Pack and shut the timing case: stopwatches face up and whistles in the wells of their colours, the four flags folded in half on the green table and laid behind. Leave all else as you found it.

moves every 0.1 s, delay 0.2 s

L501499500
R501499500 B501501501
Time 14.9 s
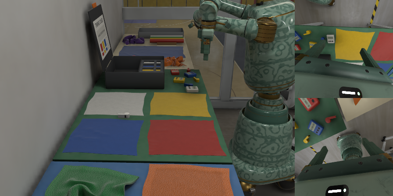C524 R581620700499600500523501597110e600554769 L567600592501600500476500403110e572569660

R501499500 B503505503
B507509506
B510514509
L499501499 B513518512
B516522515
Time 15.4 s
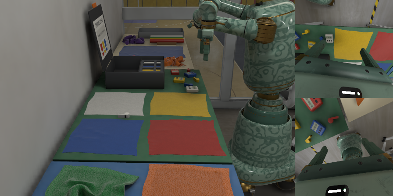C524 R577620695499600499522501598110e596554765 L565599588500600500477500403110e569569656

B518526517
B520529519
B521530520
B522531521
B523532521
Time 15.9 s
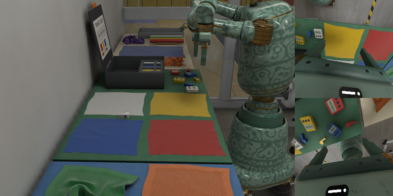C524 R564620677500600500516500599110e578554749 L559600570501600500484500401110e558569637

B523533521
B522532521
B520530520
B519527518
B517524516
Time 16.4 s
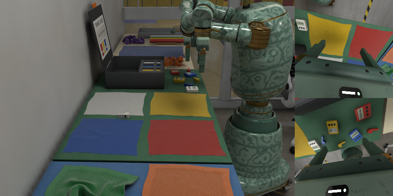C524 R550620655500600500508500600110e559554727 L553600547501600500491500400110e547569615

B515520514
B512516511
B508512508
B505508505
hold
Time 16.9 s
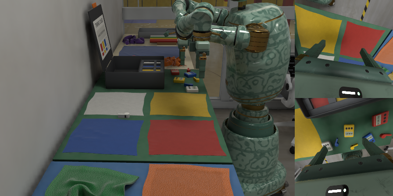C524 R542620641500600500504500600110e548554713 L550600533501600500496500400110e541569601

hold
hold
hold
hold
hold
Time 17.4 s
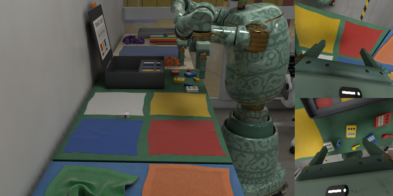C524 R542620640500600499503501600110e547554712 L550600532501600500496500400110e541569599

hold
R500501505500500500466
R500504510
R499507518500499500500
R499509525
R498512533500498500500
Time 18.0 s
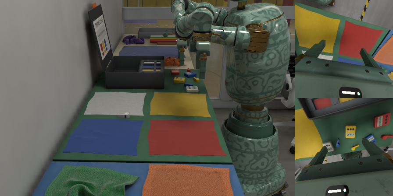C524 R542621643500600499503501600110e547555716 L550600532501600500496500400110e541569599

R497515539
R497518544501498500500
R496519547501498500500
R497518546500498499500
R497516543500498499500
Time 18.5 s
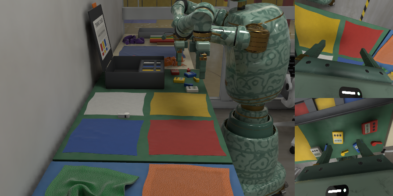C524 R540629662499600500500500600076e552559735 L550600532501600500496500400110e541569599

R498514536
R498511528501499500500
R498507520
R499505514
R500502507
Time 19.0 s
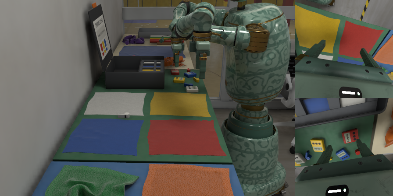C524 R538636681500600500497500600076e559562749 L550600532501600500496500400110e541569599

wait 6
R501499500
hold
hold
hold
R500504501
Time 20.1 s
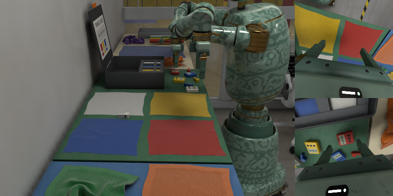C524 R538637684500600500497500600076e560563750 L550600532501600500496500400110e541569599

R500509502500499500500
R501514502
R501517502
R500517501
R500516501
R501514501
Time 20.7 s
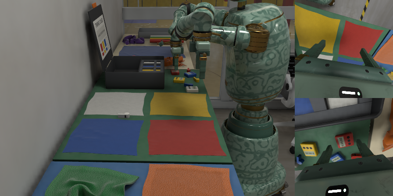C524 R538644684500600500496500600076e559567750 L550600532501600500496500400110e541569599

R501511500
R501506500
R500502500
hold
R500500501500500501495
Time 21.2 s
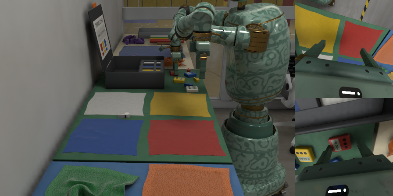C524 R538649685500600500496500600076e559569750 L550600532501600500496500400110e541569599

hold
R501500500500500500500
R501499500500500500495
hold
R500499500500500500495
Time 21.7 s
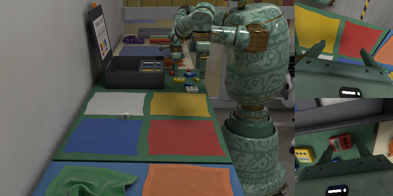C524 R538649685500600500496500600066e559569750 L550600532501600500496500400110e541569599

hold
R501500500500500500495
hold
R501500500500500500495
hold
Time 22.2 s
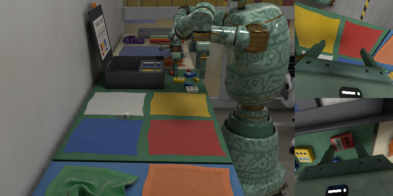C524 R538649685500600500496500600060e559569750 L550600532501600500496500400110e541569599

hold
R500497500
R500493500
R500490500
R501489500
R501490500
R501491500
hold
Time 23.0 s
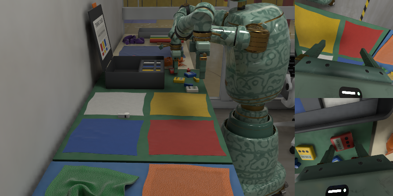C524 R538645685500600500496500600060e560567750 L550600532501600500496500400110e541569599

R500497500
R500499500
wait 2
R500495499500501500500
R500489498500502500500
R500481496500504500500
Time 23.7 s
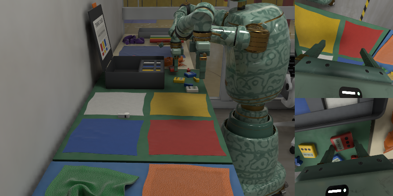C524 R538644685500600500496500600060e560566751 L550600532501600500496500400110e541569599

R500475494500505500500
R498467492500507500500
R497463489500509500500
R493466485501512500500
R489474483501515500500
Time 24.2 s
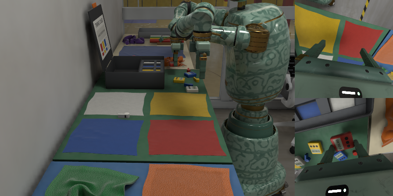C524 R537631682500600500506500600060e560559749 L550600532501600500496500400110e541569599

R488483483500517500500
R488491484500518500500
R487495483500518500500
R486497482500518500500
R485498482500518501500
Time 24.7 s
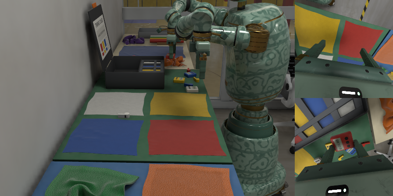C524 R532621673500600501534499594060e555556740 L550600532501600500496500400110e541569599

R485499481500518501500
R485500481499518501500
R485500481499518501500
R484499481500518501500
R484499481500518500500
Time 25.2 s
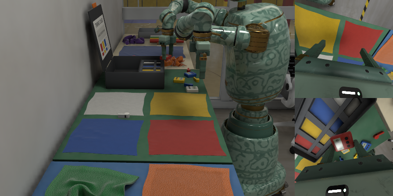C524 R524621664500600500562500578060e550557730 L550600532501600500496500400110e541569599

R485500480500518500500
R485500481500518501500
R485499481500518501500
R485499481500518501500
R484499480500518501500
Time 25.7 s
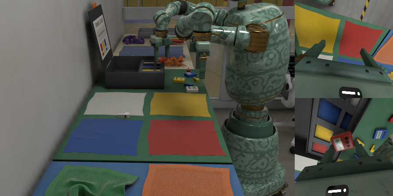C524 R515621654500600500584500554060e547559717 L550600532501600500496500400110e541569599

R484499481500518501500
R484499481500518500500
R485499481500518500500
R486499482500518501500
R487500483500517501500
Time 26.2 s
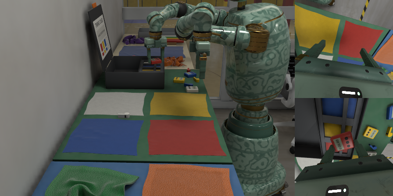C524 R507621644501600500597499524060e545561704 L550600532501600500496500400110e541569599

R489501486500515501500
R491502489500512501500
R491504489500509501500
R491506488500507501500
R492508488500505500500
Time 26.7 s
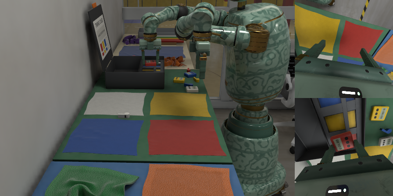C524 R501622636500600500600500497060e545563693 L550600532501600500496500400110e541569599

R494508491500504500500
R497505496
hold
hold
R501499500
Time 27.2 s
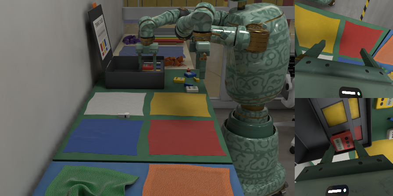C524 R498625632500600500599500489060e545567686 L550600532501600500496500400110e541569599

R501500500
R501503499
R500507499
R500510498
R500510498
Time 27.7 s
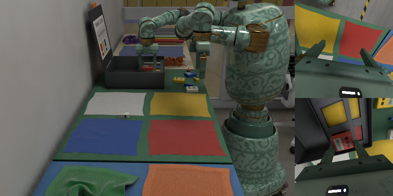C524 R498627632500600500599500490060e545568686 L550600532501600500496500400110e541569599

R500509499
R500508500
R500507500
R501506500
R501504500
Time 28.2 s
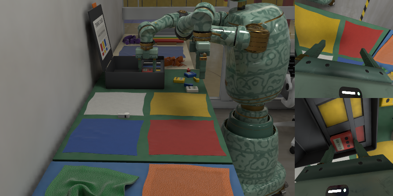C524 R497632631500600500599500490060e545571685 L550600532501600500496500400110e541569599

hold
hold
R501499500500500500510
R501499500500500500507
hold
hold
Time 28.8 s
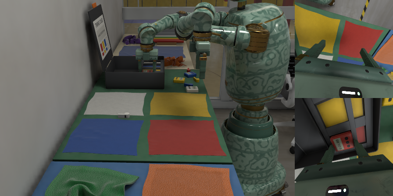C524 R497633631500600500599500490070e545571685 L550600532501600500496500400110e541569599

hold
R500496500
R500492500
R501487500
R501484500
R500485500
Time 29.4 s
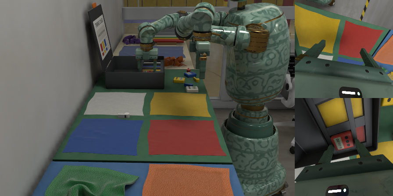C524 R497631631500600500599500490067e545570685 L550600532501600500496500400110e541569599

R501488500
R501493500
hold
hold
hold
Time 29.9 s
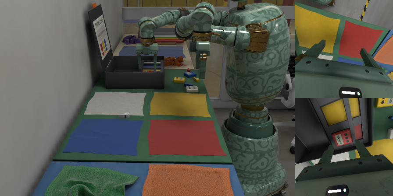C524 R497625631500600500599500490067e546567685 L550600532501600500496500400110e541569599

R503498502500498500500
R506495504500496500500
R509492508499493500500
R512490510500491500495
R515491512500488500500
R517493512500485500500
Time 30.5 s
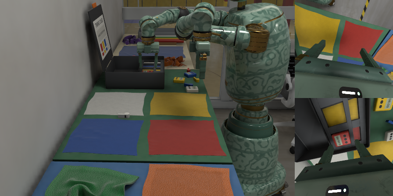C524 R500624633500600500600500497067e545564691 L550600532501600500496500400110e541569599

R518496513500483500500
R519497512500482499500
R519499512500482499500
R519500513500482499500
R519500513500481500500
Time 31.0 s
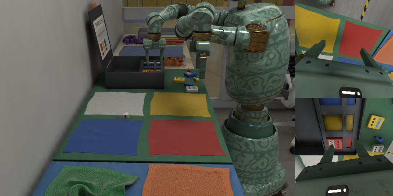C524 R509621639500600500597500525062e545560703 L550600532501600500496500400110e541569599

R519500513500482500500
R520500513500482499500
R520500513500482499500
R519500513500481499500
R519500512500482500500
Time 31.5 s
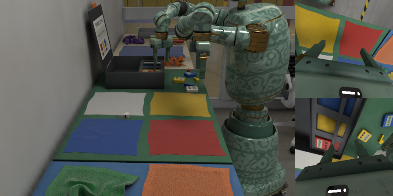C524 R518621646500600500583500556062e546558714 L550600532501600500496500400110e541569599

R519500512501482500500
R519500513501481500500
R519500513500481499500
R519500513500482499500
R519500513500482500500
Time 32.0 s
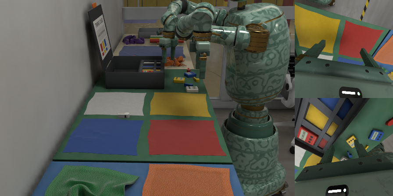C524 R528622652499600500560500580062e548556722 L550600532501600500496500400110e541569599

R519500513500482500500
R520500513500482499500
R519500513500482499500
R519500513500481500500
R519500512500481500500
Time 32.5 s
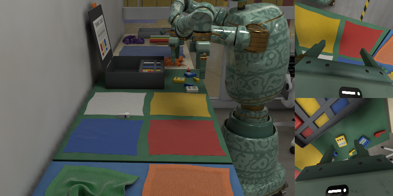C524 R538622659500600500531500595062e551555730 L550600532501600500496500400110e541569599

R518500512501482500500
R518502512501482499500
R517503511500482499500
R515504510500482499500
R515506510500484500500
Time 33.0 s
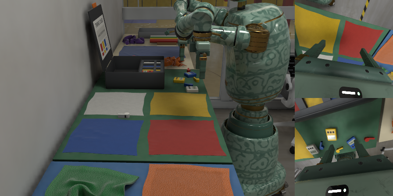C524 R547623665500600500498500600062e555554737 L550600532501600500496500400110e541569599

R516510510500486500500
R517517510500488500500
R517523510500489500500
R515525509500490500500
R513524508500491500500
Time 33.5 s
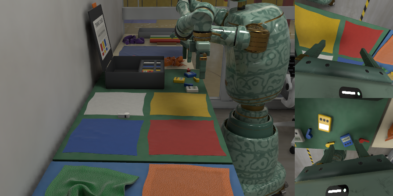C524 R555629670500600500472500596062e556556741 L550600532501600500496500400110e541569599

R509519505500493499500
R506513503500495500500
R504506502
hold
hold
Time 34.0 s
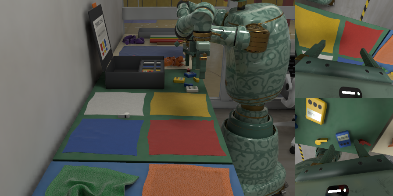C524 R560639673500600500459500591062e555561742 L550600532501600500496500400110e541569599

hold
R499504500500500500492
R499509499
R499513499500501500500
R499515499
R500514499
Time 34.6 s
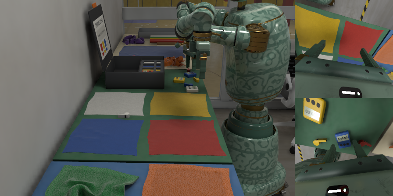C524 R559641673500600500459500591054e554563742 L550600532501600500496500400110e541569599

R501513499
R501511500
R500509500
R500505500
hold
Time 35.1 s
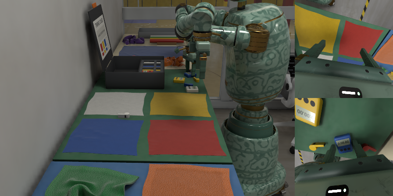C524 R559648673500600500460500592054e553567740 L550600532501600500496500400110e541569599

hold
R501500500500500500486
hold
hold
hold
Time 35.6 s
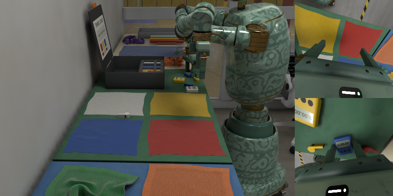C524 R559649673500600500460500592047e553568740 L550600532501600500496500400110e541569599

R501500501500500500492
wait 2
R500500500
hold
R500497500
R500491500
R499484500
R496478500500502500500
R488472499500504500500
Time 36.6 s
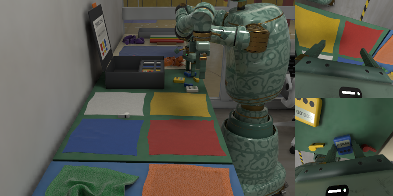C524 R559646673500600500460500592047e554566741 L550600532501600500496500400110e541569599

R480468498500507500500
R472465498500509500500
R467463498500510500500
R462465498500511500500
R457471497500511500500
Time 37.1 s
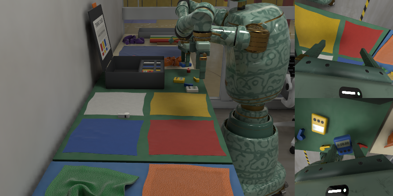C524 R548630672500600500472500596047e557556742 L550600532501600500496500400110e541569599

R452481497500511500500
R449491497500510501500
R448497498501509501500
R449499498501509501500
R451500497500508501500
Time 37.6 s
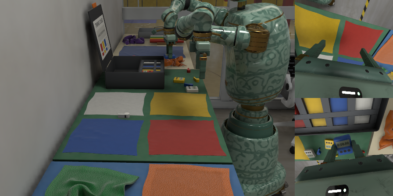C524 R523621671501600500490500600047e554553736 L550600532501600500496500400110e541569599

R457501498500507501500
R465504499500506501500
R473508499500505501500
R481511499500504501500
R488512499
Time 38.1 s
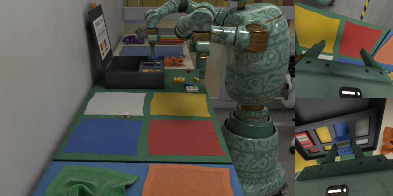C524 R501623670501600500503500600047e549557725 L550600532501600500496500400110e541569599

R494509500500501501500
R498505500
hold
hold
R501503500
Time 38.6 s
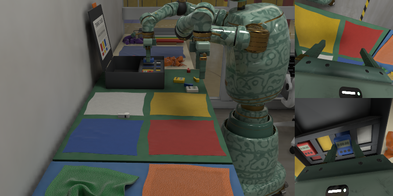C524 R499626670500600500505500600047e548559723 L550600532501600500496500400110e541569599

R501507500
R501510501
R501510501
R501509500
R501507500
R501507500
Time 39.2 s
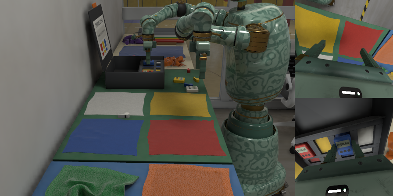C524 R499630671500600500505500600047e547562723 L550600532501600500496500400110e541569599

R501507500
hold
R501507500
hold
hold
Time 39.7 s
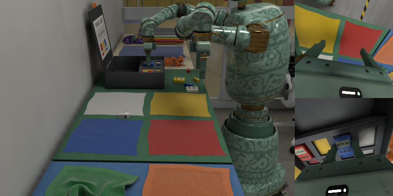C524 R499632670500600500505500600047e547563723 L550600532501600500496500400110e541569599

R501502500
R500500500
R500499500
R499499500
R499500500
R500502500
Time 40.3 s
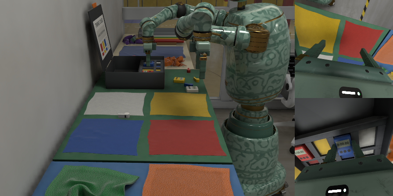C524 R498632670500600500505500600047e547563723 L550600532501600500496500400110e541569599

R501502500
R501502500
hold
hold
hold
hold
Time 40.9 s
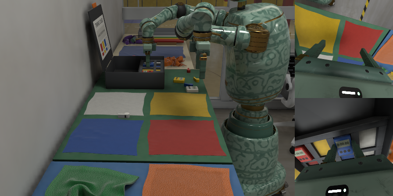C524 R498633670500600500505500600047e547563723 L550600532501600500496500400110e541569599

R500500500500500500510
R500500500500500500509
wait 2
R501497501
R501492501
R501484500
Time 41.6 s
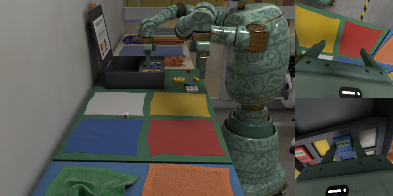C524 R498633671500600500505500600056e547563723 L550600532501600500496500400110e541569599

R501477499
R500477499
R500481500
R500487500
hold
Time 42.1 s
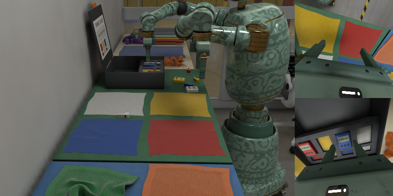C524 R498623670500600500505500600056e548558723 L550600532501600500496500400110e541569599

R501499500
hold
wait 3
L502499499499499500500
L504498495498497498500
L508496489497495497500
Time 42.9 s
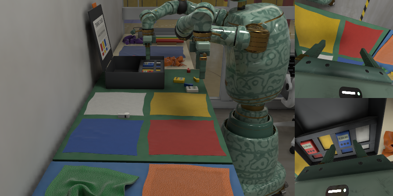C524 R498622670500600500505500600056e548557723 L550600532501600500496500400110e541570599

L512494484495492495500
L516492479492489493500
L521489475489486490500
L525484472486483488500e497525473
L528479470483480487500e498529469
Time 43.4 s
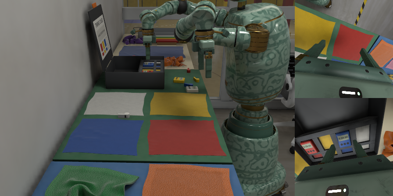C524 R498622671500600500505500600056e548557723 L555597525510599491510490401110e539575592

L531473470480478485500e500532465
L532467472477477483500e503533463
L532460476473476481500e508536460
L529454482468475479500e513538457
L524448489464475476500e518540454
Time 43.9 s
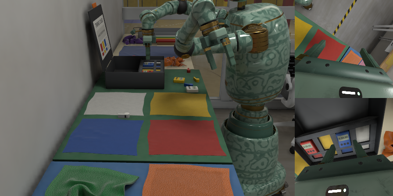C524 R498622671500600500505500600056e548557723 L570583510543585468536452420110e540590574

L515444498460475474500e524539451
L503442509455477471500e531537449
L491444521452479468500e538534449
L479448539453478458500e544530447
L467452569465464445500e549523448
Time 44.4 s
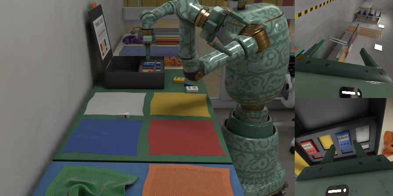C524 R498622670500600500505500600056e548557723 L577556509586525455523403490110e553609550

L454466596485442444500e545514456
L439489607499423460500e537505466
L421518604499413482500e530500472
L410546592488417501500e522493477
L416564581474435515500e510484482
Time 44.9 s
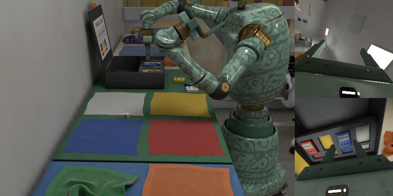C524 R498622670500600500505500600056e548557723 L554540550572442538438422498110e573616530

L439565572465461520500e495474488
L464556560462484519500e485468494
L477553547461494517500e482465497
L482551532462498517500e484465498
R501499500 L484551517463499516500e487466498
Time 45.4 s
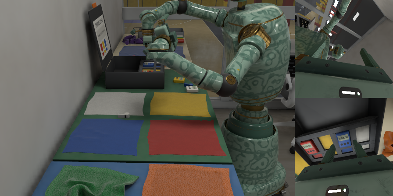C524 R498622671500600500505500600056e548557723 L522570588529492595470405501110e570603525

L483550504463499516500e490466498
L482546491464500516500e494466497
L483541480466500514500e495468497
L483536470467500512500e499472497
L484530464469500511500e499473498
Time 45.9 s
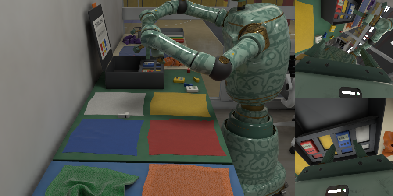C524 R498622671500600500505500600056e548557723 L513596592522557579496420559110e565587524

L486523459471500510500e502475497
L487518456473500509500e503477497
L489513455475500507500e503479498
L491508457477500506500e504482498
L494504460480500505500e503486498
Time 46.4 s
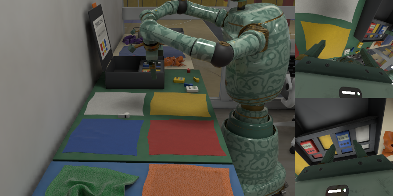C524 R498622671500600500505500600056e548557723 L505610571508592539507460591110e566575523

L496502463482500504500e503488498
L497500468485500503500e504488498
L498498474488500502500
L499498480490500501500
L500498486493500501500
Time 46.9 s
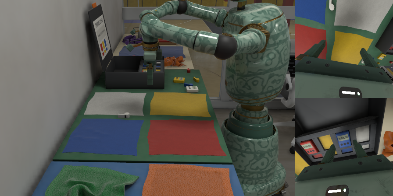C524 R498622671500600500505500600056e548557723 L502612552501600508509491599110e568568522

L500499492496500501500
hold
hold
L500499500
hold
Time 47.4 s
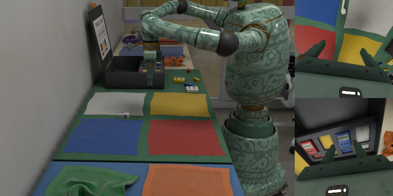C524 R498622671500600500505500600056e548557723 L502611547500600500509500600110e569567521

R501499500500500500503
R505499498500501500500
R509499496
R515499493500502500500
R522499491500503500500
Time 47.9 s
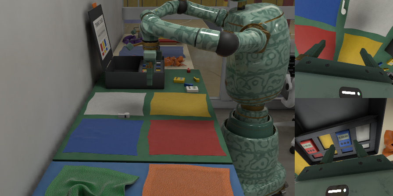C524 R500622670500600500506500600059e548557723 L502611547500600500509500600110e569567521

R529499487500504500500
R534499485500504500500
R539499482500504500500
R542500481500505500500
R542503481500506499500
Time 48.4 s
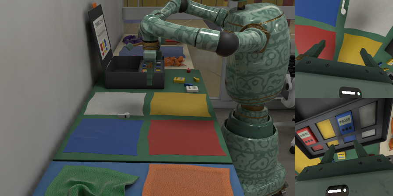C524 R515622663499600500512500599059e550555726 L502611547500600500509500600110e569567521

R538507483500505499500
R532512485500504499500
R527516488
R523520490500502500500e494516494
R520523491500502500500e494517494
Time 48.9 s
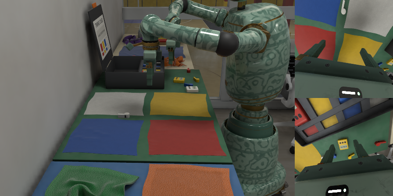C524 R533626654500600500520500598059e549556724 L502611547500600500509500600110e569567522

R517523493
R514521494500501500500
R511516495
R508511497
R505505499
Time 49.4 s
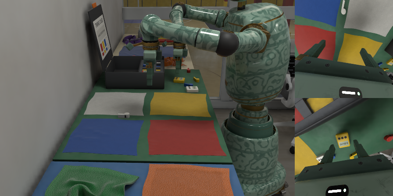C524 R541638650500600500522500597059e546564720 L502611547500600500509500600110e569567522

hold
hold
hold
R499504499500501500495
R499509499
R500513499
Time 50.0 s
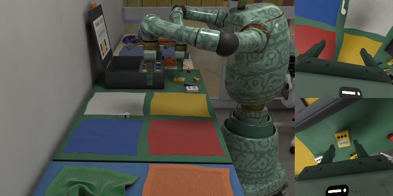C524 R542639650500600500522500597056e546565720 L502611547500600500509500600110e569567521

R500514500
R500514500
R500512500
R501511500
R501509500
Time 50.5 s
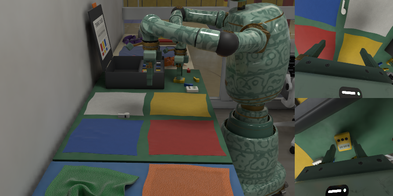C524 R541646649500600500523500597054e545569719 L502611547500600500509500600110e569567521

R500505500
hold
hold
R501500500500500500486
hold
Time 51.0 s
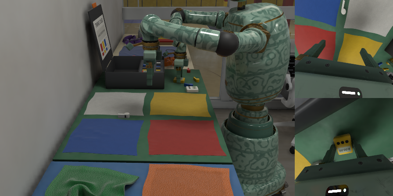C524 R541649650500600500523500597054e545571718 L502611547500600500509500600110e569567521

hold
hold
R501499500500500500492
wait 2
R500494500
R500488500
R498480500
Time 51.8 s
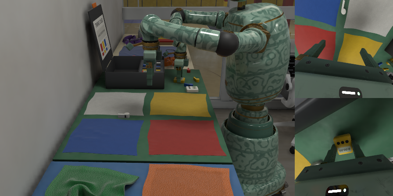C524 R542649649500600500523500597047e545571718 L502611547500600500509500600110e569567521

R494474500500499500500
R487468501500498500500
R481464501500496500500
R475461502500495500500
R469461502500495500500
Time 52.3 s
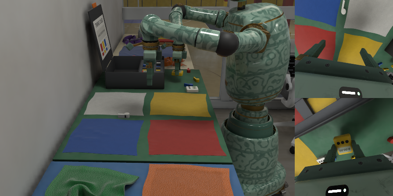C524 R536635650500600500520500598047e546562720 L502611547500600500509500600110e569567521

R461468503500495500500
R455479503500494500500
R452489503500494500500
R453496502500495501500
R459501502500496501500
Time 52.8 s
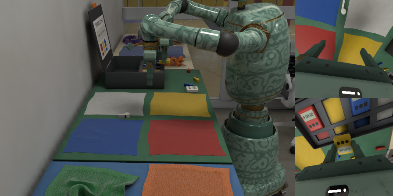C524 R516621651501600500510500599047e547555716 L502611547500600500509500600110e569567521

R466504503500496501500
R475510502500497501500
R483514501
R489516501500499501500
R494513501
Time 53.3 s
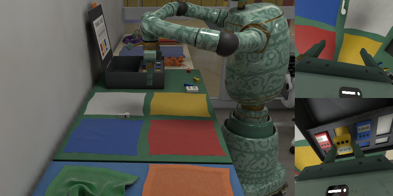C524 R500624652501600500505500600047e545559708 L502611547500600500509500600110e569567521

R497507500
hold
R501500500
hold
hold
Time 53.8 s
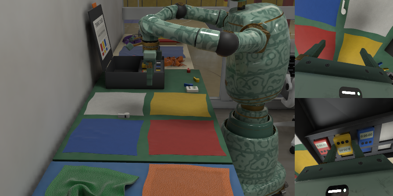C524 R498628652500600500504500600047e545562707 L502611547500600500509500600110e569567521

R501503500
R502506500
R502508500
R501507500
R501507500
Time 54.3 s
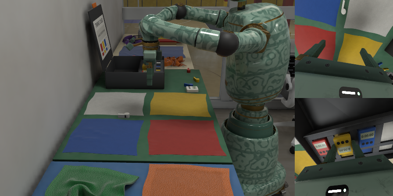C524 R498630652500600500504500600047e544563708 L502611547500600500509500600110e569567521

R501507500
hold
hold
hold
R500499500500500500510
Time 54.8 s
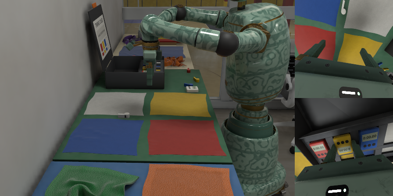C524 R498633652500600500504500600047e544565708 L502611547500600500509500600110e569567521

R500499500500500500508
hold
hold
R501498500
R501495500
R501491500
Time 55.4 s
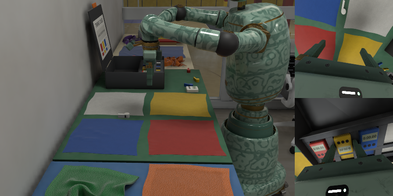C524 R498633652500600500504500600055e544565707 L502611547500600500509500600110e569567521

R501487500
R500487500
R500492500
hold
hold
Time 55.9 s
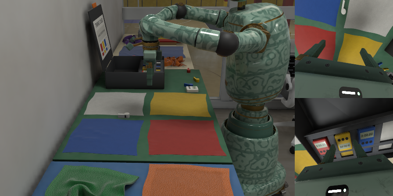C524 R498628652500600500504500600055e545562707 L502611547500600500509500600110e569567521

hold
R501491500
R503484499
R511482494
R521486487
R532492480500499500500
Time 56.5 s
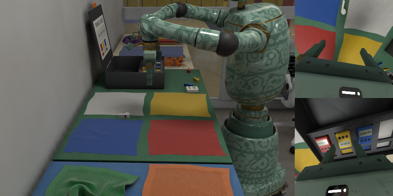C524 R500623651500600500504500600055e545559708 L502611547500600500509500600110e569567521

R539496475
R543499472500499500500
R544500472500499500500
R545500472
R545500472500499499500
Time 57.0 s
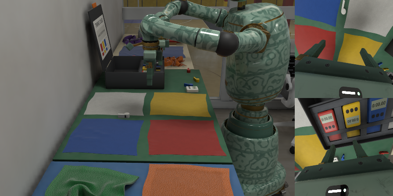C524 R519621639499600500503500600055e546555705 L502611547500600500509500600110e569567522

R542502473e499504481
R539506475500499500500
R534510478500499500500
R529514481
R525518484
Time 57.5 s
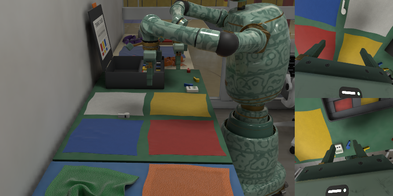C524 R540624625499600500501500600055e546556696 L502611547500600500509500600110e569567521

R523521486
R521523487500499500500
R520523488
R517519490
R512514492
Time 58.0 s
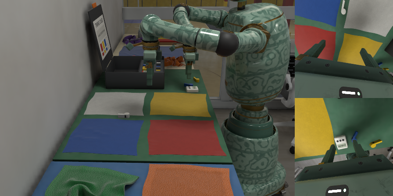C524 R552635617500600501500499600055e546563687 L502611547500600500509500600110e569567521

R507508496
hold
hold
hold
R501504500
R501509499
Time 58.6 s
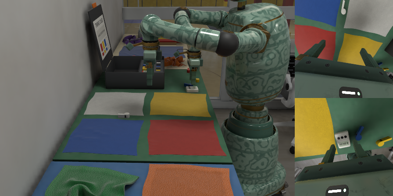C524 R555639615500600500500500600055e546565685 L502611547500600500509500600110e569567521

R501513499
R502514499
R502513499
R501512500
R500511500
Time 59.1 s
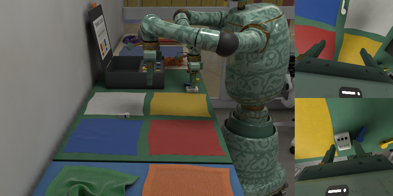C524 R555645615500600500500500600055e546569683 L502611547500600500509500600110e569567521

R500509500
R500505500
hold
hold
R501500500500500500485
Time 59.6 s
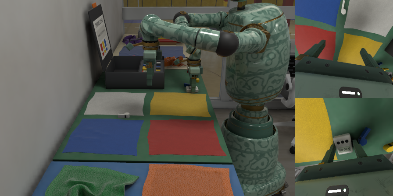C524 R555649614500600500500500600055e546572683 L502611547500600500509500600110e569567521

hold
hold
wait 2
R501499501500500500492
hold
R500500500
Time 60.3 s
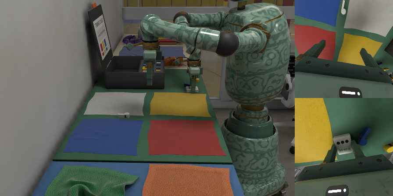C524 R555649614500600500500500600047e546572683 L502611547500600500509500600110e569567521

hold
R500499500
R501494500
R500488501
R498481504
R494476509
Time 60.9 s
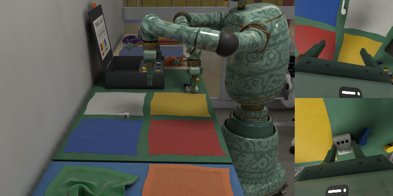C524 R555648614500600500500500600047e546570683 L502611547500600500509500600110e569567521

R488473516
R482472524500501500500
R478469530
R477468533
R475469534
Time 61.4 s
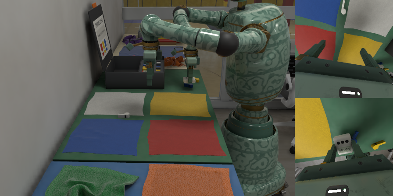C524 R549635622500600500501500600047e545561695 L502611547500600500509500600110e569567521

R474472536500501500500
R472480538
R470487540
R469494542
R469497542501501500500
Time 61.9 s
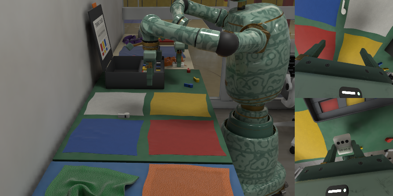C524 R535622641500600499502501600047e547553714 L502611547500600500509500600110e569567521

R469499543
R469500542
R469500542
R469499542500501500500
R470499540
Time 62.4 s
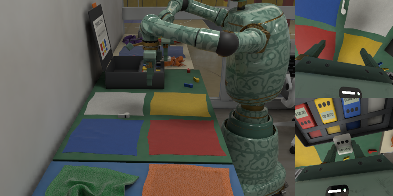C524 R519621663500600500503500600047e551553729 L502611547500600500509500600110e569567521

R471499537
R476501532
R480504527
R486509521
R490513515
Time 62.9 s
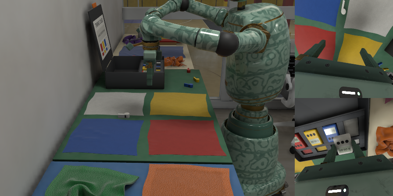C524 R504621683500600500503500600047e553555735 L502611547500600500509500600110e569567521

R493514509
R496512505
R499507502
hold
hold
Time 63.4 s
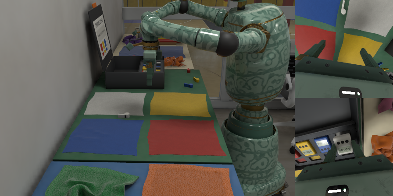C524 R500628689500600500503500600047e553559737 L502611547500600500509500600110e569567521

hold
R500503501
R500507501
R501508501
R501507500
R501507500
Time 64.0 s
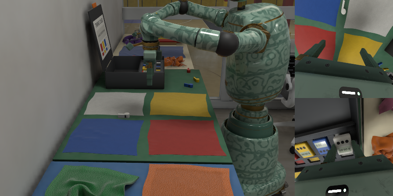C524 R500630689500600500503500600047e552560737 L502611547500600500509500600110e569567521

R500507500
R500504500
R501501500
hold
hold
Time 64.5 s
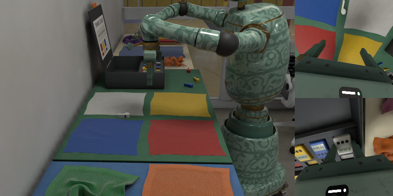C524 R500633689500600500503500600047e552562737 L502611547500600500509500600110e569567521

R501500500500500500510
R501500500500500500506
hold
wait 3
R500499500
R500497500
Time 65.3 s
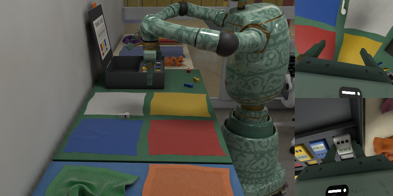C524 R500633689500600500504500600053e552562737 L502611547500600500509500600110e569567521

R500493500
R501488500
R501485500
R501489500
hold
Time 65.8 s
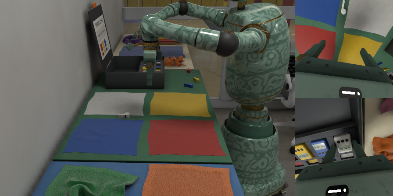C524 R500630689500600500503500600053e553560737 L502611547500600500509500600110e569567521

hold
hold
R500492500
R501484500500501500481
R506483500500504500500
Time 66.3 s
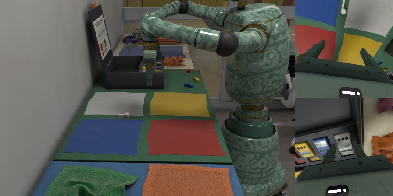C524 R500627689500600500504500600053e553559737 L502611547500600500509500600110e569567521

R511487501500507500500
R514492501500512500500
R516495501500516500500
R518498501500518500500
R520499501500518500500
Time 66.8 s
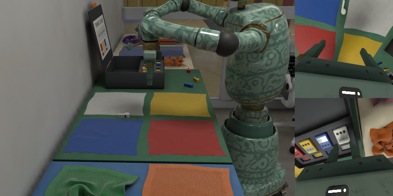C524 R505621689500600500520500598034e556555740 L502611547500600500509500600110e569567521

R521500501500518500500
R521500501500519500500
R521499501500519499500
R521499501500518499500
R521500501500518500500
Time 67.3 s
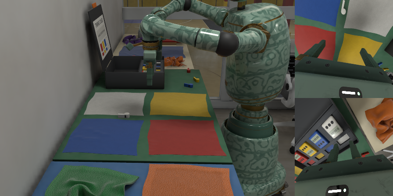C524 R515621690500600500551500586034e560555746 L502611547500600500509500600110e569567521

R521500501500519500500
R521499501500519500500
R521499501500518499500
R521500502500518499500
R520500501500518500500
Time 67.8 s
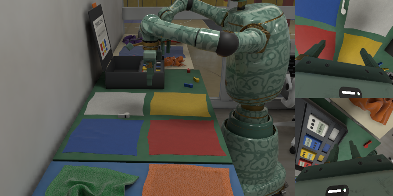C524 R526621690500600500576500564034e564556752 L502611547500600500509500600110e569567521

R520500501500519500500
R520500501500519500500
R520501501500519499500
R520502501500518499500
R519504501500518500500
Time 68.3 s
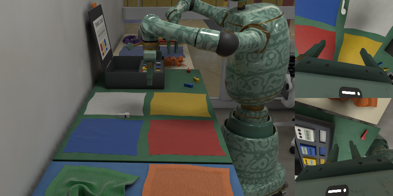C524 R536622691500600500594500535034e567557756 L502611547500600500509500600110e569567521

R518505501501517500500
R517506501500516500500
R518508501500514500500
R520512501500513500500
R521515501500512499500
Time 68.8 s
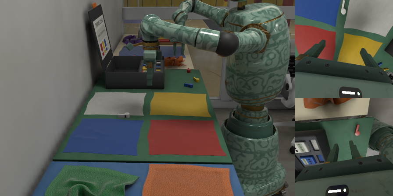C524 R545625691499600500600501506034e569560759 L502611547500600500509500600110e569567521

R520518501500512500500
R520520501500512500500
R519521501500512500500
R517521501500512500500
R514517501500510500500
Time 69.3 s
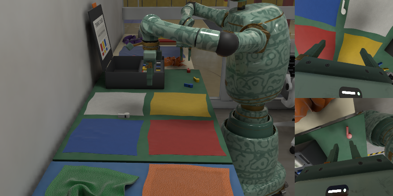C524 R555634691500600500599500484034e570566761 L502611547500600500509500600110e569567521

R511513500500507500500
R507507500500504500500
hold
hold
hold
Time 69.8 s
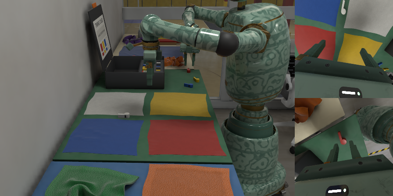C524 R560640692500600500596500473034e570570762 L502611547500600500509500600110e569567521

R500503500500499500495
R500508500
R500511500
R500512500
R500512500
R500512500
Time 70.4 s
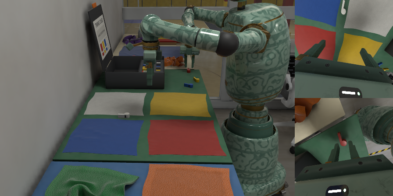C524 R560644692500600500596500474029e569573762 L502611547500600500509500600110e569567521

R500510500
R500508500
R501505500
hold
hold
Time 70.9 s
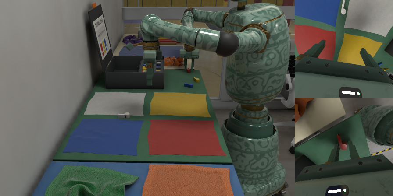C524 R560650692500600500596500474029e569576761 L502611547500600500509500600110e569567521

R500499500500500500486
hold
hold
hold
R501500500500500500493
R501500500500500500504
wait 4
R500494500
R500488500
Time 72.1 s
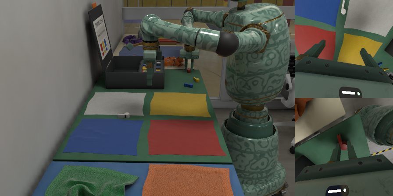C524 R560650692500600500596500474021e569576761 L502611547500600500509500600110e569567521

R498480497
R495476493500499500500
R488472485500497500500
R483469478500496500500
R479466473500496500500
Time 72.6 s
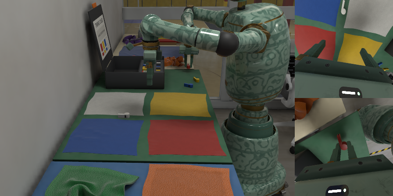C524 R557639689500600500597500475021e567570759 L502611547500600500509500600110e569567521

R477466470500496500500
R474469467500496500500
R472474464500496500500
R470482462500496500500
R469491460499496501500
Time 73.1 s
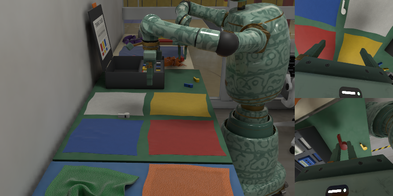C524 R544623672500600500598500483021e556560743 L502611547500600500509500600110e569567521

R467496458499497501500
R468499459500497501500
R468500459500497501500
R467500459499497501500
R469500461499497501500
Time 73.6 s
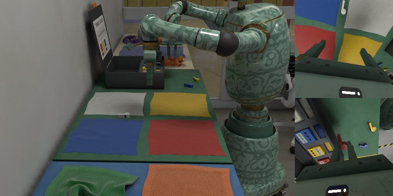C524 R528621651501600501599499489021e547558720 L502611547500600500509500600110e569567521

R472501465499497501500
R476504471500498501500
R481508477500498501500
R487514484
R491518490
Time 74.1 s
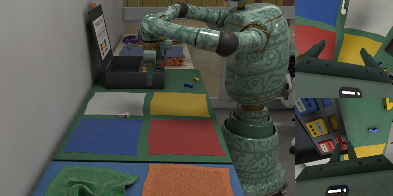C524 R514622634501600500600499493021e545561699 L502611547500600500509500600110e569567521

R494518495500499501500
R496514497
R499508498
hold
hold
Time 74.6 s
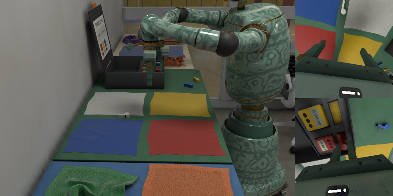C524 R511630630500600500600500495021e544566695 L502611547500600500509500600110e569567521

hold
R500503501
R500506501
R500508501
R500507501
R500505500
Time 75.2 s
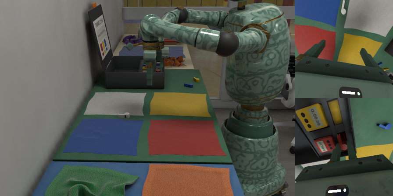C524 R511631631500600500600500495021e544567695 L502611547500600500509500600110e569567521

hold
R501500500
hold
R501500501500500500510
R501500501500500500505
hold
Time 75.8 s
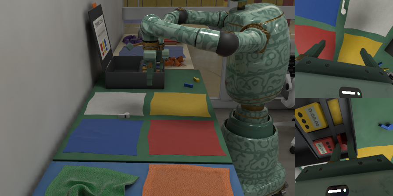C524 R511633631500600500600500495021e544568695 L502611547500600500509500600110e569567521

hold
R501499500
R501497500
R500493500
R500488500
R501485500
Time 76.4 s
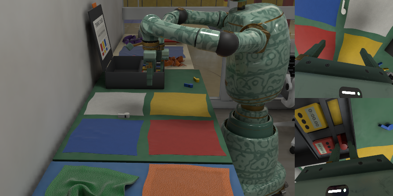C524 R511633631500600500600500495026e544567695 L502611547500600500509500600110e569567521

R501489500
hold
hold
hold
R501493500
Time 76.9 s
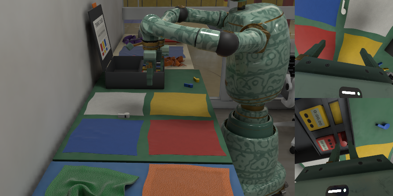C524 R511628631500600500600500495026e544565695 L502611547500600500509500600110e569567521

R502486501500500500508
R509482503500499500500
R519484507500497500500
R531490511500495500500
R539497514500495500500
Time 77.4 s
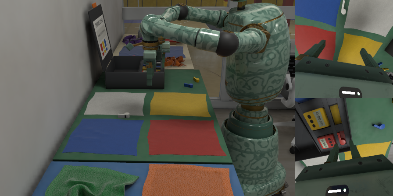C524 R515622632500600500600500497034e545560698 L502611547500600500509500600110e569567521

R544500515500494500500
R547500516500493499500
R548500517500493499500
R547501517500493499500
R543505515501494499500
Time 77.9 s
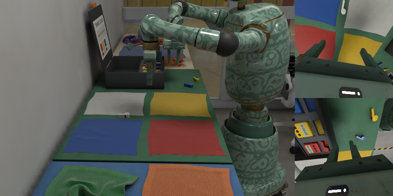C524 R537621639499600500600501508034e546558711 L502611547500600500509500600110e569567521

R540509513501494499500
R534513511500495499500
R529517510500497499500
R524520509500498499500
R521522507500498500500
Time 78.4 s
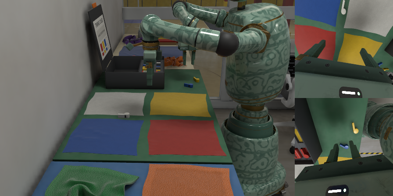C524 R556627646500600500599500517034e546560717 L502611547500600500509500600110e569567521

R520524507500498500500
R519523506500498500500
R516520506
R512514504500499499500e498513500
R506507502e499509500
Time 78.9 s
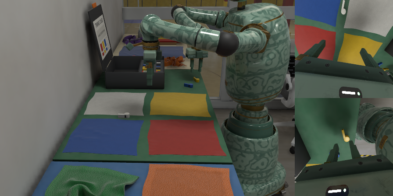C524 R565638649500600500598501520034e545567717 L502611547500600500509500600110e569567521

hold
hold
R501500500
R501501500500500500495
R500504500
R500507499
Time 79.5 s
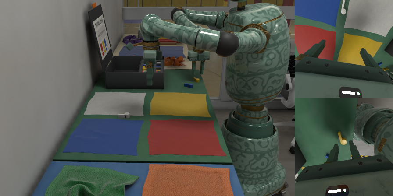C524 R567640650500600500598500520034e544569717 L502611547500600500509500600110e569567521

R500510499
R501512500
R501512500500499501500
R501512500
R500510500
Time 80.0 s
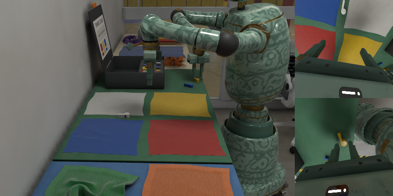C524 R567645649500600500598500520029e544573716 L502611547500600500509500600110e569567521

R501508500
R501505500
hold
R500500500
R500500500500500500486
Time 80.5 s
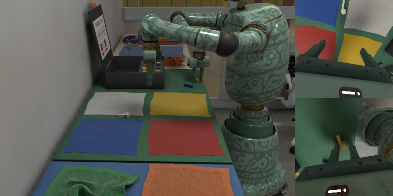C524 R567650649500600500598500521029e544575715 L502611547500600500509500600110e569567521

hold
hold
hold
R500499500500500500493
R500499500500500500504
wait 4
R501494500
R500487500
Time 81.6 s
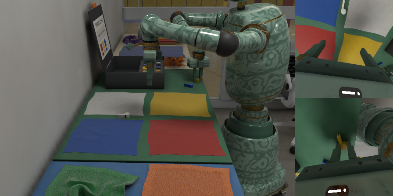C524 R566650649500600500598500521021e544575715 L502611547500600500509500600110e569567521

R497480500500501500500
R493475500500502500500
R485469500500503500500
R478465500500505500500
R471462499500506500500
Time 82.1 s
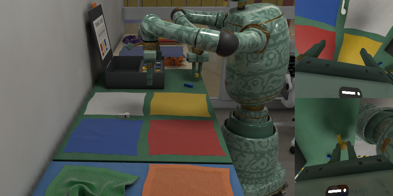C524 R563639649500600500598500519021e545568718 L502611547500600500509500600110e569567521

R467462499500506500500
R460468499500506500500
R454477499500506500500
R450488500500506500500
R448496499500506501500
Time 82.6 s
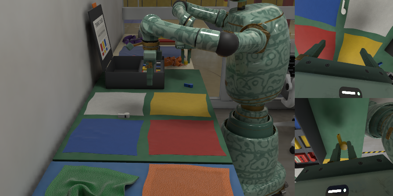C524 R544622649501600500600499508021e547558721 L502611547500600500509500600110e569567521

R450500499500506501500
R454501499500505501500
R462503500500504501500
R470507500500503501500
R479514500
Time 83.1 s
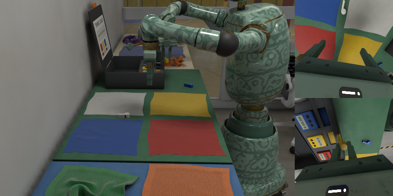C524 R520621649501600500600499498021e546558716 L502611547500600500509500600110e569567521

R486518499500501501500
R492517500500501501500
R495514500
R498508500
hold
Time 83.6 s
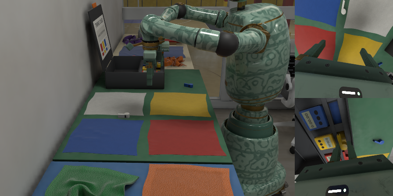C524 R512629649500600500600500496021e545563713 L502611547500600500509500600110e569567521

hold
hold
R501503500
R500507500
R500508500
R500507500
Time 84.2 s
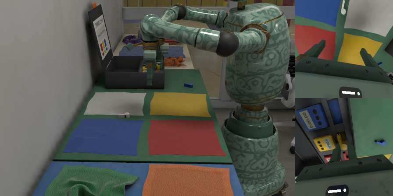C524 R512631649500600500600500496021e544565713 L502611547500600500509500600110e569567521

R501504500
hold
hold
hold
R500500500500500500510
R500500500500500500505
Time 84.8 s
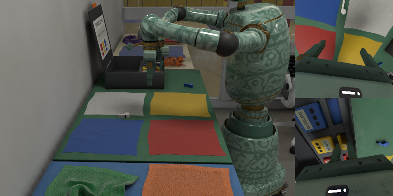C524 R512633649500600500600500496021e544566713 L502611547500600500509500600110e569567521

hold
R501500500
R501498500
R501496500
R501491500
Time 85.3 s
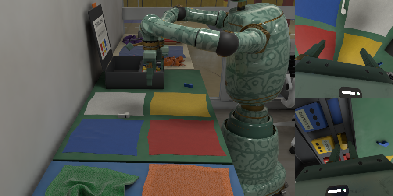C524 R512633649500600500600500496026e544566713 L502611547500600500509500600110e569567521

R501486500
R500486500
hold
R501498500
hold
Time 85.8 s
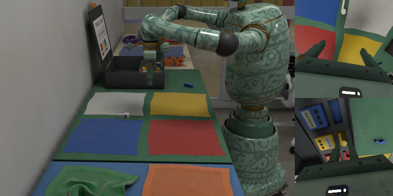C524 R512628648500600500600500496026e545563713 L502611547500600500509500600110e569567521

hold
R500491500
R501484500500500500508
R506482498500497500500
R513487495500492500500
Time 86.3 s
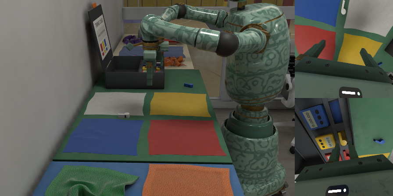C524 R512625648500600500600500496034e545561713 L502611547500600500509500600110e569567521

R519492492500487500500
R523496490500484500500
R525499489500482500500
R527499489500481500500
R527499489500481500500
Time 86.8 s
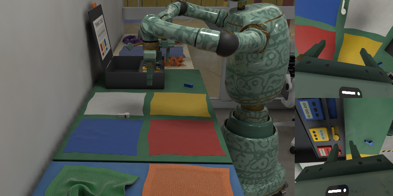C524 R521621644500600500598500519034e546558712 L502611547500600500509500600110e569567521

R527499488500481500500
R527501488500481499500
R526501489500481499500
R524503490500481500500
R523505490500481500500
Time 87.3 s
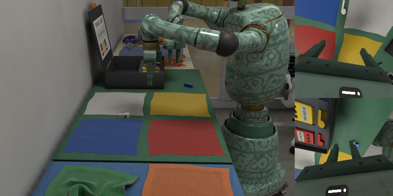C524 R535622638500600500586500551034e546556709 L502611547500600500509500600110e569567521

R522508490500484500500
R522511491500486499500
R522517491500489499500
R521523491500490500500
R520527492500491500500
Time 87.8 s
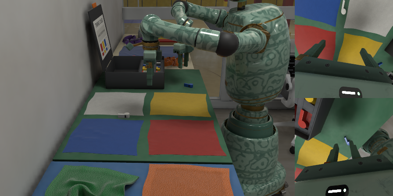C524 R546627633500600500569500573034e545558704 L502611547500600500509500600110e569567521

R518527493500491500500
R514523494500493500500e497518491
R511518495499494500500e498515493
R506510498
R502503500500499500500
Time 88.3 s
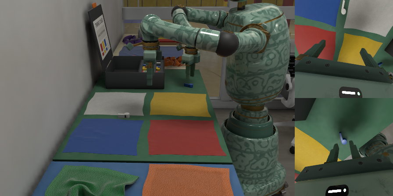C524 R555640629500600500557500582034e544566699 L502611547500600500509500600110e569567521

hold
hold
R501503499500501500495
R501507499500502500500
R501511499500502500500
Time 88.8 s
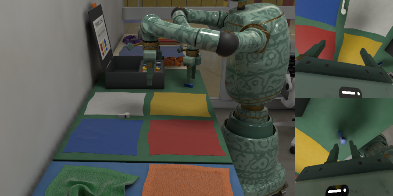C524 R555641629500600500557500582034e544567698 L502611547500600500509500600110e569567521

R500512499500502500500
R500512500
R500511500
R500510500
R501508500
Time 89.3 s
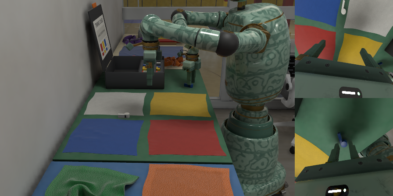C524 R555647629500600500559500581029e543571697 L502611547500600500509500600110e569567521

R501505500
hold
hold
R501499500500500500486
hold
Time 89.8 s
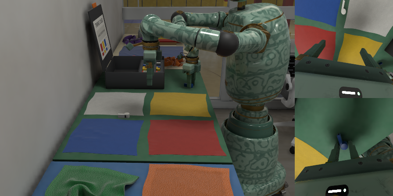C524 R555650628500600500559500581029e543572697 L502611547500600500509500600110e569567521

hold
hold
hold
R500500500500500500493
R500500500500500500504
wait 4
R501494501
R500488501
R499482502500501501500
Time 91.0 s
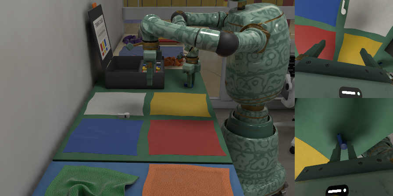C524 R555649628500600500559499581021e543572697 L502611547500600500509500600110e569567521

R497479503500504500500
R493476507500508500500
R489474511500512500500
R485471514500515500500
R483470516500518500500
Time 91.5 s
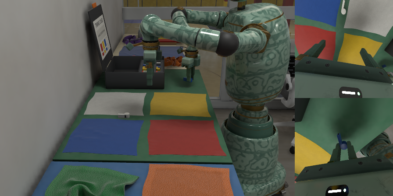C524 R553639631500600500565500576021e544565701 L502611547500600500509500600110e569567521

R481470517500518500500
R481473518501518500500
R478478520501518500500
R475483523500518500500
R470489527500518500500
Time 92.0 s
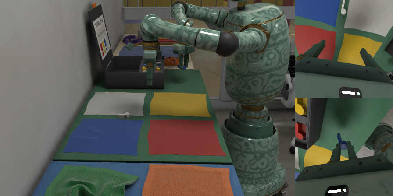C524 R543625639500600500585500552021e546557712 L502611547500600500509500600110e569567521

R468495530500518501500
R467498531501518501500
R467499531500518500500
R469500529500517500500
R472502525500515500500
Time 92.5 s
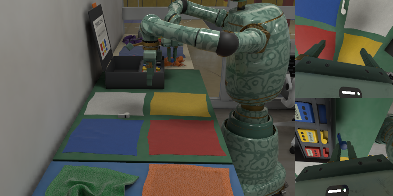C524 R527621654500600500598500522021e549557724 L502611547500600500509500600110e569567521

R478504519501511501500
R485507514501508501500
R490512510500506501500
R492516508500505500500
R495516505500503500500
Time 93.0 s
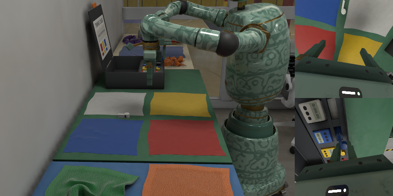C524 R515623665500600500600500500021e549560729 L502611547500600500509500600110e569567521

R497513503500502500500
R499507502
hold
hold
hold
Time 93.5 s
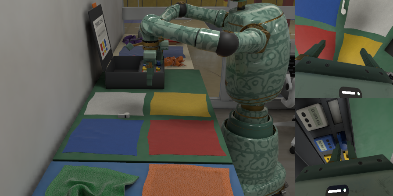C524 R513630667500600500600500495021e549563729 L502611547500600500509500600110e569567521

R500502499
R500506498
R500508499
R500507500
R500504500
hold
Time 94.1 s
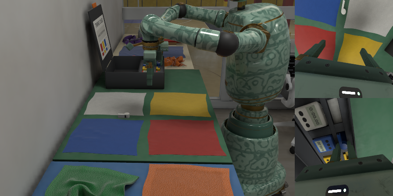C524 R513632666500600500600500496021e548565729 L502611547500600500509500600110e569567521

R501500500
hold
R501500500500500500510
R501500500500500500505
R500499500
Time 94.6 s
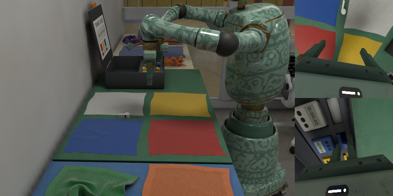C524 R513633666500600500600500496031e548565729 L502611547500600500509500600110e569567521

R500497500
R500494500
R501490500
R501487500
R501481500
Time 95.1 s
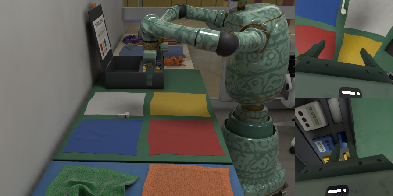C524 R513631666500600500600500496026e548564729 L502611547500600500509500600110e569567521

R501476502500500500514
R501473506500499500500
R502474512500497500500
R504479522500492500500
R506485531500487500500
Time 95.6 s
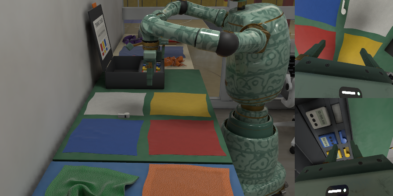C524 R513619669500600500600500497040e551557731 L502611547500600500509500600110e569567521

R507489540500484500500
R507492546500483500500
R507493549500483500500
R507492549500482500500
R508492549500482499500
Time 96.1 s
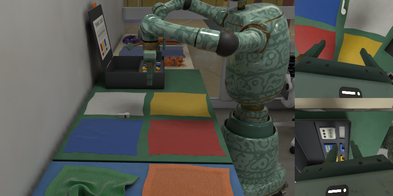C524 R516614689499600499597501524040e561554747 L502611547500600500509500600110e569567521

R508493548501482499500
R507493548501482500500
R507492548500482500500
R508492548500483500500
R507492547500483500500
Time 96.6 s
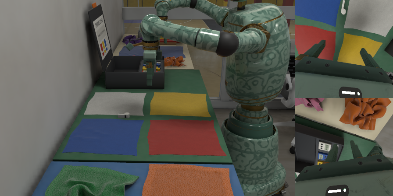C524 R520610715500600499584501554040e575553762 L502611547500600500509500600110e569567521

R506493544501484500500
R505494540501485500500
R505495532501488500500
R504495525501491500500
R503497518500493500500
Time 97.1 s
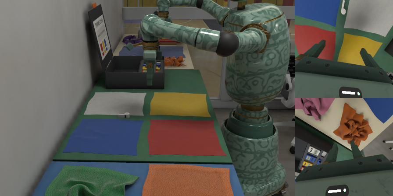C524 R523607736500600500566501575040e587555770 L502611547500600500509500600110e569567521

R502498512500496500500
R501499507
hold
hold
hold
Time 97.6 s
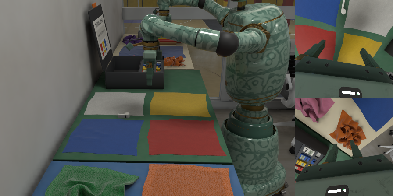C524 R524606742500600500561500579040e590556772 L502611547500600500509500600110e569567521

R500502500 L501503500
R500510500500499499500e495517502 L500511500e499510498
R499519499e493532505 L499519500500500499500e496520497
R499525500e493540506 L499524500e495527496
R499522500e495538506 L500522500e497526495
R502515500e497532505 L502515500e499522495
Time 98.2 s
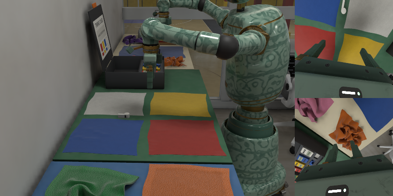C524 R523612742501600500561500580040e588566773 L501617547501600500509500600110e568574520

R503507500500500501500e498522504 L503506500500500501500e500515496
R502500500e500510502 Le501505498
L501498500
hold
hold
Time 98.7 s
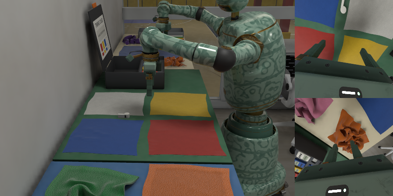C524 R523617742500600500561500580040e587576775 L502622547500600500509500600110e567580519

L495502499500500500460
L489502498500500500460
L481504497500499500460
L474506495500499500460
L467509494
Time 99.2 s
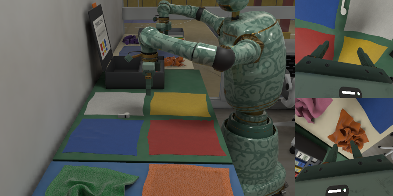C524 R524617742500600500561500580040e587576775 L499623546500600500509500600068e564580521

L463511493
L465516494500499501500
L471521495
L480526497500499501500
L487527498
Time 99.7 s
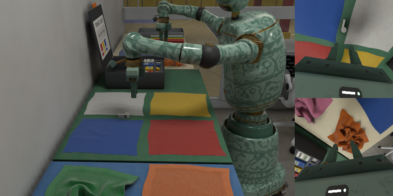C524 R523617742500600500561500580040e587576775 L482630543501600500507500600035e552582533

L493522499499499501500
L496515499
L498507500
hold
hold
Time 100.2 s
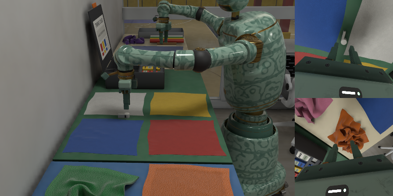C524 R523617742500600500561500580040e587576775 L476641543500600500506500600035e548587537

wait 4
L501499500
hold
hold
L500503500500501500495
L499507500500502500500
L499510500500502500500
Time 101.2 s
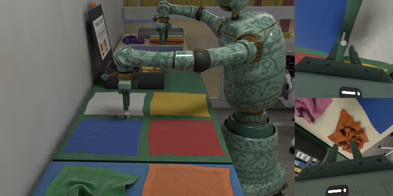C524 R524617742500600500561500580040e587576775 L476641543500600500507500600031e548588537

L499511500500502500500
L500511500
L500510500
L501509500
L500508500
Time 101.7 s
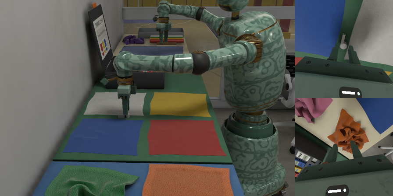C524 R523617742500600500561500580040e587576775 L476647543500600500509500600030e548590538

hold
hold
L501499500
L501500500500501500485
hold
hold
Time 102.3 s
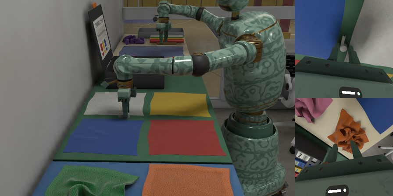C524 R523617742500600500561500580040e587576775 L476649543500600500509500600030e548592538

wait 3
L501494500
L501488500
L502480502
L503476507500501500500
L506475517500504500500
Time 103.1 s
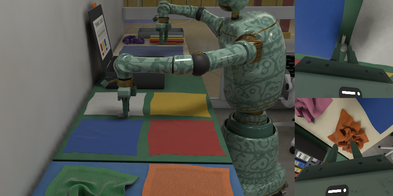C524 R523617742500600500561500580040e587576775 L476647543500600500510500600021e548589537

L509477527500507500500
L512477536501509500500
L513476542501510500500
L514475545500511500500
L514476546500511499500
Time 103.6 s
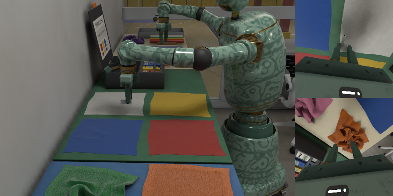C524 R523617742500600500561500580040e587576775 L480634555500600500520500598021e550583536

L514478549500512499500
L514483549501513500500
L514488550501515500500
L513492551501516500500
L513496552500517499500
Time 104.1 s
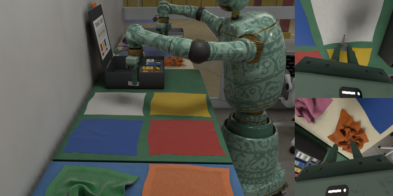C524 R523617742500600500561500580040e587576775 L487624580500600500541500591021e547578541

L513499552500517500500
L513499551500516500500
L513499551500516500500e487502529
L513499552500517500500
L513500552501517500500
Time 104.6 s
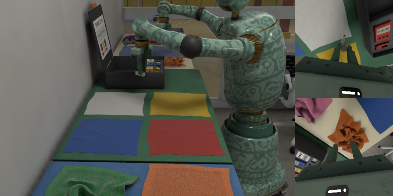C524 R523617742500600500561500580040e587576775 L493622606500600500566500575021e540577554

L513499552501517500500
L513499551501517500500
L512499551500517500500
L513499552500516500500
L513499552500516501500
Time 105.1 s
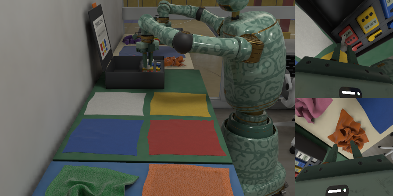C524 R523617742500600500561500580040e587576775 L500622633500600500586500551021e536576573

L513500552501517501500
L513500551501517500500
L513500551501517500500
L512499550500516500500
L512499546500515501500
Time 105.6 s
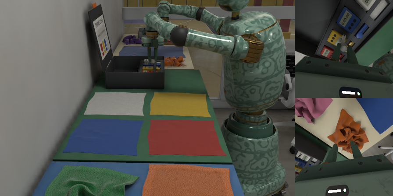C524 R523617742500600500561500580040e587576775 L507622660501600500597499524021e537574597

L510501540501513501500
L508504532501511501500
L506509522501508500500
L505514515500505500500
L503516509
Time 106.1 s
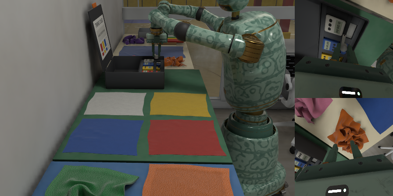C524 R523617742500600500561500580040e587576775 L512624681500600500600500500021e543575616

L502513506500501500500
L502507503500501500500
hold
hold
hold
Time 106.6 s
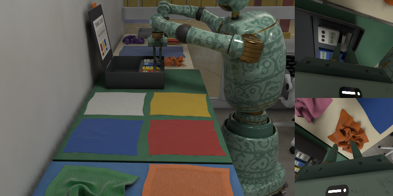C524 R523617742500600500561500580040e587576775 L513630685500600500600500496021e544578620

L502501500e499504498
L504502501500501500500e499505498
L504503501
L504503501500501500500
L503502501
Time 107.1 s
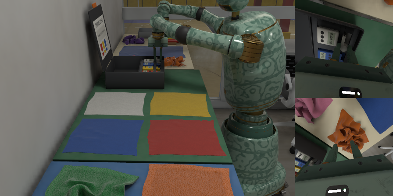C524 R523617742500600500561500580040e587576775 L514631685500600500600500495021e544579619

hold
hold
hold
L500500501
L500502501
L501504500
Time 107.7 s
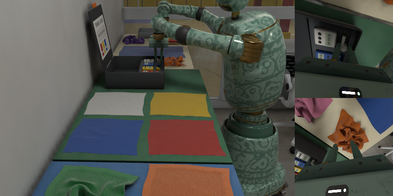C524 R523617742500600500561500580040e587576775 L515631686500600500600500494021e544580620

L501504500
L500503500
hold
hold
hold
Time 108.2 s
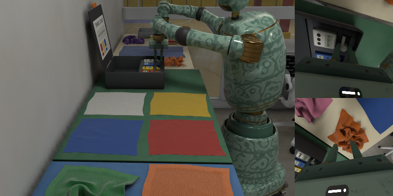C524 R523617742500600500561500580040e587576775 L515633686500600500600500494021e544581620

L501500500500501500510
L501500500500501500505
hold
hold
L501497499
L501495499
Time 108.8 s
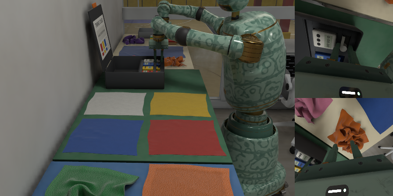C524 R523617742500600500561500580040e587576775 L515633686500600500600500494026e544581620

L500491499
L500488499
L501488499
hold
hold
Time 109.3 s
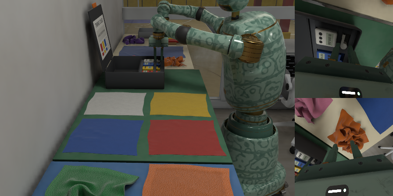C524 R524617742500600500561500580040e587576775 L515629686500600500600500494026e544578620

hold
L501492498500501500500
L501483495500502500500
R501499496 L502475489500504501500
R501499492501500500497 L503473484500506500512
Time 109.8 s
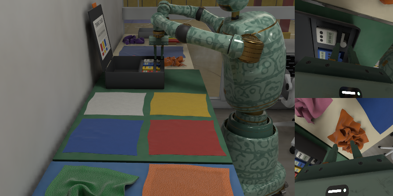C524 R523617742500600500561500580040e587576775 L515626685500600500600500492026e544576619

R501499487501497501500 L503479481500511500500
R501499482500495501500 L503487480500515500500
R501499476500493501500 L504494477499517501500
R501499472500492501500 L504496474499518501500
R501498470501492501500 L504498472499519501500
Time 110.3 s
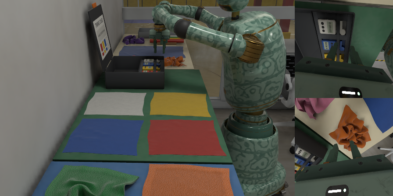C524 R524617734499600500556500583037e584575773 L516617675499600500596501472038e541569607

R501498470500492501500 L504499472499519501500
R501498469500492501500 L504499472499519500500e495498470
R501499469500492501500 L504498472498519500500e496500472
R501499469500493501500 L504498472498519501500e498498471
R501499470500493501500 L504499473499519501500
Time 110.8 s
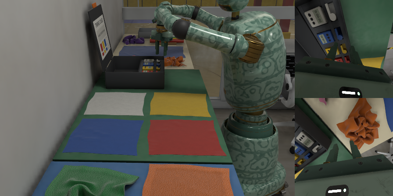C524 R524617719497600501543500590037e576573769 L518616661497600499581502441038e537568591

R501498470500492501500 L504499472499519501500
R501499470500492501500 L504498472499518500500
R501499470500492501500 L503498472499519500500
R501499470501492501500 L504498473499519501500
R501498470500492501500 L504499472498519501500
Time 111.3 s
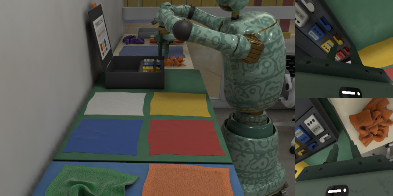C524 R524616703495600501530500595037e567571762 L519616646495600499556502417038e538566576

R501498469500492502500 L504498472498518501500
R501498470500493502500 L504498473499518501500
R501499470500493501500 L504498473499518501500
R501499470500492501500 L504499472499519500500
R501499472500493501500 L503499474499518500500
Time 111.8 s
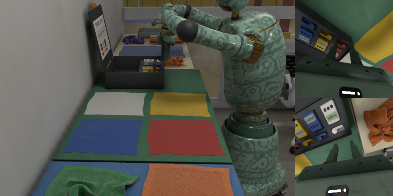C524 R524616687493600501517500599037e558569752 L521615632492600500525502403038e541564562

R501499476500494501500 L503498478499515501500
R501499480500495501500 L503498482499512501500
R501499484500496501500 L503499486499510500500
R501499488500497500500 L502499489499507500500
R500499494500498500500 L501499494
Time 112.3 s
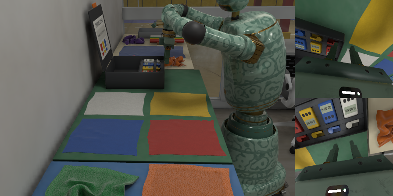C524 R524616675491600501506500600037e552567743 L522615621492600501499501400038e545563551

L501499498500501500500
hold
R501500500
L500501500
R500506500e500500500 L500506500e498504500
R499514500e499502501 L499514500e496508500
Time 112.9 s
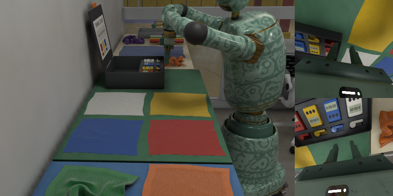C524 R524616673491600501505500600037e552567742 L522615620492600501496500400038e546563549

R500520500500500499500e496508501 L499520500e495513499
R500519500e496510502 L500519500e494514499
R501510500500500500500e498505502 L502510500e497509499
R503501500e501498501 Le500501499
R503498500500500501500
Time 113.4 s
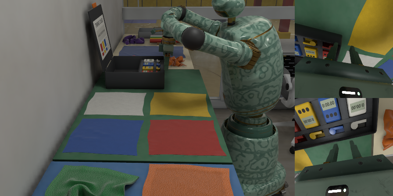C524 R524624673492600501504500600037e550570742 L522623620492600501496500400038e544569549

hold
hold
hold
L501499500 B499501500
B497506500
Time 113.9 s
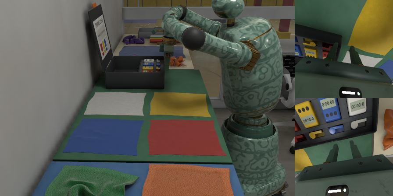C524 R524623673491600501504500600037e551569742 L522623620492600501496500400038e544568549

B494513500
R501499499 B490522499
B485530499
B482537499
B479542500
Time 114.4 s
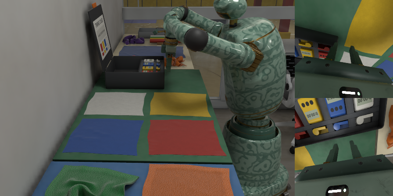C524 R528624665492600501505500600037e555569734 L526623612492600500496500400038e548568541

B477546499
B475550499
B474553499
B474554499
B474554499
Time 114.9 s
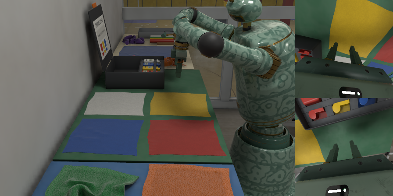C524 R539623641491600501505500600037e566569710 L537623587492600501496500400038e559568516

B475552499
B476548499
B478544499
B481538499
B484532499
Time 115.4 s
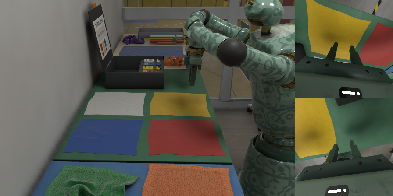C524 R551623615491600501505500600037e578569684 L549623561492600501495500400038e570568490

B488524500
B492517500
B496508500
hold
hold
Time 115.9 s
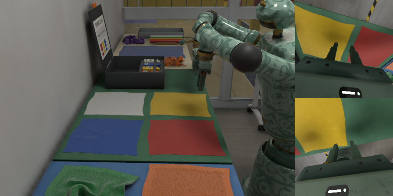C524 R556623603491600501505499600037e583569672 L554623549492600501495501400038e575568479

hold
hold
hold
hold
R503503499 L503503500500500500497
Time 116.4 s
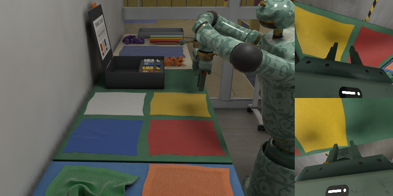C524 R556623603491600501505500600037e583569672 L554623550492600501495500400038e575568479

R506508497500501499500 L505508499500501499497
R509514495500501498500 L508515499500501498500
R512519494500501497500 L510520499500501497500
R515525493500502497500 L513526499500502497500
R517528492499502496500 L514529499499502497500
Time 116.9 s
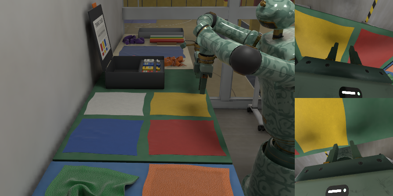C524 R559629602494600501507500600037e582572671 L557629550494600501494500400035e574571478

R517529491499502496500 L514530498499502496500
R515527493499502497500 L513528499500502496500
R511523495500501498500 L509524499
R507521497 L506522499
R503518499 L503518500
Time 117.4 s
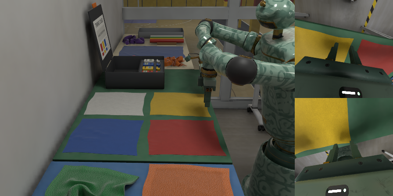C524 R567643598500600500510500600037e578581669 L563643549500600500491500400035e572580477

R501515499 L501516500
R501511500 L501511500
R501507500 L501507500
R501504500 L501504500
R500503500 L500503500
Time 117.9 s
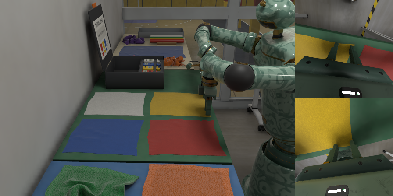C524 R567651597500600500510500600037e577585669 L564651549500600500491500400035e571584477

R500503500500500500497
L500501500
hold
hold
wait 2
R500503498 L500501503
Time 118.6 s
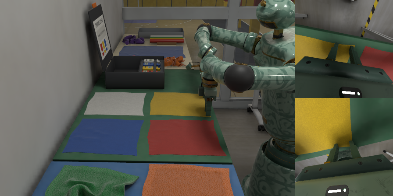C524 R567651597500600500510500600034e577585669 L564651549500600500491500400035e571584477

R500503495500500500490 L500502506500501500490
R499503493 L501502507
R499503493501500499490 L501502507500500500490
R499503492500500499490 L501502508500500500490
R499503492500500500493 L501502508500500500491
R500503494500500500494 L500502506501500500493
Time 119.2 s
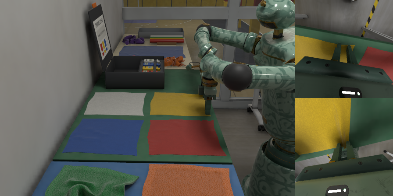C524 R567651595500600501510499599013e575585666 L564651551500600500490500400015e569584481

hold
R500503498499500500495 L500502501500500500495
hold
hold
hold
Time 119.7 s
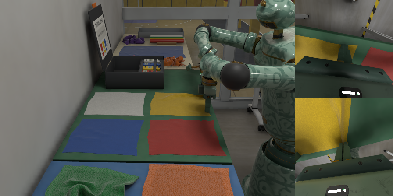C524 R567651593500600500511500599002e575585665 L564651553500600499490499400000e569584482

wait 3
R500503499500499500500 L500499500
L500496500
L500494498
L500494496501500500536
L500497494
L499500495
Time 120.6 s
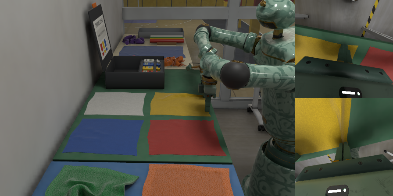C524 R567651593500600500510500599002e575585665 L564650553500600500490500400000e569583481

L499503497
L500505499
L500505499
L500505500
L500504500
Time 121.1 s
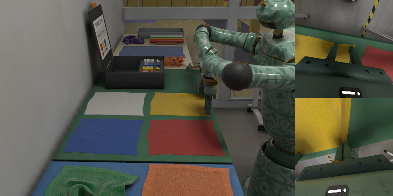C524 R567651593500600500510500599002e575585665 L564651551500600500490500400036e570584479

L500504500
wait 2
L500504501
L501504503500500499490
L501504504500500499490
L501504505500500500490
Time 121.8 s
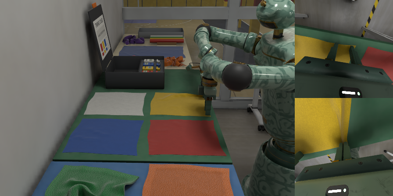C524 R567651593499600500510500599002e575585665 L564651551500600500490500400034e569584480

L500504504500500500490
L501504505500500500490
L500504503500500500492
L500504502500500500493
hold
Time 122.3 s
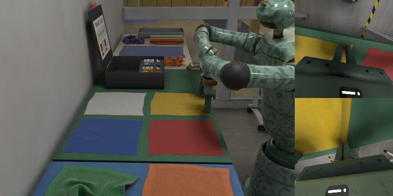C524 R567651593499600500510500600002e575585665 L564651553500600500491500400006e568584482

L500504500501500500495
hold
hold
hold
hold
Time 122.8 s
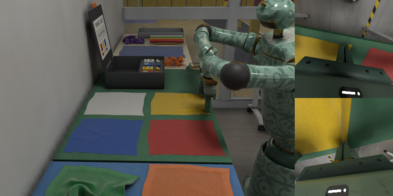C524 R567651593499600500510500600002e575585665 L564651553500600500491500400002e569584482

hold
R500498499 L500499500
R499493500 L499494500
R496488501 L496487501
R494484501 L494482501
R489481501 L489480501
R485479502 L485479501
R483477502 L483478502
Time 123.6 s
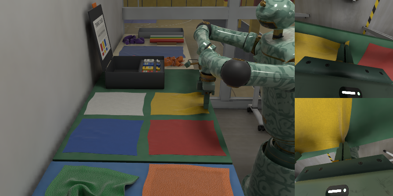C524 R564645594500600500510500600002e575582665 L561645554500600500491500400002e569581482

R483478502 L484478502
R482478501 L482478502
R481479502 L481479502
R480481502500500500500 L480481502
R480483502 L480482502
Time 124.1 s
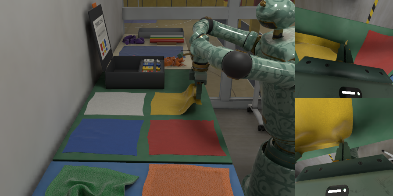C524 R555633595500600500510500600002e577575664 L552634555500600500491500400002e570574485

R477484502 L478484502
R476486502 L477486502
R477488502 L476488502
R478489502 L477489502
R481491502 L482491502
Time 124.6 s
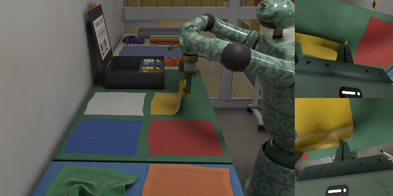C524 R543625596500600500510500600002e577571660 L540626556500600500491500400002e570570490

R487494502 L488494502
R493496501 L494496501
L498498500
hold
hold
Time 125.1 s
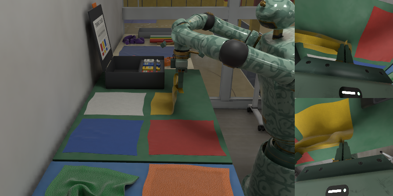C524 R537623597500600500510500600002e576569658 L534623557500600500491500400002e569569493

R501500500 L501500500
hold
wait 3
R501500500 L500500500
R499504500 L499504500
R497510500 L498510500
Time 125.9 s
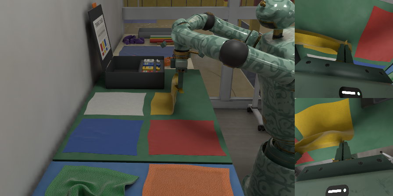C524 R537623597500600500510500600002e576569658 L534623556500600500491500400002e569569493

R496515500 L496515501
R495518501 L495518501
R493518501 L493518501
R492518501 L491517500
R490516501 L490517500
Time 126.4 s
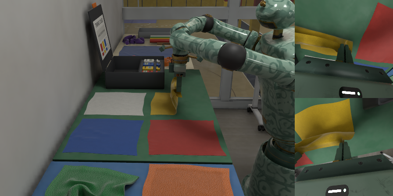C524 R535630597500600500510500600002e575574657 L532630557500600500491500400002e567573494

R488515501 L488515501
R487514501 L487514502
R487514501 L487513502
R487513501 L487513501
R488512502 L488512501
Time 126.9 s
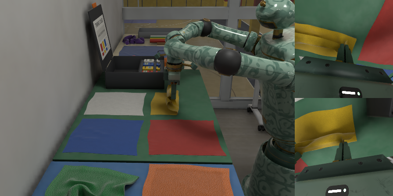C524 R529638597500600500510500600002e572579655 L525639557500600500491500400002e565578497

R489512501 L489512501
R489511501 L489512501
R490510501 L490510500
R492509501 L492509500
R496505500 L495505500
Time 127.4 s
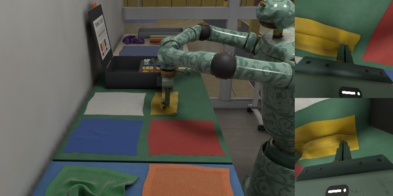C524 R522645598500600500510500600002e570583651 L519645558500600500491500400002e564583501

R499501500
hold
hold
R504496500 L504495500
R508491499 L508491500
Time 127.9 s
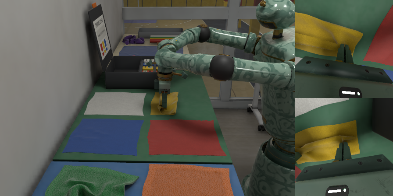C524 R520647598500600500510500600002e570584651 L517647558500600500491500400002e563584502

R513485498 L513485499
R517482498 L517482498
R521479498 L521479498
R523477498 L523477498
R526479498 L527479498
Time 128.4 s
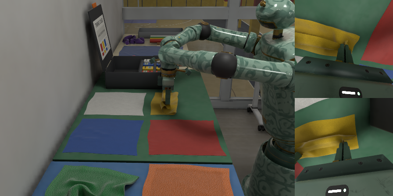C524 R526641598500600500510500600002e572579654 L523641557499600500491500400002e565579497

R529483498 L529483497
R531489497 L531489497
R533493497 L532494497
R533500498e503504511 L533500497
R532506498e502507510 L532506496
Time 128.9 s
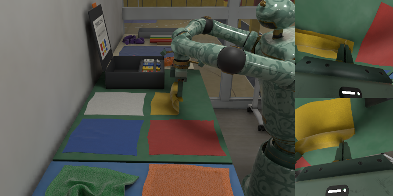C524 R540632596499600500510500600002e576574660 L537633556499600500491500400002e569573490

R530512498 L530512496e501510489
R529515498 L528515496
R527517499 L527517497500501499500
R524517499 L524517497
R521516499 L521517497
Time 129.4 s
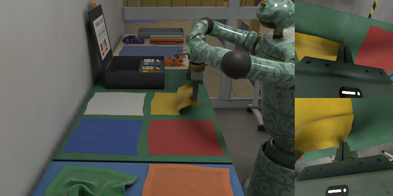C524 R556637595499600500510500600002e576578665 L552638554499600500491500400002e570577483

R517516499 L517516497
R515516499 L515516498
R514516499 L514516499
R512513499 L511513499
R509510500 L508510499
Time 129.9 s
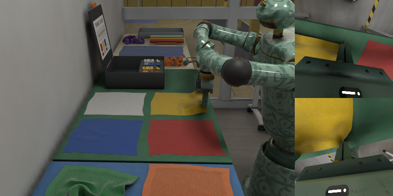C524 R565646594500600500510500600002e576583666 L562647553500600500490500401002e569582481

R505505500 L505506499
hold
hold
hold
hold
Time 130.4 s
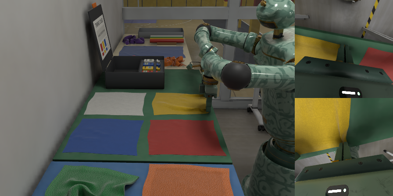C524 R568650594500600500510500600002e575585666 L565650552500600500490500401002e569584481

R501499504500500500540 L500499497500500500540
R501499507500500500540 L500499493500500500540
R501498509500500500531 L500498491500500500525
R501497509 L500497491
R500495508 L499494492
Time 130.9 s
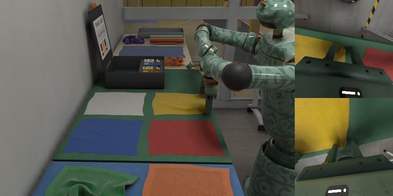C524 R568649596500600500510500600044e576585668 L565650550500600500490501401043e570584479

R499491507 L498491494
R497484507 L496484495
R495479507500501500496 L495479496499499500496
R492479506500503500500 L492479498500496500500
R490483505501506500500 L490483499500493500500
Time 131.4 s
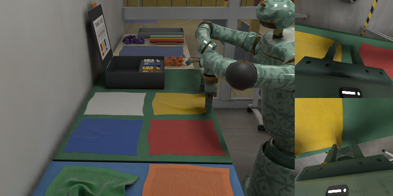C524 R567643600500600500510500599040e579581672 L563644547500600500490500400040e572580476

R491489504501512500500 L490488499500489500500
R492493502500516500500 L491492500500485500500
R492495502500518500500 L492495501500482500500
R491496501500518500500 L491496501500481500500
R491497501500518501500 L490497501500482501500
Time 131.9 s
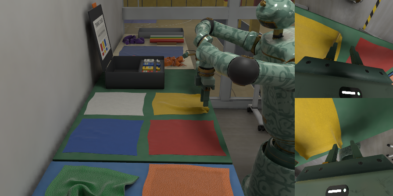C524 R562638602501600500531500595040e580579672 L558638547501600500512500401040e573578476

R491497501500518501500 L489496501500482501500
R490497502500519500500 L490496502500481500500
R490497501500519500500 L490497502500481500500
R490497501500518500500 L489497502500482500500
R490497501501518500500 L489497501500482500500
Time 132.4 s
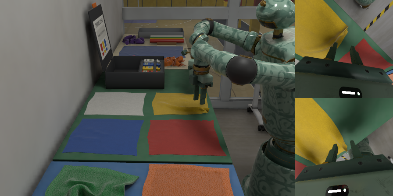C524 R557637603500600500561500579040e580579672 L552637548500600500544500410040e572578478

R490497501501518500500 L490497501500482500500
R490497501500518501500 L490497501500482500500
R490497501500518501500 L489496502500482501500
R491497502500518500500 L489496502500482501500
R490497501500519500500 L489497501500481500500
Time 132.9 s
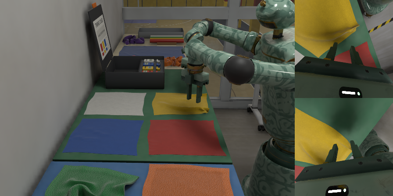C524 R551635604500600500583500555040e579580671 L546635549500600500571500429040e571578480

R490497501500518500500 L489497501500482500500
R490497501500518501500 L489496502500482501500
R490497501500518501500 L490496502500482501500
R490497501500518500500 L490497501500482500500
R490496501500518500500 L490497501501482500500
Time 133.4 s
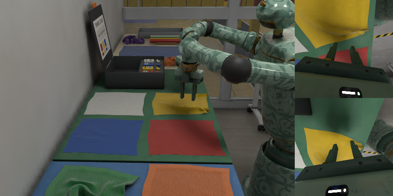C524 R546634604500600500597500525040e578580669 L540634549500600500590500457040e569579483

R491497501500516500500 L491497501501484500500
R493497501500514501500 L492497501500486500500
R494498501500512501500 L493498501500488500500
R495498501500510500500 L495498501500490501500
R497498500500506500500 L497498500500494501500
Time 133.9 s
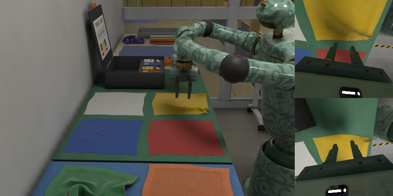C524 R541633605500600500600500497040e577580668 L535633550501600500599499484040e568579485

R499498500501504500500 L498498500500496500500
R500499500
hold
hold
hold
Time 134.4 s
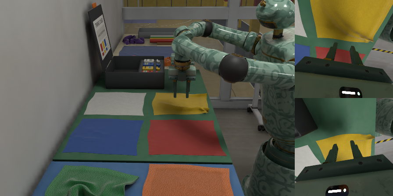C524 R540632605500600501599500490040e577580667 L534632550500600500600500490040e568579486

R501504500499499500496 L502504500500500500496
R501509500 L503510501500499500500
R501515500500498500500 L505517501500498500500
R501519499 L506520502500498500500
R501522499500497500500 L507523502500498500500
R501522500500497500500 L506523502500497501500
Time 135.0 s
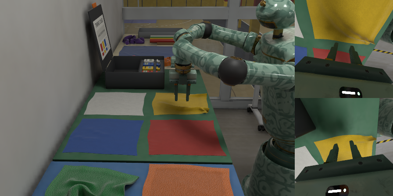C524 R540638605500600500600500492036e576584668 L536639551500600500600500492036e567583485

R501520500 L504521501
R501517500 L503518500500499500500
R500513500 L502514500
R501511500 L501511500
R501508499 L500507500
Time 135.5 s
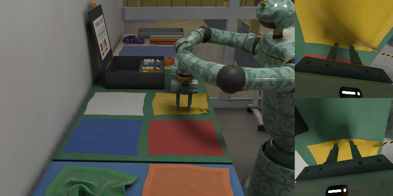C524 R540648605500600500600500495036e576589668 L538649551500600500600500495036e567589485

R501505500 L500505500
R500503500 L501504500
R500503500 L501503500
L501503500
hold
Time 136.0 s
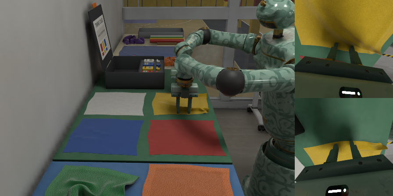C524 R540651605500600500600500495036e575591668 L538651551500600500600500495036e567590485

hold
R500503500500499500490 L501503500500500500490
hold
hold
hold
R501503500500500499490 L499503500500500500490
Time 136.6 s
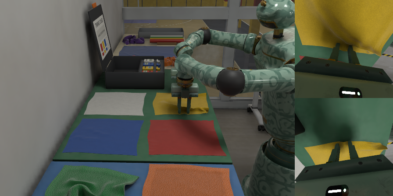C524 R540651605499600500600501496026e575591668 L538651551500600500600500495026e567590485

R501503500500500499490 L499503500500500500490
R501503500500500500496 L499503500500500500496
hold
hold
hold
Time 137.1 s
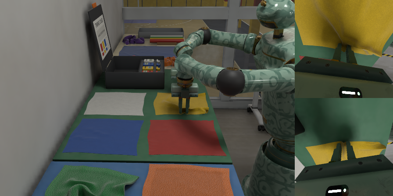C524 R540651604499600500600501496014e575591668 L538651551501600500600499495014e566590485

R500503501500500499493 L500503500500500501493
R500503501500500499493 L500503500500500501493
R500503500500500500495 L500503499500500500495
hold
hold
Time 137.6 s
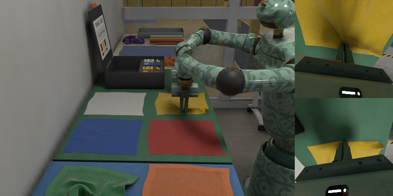C524 R540651604500600500600500496002e575591668 L538651551500600500600500495005e567590485

hold
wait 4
R500498501 L500498500
R500493501 L500493500
R500486500 L500487500
R500481500 L500481499
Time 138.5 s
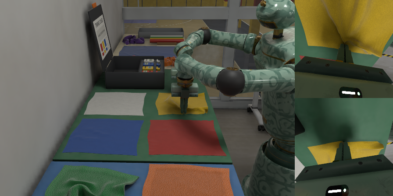C524 R540650605500600500600500496002e576590668 L538651551500600500600500495002e567590485

R499477500 L499476499
R498474501 L498474499
R497470501 L497471500
R497469501 L497469499
R496470501 L496469499
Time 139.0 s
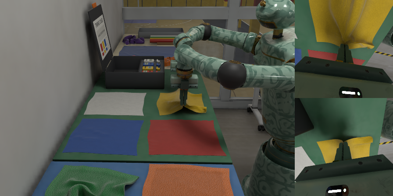C524 R539638605500600500600500496002e576583668 L537639551500600500600500495002e568583485

R495471501 L496471499
R494474501 L495475499
R494477502 L494477499
R493479502 L492479499
R492481502 L492480499
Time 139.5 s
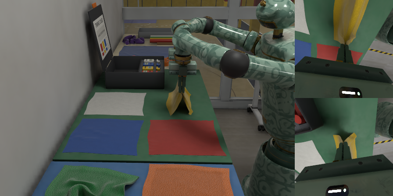C524 R536624606500600500600500496002e578575665 L534624550500600500600500495002e569574487

R493483501 L493483499
R495487501 L495487500
R497493501 L497493500
hold
hold
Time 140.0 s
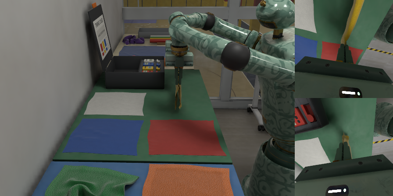C524 R533616606500600500600500496002e578570663 L530617550500600500600500495002e570570490

L501499499
L501499499
hold
hold
hold
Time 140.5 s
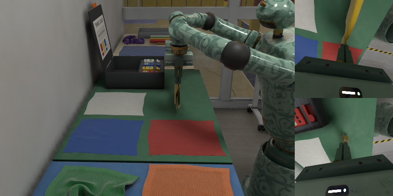C524 R533616606500600500600500496002e578570663 L530617550500600500600500495002e570570490

hold
hold
hold
hold
hold
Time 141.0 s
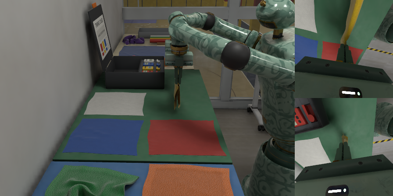C524 R533616606500600500600500496002e578570663 L530617550500600500600500495002e570570490

hold
hold
hold
hold
hold
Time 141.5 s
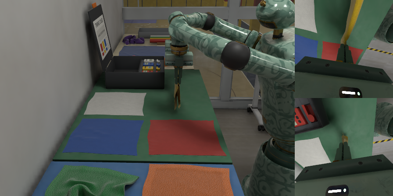C524 R533616606500600500600500496002e578570663 L530617550500600500600500495002e570570490

hold
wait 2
R502504500 L502504499
R504509500e498510504 L503510499
R505514501 L505513499
R507515501 L507514500
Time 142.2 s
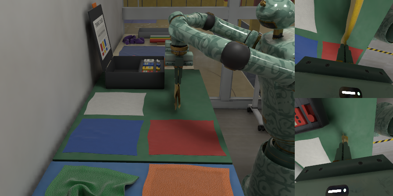C524 R533617606500600500600500496002e578572663 L531618550500600500600500495002e570571489

R511513500 L511513499
R515511500 L515512499
R516511500 L516511499
R517511500 L517511499
R518513500 L518513499
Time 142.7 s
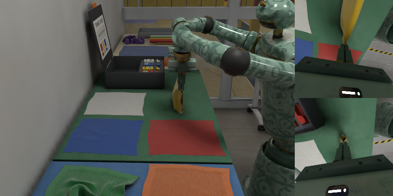C524 R538624606499600500600501496002e578577667 L536625550500600500600500495002e569575486

R519514500 L518515498
R519516500 L519517499
R520518500 L520518499
R520519500 L520518499e500515492
R520518499 L520518498
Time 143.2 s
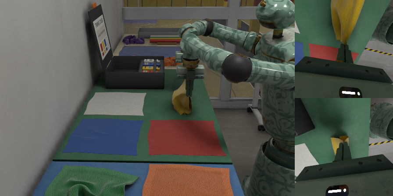C524 R547632606499600500600501496002e579581672 L544632550500600500600500495002e570580481

R520518500 L520519498
R521518500 L520519499
R520518500 L520519499
R520518500 L519518498
R517516500 L517516498
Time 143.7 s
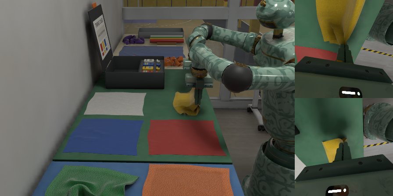C524 R557641605499600500600501496002e580587675 L554642549500600500600500495002e570586478

R514513500 L514513499
R511511500 L511511499
R509509500 L510509499
R506505500 L506506499
R504505501501500499500
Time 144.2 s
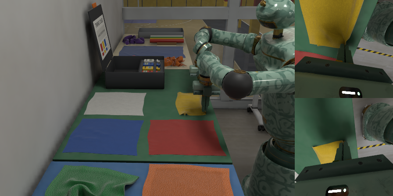C524 R564649605499600499600501496002e580591676 L561649549500600500600500495002e570590477

R500504501
L500500500
hold
hold
hold
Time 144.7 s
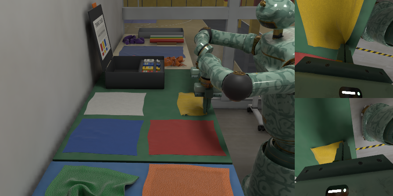C524 R565650605500600500600500496002e580592676 L562650549500600501600500495002e570591477

R502500500500500500510 L502500499499500500510
R504500500500500500530 L504500499499500500530
R505499501 L505499499
R505497500 L505497500
R503492500 L503492500
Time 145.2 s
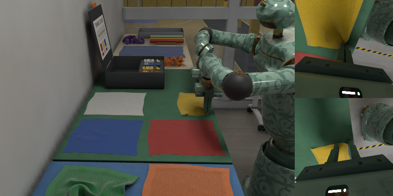C524 R566650605500600500600500496032e580592676 L563650549500600500600500495002e570591477

R502488500 L502488500
R501486500 L501487500
R501487500 L501487500
R500492500
L501497500
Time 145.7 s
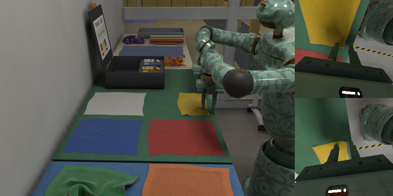C524 R567644605500600500600500496032e581589676 L564645549500600500600500495032e570588477

hold
hold
R502503499500500501496 L500503501501500501496
R503508497 L499507501
R503511496500500502500 L499511501500500502500
R503512496500500502500 L500512501
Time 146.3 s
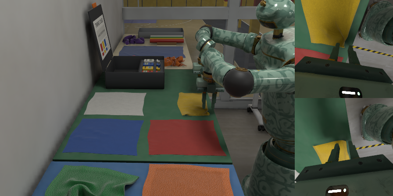C524 R567645604499600500600501496028e580589676 L564646549499600500600501495028e570589476

R503510498500500502500 L500510501500500502500
R502507499 L500507501
R501505499 L500505501500500501500
R500504499 L500504500
R500503500 L501503500
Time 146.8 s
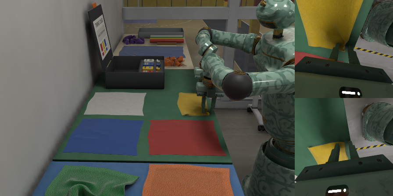C524 R568650603497600500600503496028e579592675 L563651549497600500600503495028e570591477

R501503500 L501503500
hold
R500503500 L500503500
R497503501 L497503500
R494503501500500500487 L494503500500500500487
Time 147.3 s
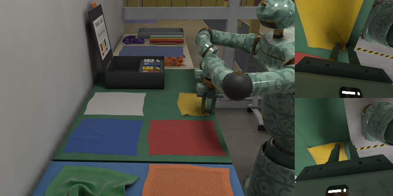C524 R568651603496600500600504495028e579592675 L563651549496600500600504495028e570591477

R492503501 L492503500
R491503500500500500473 L491503500500500500477
hold
L496503500
hold
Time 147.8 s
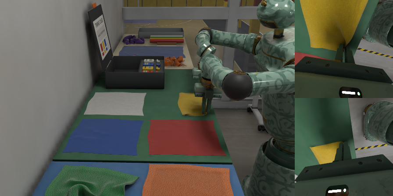C524 R565651603496600500600504496002e579592675 L561651549497600500600503495008e570591477

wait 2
R498502501 L498502500
R499501501 L499501500
R499500500 L499500500
L499499500
R500500500
hold
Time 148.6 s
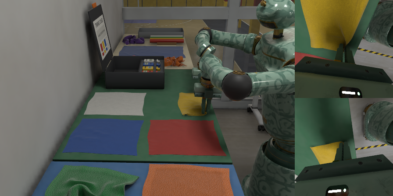C524 R565651603496600500600504496002e579592675 L561651549496600500600504495002e570591477

hold
hold
R499494500 L499494500
R498488500 L498489500
R495484500 L496484500
R492481501500500501500 L493481500500500501500
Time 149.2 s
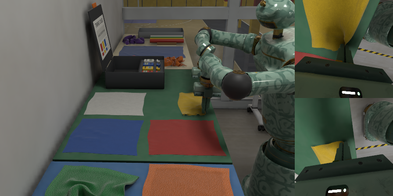C524 R564648603496600500600504496002e579591675 L560649549496600500600504495002e570590477

R487476501500500502500 L487476501500500502500
R483472501500500503500 L483472501500500503500
R480470500501500503500 L480469501500500503500
R478469500501500503500 L479468501500500503500
R479469501500500503500 L479468501500500503500
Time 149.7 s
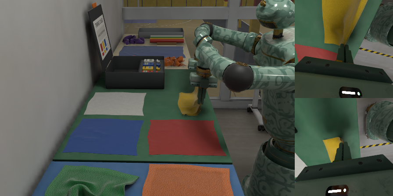C524 R557636604493600500600507496002e580583674 L553636550493600500600507495002e571582478

R479468501500500504500 L479468501500500504500
R478469503500500504500 L478469502500500504500
R477470504500500504500 L477469503500500504500
R475470506500500505500 L476470506500500505500
R474470508500500506500 L475470508500500506500
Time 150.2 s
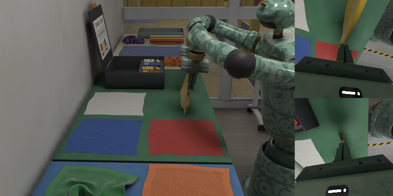C524 R545620605487599501599513496002e581573671 L541620551487599500599513495002e572572482

R472470510500500507500 L473469510501500507500
R471472512500500507500 L472470511501500508500
R470473513501500508500 L471472512500500508500
R469473514501500508500 L471473514500500508500
R470477516500500508500 L472476516500500508500
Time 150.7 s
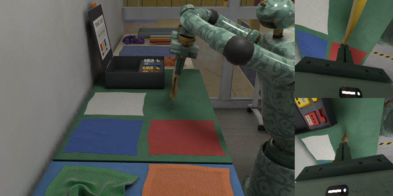C524 R530605610476597501597524496002e583566669 L527605556476597501597524495002e572564492

R471481518500500507500 L472480517501500507500
R472485520500501506500 L472485518500500506500
R472488520501500505500 L473488519500500506500
R472491521501500505500 L474491520500500506500
R473492522500500506500 L474492520501500506500
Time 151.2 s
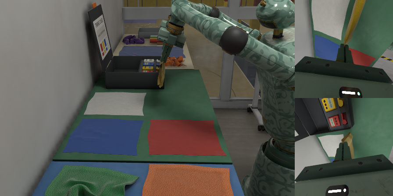C524 R515596620466594502594534496002e584563668 L512596565466594501594534495002e571560506

R475493521500500505500 L476494519501500505500
R477493519500500505500 L478494518500500505500
R483495514 L483495514500500504500
R488496510500500503500 L488497510
L494499505
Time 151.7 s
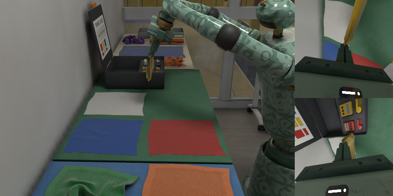C524 R503593630459591502591541496002e583564667 L500592574459591502591541496002e571562523

R499499501 L498499501500500501500
hold
hold
hold
hold
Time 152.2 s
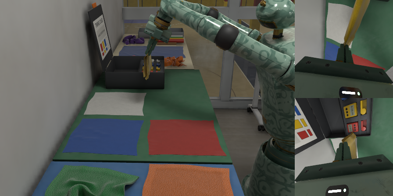C524 R501592631458591502591542496002e583565667 L498592576458591502591542496002e571562526

hold
hold
hold
hold
hold
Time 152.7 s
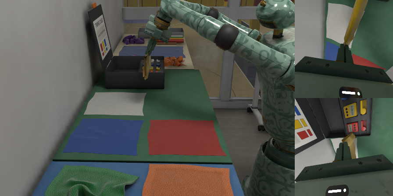C524 R501592631458591502591542496002e583565667 L498592576458591502591542496002e571562526

hold
hold
hold
B501499500
B502498500
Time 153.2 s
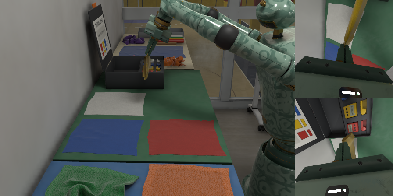C524 R501592631458591502591542496002e583565667 L498592576458591502591542496002e571562526

B503496500
B505493500
B506491500
B508489500
B509487500
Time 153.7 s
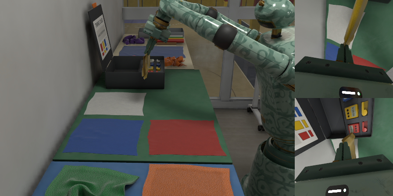C524 R499592634458591502591542496002e581565670 L496592578458591502591542496002e569562528

L501499500 B511485500
B511484500
B513483500
B514481500
R500499500 B515480500
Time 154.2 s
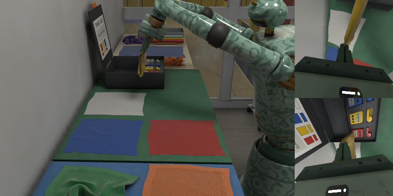C524 R494592642458591502591542496002e576565678 L491592586458591502591542496002e564562536

B516478500
B516478500
B517477500
B517476500
B518475500
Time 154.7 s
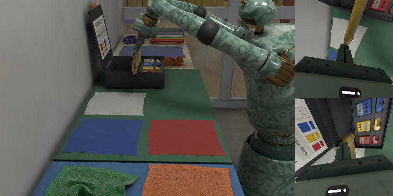C524 R486592653458591502591542496002e568565689 L484592598458591502591542496002e556562548

B518475500
B518476500
B517476500
B518476500
B517477500
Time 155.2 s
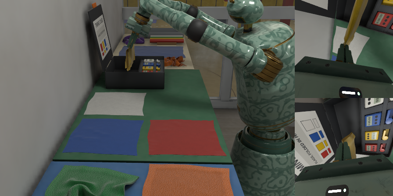C524 R478592666458591502591542496002e559565702 L475592611458591502591542496002e548562561

B517477500
B516478500
B515479500
B514480499
B514481500
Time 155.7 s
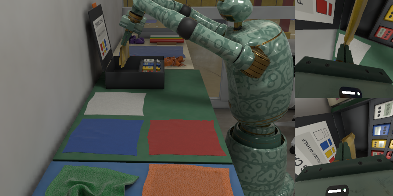C524 R469592679458591502591542496002e551565714 L467592623458591502591542496002e540562573

B512483500
B511485500
B510486500
B509488500
B507490500
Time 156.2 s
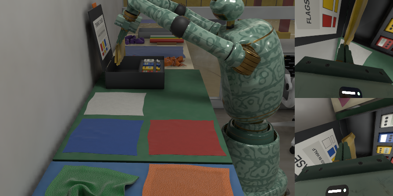C524 R464592687458591502591542496002e546565723 L461592632458591502591542496002e534562582

B506493500
B504495500
B503496500
hold
hold
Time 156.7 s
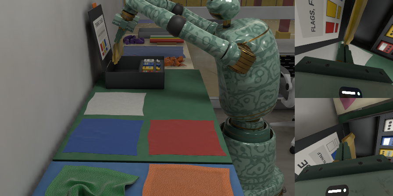C524 R461592691458591502591542496002e543565727 L458592636458591502591542496002e531562586

hold
hold
hold
hold
hold
hold
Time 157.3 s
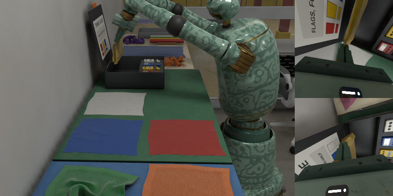C524 R461592691458591502591542496002e543565727 L458592636458591502591542496002e531562586

hold
R499504500 L499504500
R497510500 L497510500
R493518501 L493518500
R491522501 L491524501
R490526501 L490528501
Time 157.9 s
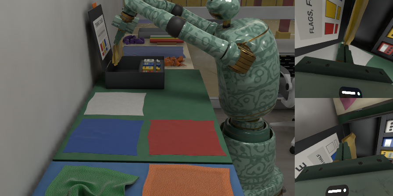C524 R460596692458591502591542496002e542567728 L457596636458591502591542496002e530565586

R490528501 L489529501
R491526501 L490527501
R492524501 L493524501
R495521500 L496521500
R498519500 L497519500
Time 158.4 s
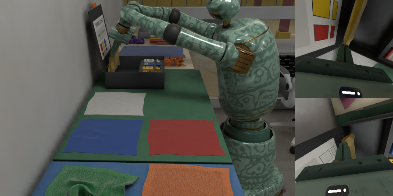C524 R454610692458591502591542496002e539574728 L452611637458591502591542496002e527573586

R500517500 L500518500
R503516500 L503517500
R508515500500500498500 L508515499500500498500
R513513500500500496500 L512513499500500496500
R516512499500500496500 L515512499500500496500
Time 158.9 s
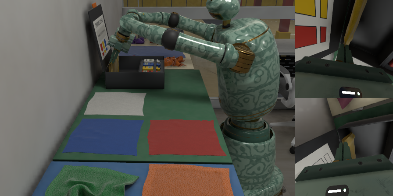C524 R455620692459591502591541496002e539579730 L452621637459591502591541496002e525577584

R517513499500500496500 L516512499500500496500
R517514499500500494500 L517513499500500494500
R517515499500500492500 L517515499499500492500
R517516500499500492500 L517517499499500492500
R517517500499500492500 L517518500500500492500
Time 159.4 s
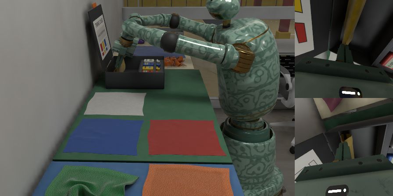C524 R463627692468595502595532496002e540581733 L460628636468595501595532496002e524579580

R517518499500500491500 L517518499500500491500
R517518499500500491500 L517518499500500491500
R517518499500500491500 L517518499500500491500
R517517500500500491500 L517517500500500491500
R517516499500500492500 L516517499499500492500
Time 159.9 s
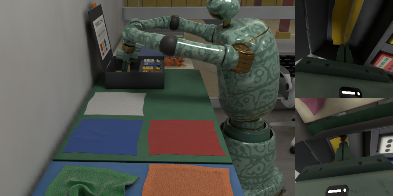C524 R471637691482598501598518495002e540584734 L469638636482598501598518495002e523583578

R517517499499500492500 L516517499499500492500
R514515499499500493500 L514515499500500493500
R511512499500500493500 L512512500500500493500
R509509499500500494500 L510509499500500494500
R508508500500500495500 L508508500500500495500
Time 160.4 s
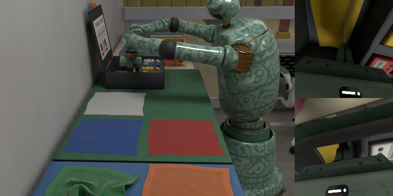C524 R478645691496600500600504496002e539587734 L476646636496600500600504495002e522587578

L504505500
R502501500
hold
hold
R500501500500500500518 L500499499500500500518
hold
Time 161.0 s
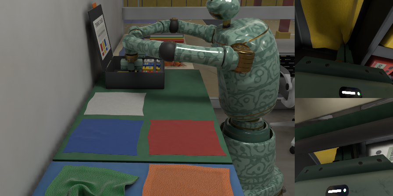C524 R480647691500600500600500496002e539588734 L478648636500600500600500495002e522589578

hold
hold
hold
R501498500 L501498500
R501496500 L501497500
R500492500 L501493500
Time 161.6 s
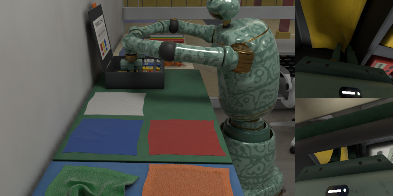C524 R480648691500600500600500496020e539588734 L478648635500600500600500495020e522589578

R500489500 L500489500
R500484500 L499483500
R499479500 L499479501
R497473500 L499474501
R496470500500500500504 L497471500500500500504
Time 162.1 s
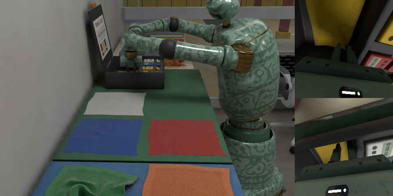C524 R480641691500600500600500496020e539584733 L477641636500600500600500495020e523585579

R494469500 L494468500
R492469500500500500507 L492469500500500500506
R490472500 L491472500
R490477500500500500506 L490477501500500500506
R490483500 L490483501
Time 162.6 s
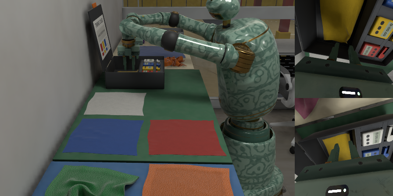C524 R476626691500600500600500496030e538576728 L473626636500600500600500495030e525577585

R491488501 L491488500
R495493500 L495493500
R499497500 L498497500499500501500
hold
hold
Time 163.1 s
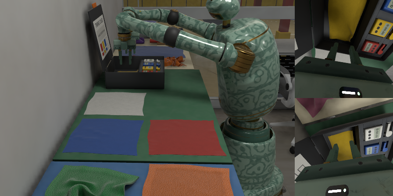C524 R472620691501600500600499495036e537573723 L470621636500600500600500495036e528576594

B500501500
B501508500
B501521499
B502536499
L501499496501500500500 B503548499
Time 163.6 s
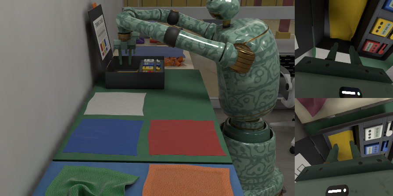C524 R472621689500600499600500495036e537573720 L469621633500600499600500495036e527576590

L501499498 B504557499
B504562498
B504562498
B504556498
B504547499
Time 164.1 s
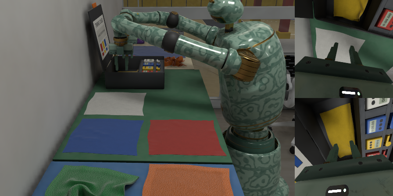C524 R469620660500600500600500495036e534573691 L466621604500600500600500495036e524576562

B503535499
B501521500
hold
hold
hold
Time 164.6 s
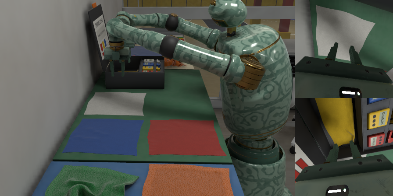C524 R467620644500600500600500495036e532573676 L464621589500600500600500494036e522576546

hold
hold
hold
hold
hold
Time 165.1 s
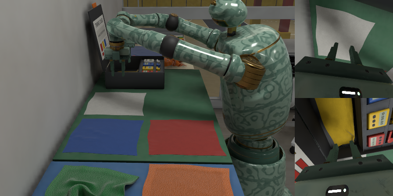C524 R467620645500600500600500495036e532573676 L464621589500600500600500495036e522576546

hold
R500499495 L500499495
R500499489 L500499489
R499499479 L499499481
R498499473 L499499475
R497500465 L498499467
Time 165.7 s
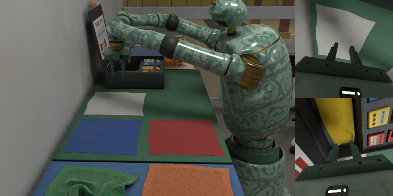C524 R467620642500600500600500495036e531573673 L464621586500600500600500495036e521575541

R497500459 L497500461
R496502457 L497502459
R496505461500500501500 L498505462
R497511469 L498510470
R499516476 L499516476
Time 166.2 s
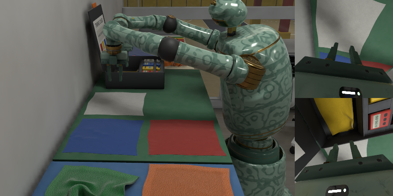C524 R465621622501600500600499495036e526574658 L462622568500600500600500494036e519574522

R499520483 L499520482
R499522486 L499521485
R499518490 L500518489
R500514493 L500513492
L501506496
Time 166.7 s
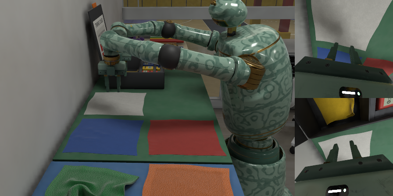C524 R464631612500600500600500495036e524580652 L461631558500600500600500494036e519578513

R501502499
hold
hold
R501503499 L501504499
R501508498 L501509498
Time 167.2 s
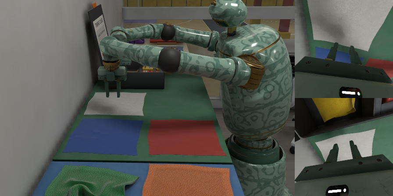C524 R464634610500600500600500495036e524581652 L461634556500600500600500495036e519579512

R500515497 L501515497
R499519496500501500500 L501519497
R499520496 L501522497500501500500
R499520496 L501521496
R500518497 L501519497
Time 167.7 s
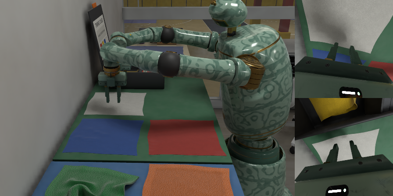C524 R463641609500600500600500494036e523586651 L461642555500600500600500494036e518584510

R501516499 L501516499
R501512500 L501513500
R500510500 L500509500
R500506500 L500506500
R501505500 L501505500
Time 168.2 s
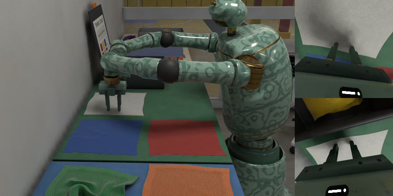C524 R463650608500600500600500494036e522590650 L461650554500600500600500494036e518588508

R501503500 L501503500
R501503500 L501502500
L501502500
hold
hold
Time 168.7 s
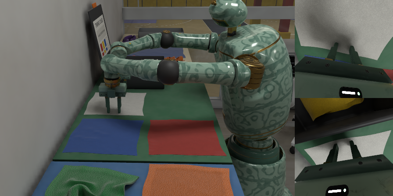C524 R463651608500600500600500494036e522591650 L461652554500600500600500494036e518589508

R501503500 L500503500
R501503500500501500490 L500503500500500500490
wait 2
R500503500500500499497
R500503500500500500490 L500503500500500500490
R500503500500500500490 L500503500500500500490
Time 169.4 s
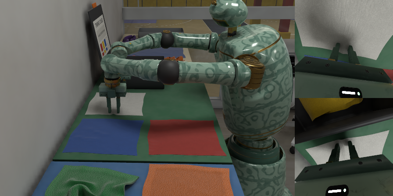C524 R463651608499600500600501493025e522591650 L462652554500600500600500494027e518589509

R500503500 L500503500500500500496
R499503500500500499497
hold
hold
R500503500500500500494 L500503499500500500493
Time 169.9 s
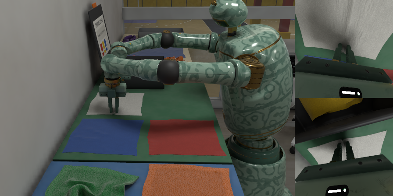C524 R463651608500600500600500493012e522591650 L462652554500600500600500494015e518589509

R500503500500500500494 L500503499500500500493
R501503500500500500495
hold
hold
hold
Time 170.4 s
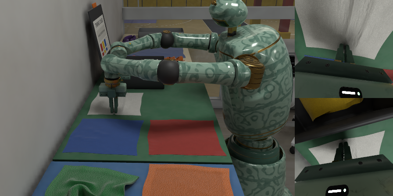C524 R463651608499600500600501493002e522591650 L462652554500600500600500494006e518589508

hold
hold
hold
hold
hold
R500503500
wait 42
R500498500 L500499499
R500493500 L500494499
R500488500 L500488500500500500495
R501483501 L501483500
R502479501 L501479500
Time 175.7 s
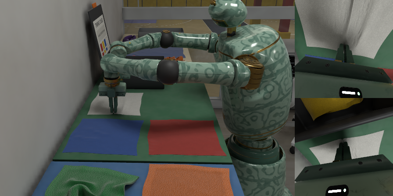C524 R463649608500600500600500493002e522590650 L461650554500600500600500494005e518588508

R501476500 L501476500
R501473500 L501472500
R501471500 L501470500
R501470500 L501470500
R501470500 L501471500
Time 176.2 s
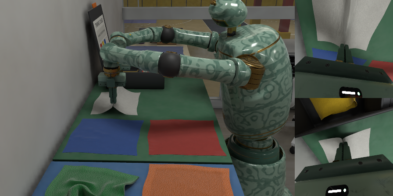C524 R463636608500600500600500493002e523583649 L461637554500600500600500494002e519581509

R501473500 L501473499
R500476501 L501476499
R500478501 L501478500
R501479500 L501479500
R501482500 L501482500
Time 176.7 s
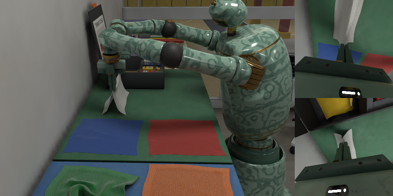C524 R463623608500600500600500493002e525575646 L461623553500600500600500494002e520573511

R501486500 L500486499
R501492500 L500492500
hold
hold
L501500500
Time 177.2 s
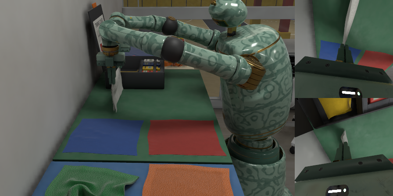C524 R463617608500600500600500493002e526572644 L461618553500600500600500494002e521570513

hold
hold
hold
R504504500 L504503500
R507508500 L508507499
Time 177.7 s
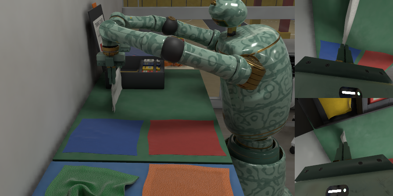C524 R463617608500600500600500493002e526572644 L461618553500600500600500494002e521570513

R511510500 L511510499
R514510500 L513510499
R516510499 L515510499
R516510499e500507519 L516511499
R516510499 L516511499
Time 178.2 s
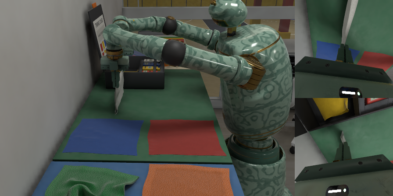C524 R469622608499600500600501493002e526573653 L467623553500600500600500494002e522572506

R516512500 L516512500
R518513500 L517513500
R519516499 L518516499
R519518499 L518517499
R519519499 L519518499e502515485
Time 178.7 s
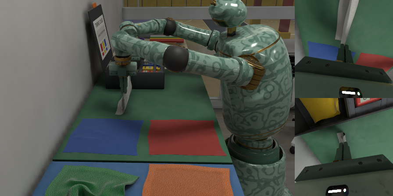C524 R477629608499600500600501493002e526577662 L475630553500600500600500494002e523575498

R519518500 L519518499e501514488
R519517499 L519518499
R519518500 L518518499
R519518500 L519519499
R518518500 L518518499
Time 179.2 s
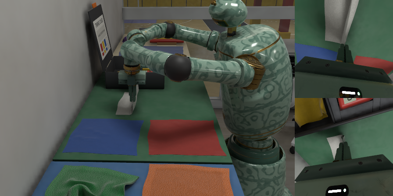C524 R486638607499600500600501493002e527583668 L485639552500600500600500494002e525582492

R517517499 L518517499
R516516499 L516515500
R513513499 L513513500
R511510500 L510511500
R509508500 L508509499
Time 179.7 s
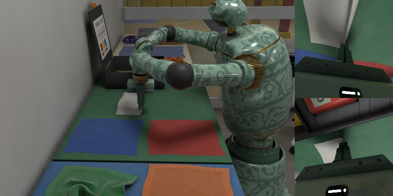C524 R495647607499600500600501493002e527588672 L493648552500600500600500494002e526586487

R505505500 L505506499
hold
hold
L501501500
R500499500500499500510 L501501500499500500510
R502499500 L503501500
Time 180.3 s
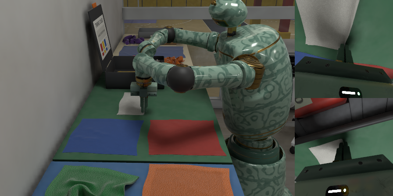C524 R497650607500600500600500493002e527589673 L495650552500600500600501494002e526588486

R504499500500500500520 L504500500500500500520
R505498500 L504498500
R504497500 L504496500
R503493500 L503492500
R502489500 L502488500
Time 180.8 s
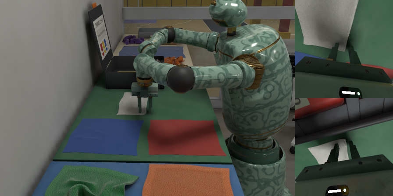C524 R498649607500600500600500493032e528589673 L496650552500600500600500494032e526588486

R501486500 L501486500
R501487500 L501487500
R501492500 L501491500
hold
hold
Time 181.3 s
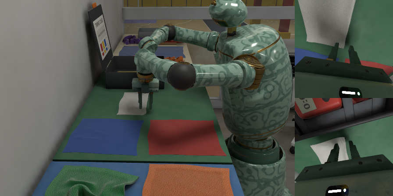C524 R499644607500600500600500493032e528586674 L497645552500600500600500494032e527585486

R500499500
R501500500501500500496 L500501500500500500496
R501504500501500501500 L500505501500500501500
R501510500500499502500 L499510501
R501513500500499502500 L498513501500499502500
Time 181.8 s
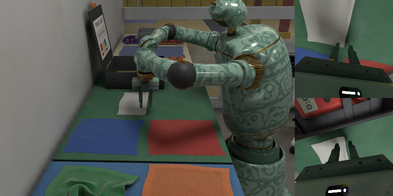C524 R499644607499600501600501493028e528586673 L496645552499600500600501494028e527585486

R501513500500499502500 L498514501500499502500
R501510500500499502500 L499510500500499502500
R501507500 L500507500
R500504500 L500504500
R500503500 L500504500
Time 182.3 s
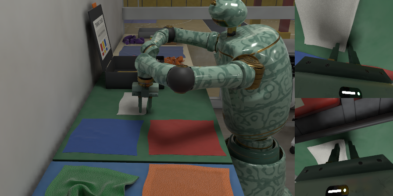C524 R499650607496600500600504495028e528589674 L496651552497600500600503495028e526588486

R500502500
R500502500
R497502500 L498503500
R495502500500500500487 L495503500500500500487
R492502501 L492503500
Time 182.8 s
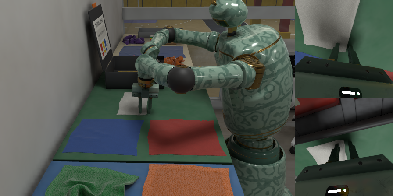C524 R498651607496600500600504495027e528590674 L495652552496600500600504495028e526588486

R493502501 L493503500
L495503500
hold
hold
R498502500500500500493 L499503500500500500493
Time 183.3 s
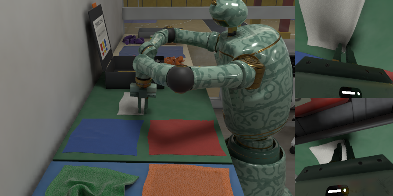C524 R496651607496600500600504495014e527589673 L493651552496600500600504495014e526588487

R498502500500500500493 L499503500500500500493
R499502500 L499503500500500500493
hold
hold
hold
hold
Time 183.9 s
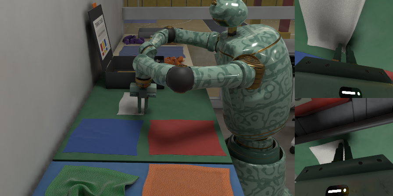C524 R496651607496600501600504495006e527589673 L493651552496600500600504495008e525588487

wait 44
R499501500 L499502500
R499500500 L499501500
R499499500
R499499500500500500495 L499500500
hold
L499500499501500500495
hold
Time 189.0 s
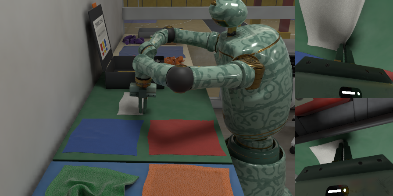C524 R496651607496600501600504495002e527589673 L493651552497600500600503495006e525588487

L500500500500500500500
hold
hold
hold
R500494500 L500495500
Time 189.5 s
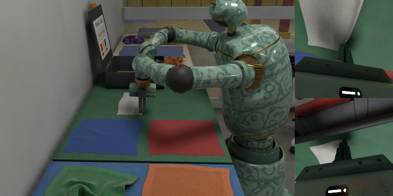C524 R496650607496600501600504495002e527589673 L493651552497600500600503495002e526588487

R499489500 L498489500
R496484500 L496484500500500501500
R493481500500500501500 L493481500
R487476501500500502500 L488476501500500502500
R483473501500500503500 L483472501500500503500
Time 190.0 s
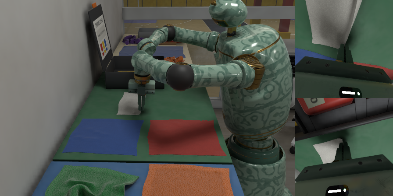C524 R494645607496600501600504495002e528586672 L491646552496600500600504495002e526585488

R480470501500500503500 L481470501500500503500
R479469500500500503500 L480469501500500503500
R479468501500500503500 L479468501500500503500
R480468501500500504500 L479468501500500504500
R480468501500500504500 L480468501500500504500
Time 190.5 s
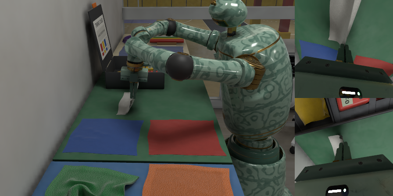C524 R484630608491600501599509495002e528577668 L480630553491600500599509495002e525577492

R480468502500500504500 L481467502500500504500
R480467503500500505500 L481466503500500505500
R480465503501500507500 L481465503500500507500
R482464503501500509500 L482464504500500509500
R482463504501500510500 L482461504501500510500
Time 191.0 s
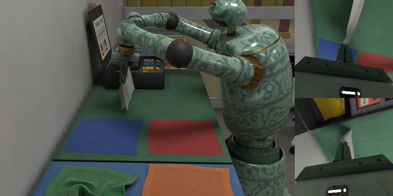C524 R473613609483599501598517495002e530568663 L470614554483599500598517495002e526568499

R482464507500500510500 L483461507501500510500
R483466510500500510500 L484464510500500510500
R484472519500500509500 L485471519500500509500
R487480529501500507500e505499516 L487478529500500507500
R489489536500500505500e505503523 L489488537500500505500
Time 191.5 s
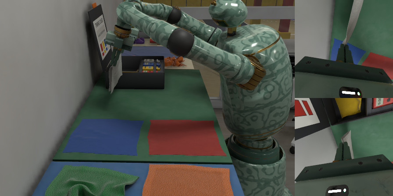C524 R464595614467594502594533495002e533560662 L461595559467594501594533496002e527560507

R491495540500500504500 L491494540500500504500
R493496540500500503500 L493497540501500504500
R494497538501500503500 L494497539501500504500
R494497534501500503500 L494497534500501503500
R495497530500500503500 L495498529500500503500
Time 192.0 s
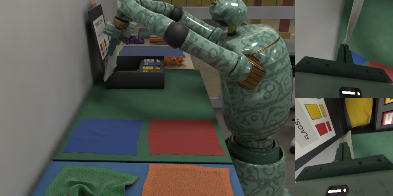C524 R459592633460592502592540495002e537562674 L456592579461592502592539496002e525560526

R497498522500500502500 L497498522
R498498514 L498498515500500502500
R499499507 L499498507
hold
hold
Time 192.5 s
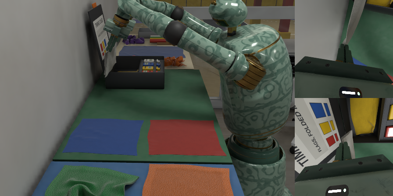C524 R457591644458591502591542496002e539563680 L454591589458591502591542495002e526561538

hold
hold
B500495500
B499484500
B498471501
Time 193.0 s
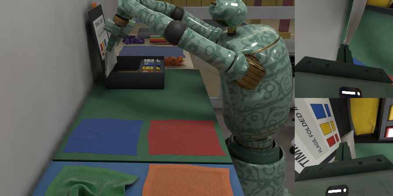C524 R457591644458591503591542496002e539563680 L454591589458591502591542495002e526561539

B498459501
B498450500
B498444500
B497442501
B497443501
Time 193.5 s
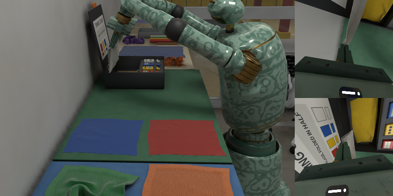C524 R459591666458591502591542496002e541563701 L456591611458591502591542496002e528561560

B497448501
B498456500
B499468500
B499481500
hold
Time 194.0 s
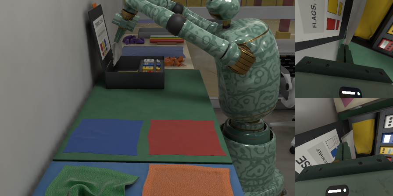C524 R461591691458591502591542496002e543563726 L459591636458591501591542496002e531561584

hold
hold
hold
L501500501
hold
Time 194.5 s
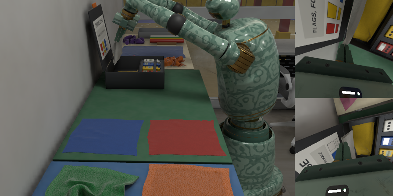C524 R461591691458591502591542496002e543563727 L459591637458591502591542496002e531561586

hold
hold
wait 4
R499504500 L499504500
R497509500 L496510500
R493517500 L493518500
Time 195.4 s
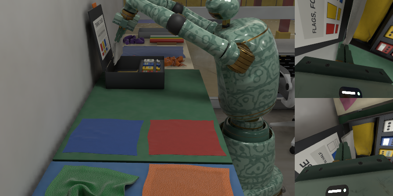C524 R461592692458591502591542496002e543563728 L459592637458591502591542496002e531561586

R491522500 L491523500
R489526500 L489527500
R489527500 L488528500
R491525500 L490526501
R493523501 L492524501
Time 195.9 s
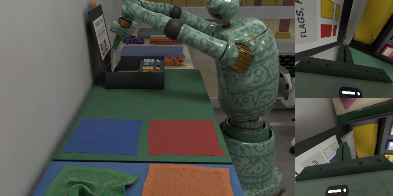C524 R456603692458591502591542496002e540570727 L454604637458591502591542496002e527568586

R495520501 L495520500
R498518500 L498519500
R501517500 L500517500
R504517500 L504517500500501500500
R508516500499501498500 L508515499500501498500
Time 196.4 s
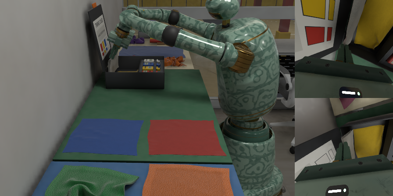C524 R454615692458591502591542496002e538575728 L451616637458591502591542496002e525574585

R513513499499501496500 L513514498500500496500
R516512499500500496500 L516512499500500495500
R517512499500500495500 L516512499500500495500
R517514499500500494500 L516513499500500494500
R516516499500500493500 L517516499500500493500
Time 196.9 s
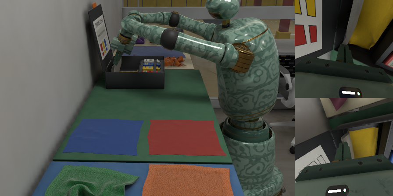C524 R460622692463593502593537495002e540578732 L457623637463593502593537495002e524576580

R517517499500500492500 L517517499500500492500
R517517499499500491500 L517518499500500492500
R517518499499500491500 L517519500499500492500
R517519500499500491500 L517519500499500491500
R517519500500500492500 L517519500500500491500
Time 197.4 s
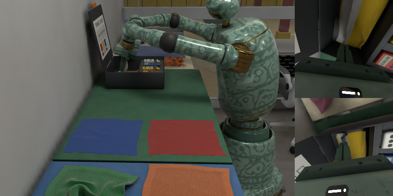C524 R468631691477597501597523495002e540581733 L465632636476597501597524495002e523579578

R517518499500500492500 L516518499500500492500
R517518498500500491500 L517518499500500492500
R516517499499500491500 L516517499499500491500
R514515499499500493500 L514516499499500492500
R511513500500500494500 L511512499500500494500
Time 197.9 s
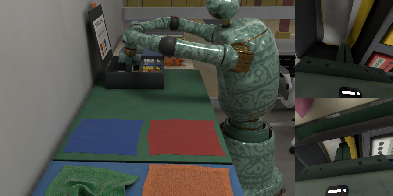C524 R476641691492600500600508495002e539584734 L474642636491600501599509495002e522584578

R509510500500500495500 L509510500500500495500
R507507499500500496500 L507508500500500496500
R505504500500500497500 L505505500500500497500
hold
hold
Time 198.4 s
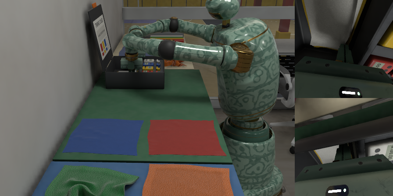C524 R481647691500600500600500495002e539586734 L478647636500600500600500495002e522587578

hold
R500499500500500501518 L500499500500500500518
hold
hold
hold
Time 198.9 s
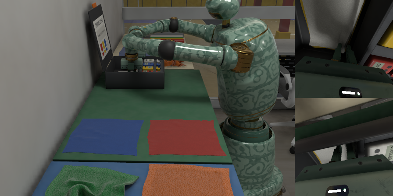C524 R481647691500600500600500495020e539586734 L478647636500600500600500495020e522587578

hold
R501498500
R501497500 L501497500
R500493500 L500493500
R499489500 L500488500
R499483499 L500483500
R500479500 L500479500
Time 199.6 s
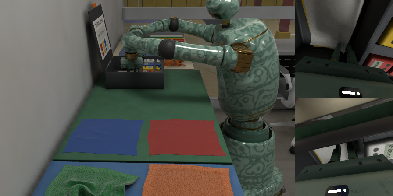C524 R480644691500600500600500495020e539585734 L478645636500600500600500495020e522586578

R499474500 L498474500
R496470500500500500504 L496470500500500500504
R494468500 L494468500
R492469500500500500506 L493469500500500500506
R490472500 L491472501
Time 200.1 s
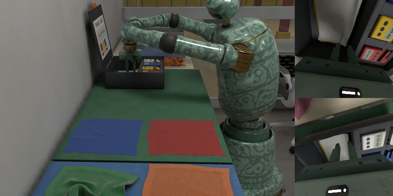C524 R478631691500600500600500495024e539578731 L476632636501600500600500495024e523578581

R489476500500500500506 L490476501500500501506
R490483501 L489482500
R491488501 L491488500
R495494500 L495494500
hold
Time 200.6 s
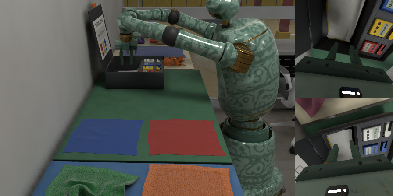C524 R473620691500600500600500495036e538572724 L471621636500600500600500495036e526574590

hold
L501499500
hold
B499504500
B498512500
B496522500
B495531500
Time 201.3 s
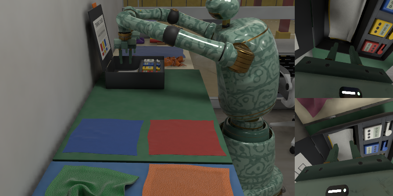C524 R473620690500600500600500495036e538572722 L470620636500600500600500495036e527574589

B493539500
B492546500
B490552500
B489558499
B489564499
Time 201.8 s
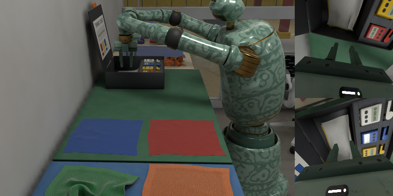C524 R475620671500600500600500495036e540572701 L472620616500600500600500495036e529574568

B488567500
B488569500
B487570500
B487570500
B488567500
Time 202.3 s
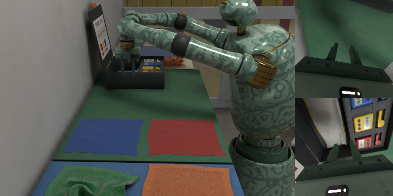C524 R480620637500600500600500494036e545572666 L477620582500600500600500495036e534574533

B489566500
B489562500
B489558500
R501498500 B490552500
B492545500
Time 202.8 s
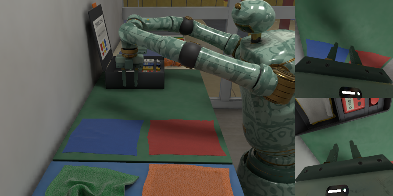C524 R484620602500600500600500494036e549572633 L481621548500600500600500495036e538574500

B494537500
B495528500
B496520500
B498511500
hold
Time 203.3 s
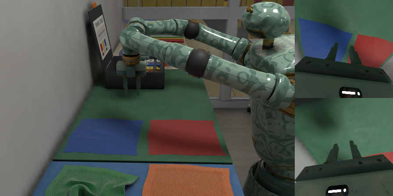C524 R486620582500600500600500494036e551572614 L484621527500600500600500495036e540574482

hold
hold
hold
hold
hold
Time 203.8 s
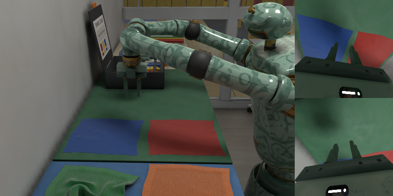C524 R487620581500600500600500494036e552572613 L484620526500600500600500495036e540574481

hold
R504499496 L504499496
R508500492 L508500492
R513500486 L513500486
R518500481 L517501481
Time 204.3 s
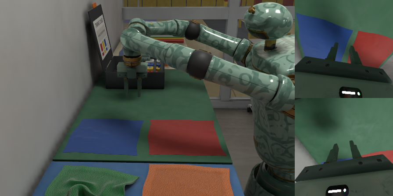C524 R488620579500600500600500494036e552572614 L485621525500600500600500495036e540573477

R524501475 L523501474
R528502469 L528501469
R532502464 L533501465
R535502462 L535502462
R536503461 L535503461
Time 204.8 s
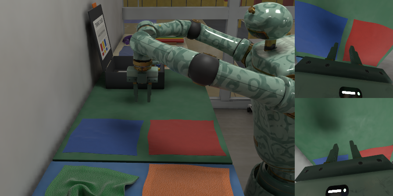C524 R500621565499600500600501494036e553572616 L497622511499600500600501495036e540570452

R536503461500500499500 L536503461
R535503462 L535503461
R533503464 L534503463
R530505468 L530505468
R526508473 L526507473
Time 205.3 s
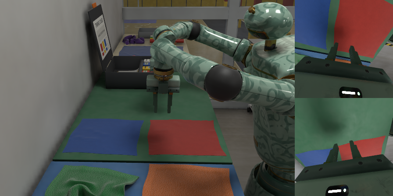C524 R518623545499600500600501494036e550572611 L515623491499600501600501495036e549571426

R523511479 L523510478
R521514483 L521513483
R519516487 L519516486
R517517489 L517516488
R513514491 L513514491
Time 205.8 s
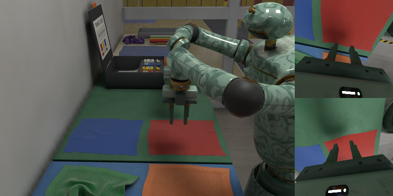C524 R530629534500600500600500494036e547576605 L527629480499600501600501495036e556575413

R510510493 L510510494
R506505497 L505505497
L502501499
hold
hold
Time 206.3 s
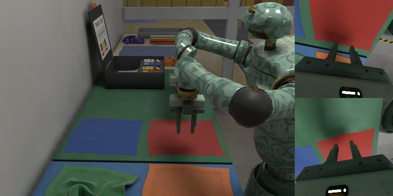C524 R534634532500600500600500494036e546579604 L531634477499600500600501495036e558578410

R500504499 L501503499
R500509498500499500500 L502509498500499500500
R499515497 L503516497
R499519497500499500500 L504520497500499500500
R499521497500498500500 L504521497500499500500
R500520497 L504521496500498500500
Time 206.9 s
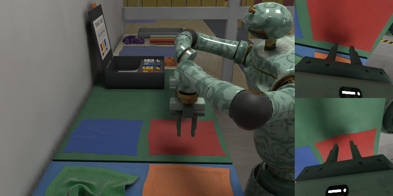C524 R533638531500600500600500495036e545582602 L531639476500600500600500496036e558581409

R500518497 L503519497
R501516498 L503516498
R500512500 L501512500
R501510500 L501510500
R501507500 L501507500
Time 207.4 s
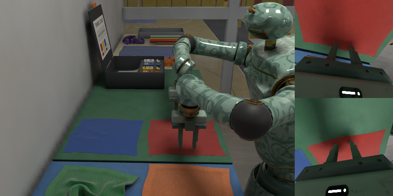C524 R533648529500600500600500497036e544587601 L533648475500600500600500498036e558586407

R501505500 L501505500
R500503500 L500503500
R500503500 L500503500
hold
hold
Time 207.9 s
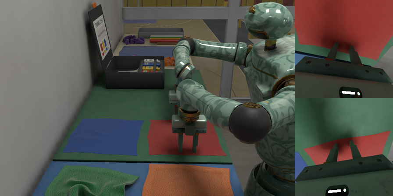C524 R533651529500600500600500497036e544589601 L533651475500600500600500498036e558587407

R500503500500500500490 L500503500500500500490
R500503500500500500490 L500503500500500500490
R500502501500500499490 L499503500500500501490
R500502501500500499490 L499503500500500500490
R500503500500500500493 L499503500500500500490
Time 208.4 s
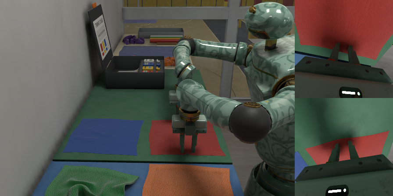C524 R533651529499600500600501497020e544589601 L533651475500600500600500498027e558587407

hold
hold
R501502500500500499493 L500503500500500500493
R501502500500500499493 L500503500500500500493
R501503501500500500495
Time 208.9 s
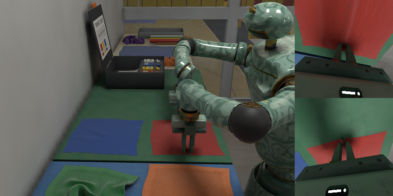C524 R533651529499600500600501497004e543589601 L533651475500600500600500498005e558587408

hold
hold
R500503500501500499500
hold
hold
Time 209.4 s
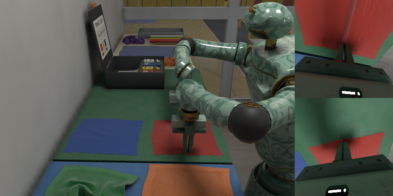C524 R533651529499600499600501497002e543589601 L533651475500600500600500498005e558587408

hold
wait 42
R500502501e500505502 L500502500
R500501501
L500501500
R501500500 L500500500
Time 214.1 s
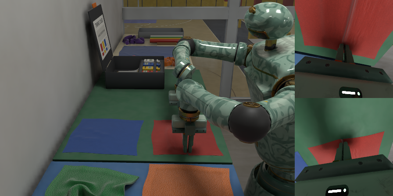C524 R533651529500600500600500497002e543590601 L533651475500600500600500498005e558587408

L500500500500500500495
hold
hold
hold
R500500501
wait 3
R501495500 L500496500
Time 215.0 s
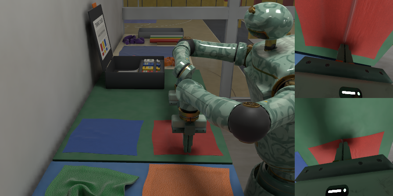C524 R533651529500600500600500497002e543590601 L533651475500600500600500498002e558587408

R500490500 L500490500
R499485500 L499485500
R496482500 L497482500
R492478501 L493478500
R490475501 L489474500
R488472501 L488473500
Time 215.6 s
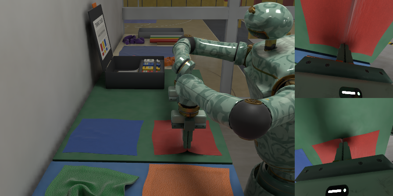C524 R532644529500600500600500497002e544585601 L532645475500600500600500498002e558583408

R487471501 L487472500
R485472501 L486472500
R485473502 L485473500
R485477502 L485476500
R485480501 L486480500
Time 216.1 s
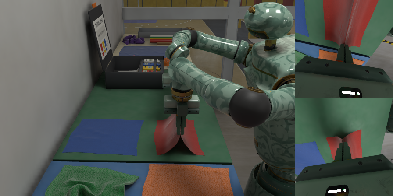C524 R525630530500600500600500497002e546576599 L525631475500600500600500498002e557576411

R484483501 L485483500500500501500
R484484502 L484484500
R483486502 L483485500
R483487502 L483486500
R485488502 L485489500
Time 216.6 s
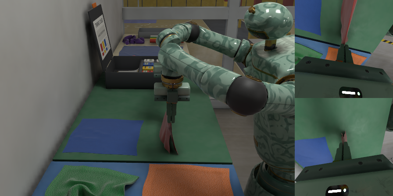C524 R516620531500600500600500497002e547570596 L516621476500600500600500497002e556571415

R489491502 L489491500
R495495501 L495495500
R499498501500500500500 L499498499
hold
hold
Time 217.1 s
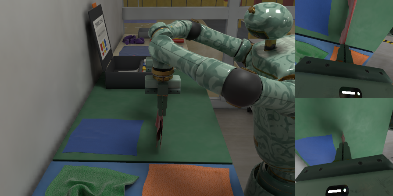C524 R511616531500600500600500497002e547568593 L511617476500600500600500497002e554569418

hold
hold
hold
hold
hold
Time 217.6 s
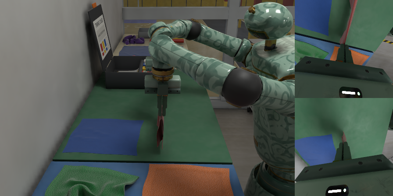C524 R510616531500600500600500497002e547568594 L510617476500600500600500497002e554569418

R504505500 L504505499
R507510500 L507509499
R511512500 L510512498
R513512500 L513512498
R515512500 L515512499
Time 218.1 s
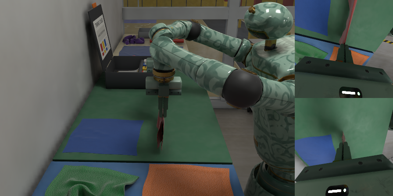C524 R512618531500600500600500497002e547570595 L512619476500600500600500497002e555571417

R516512501 L516512499
R517512501 L517512499
R517512500 L517512498
R518515500 L518515498
R519517500 L518517498
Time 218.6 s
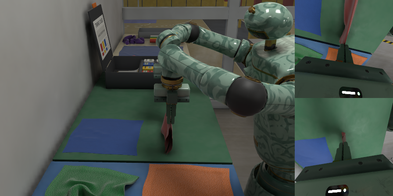C524 R520624531500600500600500497002e546573599 L519625475499600500600501497002e557574412

R520519500 L519519499
R519519500 L519519499
R519520500 L520520498
R520520500e497516504 L520520498
R520519500 L520520498
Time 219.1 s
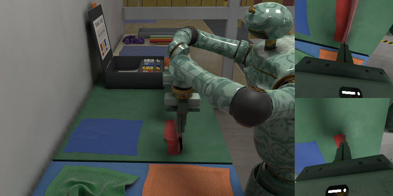C524 R528633530500600500600500497002e545578601 L528634475499600500600501497002e559580408

R520519501 L520519499
R520519500 L520519498
R520519500 L519519498
R517517500 L516517498
R514515501 L514515499
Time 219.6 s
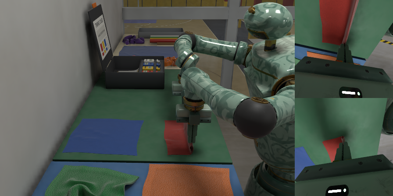C524 R538643529500600499600500497002e544585602 L538643474500600500600501497002e561585405

R512512501 L512512499
R510510501 L510509499
L507506499
R503503501
hold
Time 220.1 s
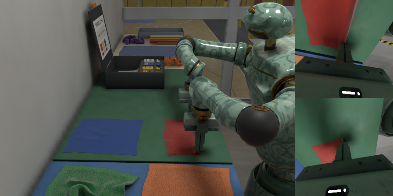C524 R544649529500600499600500497002e544589602 L544649474500600500600500497002e562588404

hold
hold
R503501501501500500510 L502500499499500500510
R504501501501500500530 L504500499499500500530
R505500500 L505499500500500500500
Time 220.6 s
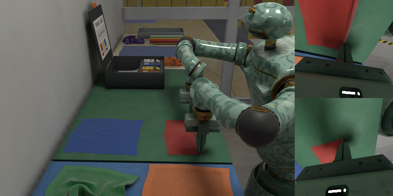C524 R544649529500600499600500497002e544589602 L544650474500600500600500497004e562588404

R505497500 L505497500
R504493500 L504493500e502493500
R502489500 L502489500
R501486500 L501487500
R501487500 L501487500
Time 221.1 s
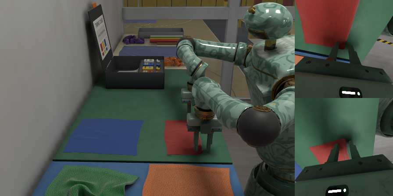C524 R546648529500600500600500497032e544587602 L546648474500600500600500498032e562586404

R501492500 L501492500
hold
R500499500
hold
R500501500500500501496 L500500500500500500496
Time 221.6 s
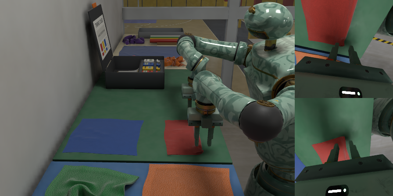C524 R546643529500600500600500497032e544585602 L546644474500600500600500498032e563584403

R501505500 L500504501500500501500
R502510500500500502500 L499509502500501502500
R502513500 L498513502500501502500
R501514500500501502500 L498514502500500502500
R501511500500501502500 L499510501500500502500
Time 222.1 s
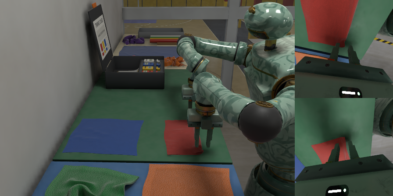C524 R546646529498600500600502497028e544587602 L545647474498600500600502497028e562586404

R501507500 L500506500
R501504500 L501505500
R501504500 L500504500
L500502500
R500502500
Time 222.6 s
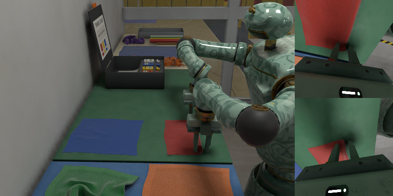C524 R546651529496600500600504496028e544589601 L545651475496600500600504497028e561588404

R497502500 L497502500
R495502501500500499487 L494502500500500500487
R492502501 L492501501
R493502501 L492501501
R495502500500500500493 L495502500500500500493
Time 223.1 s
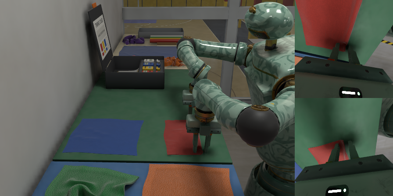C524 R545651529496600500600504496015e544589602 L543651475496600500600504497015e561588405

R497502500500500500493 L497502500500500500493
hold
hold
hold
hold
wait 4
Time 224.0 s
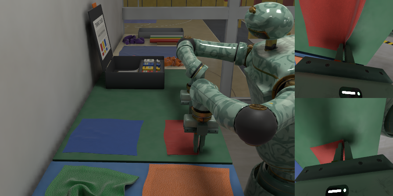C524 R544651529497600500600503496007e544589602 L542651475497600500600503497007e560588405

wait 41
L498501500
R499500500 L498500500
L498499500
R499499500500500500495
L500499500500500500495
hold
hold
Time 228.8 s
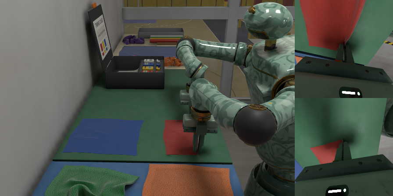C524 R543650529497600500600503496002e544589602 L542651475497600500600503497002e560587405

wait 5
L501501499
hold
hold
hold
R500495500 L500495500500501500500
R499489500500501501500 L498489500
R496484501 L496484500500501501500
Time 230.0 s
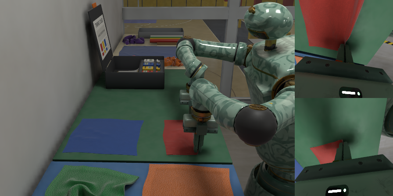C524 R543650529497600500600503496002e544588602 L542651475497600500600503497002e561587405

R492481501500501501500 L493481501500501501500
R487477501500501502500 L487476501500501502500
R483473501 L483473501500500502500
R480470501500500503500 L481470501500500503500
R479469501500500503500 L480469501500500503500
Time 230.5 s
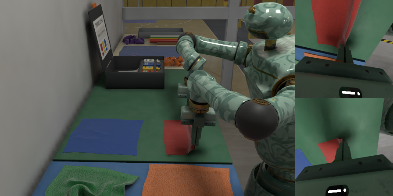C524 R539641530494600500600506495002e545581602 L537641475495600500600505495002e561582406

R479469501500500504500 L479469501500500504500
R479469501500500504500 L479469502500500504500
R479469503501500504500 L478468504500500504500
R478470506501500504500 L477469507500500504500
R477471510500500504500 L477472510500500504500
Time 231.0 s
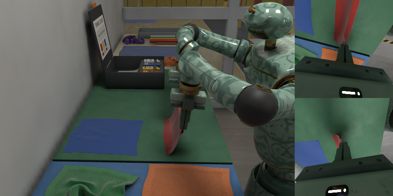C524 R528625531489599500599511495002e548571602 L526625476489599500599511495002e560574409

R475472515500500505500 L476473514501500505500
R474474519500500506500 L474474519501500506500
R475476521500500506500 L474475521500500506500
R475478523500500506500 L474476523500500506500
R475478524501500506500 L474476524500500507500
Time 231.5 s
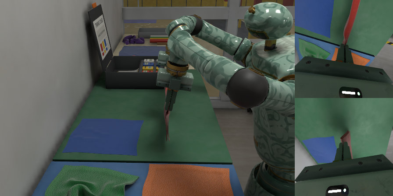C524 R515610538481598501598519495002e552563605 L513611483481598501598519495002e555567419

R475478524501500506500 L474477524500500507500
R475477524500500506500 L474478524500500506500
R474478524500500506500 L475478524501501506500
R474479525500500506500 L474479525501500506500
R475483527501500506500 L474482527501500506500
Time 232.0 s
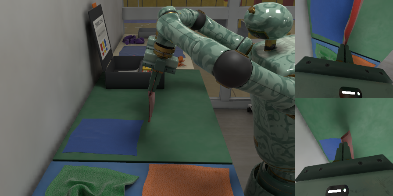C524 R502599550471596501596529495002e556559610 L499600495472596501596528495002e550560434

R475487529501500505500 L474487529500500506500
R476491531500501504500 L475492531500500505500
R477495532500501504500 L476495532500500504500
R477497533500500504500 L476497534500500504500
R477497533500500504500 L476497533500500504500
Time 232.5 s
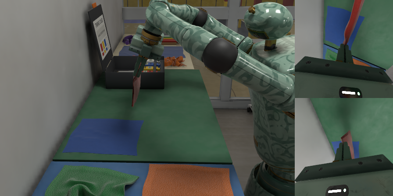C524 R488592565464593502593536495002e558559614 L486593510464593502593536496002e546558453

R480497529500500504500 L479497529501500504500
R483497524 L482497524501500504500
R487497518501500502500 L487498518
R491498512501500502500 L492499512500501502500
L496499506
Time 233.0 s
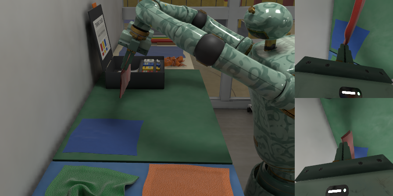C524 R478591580459591502591541495002e559561617 L475591525459591502591541496002e545560473

R500499501 L499499502500500501500
hold
hold
hold
B500497500
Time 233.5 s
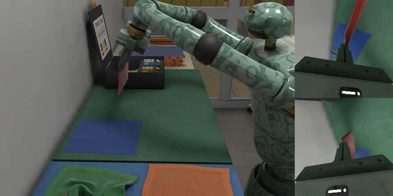C524 R476591582458591503590542495002e559562618 L473591528458591502590542495002e545561476

B502491500
R501499501 B503482500
B505472500
B507463500
B508454500
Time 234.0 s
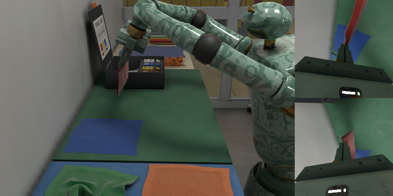C524 R475591587458591503590542495002e558562625 L473591532458591503590542495002e544561482

B509448500
B510441500
B512436500
B512431500
B513429500
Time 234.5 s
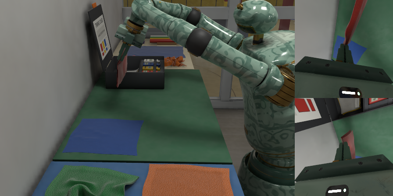C524 R472591613458591503590542495002e554562653 L470591559458591502590542495002e541561510

L501499500 B513428500
B513429500
B512431500
B511433500
B511436500
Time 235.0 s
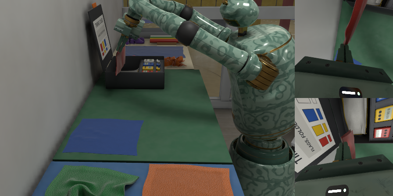C524 R467591651458591502590542495002e550562690 L465591596458591502591542495002e536561547

B510442500
B509448500
B508455500
B507463500
B505473500
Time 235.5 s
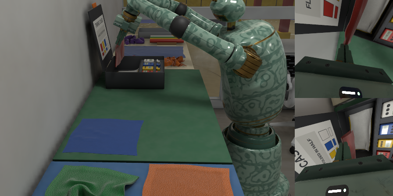C524 R464591681458591502590542495002e546562719 L461591627458591502591542495002e532561577

B503482500
hold
hold
hold
hold
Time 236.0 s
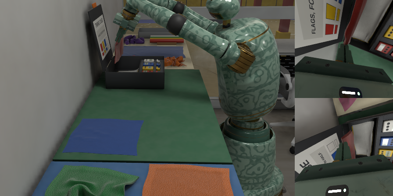C524 R463591692458591502590542495002e545562727 L460591638458591502590542495002e531561585

hold
hold
hold
hold
hold
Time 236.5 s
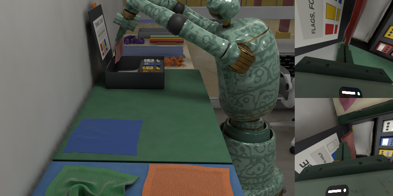C524 R463591692458591503590542495002e545562727 L460591637458591502590542495002e531561585

R499504500 L499504500
R496509500 L496510500
R492517500 L492517500
R489522500 L489522500
R488525500 L487525500
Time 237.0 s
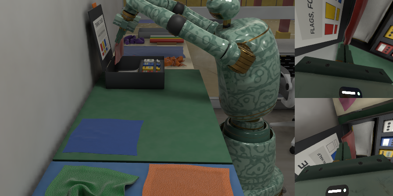C524 R461594692458591503590542495002e544564727 L459594637458591502591542495002e530563585

R488527500 L486527500
R490525501 L489526500
R492523501 L491523501
R495519500 L495519501
R498518500 L498518500
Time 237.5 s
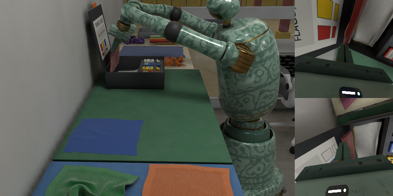C524 R455607692458591503591542495002e540571726 L452608637458591502591542495002e527571587

R501517500 L501518500
R504517500500500499500 L503517499
R509515499500500498500 L508514499500500498500
R513513499499501496500 L513513499500500496500
R516512500499500496500 L516512499500500495500
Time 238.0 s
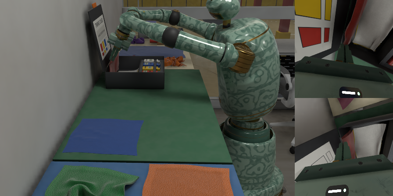C524 R455617692459591503591542495002e540575729 L452618637458591502591542495002e525575584

R516512499500500495500 L516512499500500495500
R517513499500500494500 L517514499499501494500
R517515499500500493500 L517515499499500493500
R517517499499500492500 L517517499500500492500
R517518499499500491500 L517518500500500492500
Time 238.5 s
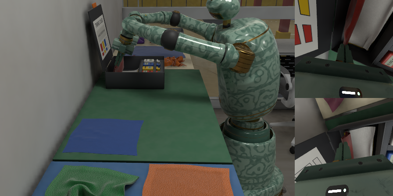C524 R463624692466594502594534495002e541577732 L459625637467594502594534494002e524577580

R517518499500500491500 L517519499500500491500
R517518499500500491500 L516518499499500491500
R516517500500500492500 L516518499499500491500
R517517500499500492500 L517518499500500492500
R517518499499500491500 L517518499500500492500
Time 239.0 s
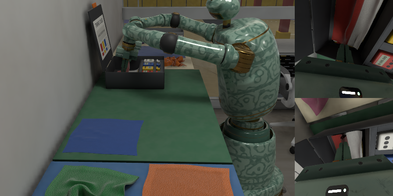C524 R471634691481598501598519494002e541580733 L468634636481598501598519495002e523581579

R516518499500500491500 L516517499500500492500
R513514499500500493500 L514515500499500492500
R512512499499500494500 L511512500500500493500
R510509499499500495500 L509509500500500495500
R507508500500500496500 L507508499500500496500
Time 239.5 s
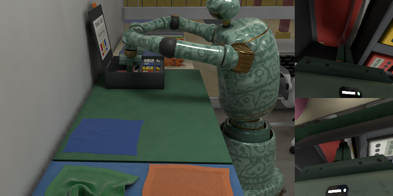C524 R478643691495600500600505494002e540583733 L475643636495600500600505495002e522585579

R504504500
R502501500500500499500 L502501500
hold
hold
hold
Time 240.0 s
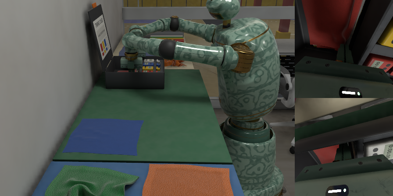C524 R481646691500600500600500494002e540584733 L478646636500600500600500494002e522586579

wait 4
R501499500500500500518 L500499500500500500518
hold
L501499500
hold
hold
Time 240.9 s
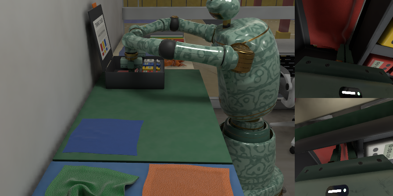C524 R481646691500600500600500494020e540584733 L477646636500600500600500495002e522586579

hold
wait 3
R501498500 L501498500
R501495500 L501494500
R500490500 L500490500
R500485500 L500485500
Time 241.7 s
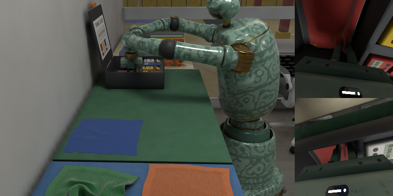C524 R481645691500600500600500494020e540584733 L478646636500600500600500495020e522586579

R500481500 L500482500
R498477500 L499477500
R497472500 L497472500
R495469500500500500504 L496469500500500500504
R493467500 L494467500
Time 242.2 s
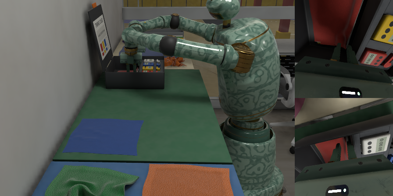C524 R480636691500600500600500494020e540579731 L477637636500600500600500495020e523580580

R491470500500500500506 L491470500500500500507
R490474500 L489474501
R489480500500500500506 L489480501500500500506
R490485500 L490485500
R493491500 L493490500
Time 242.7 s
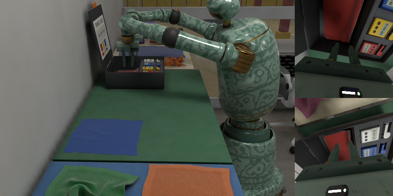C524 R475622691500600500600500494036e539572725 L472622636500600500600500495036e527574590

R497496500
hold
hold
R501499500 B500502500
B500509500
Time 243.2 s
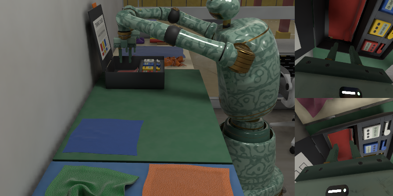C524 R473619691500600500600500494036e538571722 L470619636500600500600500495036e528575594

B501518500
B501528500
B501538500
B501546500
B502553500
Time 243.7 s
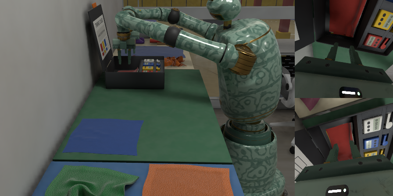C524 R472619680500600499600500494036e537571711 L469619626500600500600500495036e527575583

B502560500
B502566500
B502569500
B502571500
B503572500
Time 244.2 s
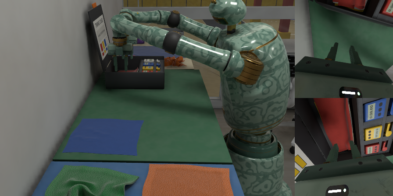C524 R469619648500600500600500494036e535571680 L466619594500600500600500495036e524575552

B503571500
B502570500
B502566500
B502562500
B502557500
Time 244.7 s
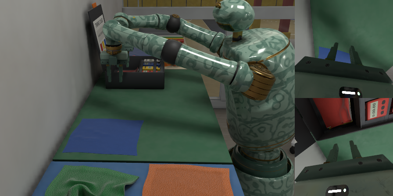C524 R466619612500600500600500494036e532571644 L463619558500600500600500495036e521575516

B501550501
R501499501 B501541501
B501532500
B501523500
B501513500
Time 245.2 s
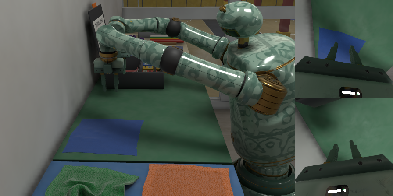C524 R464618588500600500600500494036e530571619 L461619533500600500600500495036e519575491

hold
hold
hold
hold
hold
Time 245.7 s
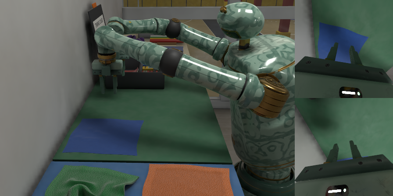C524 R464619585500600500600500494036e529571616 L461619530500600500600500495036e519575488

R500500496 L501500496
R500500491 L500500491
R500501483 L499501483
R499502478 L499502478
R499503471 L499503471
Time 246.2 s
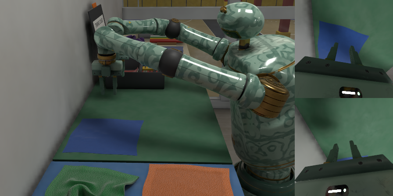C524 R464619581500600500600500494036e528571614 L460619527500600500600500495036e518574483

R498503465 L498503465
R498504459 L498503458
R497505455 L498504454
R497505452 L497505453
R497505451 L497505452
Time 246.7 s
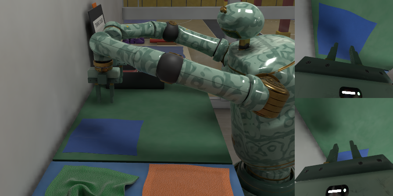C524 R462621563501600500600499494036e524572601 L459622508500600500600500495036e516573463

R497505454 L498504454
R498505457 L498504457
R498507463 L498507464
R498510470 L498510470
R498515481 L498515481
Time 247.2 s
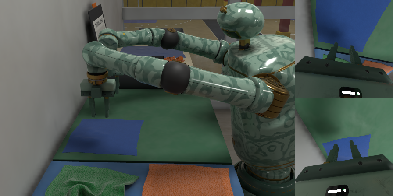C524 R461625539501600500600499494036e522577578 L457625485500600501600500495036e519574446

R498518489500500501500 L499519489499501500500
R499518496 L500518496
R499513499 L500512499
R500506501 L500506501
hold
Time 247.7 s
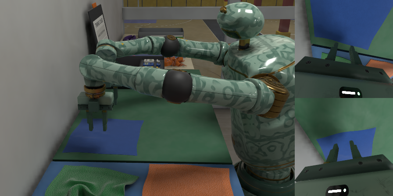C524 R460633534500600500600500494036e521582572 L456633479500600500600500494036e519578442

hold
R501499500
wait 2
R501503500 L501503500
R502508500 L502509499
R503515499500501500500 L502516498
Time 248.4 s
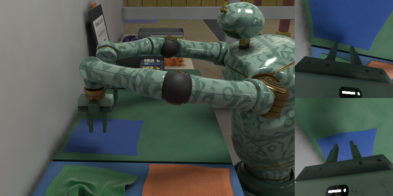C524 R460634534500600500600500494036e521582573 L456634480500600500600500494036e518578442

R504519499 L503520498
R504521499 L503522498
R503520499 L503521499500501500500
R503519499 L502519499
R502516500 L501516499
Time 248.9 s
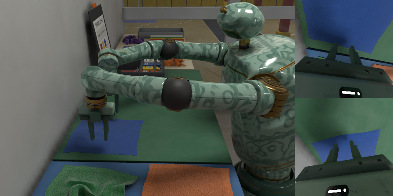C524 R461643533500600500600500493036e520587576 L457643479500600500600500494036e518584439

R502513500 L501513500
R501510500 L501509500
R501507500 L501507500
R501504500 L500505500
R501503500 L501503500
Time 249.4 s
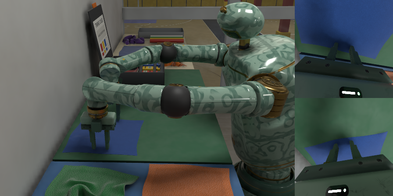C524 R461650533500600500600500493036e519590577 L458651479500600500600500493036e518587439

R500503500 L501502500
hold
hold
R500503500500500500490 L500503500500500500490
hold
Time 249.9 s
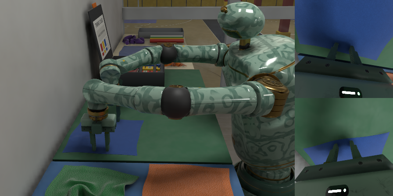C524 R461651533500600500600500493036e519591577 L458652479500600500600500493036e518588439

L500503500
hold
R500503500500500499490 L500503500500500500490
R500503500500500499490 L500503500500500500490
R500503500500500500496 L499503500500500500496
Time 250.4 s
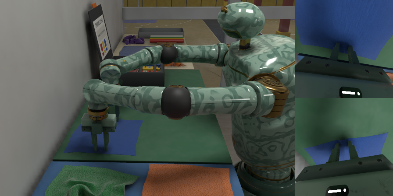C524 R462651533500600500600500493018e519591577 L458652479500600500600500493018e518588439

hold
hold
hold
R500503500500500499493 L500503500500500500493
R500503500500500499493 L500503500500500500493
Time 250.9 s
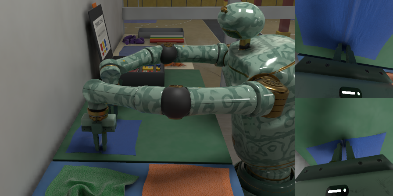C524 R461651533499600500600501493014e519591577 L458652479500600500600500493014e518588439

R500503500500500500495
hold
hold
hold
hold
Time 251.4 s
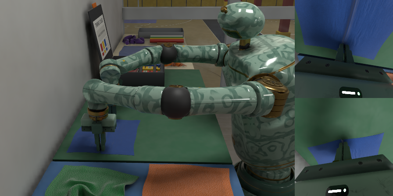C524 R461651533500600500600500493002e519591577 L458652479500600500600500493005e518588439

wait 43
R500502500
L500502499
R500501500
R500500500 L500501500
hold
L500500500500500500495
hold
hold
hold
hold
hold
hold
hold
R501501501
hold
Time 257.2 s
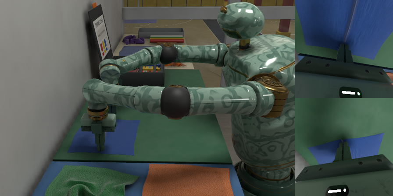C524 R461651533500600500600500493002e519591577 L458652479500600500600500493002e518588439

hold
R500496501 L500496499
R500491501 L500491499
R501486500 L501486500
R501483500 L501484500
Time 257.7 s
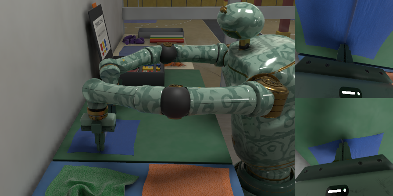C524 R461649533500600500600500493002e519590577 L457650479500600500600500493002e518587439

R501479500 L501480499
R501476501 L501475499
R501472501 L501471500
R501470501 L501470500
R500470501 L501470499500500500500
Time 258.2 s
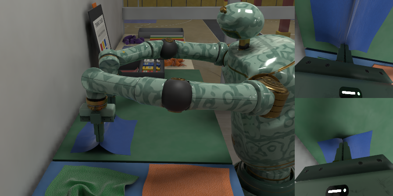C524 R461638533500600500600500493002e520584577 L458639479500600500600500493002e519581439

R500471501 L501471499
R501474501 L501473500
R501476501 L501476500
R501478501 L500478499
R501479501 L500479498
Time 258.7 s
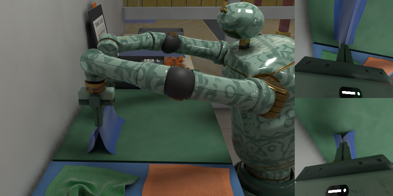C524 R461624534500600499600500493002e522577573 L458625479500600500600500493002e520573441

R501482501 L501483499
R501486501 L501487499
R501493501 L500492499
hold
hold
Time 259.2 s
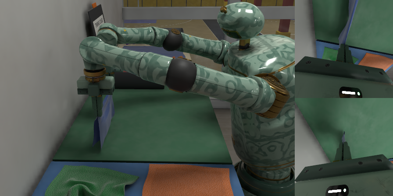C524 R462616533500600499600500493002e524574569 L458617478500600500600500493002e521569443

L501500499
hold
hold
hold
hold
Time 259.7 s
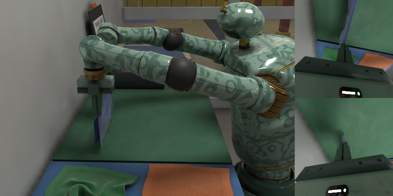C524 R461616534500600499600500493002e524574569 L458617478500600500600500493002e521569443

hold
hold
hold
hold
hold
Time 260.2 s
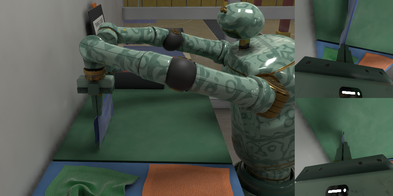C524 R461616534500600499600500493002e524574569 L458617478500600500600500493002e521569443

hold
hold
R503504501 L504505499
R507508501 L507509499
R511511501 L510511498
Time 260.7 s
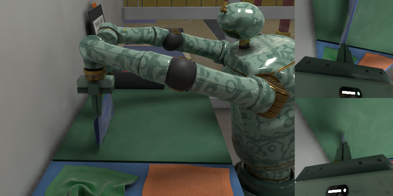C524 R462617533500600500600500493002e524574570 L458618478500600500600500493002e521569443

R513512501 L512512498
R516512500 L515512498
R517511500 L516512498
R517511500 L516511498
R516512501 L516512498
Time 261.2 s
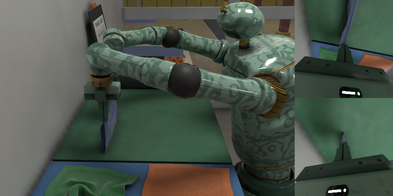C524 R468623533500600500600500493002e522573582 L464624478500600500600500493002e523572435

R518515501 L517515498
R519517500e496511516 L518517498
R519518500e497512516 L519518498
R519519500 L519519498
R520519501 L519520498
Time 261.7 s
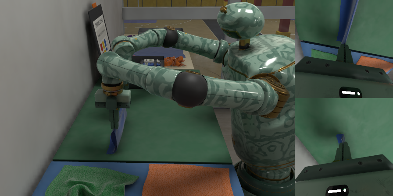C524 R477630533499600499600500493002e521577591 L473631477500600500600500493002e526575427

R520519501 L519519498
R520519500 L519519498
R519519500501500499500 L519519498
R520520500 L519520498
R519519501 L518519498
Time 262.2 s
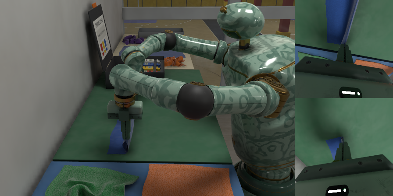C524 R486640532500600500600500494002e521581596 L482641477500600500600500493002e529580421

R517516501 L516516498
R514513501 L513513498
R511511501 L511512499
R510510501 L509510499
R506506501 L506506499
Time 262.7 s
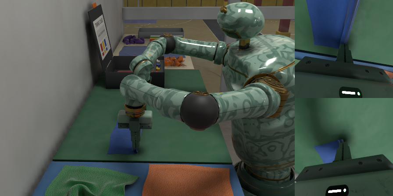C524 R493648532500600500600500494002e520586599 L490649477500600501600500493002e531585417

R503503501
hold
hold
hold
R502500501500501500510 L501504499500500500510
R504500501500501500530 L503504499500500500530
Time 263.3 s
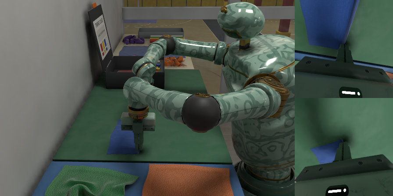C524 R495650531500600500600500494002e520587599 L491649476500600500600500493002e531585416

R505499501501500500500 L504502500
R505496500 L505497500
R504492499 L504492500
R502489499 L502489500
R501487500 L501486501
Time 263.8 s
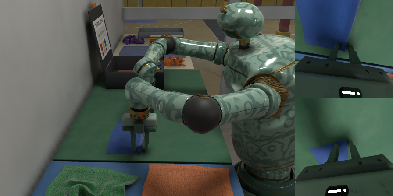C524 R496648532500600500600500493032e520586600 L493649476500600500600500493032e532585416

R501487500 L501487500
L501492500
R500497500
L500499500
hold
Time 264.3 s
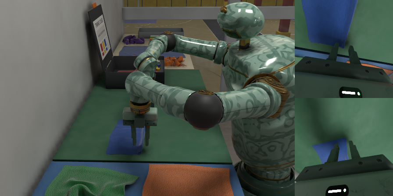C524 R497644532500600500600500493032e521583600 L493645476500600500600500493032e532583415

R501500500500500500496 L501500500500500501496
R502505500500500501500 L501505501
R502510499500501502500 L500509501500501502500
R502513499500501502500 L499513501500501502500
R503512498500501502500 L499513501500501502500
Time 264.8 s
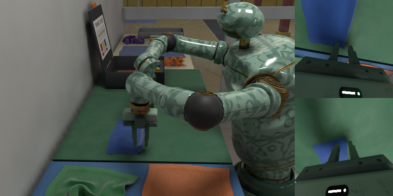C524 R497646532499600500600501493028e521584600 L493646476499600500600501493028e532584415

R503510499 L500510501500501502500
R501507500 L500506501
R501505500 L501505500
R501503500 L501504500
R501502500
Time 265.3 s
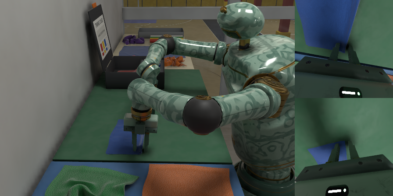C524 R497651531497600500600503492028e520587600 L492651477496600500600504491028e532586415

R500502500500500500500 L500502500
R498502500 L498502500
R495502501500500500487 L495502500500500500487
R492502501 L492502501
R493502501 L492502501
R495502501500500500492 L495502500500500500492
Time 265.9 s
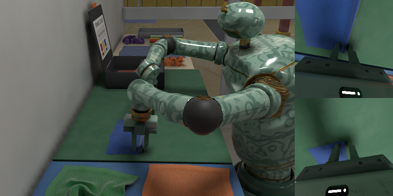C524 R496651531496600500600504492015e520587600 L491651477496600500600504491016e531586416

R497502501500500500492 L497502500500500500492
hold
hold
hold
hold
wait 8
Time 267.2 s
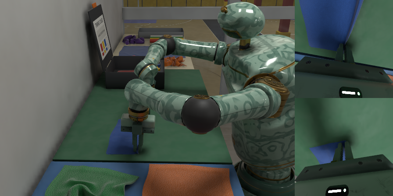C524 R495651531497600500600503492009e520587599 L490651477496600500600504492007e531586416

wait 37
R498501501 L498501500
hold
R498500500 L499500500
R499499500 L499499500
hold
L500499500500500500495
hold
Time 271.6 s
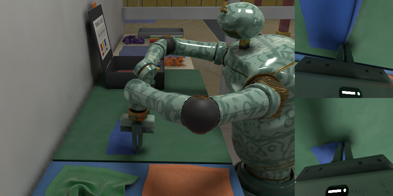C524 R494650531497600500600503492007e520586599 L489651477496600500600504492004e531586417

hold
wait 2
R500497500 L500497500
R499493500500499500500 L499493501500499500500
R499490500 L499489501
R499488500500498500495 L499488500500498500500
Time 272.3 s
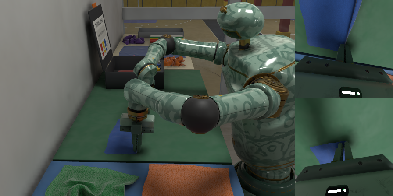C524 R494650531497600500600503492005e520586599 L489650477496600500600504492002e531585417

R499489500 L499489500
R499491500 L499491500
R500494500500499500500
hold
hold
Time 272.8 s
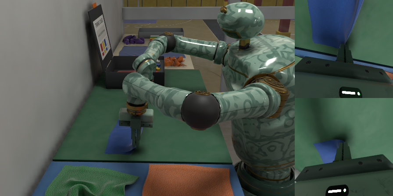C524 R493645531497600500600503494002e521583599 L488645477496600500600504494002e531583417

hold
L501499500
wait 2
R500500501
hold
R500497500 L500497500
R499491500 L499491500
R497485500 L497485500
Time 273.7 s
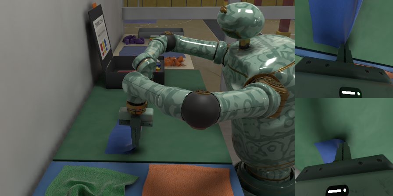C524 R493645532497600500600503494002e521583599 L488645477496600500600504494002e531583417

R494482500500500501500 L494482501500500501500
R490478500500500502500 L490478501
R485474501500500503500 L485474501500500502500
R481470501500500503500 L481470501500500503500
R479469501500500503500 L479468501500500504500
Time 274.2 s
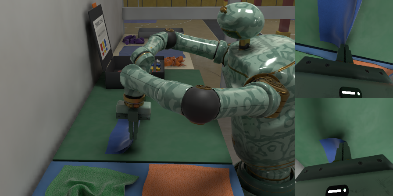C524 R490636532495600500600505494002e522577598 L485637477496600500600504494002e530578419

R479469501500500504500 L479468501500500504500
R479468502500500504500 L479468502500500504500
R479467504500500504500 L480467505500500504500
R479468508500500504500 L480468508500500504500
R480470514501500505500 L481469513500500505500
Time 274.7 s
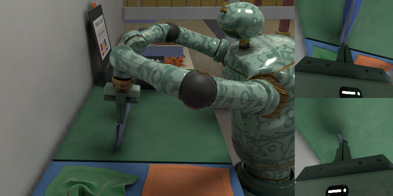C524 R479620532490599500599510494002e524568593 L474621478490599501599510494002e529570426

R481471519501500507500 L482470519501500507500
R483473525501500508500 L484472525501500508500
R484475530500500508500 L486474530500500508500
R485477533500500508500 L487476533500500508500
R486478534500500508500 L487476534501500508500
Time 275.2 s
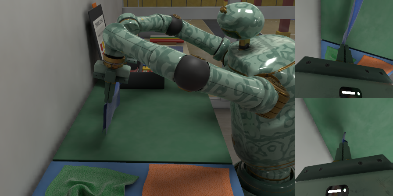C524 R469605542479598501598521494002e528561597 L464606487480598501598520494002e526563438

R487479534501500507500 L488478534501500508500
R487481535501500507500 L488479535500500508500
R487485537501500507500 L489484537500500507500
R489490539500500505500 L490489539501500506500
R490493540500500504500 L491493539501500505500
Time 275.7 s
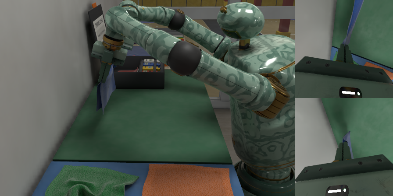C524 R461594560467594502594533495002e532558608 L457594505467594502594533494002e523559454

R490495539500500504500 L491495539500500504500
R491496537501500504500 L492496538500500504500
R492497533501501504500 L493497534500500504500
R494497526 L494498525
R496498518500500502500 L496498518500500502500
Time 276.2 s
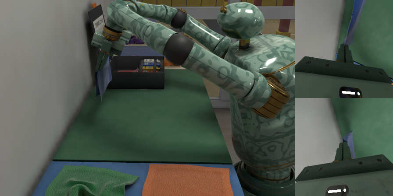C524 R456592580460592502592540495002e536560619 L453592525460592502592540495002e522559474

R497498511 L498498511
hold
L500499501501500501500
hold
hold
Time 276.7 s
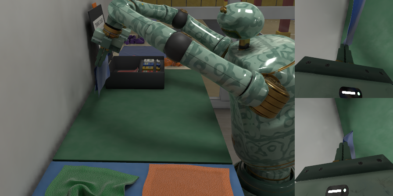C524 R454591587458591502591542495002e537560622 L451591532458591502591542495002e523561481

hold
hold
R501499500
R501498500
hold
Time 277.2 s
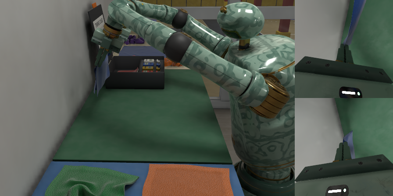C524 R454591587458591503591542495002e537560622 L451591532458591503590542495002e523561481

hold
hold
hold
B500497500
B500491500
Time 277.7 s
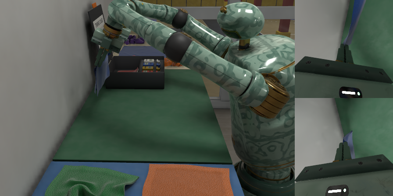C524 R454591587458591503591542495002e537560622 L451591532458591503590542495002e523561481

B499483500
B499474499
B499465499
B499457499
B499452499
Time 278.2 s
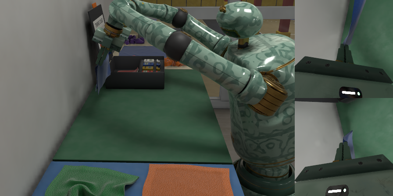C524 R455591595458591503591542495002e538560632 L451591540458591503590542495002e524561491

B498446499
B498441499
B498437499
B498435499
B498432499
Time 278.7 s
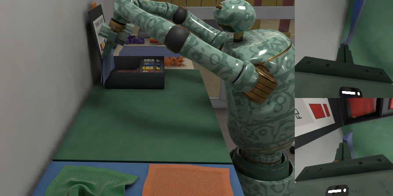C524 R457591623458591503591542494002e541560661 L454591568458591503590542495002e526561520

B498433499
B498433498
L501499499 B498434498
B498438499
B498442499
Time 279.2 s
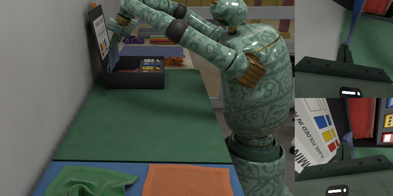C524 R460591658458591503591542494002e544560696 L457591604458591503590542494002e529561555

B498447499
B499454499
B499460499
B499468499
R501499498 B499476500
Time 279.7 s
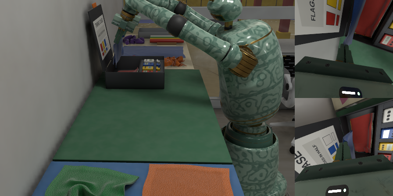C524 R463591687458591503590542494002e547560722 L459591632458591503590542494002e531560581

B500485500
hold
hold
hold
hold
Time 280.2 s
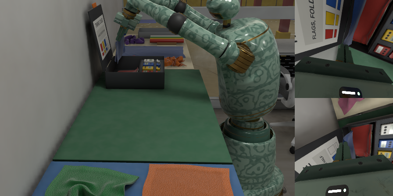C524 R464591696458591503590542493002e548560729 L460591641458591503590542494002e532561589

hold
hold
hold
hold
hold
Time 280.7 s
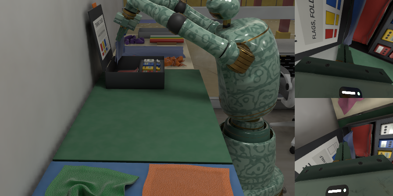C524 R464591696458591503590542494002e548560729 L460591641458591503590542494002e532560589

hold
hold
hold
hold
hold
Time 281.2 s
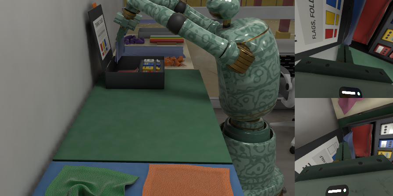C524 R464591696458591503590542494002e548560729 L460591641458591503590542494002e532560589

R498503499 L498504499
R495509498 L495509498
R491516496 L491516496
R488521495 L488521495
R485523494 L486525494
R485525494 L486526493500499500500
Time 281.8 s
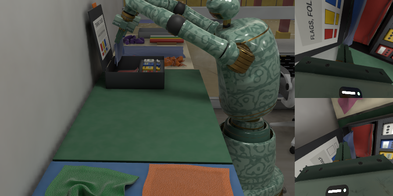C524 R461596695458591503591542494002e545563728 L457596640458591503590542494002e530564588

R487524495500499501500 L488524494
R490522496 L490522496
R494518498 L494520497
R498518498 L497518499
R501517499 L501517499
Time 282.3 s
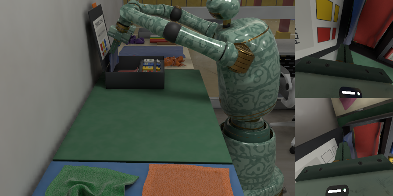C524 R454609692458591503590542494002e541570725 L451609638458591503591542494002e526571587

R504517500500500499500 L504517500
R508514500500500498500 L509516499500500498500
R513513499500500496500 L513513499499500496500
R516512499500500496500 L516511499499500495500
R517512499499500495500 L516511499500500495500
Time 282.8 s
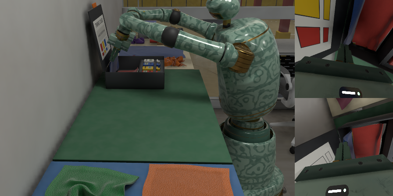C524 R456617692459591503591541494002e541574728 L453618637460591503591541494002e525574583

R517514499499500494500 L516514499500500494500
R517516499500500493500 L516516499500500493500
R517517499500500492500 L517518499499500492500
R517517499499500492500 L517518499499500492500
R517517499499500491500 L517517499500500492500
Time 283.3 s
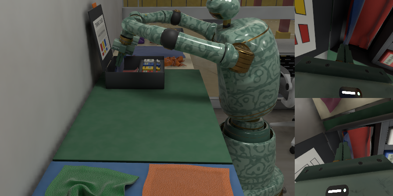C524 R464625691469595502595531494002e542576731 L460626637469595502595531494002e524576579

R517518499500500491500 L517517499500500491500
R516518498500500491500 L517518499500500491500
R516518499499500492500 L516518499499500492500
R517518499499500492500 L516518499499500492500
R517517499499500492500 L516517499499500491500
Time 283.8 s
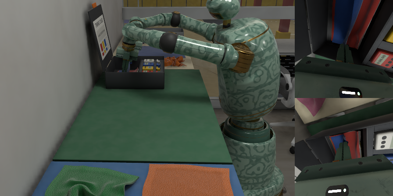C524 R472635691484599501599516494002e541579732 L469635636484599501598516494002e523580578

R514514499500500492500 L514515499500500492500
R511511500500500494500 L511512499500500494500
R509510499500500495500 L509510499500500495500
R507508499500500495500 L507508500500500496500
R504504500 L505504500500500497500
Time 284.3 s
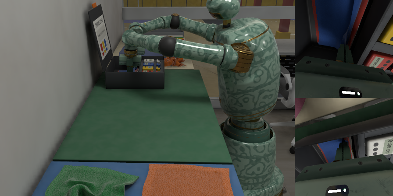C524 R479643690496600500600504494002e541582732 L476643636497600500600503494002e522584578

hold
L501499500
hold
hold
hold
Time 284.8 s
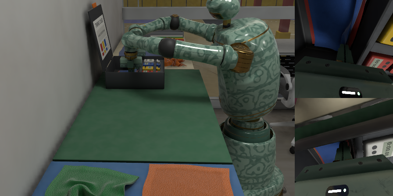C524 R481644690500600500600500494002e540582731 L477645636500600500600500494002e522585579

hold
hold
hold
R501500500500500500518 L501499500500500500518
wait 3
R500498499
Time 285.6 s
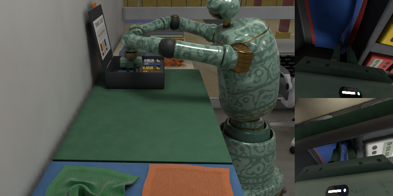C524 R481645690500600500600500494020e540582731 L477645636500600500600500494020e522585579

hold
R501496500 L500496500
R501492500 L500491500
R500486500 L500486500
R499481500 L500482500
R499478500 L499478500
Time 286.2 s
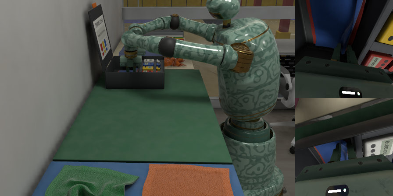C524 R480642690500600500600500494020e540581731 L477642636500600500600500494020e522583579

R498473500 L498473500
R496470500500500500504 L496469500500500500504
R493467500 L494468500
R491470500500500500509 L492470500500500501506
R490474501 L490473501
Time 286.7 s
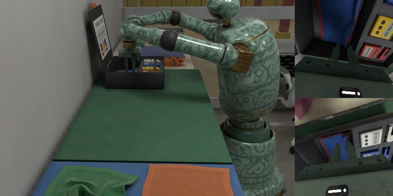C524 R478628690500600500600500494024e541573728 L475628636500600500600500494024e524576583

R489478501500500500506 L489478501500500500506
R490484501 L490484501
R491489500 L492490500
L496494500
hold
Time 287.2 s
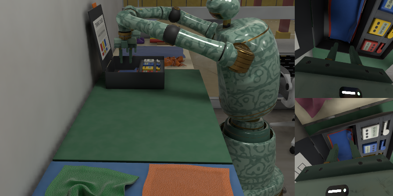C524 R473618691501600500600499494036e539569720 L469619636500600500600500494036e527574593

hold
hold
L501500499
L501500497 B500500498
L501499495500499500500 B500500496
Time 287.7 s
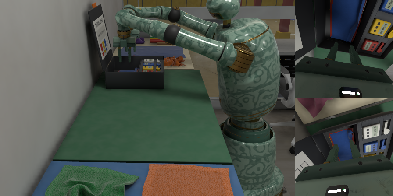C524 R473618691500600500600500494036e539569720 L469618636500600500600500494036e527574594

L500499492 B500500493
L500499489500498500500 B500500491
L500499486500498500500 B500500489
L501499484500497500500 B500500487
L501499482500497500500 B500500485
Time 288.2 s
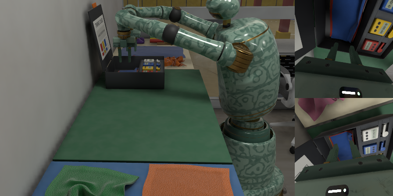C524 R474618695500600500600500491036e541569723 L469618636500600500600500494036e525572591

L501499480500496500500 B500500483
L501499478500496500500 B500500481
L501500476500496500500 B500500479
L501499474500496500500 B500500478
L501499473500496500500 B500500477
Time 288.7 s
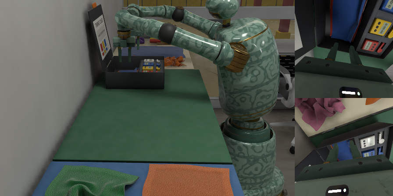C524 R479618705500600500599500485036e547569728 L469618636500600500600500494036e521570585

L500499472500495500500 B500500476
L500499472500495500500 B500500475
L501499472500495500500 B500500476
L501499470500495500500 B500500475
L501499470500495499500 B500500475
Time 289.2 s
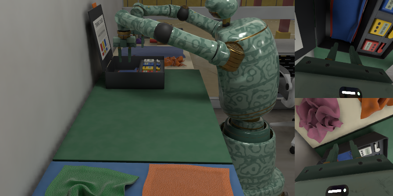C524 R486618719500600500597500476036e556569736 L469618636500600500600500494036e516569581

L501499471500495499500 B500500475
L501500472500495500500e500503475 B500500476
L500500474499496500500 B500500478
L500500474500496500500 B500500478
L500498476500496500500 B500500479
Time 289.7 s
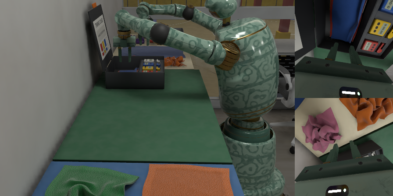C524 R494618731500600500595500468036e565569743 L469618636500600500600500494036e512570578

L501499478500496500500 B500500481
L501499480500497500500 B500500483
L500500482500497500500 B500500485
L500499484500497500500 B500500486
L501499487 B500500489
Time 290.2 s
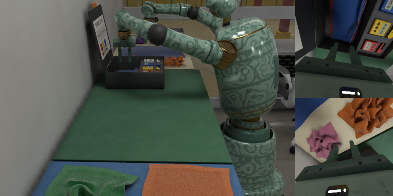C524 R501618741500600500592500462036e573569747 L469618636500600501600500493036e510570576

L501499490499498500500 B500500491
L500500492 B500500493
L500500495
hold
L501499499
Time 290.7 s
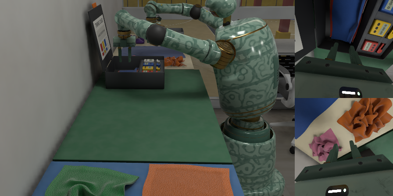C524 R504618745500600500591500459036e577569749 L469618637500600500600500493036e509570576

hold
hold
L501497501500499501534
L501494501501497502500
L501489503502494503500
L501485504502492504500
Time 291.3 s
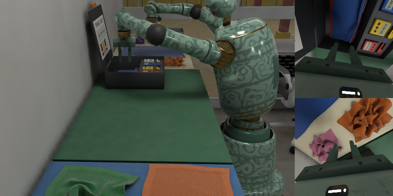C524 R504618745500600500591500459036e577569749 L469618637499600500600501494056e509569576

L502480505502490506500
L503477506503489507500
L503475507503488508500
L502474507503487508500
L502474508503486508500
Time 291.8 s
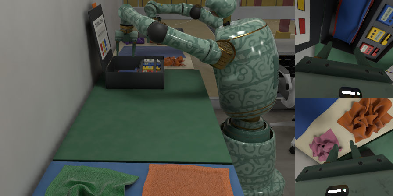C524 R504618745500600500591500459036e577569749 L470609639489599503599510511070e511565575

L501473508503486509500
L501473507504486509500
L501473507504486508500
L500473508503486508500
L498474508503487508534
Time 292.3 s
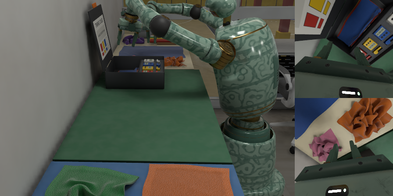C524 R504618745500600500591500459036e576569749 L470595643473596504590523536070e514559577

L498475508505488508500
L498477508506489508500
L497477508507490508500
L496477509508491508500
L495477509508491508500
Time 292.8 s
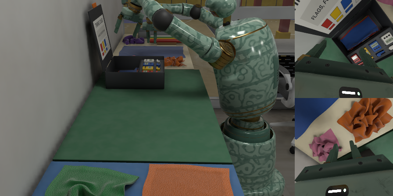C524 R504618745500600500591500459036e576569749 L469582648459591505576531557104e516554581

L495477509508491508500
L494477509508491507500
L494477509508491507500
L493477509508491508500
L493478509508491508500
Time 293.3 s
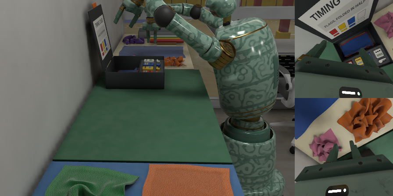C524 R504618745500600500591500459036e577569749 L466571652446584509561531573104e518551584

L493477509508491508500
L493477509508490508500
L494477509508490508500
L494477509508491508500
L493477508508491508500
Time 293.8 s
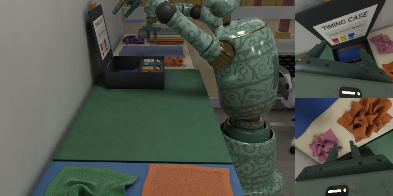C524 R504618745500600500591500459036e577569749 L462559657434574510543526586104e520548590

L493478508508491508500
L492479508508491508500
L492481507508491508500
L492485505507492507500
L490487504507492507500
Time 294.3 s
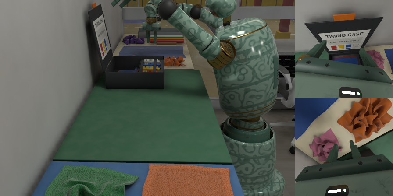C524 R504618745500600500591500459036e577569749 L457548662423563508525518595104e522546597

L487489504506494506500
L484491505506496505500
L480494504505497505500
L478498503505497505500
L478501502505497504500
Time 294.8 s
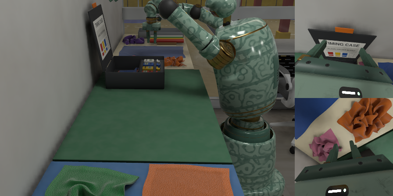C524 R504618745500600500591500459036e577569749 L450543665416554506512508599104e522547603

L479503501505497504500
L482503501504498504500
L487502500503498503500
L493500500
hold
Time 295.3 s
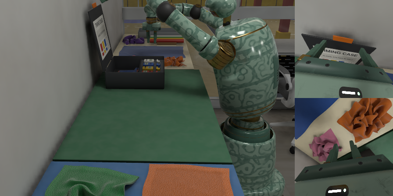C524 R504618745500600500591500459036e577569749 L439544666412548506507501600104e520551607

hold
hold
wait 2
L502498499
hold
hold
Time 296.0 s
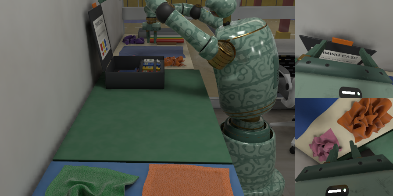C524 R504618745500600500591500459036e577569749 L438544666412547506506500600104e520551608

hold
L496502499500500500497
L491504499500500500497
L487506500
L485507500
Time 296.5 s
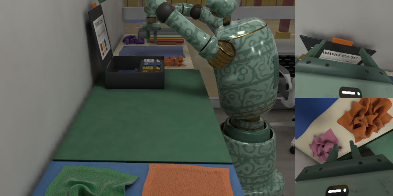C524 R504618745500600500591500459036e577569749 L437544666412547506506500600101e520552608

L486507499
L489505499
L492504499
L494503500
L494502500
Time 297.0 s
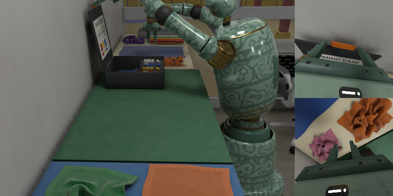C524 R504618745500600500591500459036e577569749 L430548666412547506506500600101e519555612

L494502500
L497502500
hold
hold
hold
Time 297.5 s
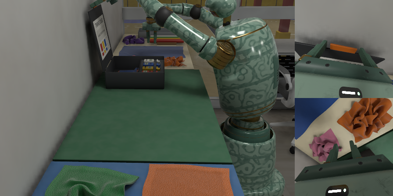C524 R504618745500600500591500459036e577569749 L427550666412547506507500600101e519557614

L501499500500500500485
hold
hold
L501499499
L501499499500500500486
hold
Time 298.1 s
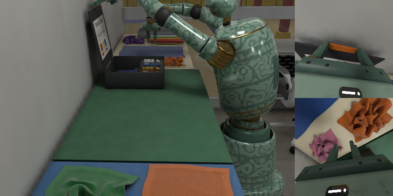C524 R504618745500600500591500459036e577569749 L427550666412547506506500600086e519557614

hold
hold
hold
L501499500500500501490
hold
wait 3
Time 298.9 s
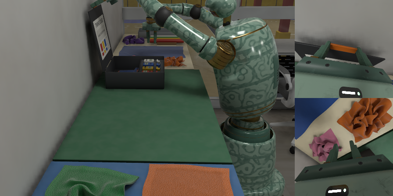C524 R504618745500600500591500459036e577569749 L427550666412547506506500600080e518557614

hold
L500499500
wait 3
L504498500
L509497500
L515496500e501491485
L521496499500500498500e504487484
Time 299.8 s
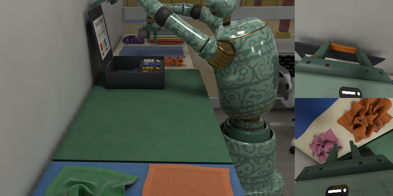C524 R504618745500600500591500459036e576569749 L428550666412546506506500600080e518556612

L526496499
L528497498
L531498498
L535499498501500497500
L536501498
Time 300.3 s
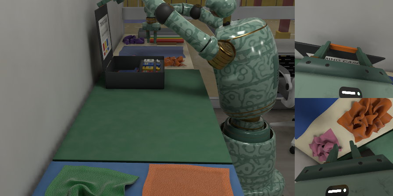C524 R504618745500600500591500459036e577569749 L439548665412546505507501600080e519550602

L535502498
L534504498
L533505497501501497500
L530506497
L525506497
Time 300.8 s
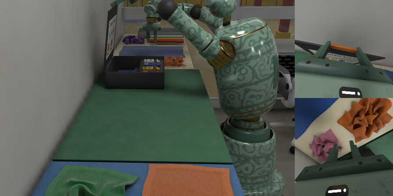C524 R504618745500600500591500459036e577569749 L457550664412547505506501600080e522545594

L519505498
L512503498
L507502498
hold
hold
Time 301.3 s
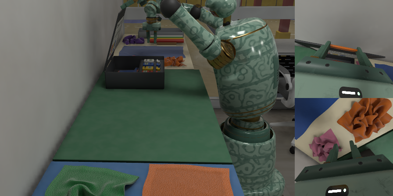C524 R504618745500600500591500459036e577569749 L467552664413548505506501600080e524543591

hold
L504501499
L508502500502499498500
L514505500
L519507500
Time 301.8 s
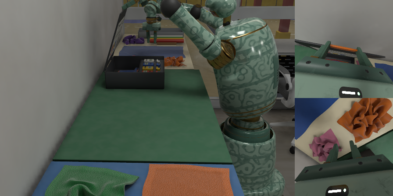C524 R504618745500600500591500459036e576569749 L468553664413549505506501600080e524543591

L524510499502499497500
L527512499
L530515499
L531517499502499497500
L531519499
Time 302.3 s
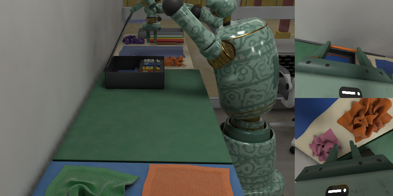C524 R504618745500600500591500459036e576569749 L481558663413550504506501600080e527541589

L530521500
L530523500
L528524500501499497500
L527525500
L525526500501500497500
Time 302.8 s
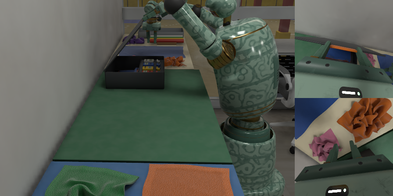C524 R504618745500600500591500459036e576569749 L496569662414551504505501600080e528539589

L524528500
L523529500501500498500
L521530500
L520531500500500498500
L518533501500500498500
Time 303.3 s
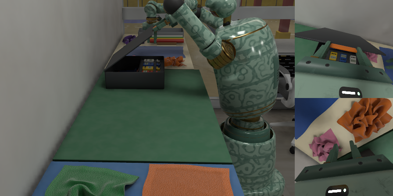C524 R504618745500600500591500459036e577569749 L509583662415553504505500600080e527541594

L517533501
L514534501501499498500
L513535501
L511534501501500497500
L509533501e495511518
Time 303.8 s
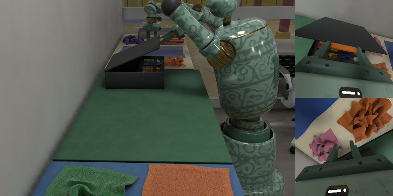C524 R505617745500600500591500459036e577569749 L518600661416554504505501600080e525545604

L506531501
L505529501
L503527502e496510514
L502524502501500498500e499507512
L500521502e498508510
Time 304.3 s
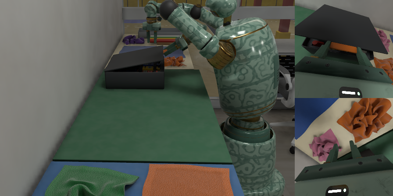C524 R505618745500600500591500459036e577569749 L522615661417555504505501600080e524549613

L500519502e498507509
L499515502501499498500e499503506
L498513502e498503504
L498510502e498503503
L498509502
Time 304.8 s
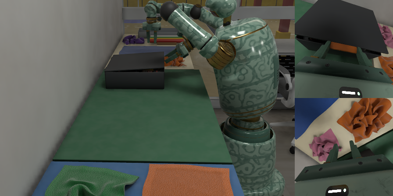C524 R505617745500600500591500459036e577569749 L523624661417556504505500600080e524551619

L497507502
L497506502500500498500
L497505502
hold
hold
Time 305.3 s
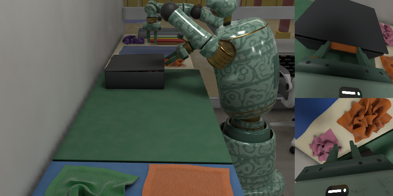C524 R505617745500600500591500459036e577569749 L523626661417556504505500600080e524552620

L498504502
L500505501
L501506501
L501507500
L501504500
L502500500
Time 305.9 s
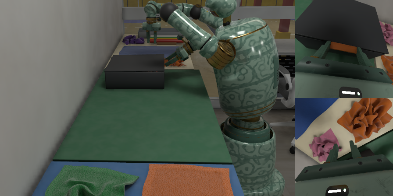C524 R504618745500600500591500459036e576569749 L523628661418557504505500600080e524553621

hold
hold
L501501500
L501502500
L501503500
L501504500
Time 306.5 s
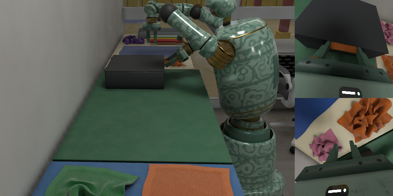C524 R504618745500600500591500459036e577569749 L523628661418557504505500600080e524554621

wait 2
L502502500500499499512
L502501500500499499520
L502500500
L502497500
L502494500500500498500
L503491500500500496500
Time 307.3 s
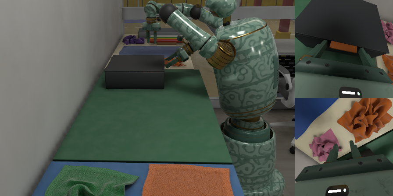C524 R504618745500600500591500459036e577569749 L524628661418557504505500600100e524554621

L504488500500500495500
L506485499500500494500
L506484499500500493500
L505484498500500492500
L505482496500500491500
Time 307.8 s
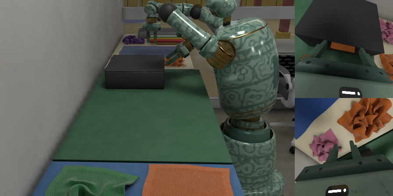C524 R504618745500600500591500459036e577569749 L526623661423564504505500600100e522551614

L505480495500500490500
L505478494499500489500
L505477493499500489500
L505476492500500489500
L505476492500500489500
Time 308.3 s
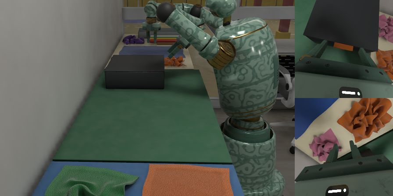C524 R504618745500600500591500459036e577569749 L528613658436576503505500600100e520550601

L505478492499500490500
L504482493499500491500
L503486495500500493500
L502490497500500495500
L502494498
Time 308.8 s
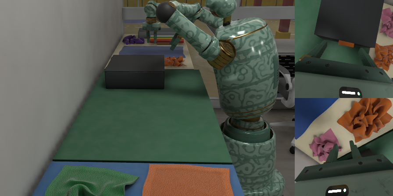C524 R504618745500600500591500459036e577569749 L530602655450587502505500600100e519549592

hold
hold
hold
hold
hold
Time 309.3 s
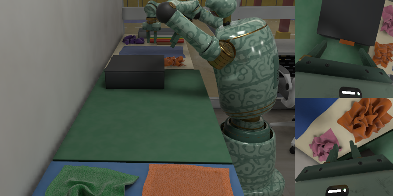C524 R504618745500600500591500459036e577569749 L530600654453588502505500600100e519549591

hold
hold
hold
hold
hold
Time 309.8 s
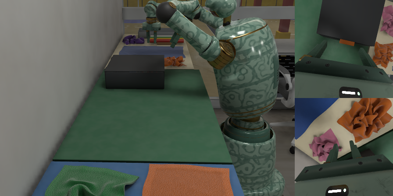C524 R504618745500600500591500459036e577569749 L530600654453588502505500600100e519549591

done
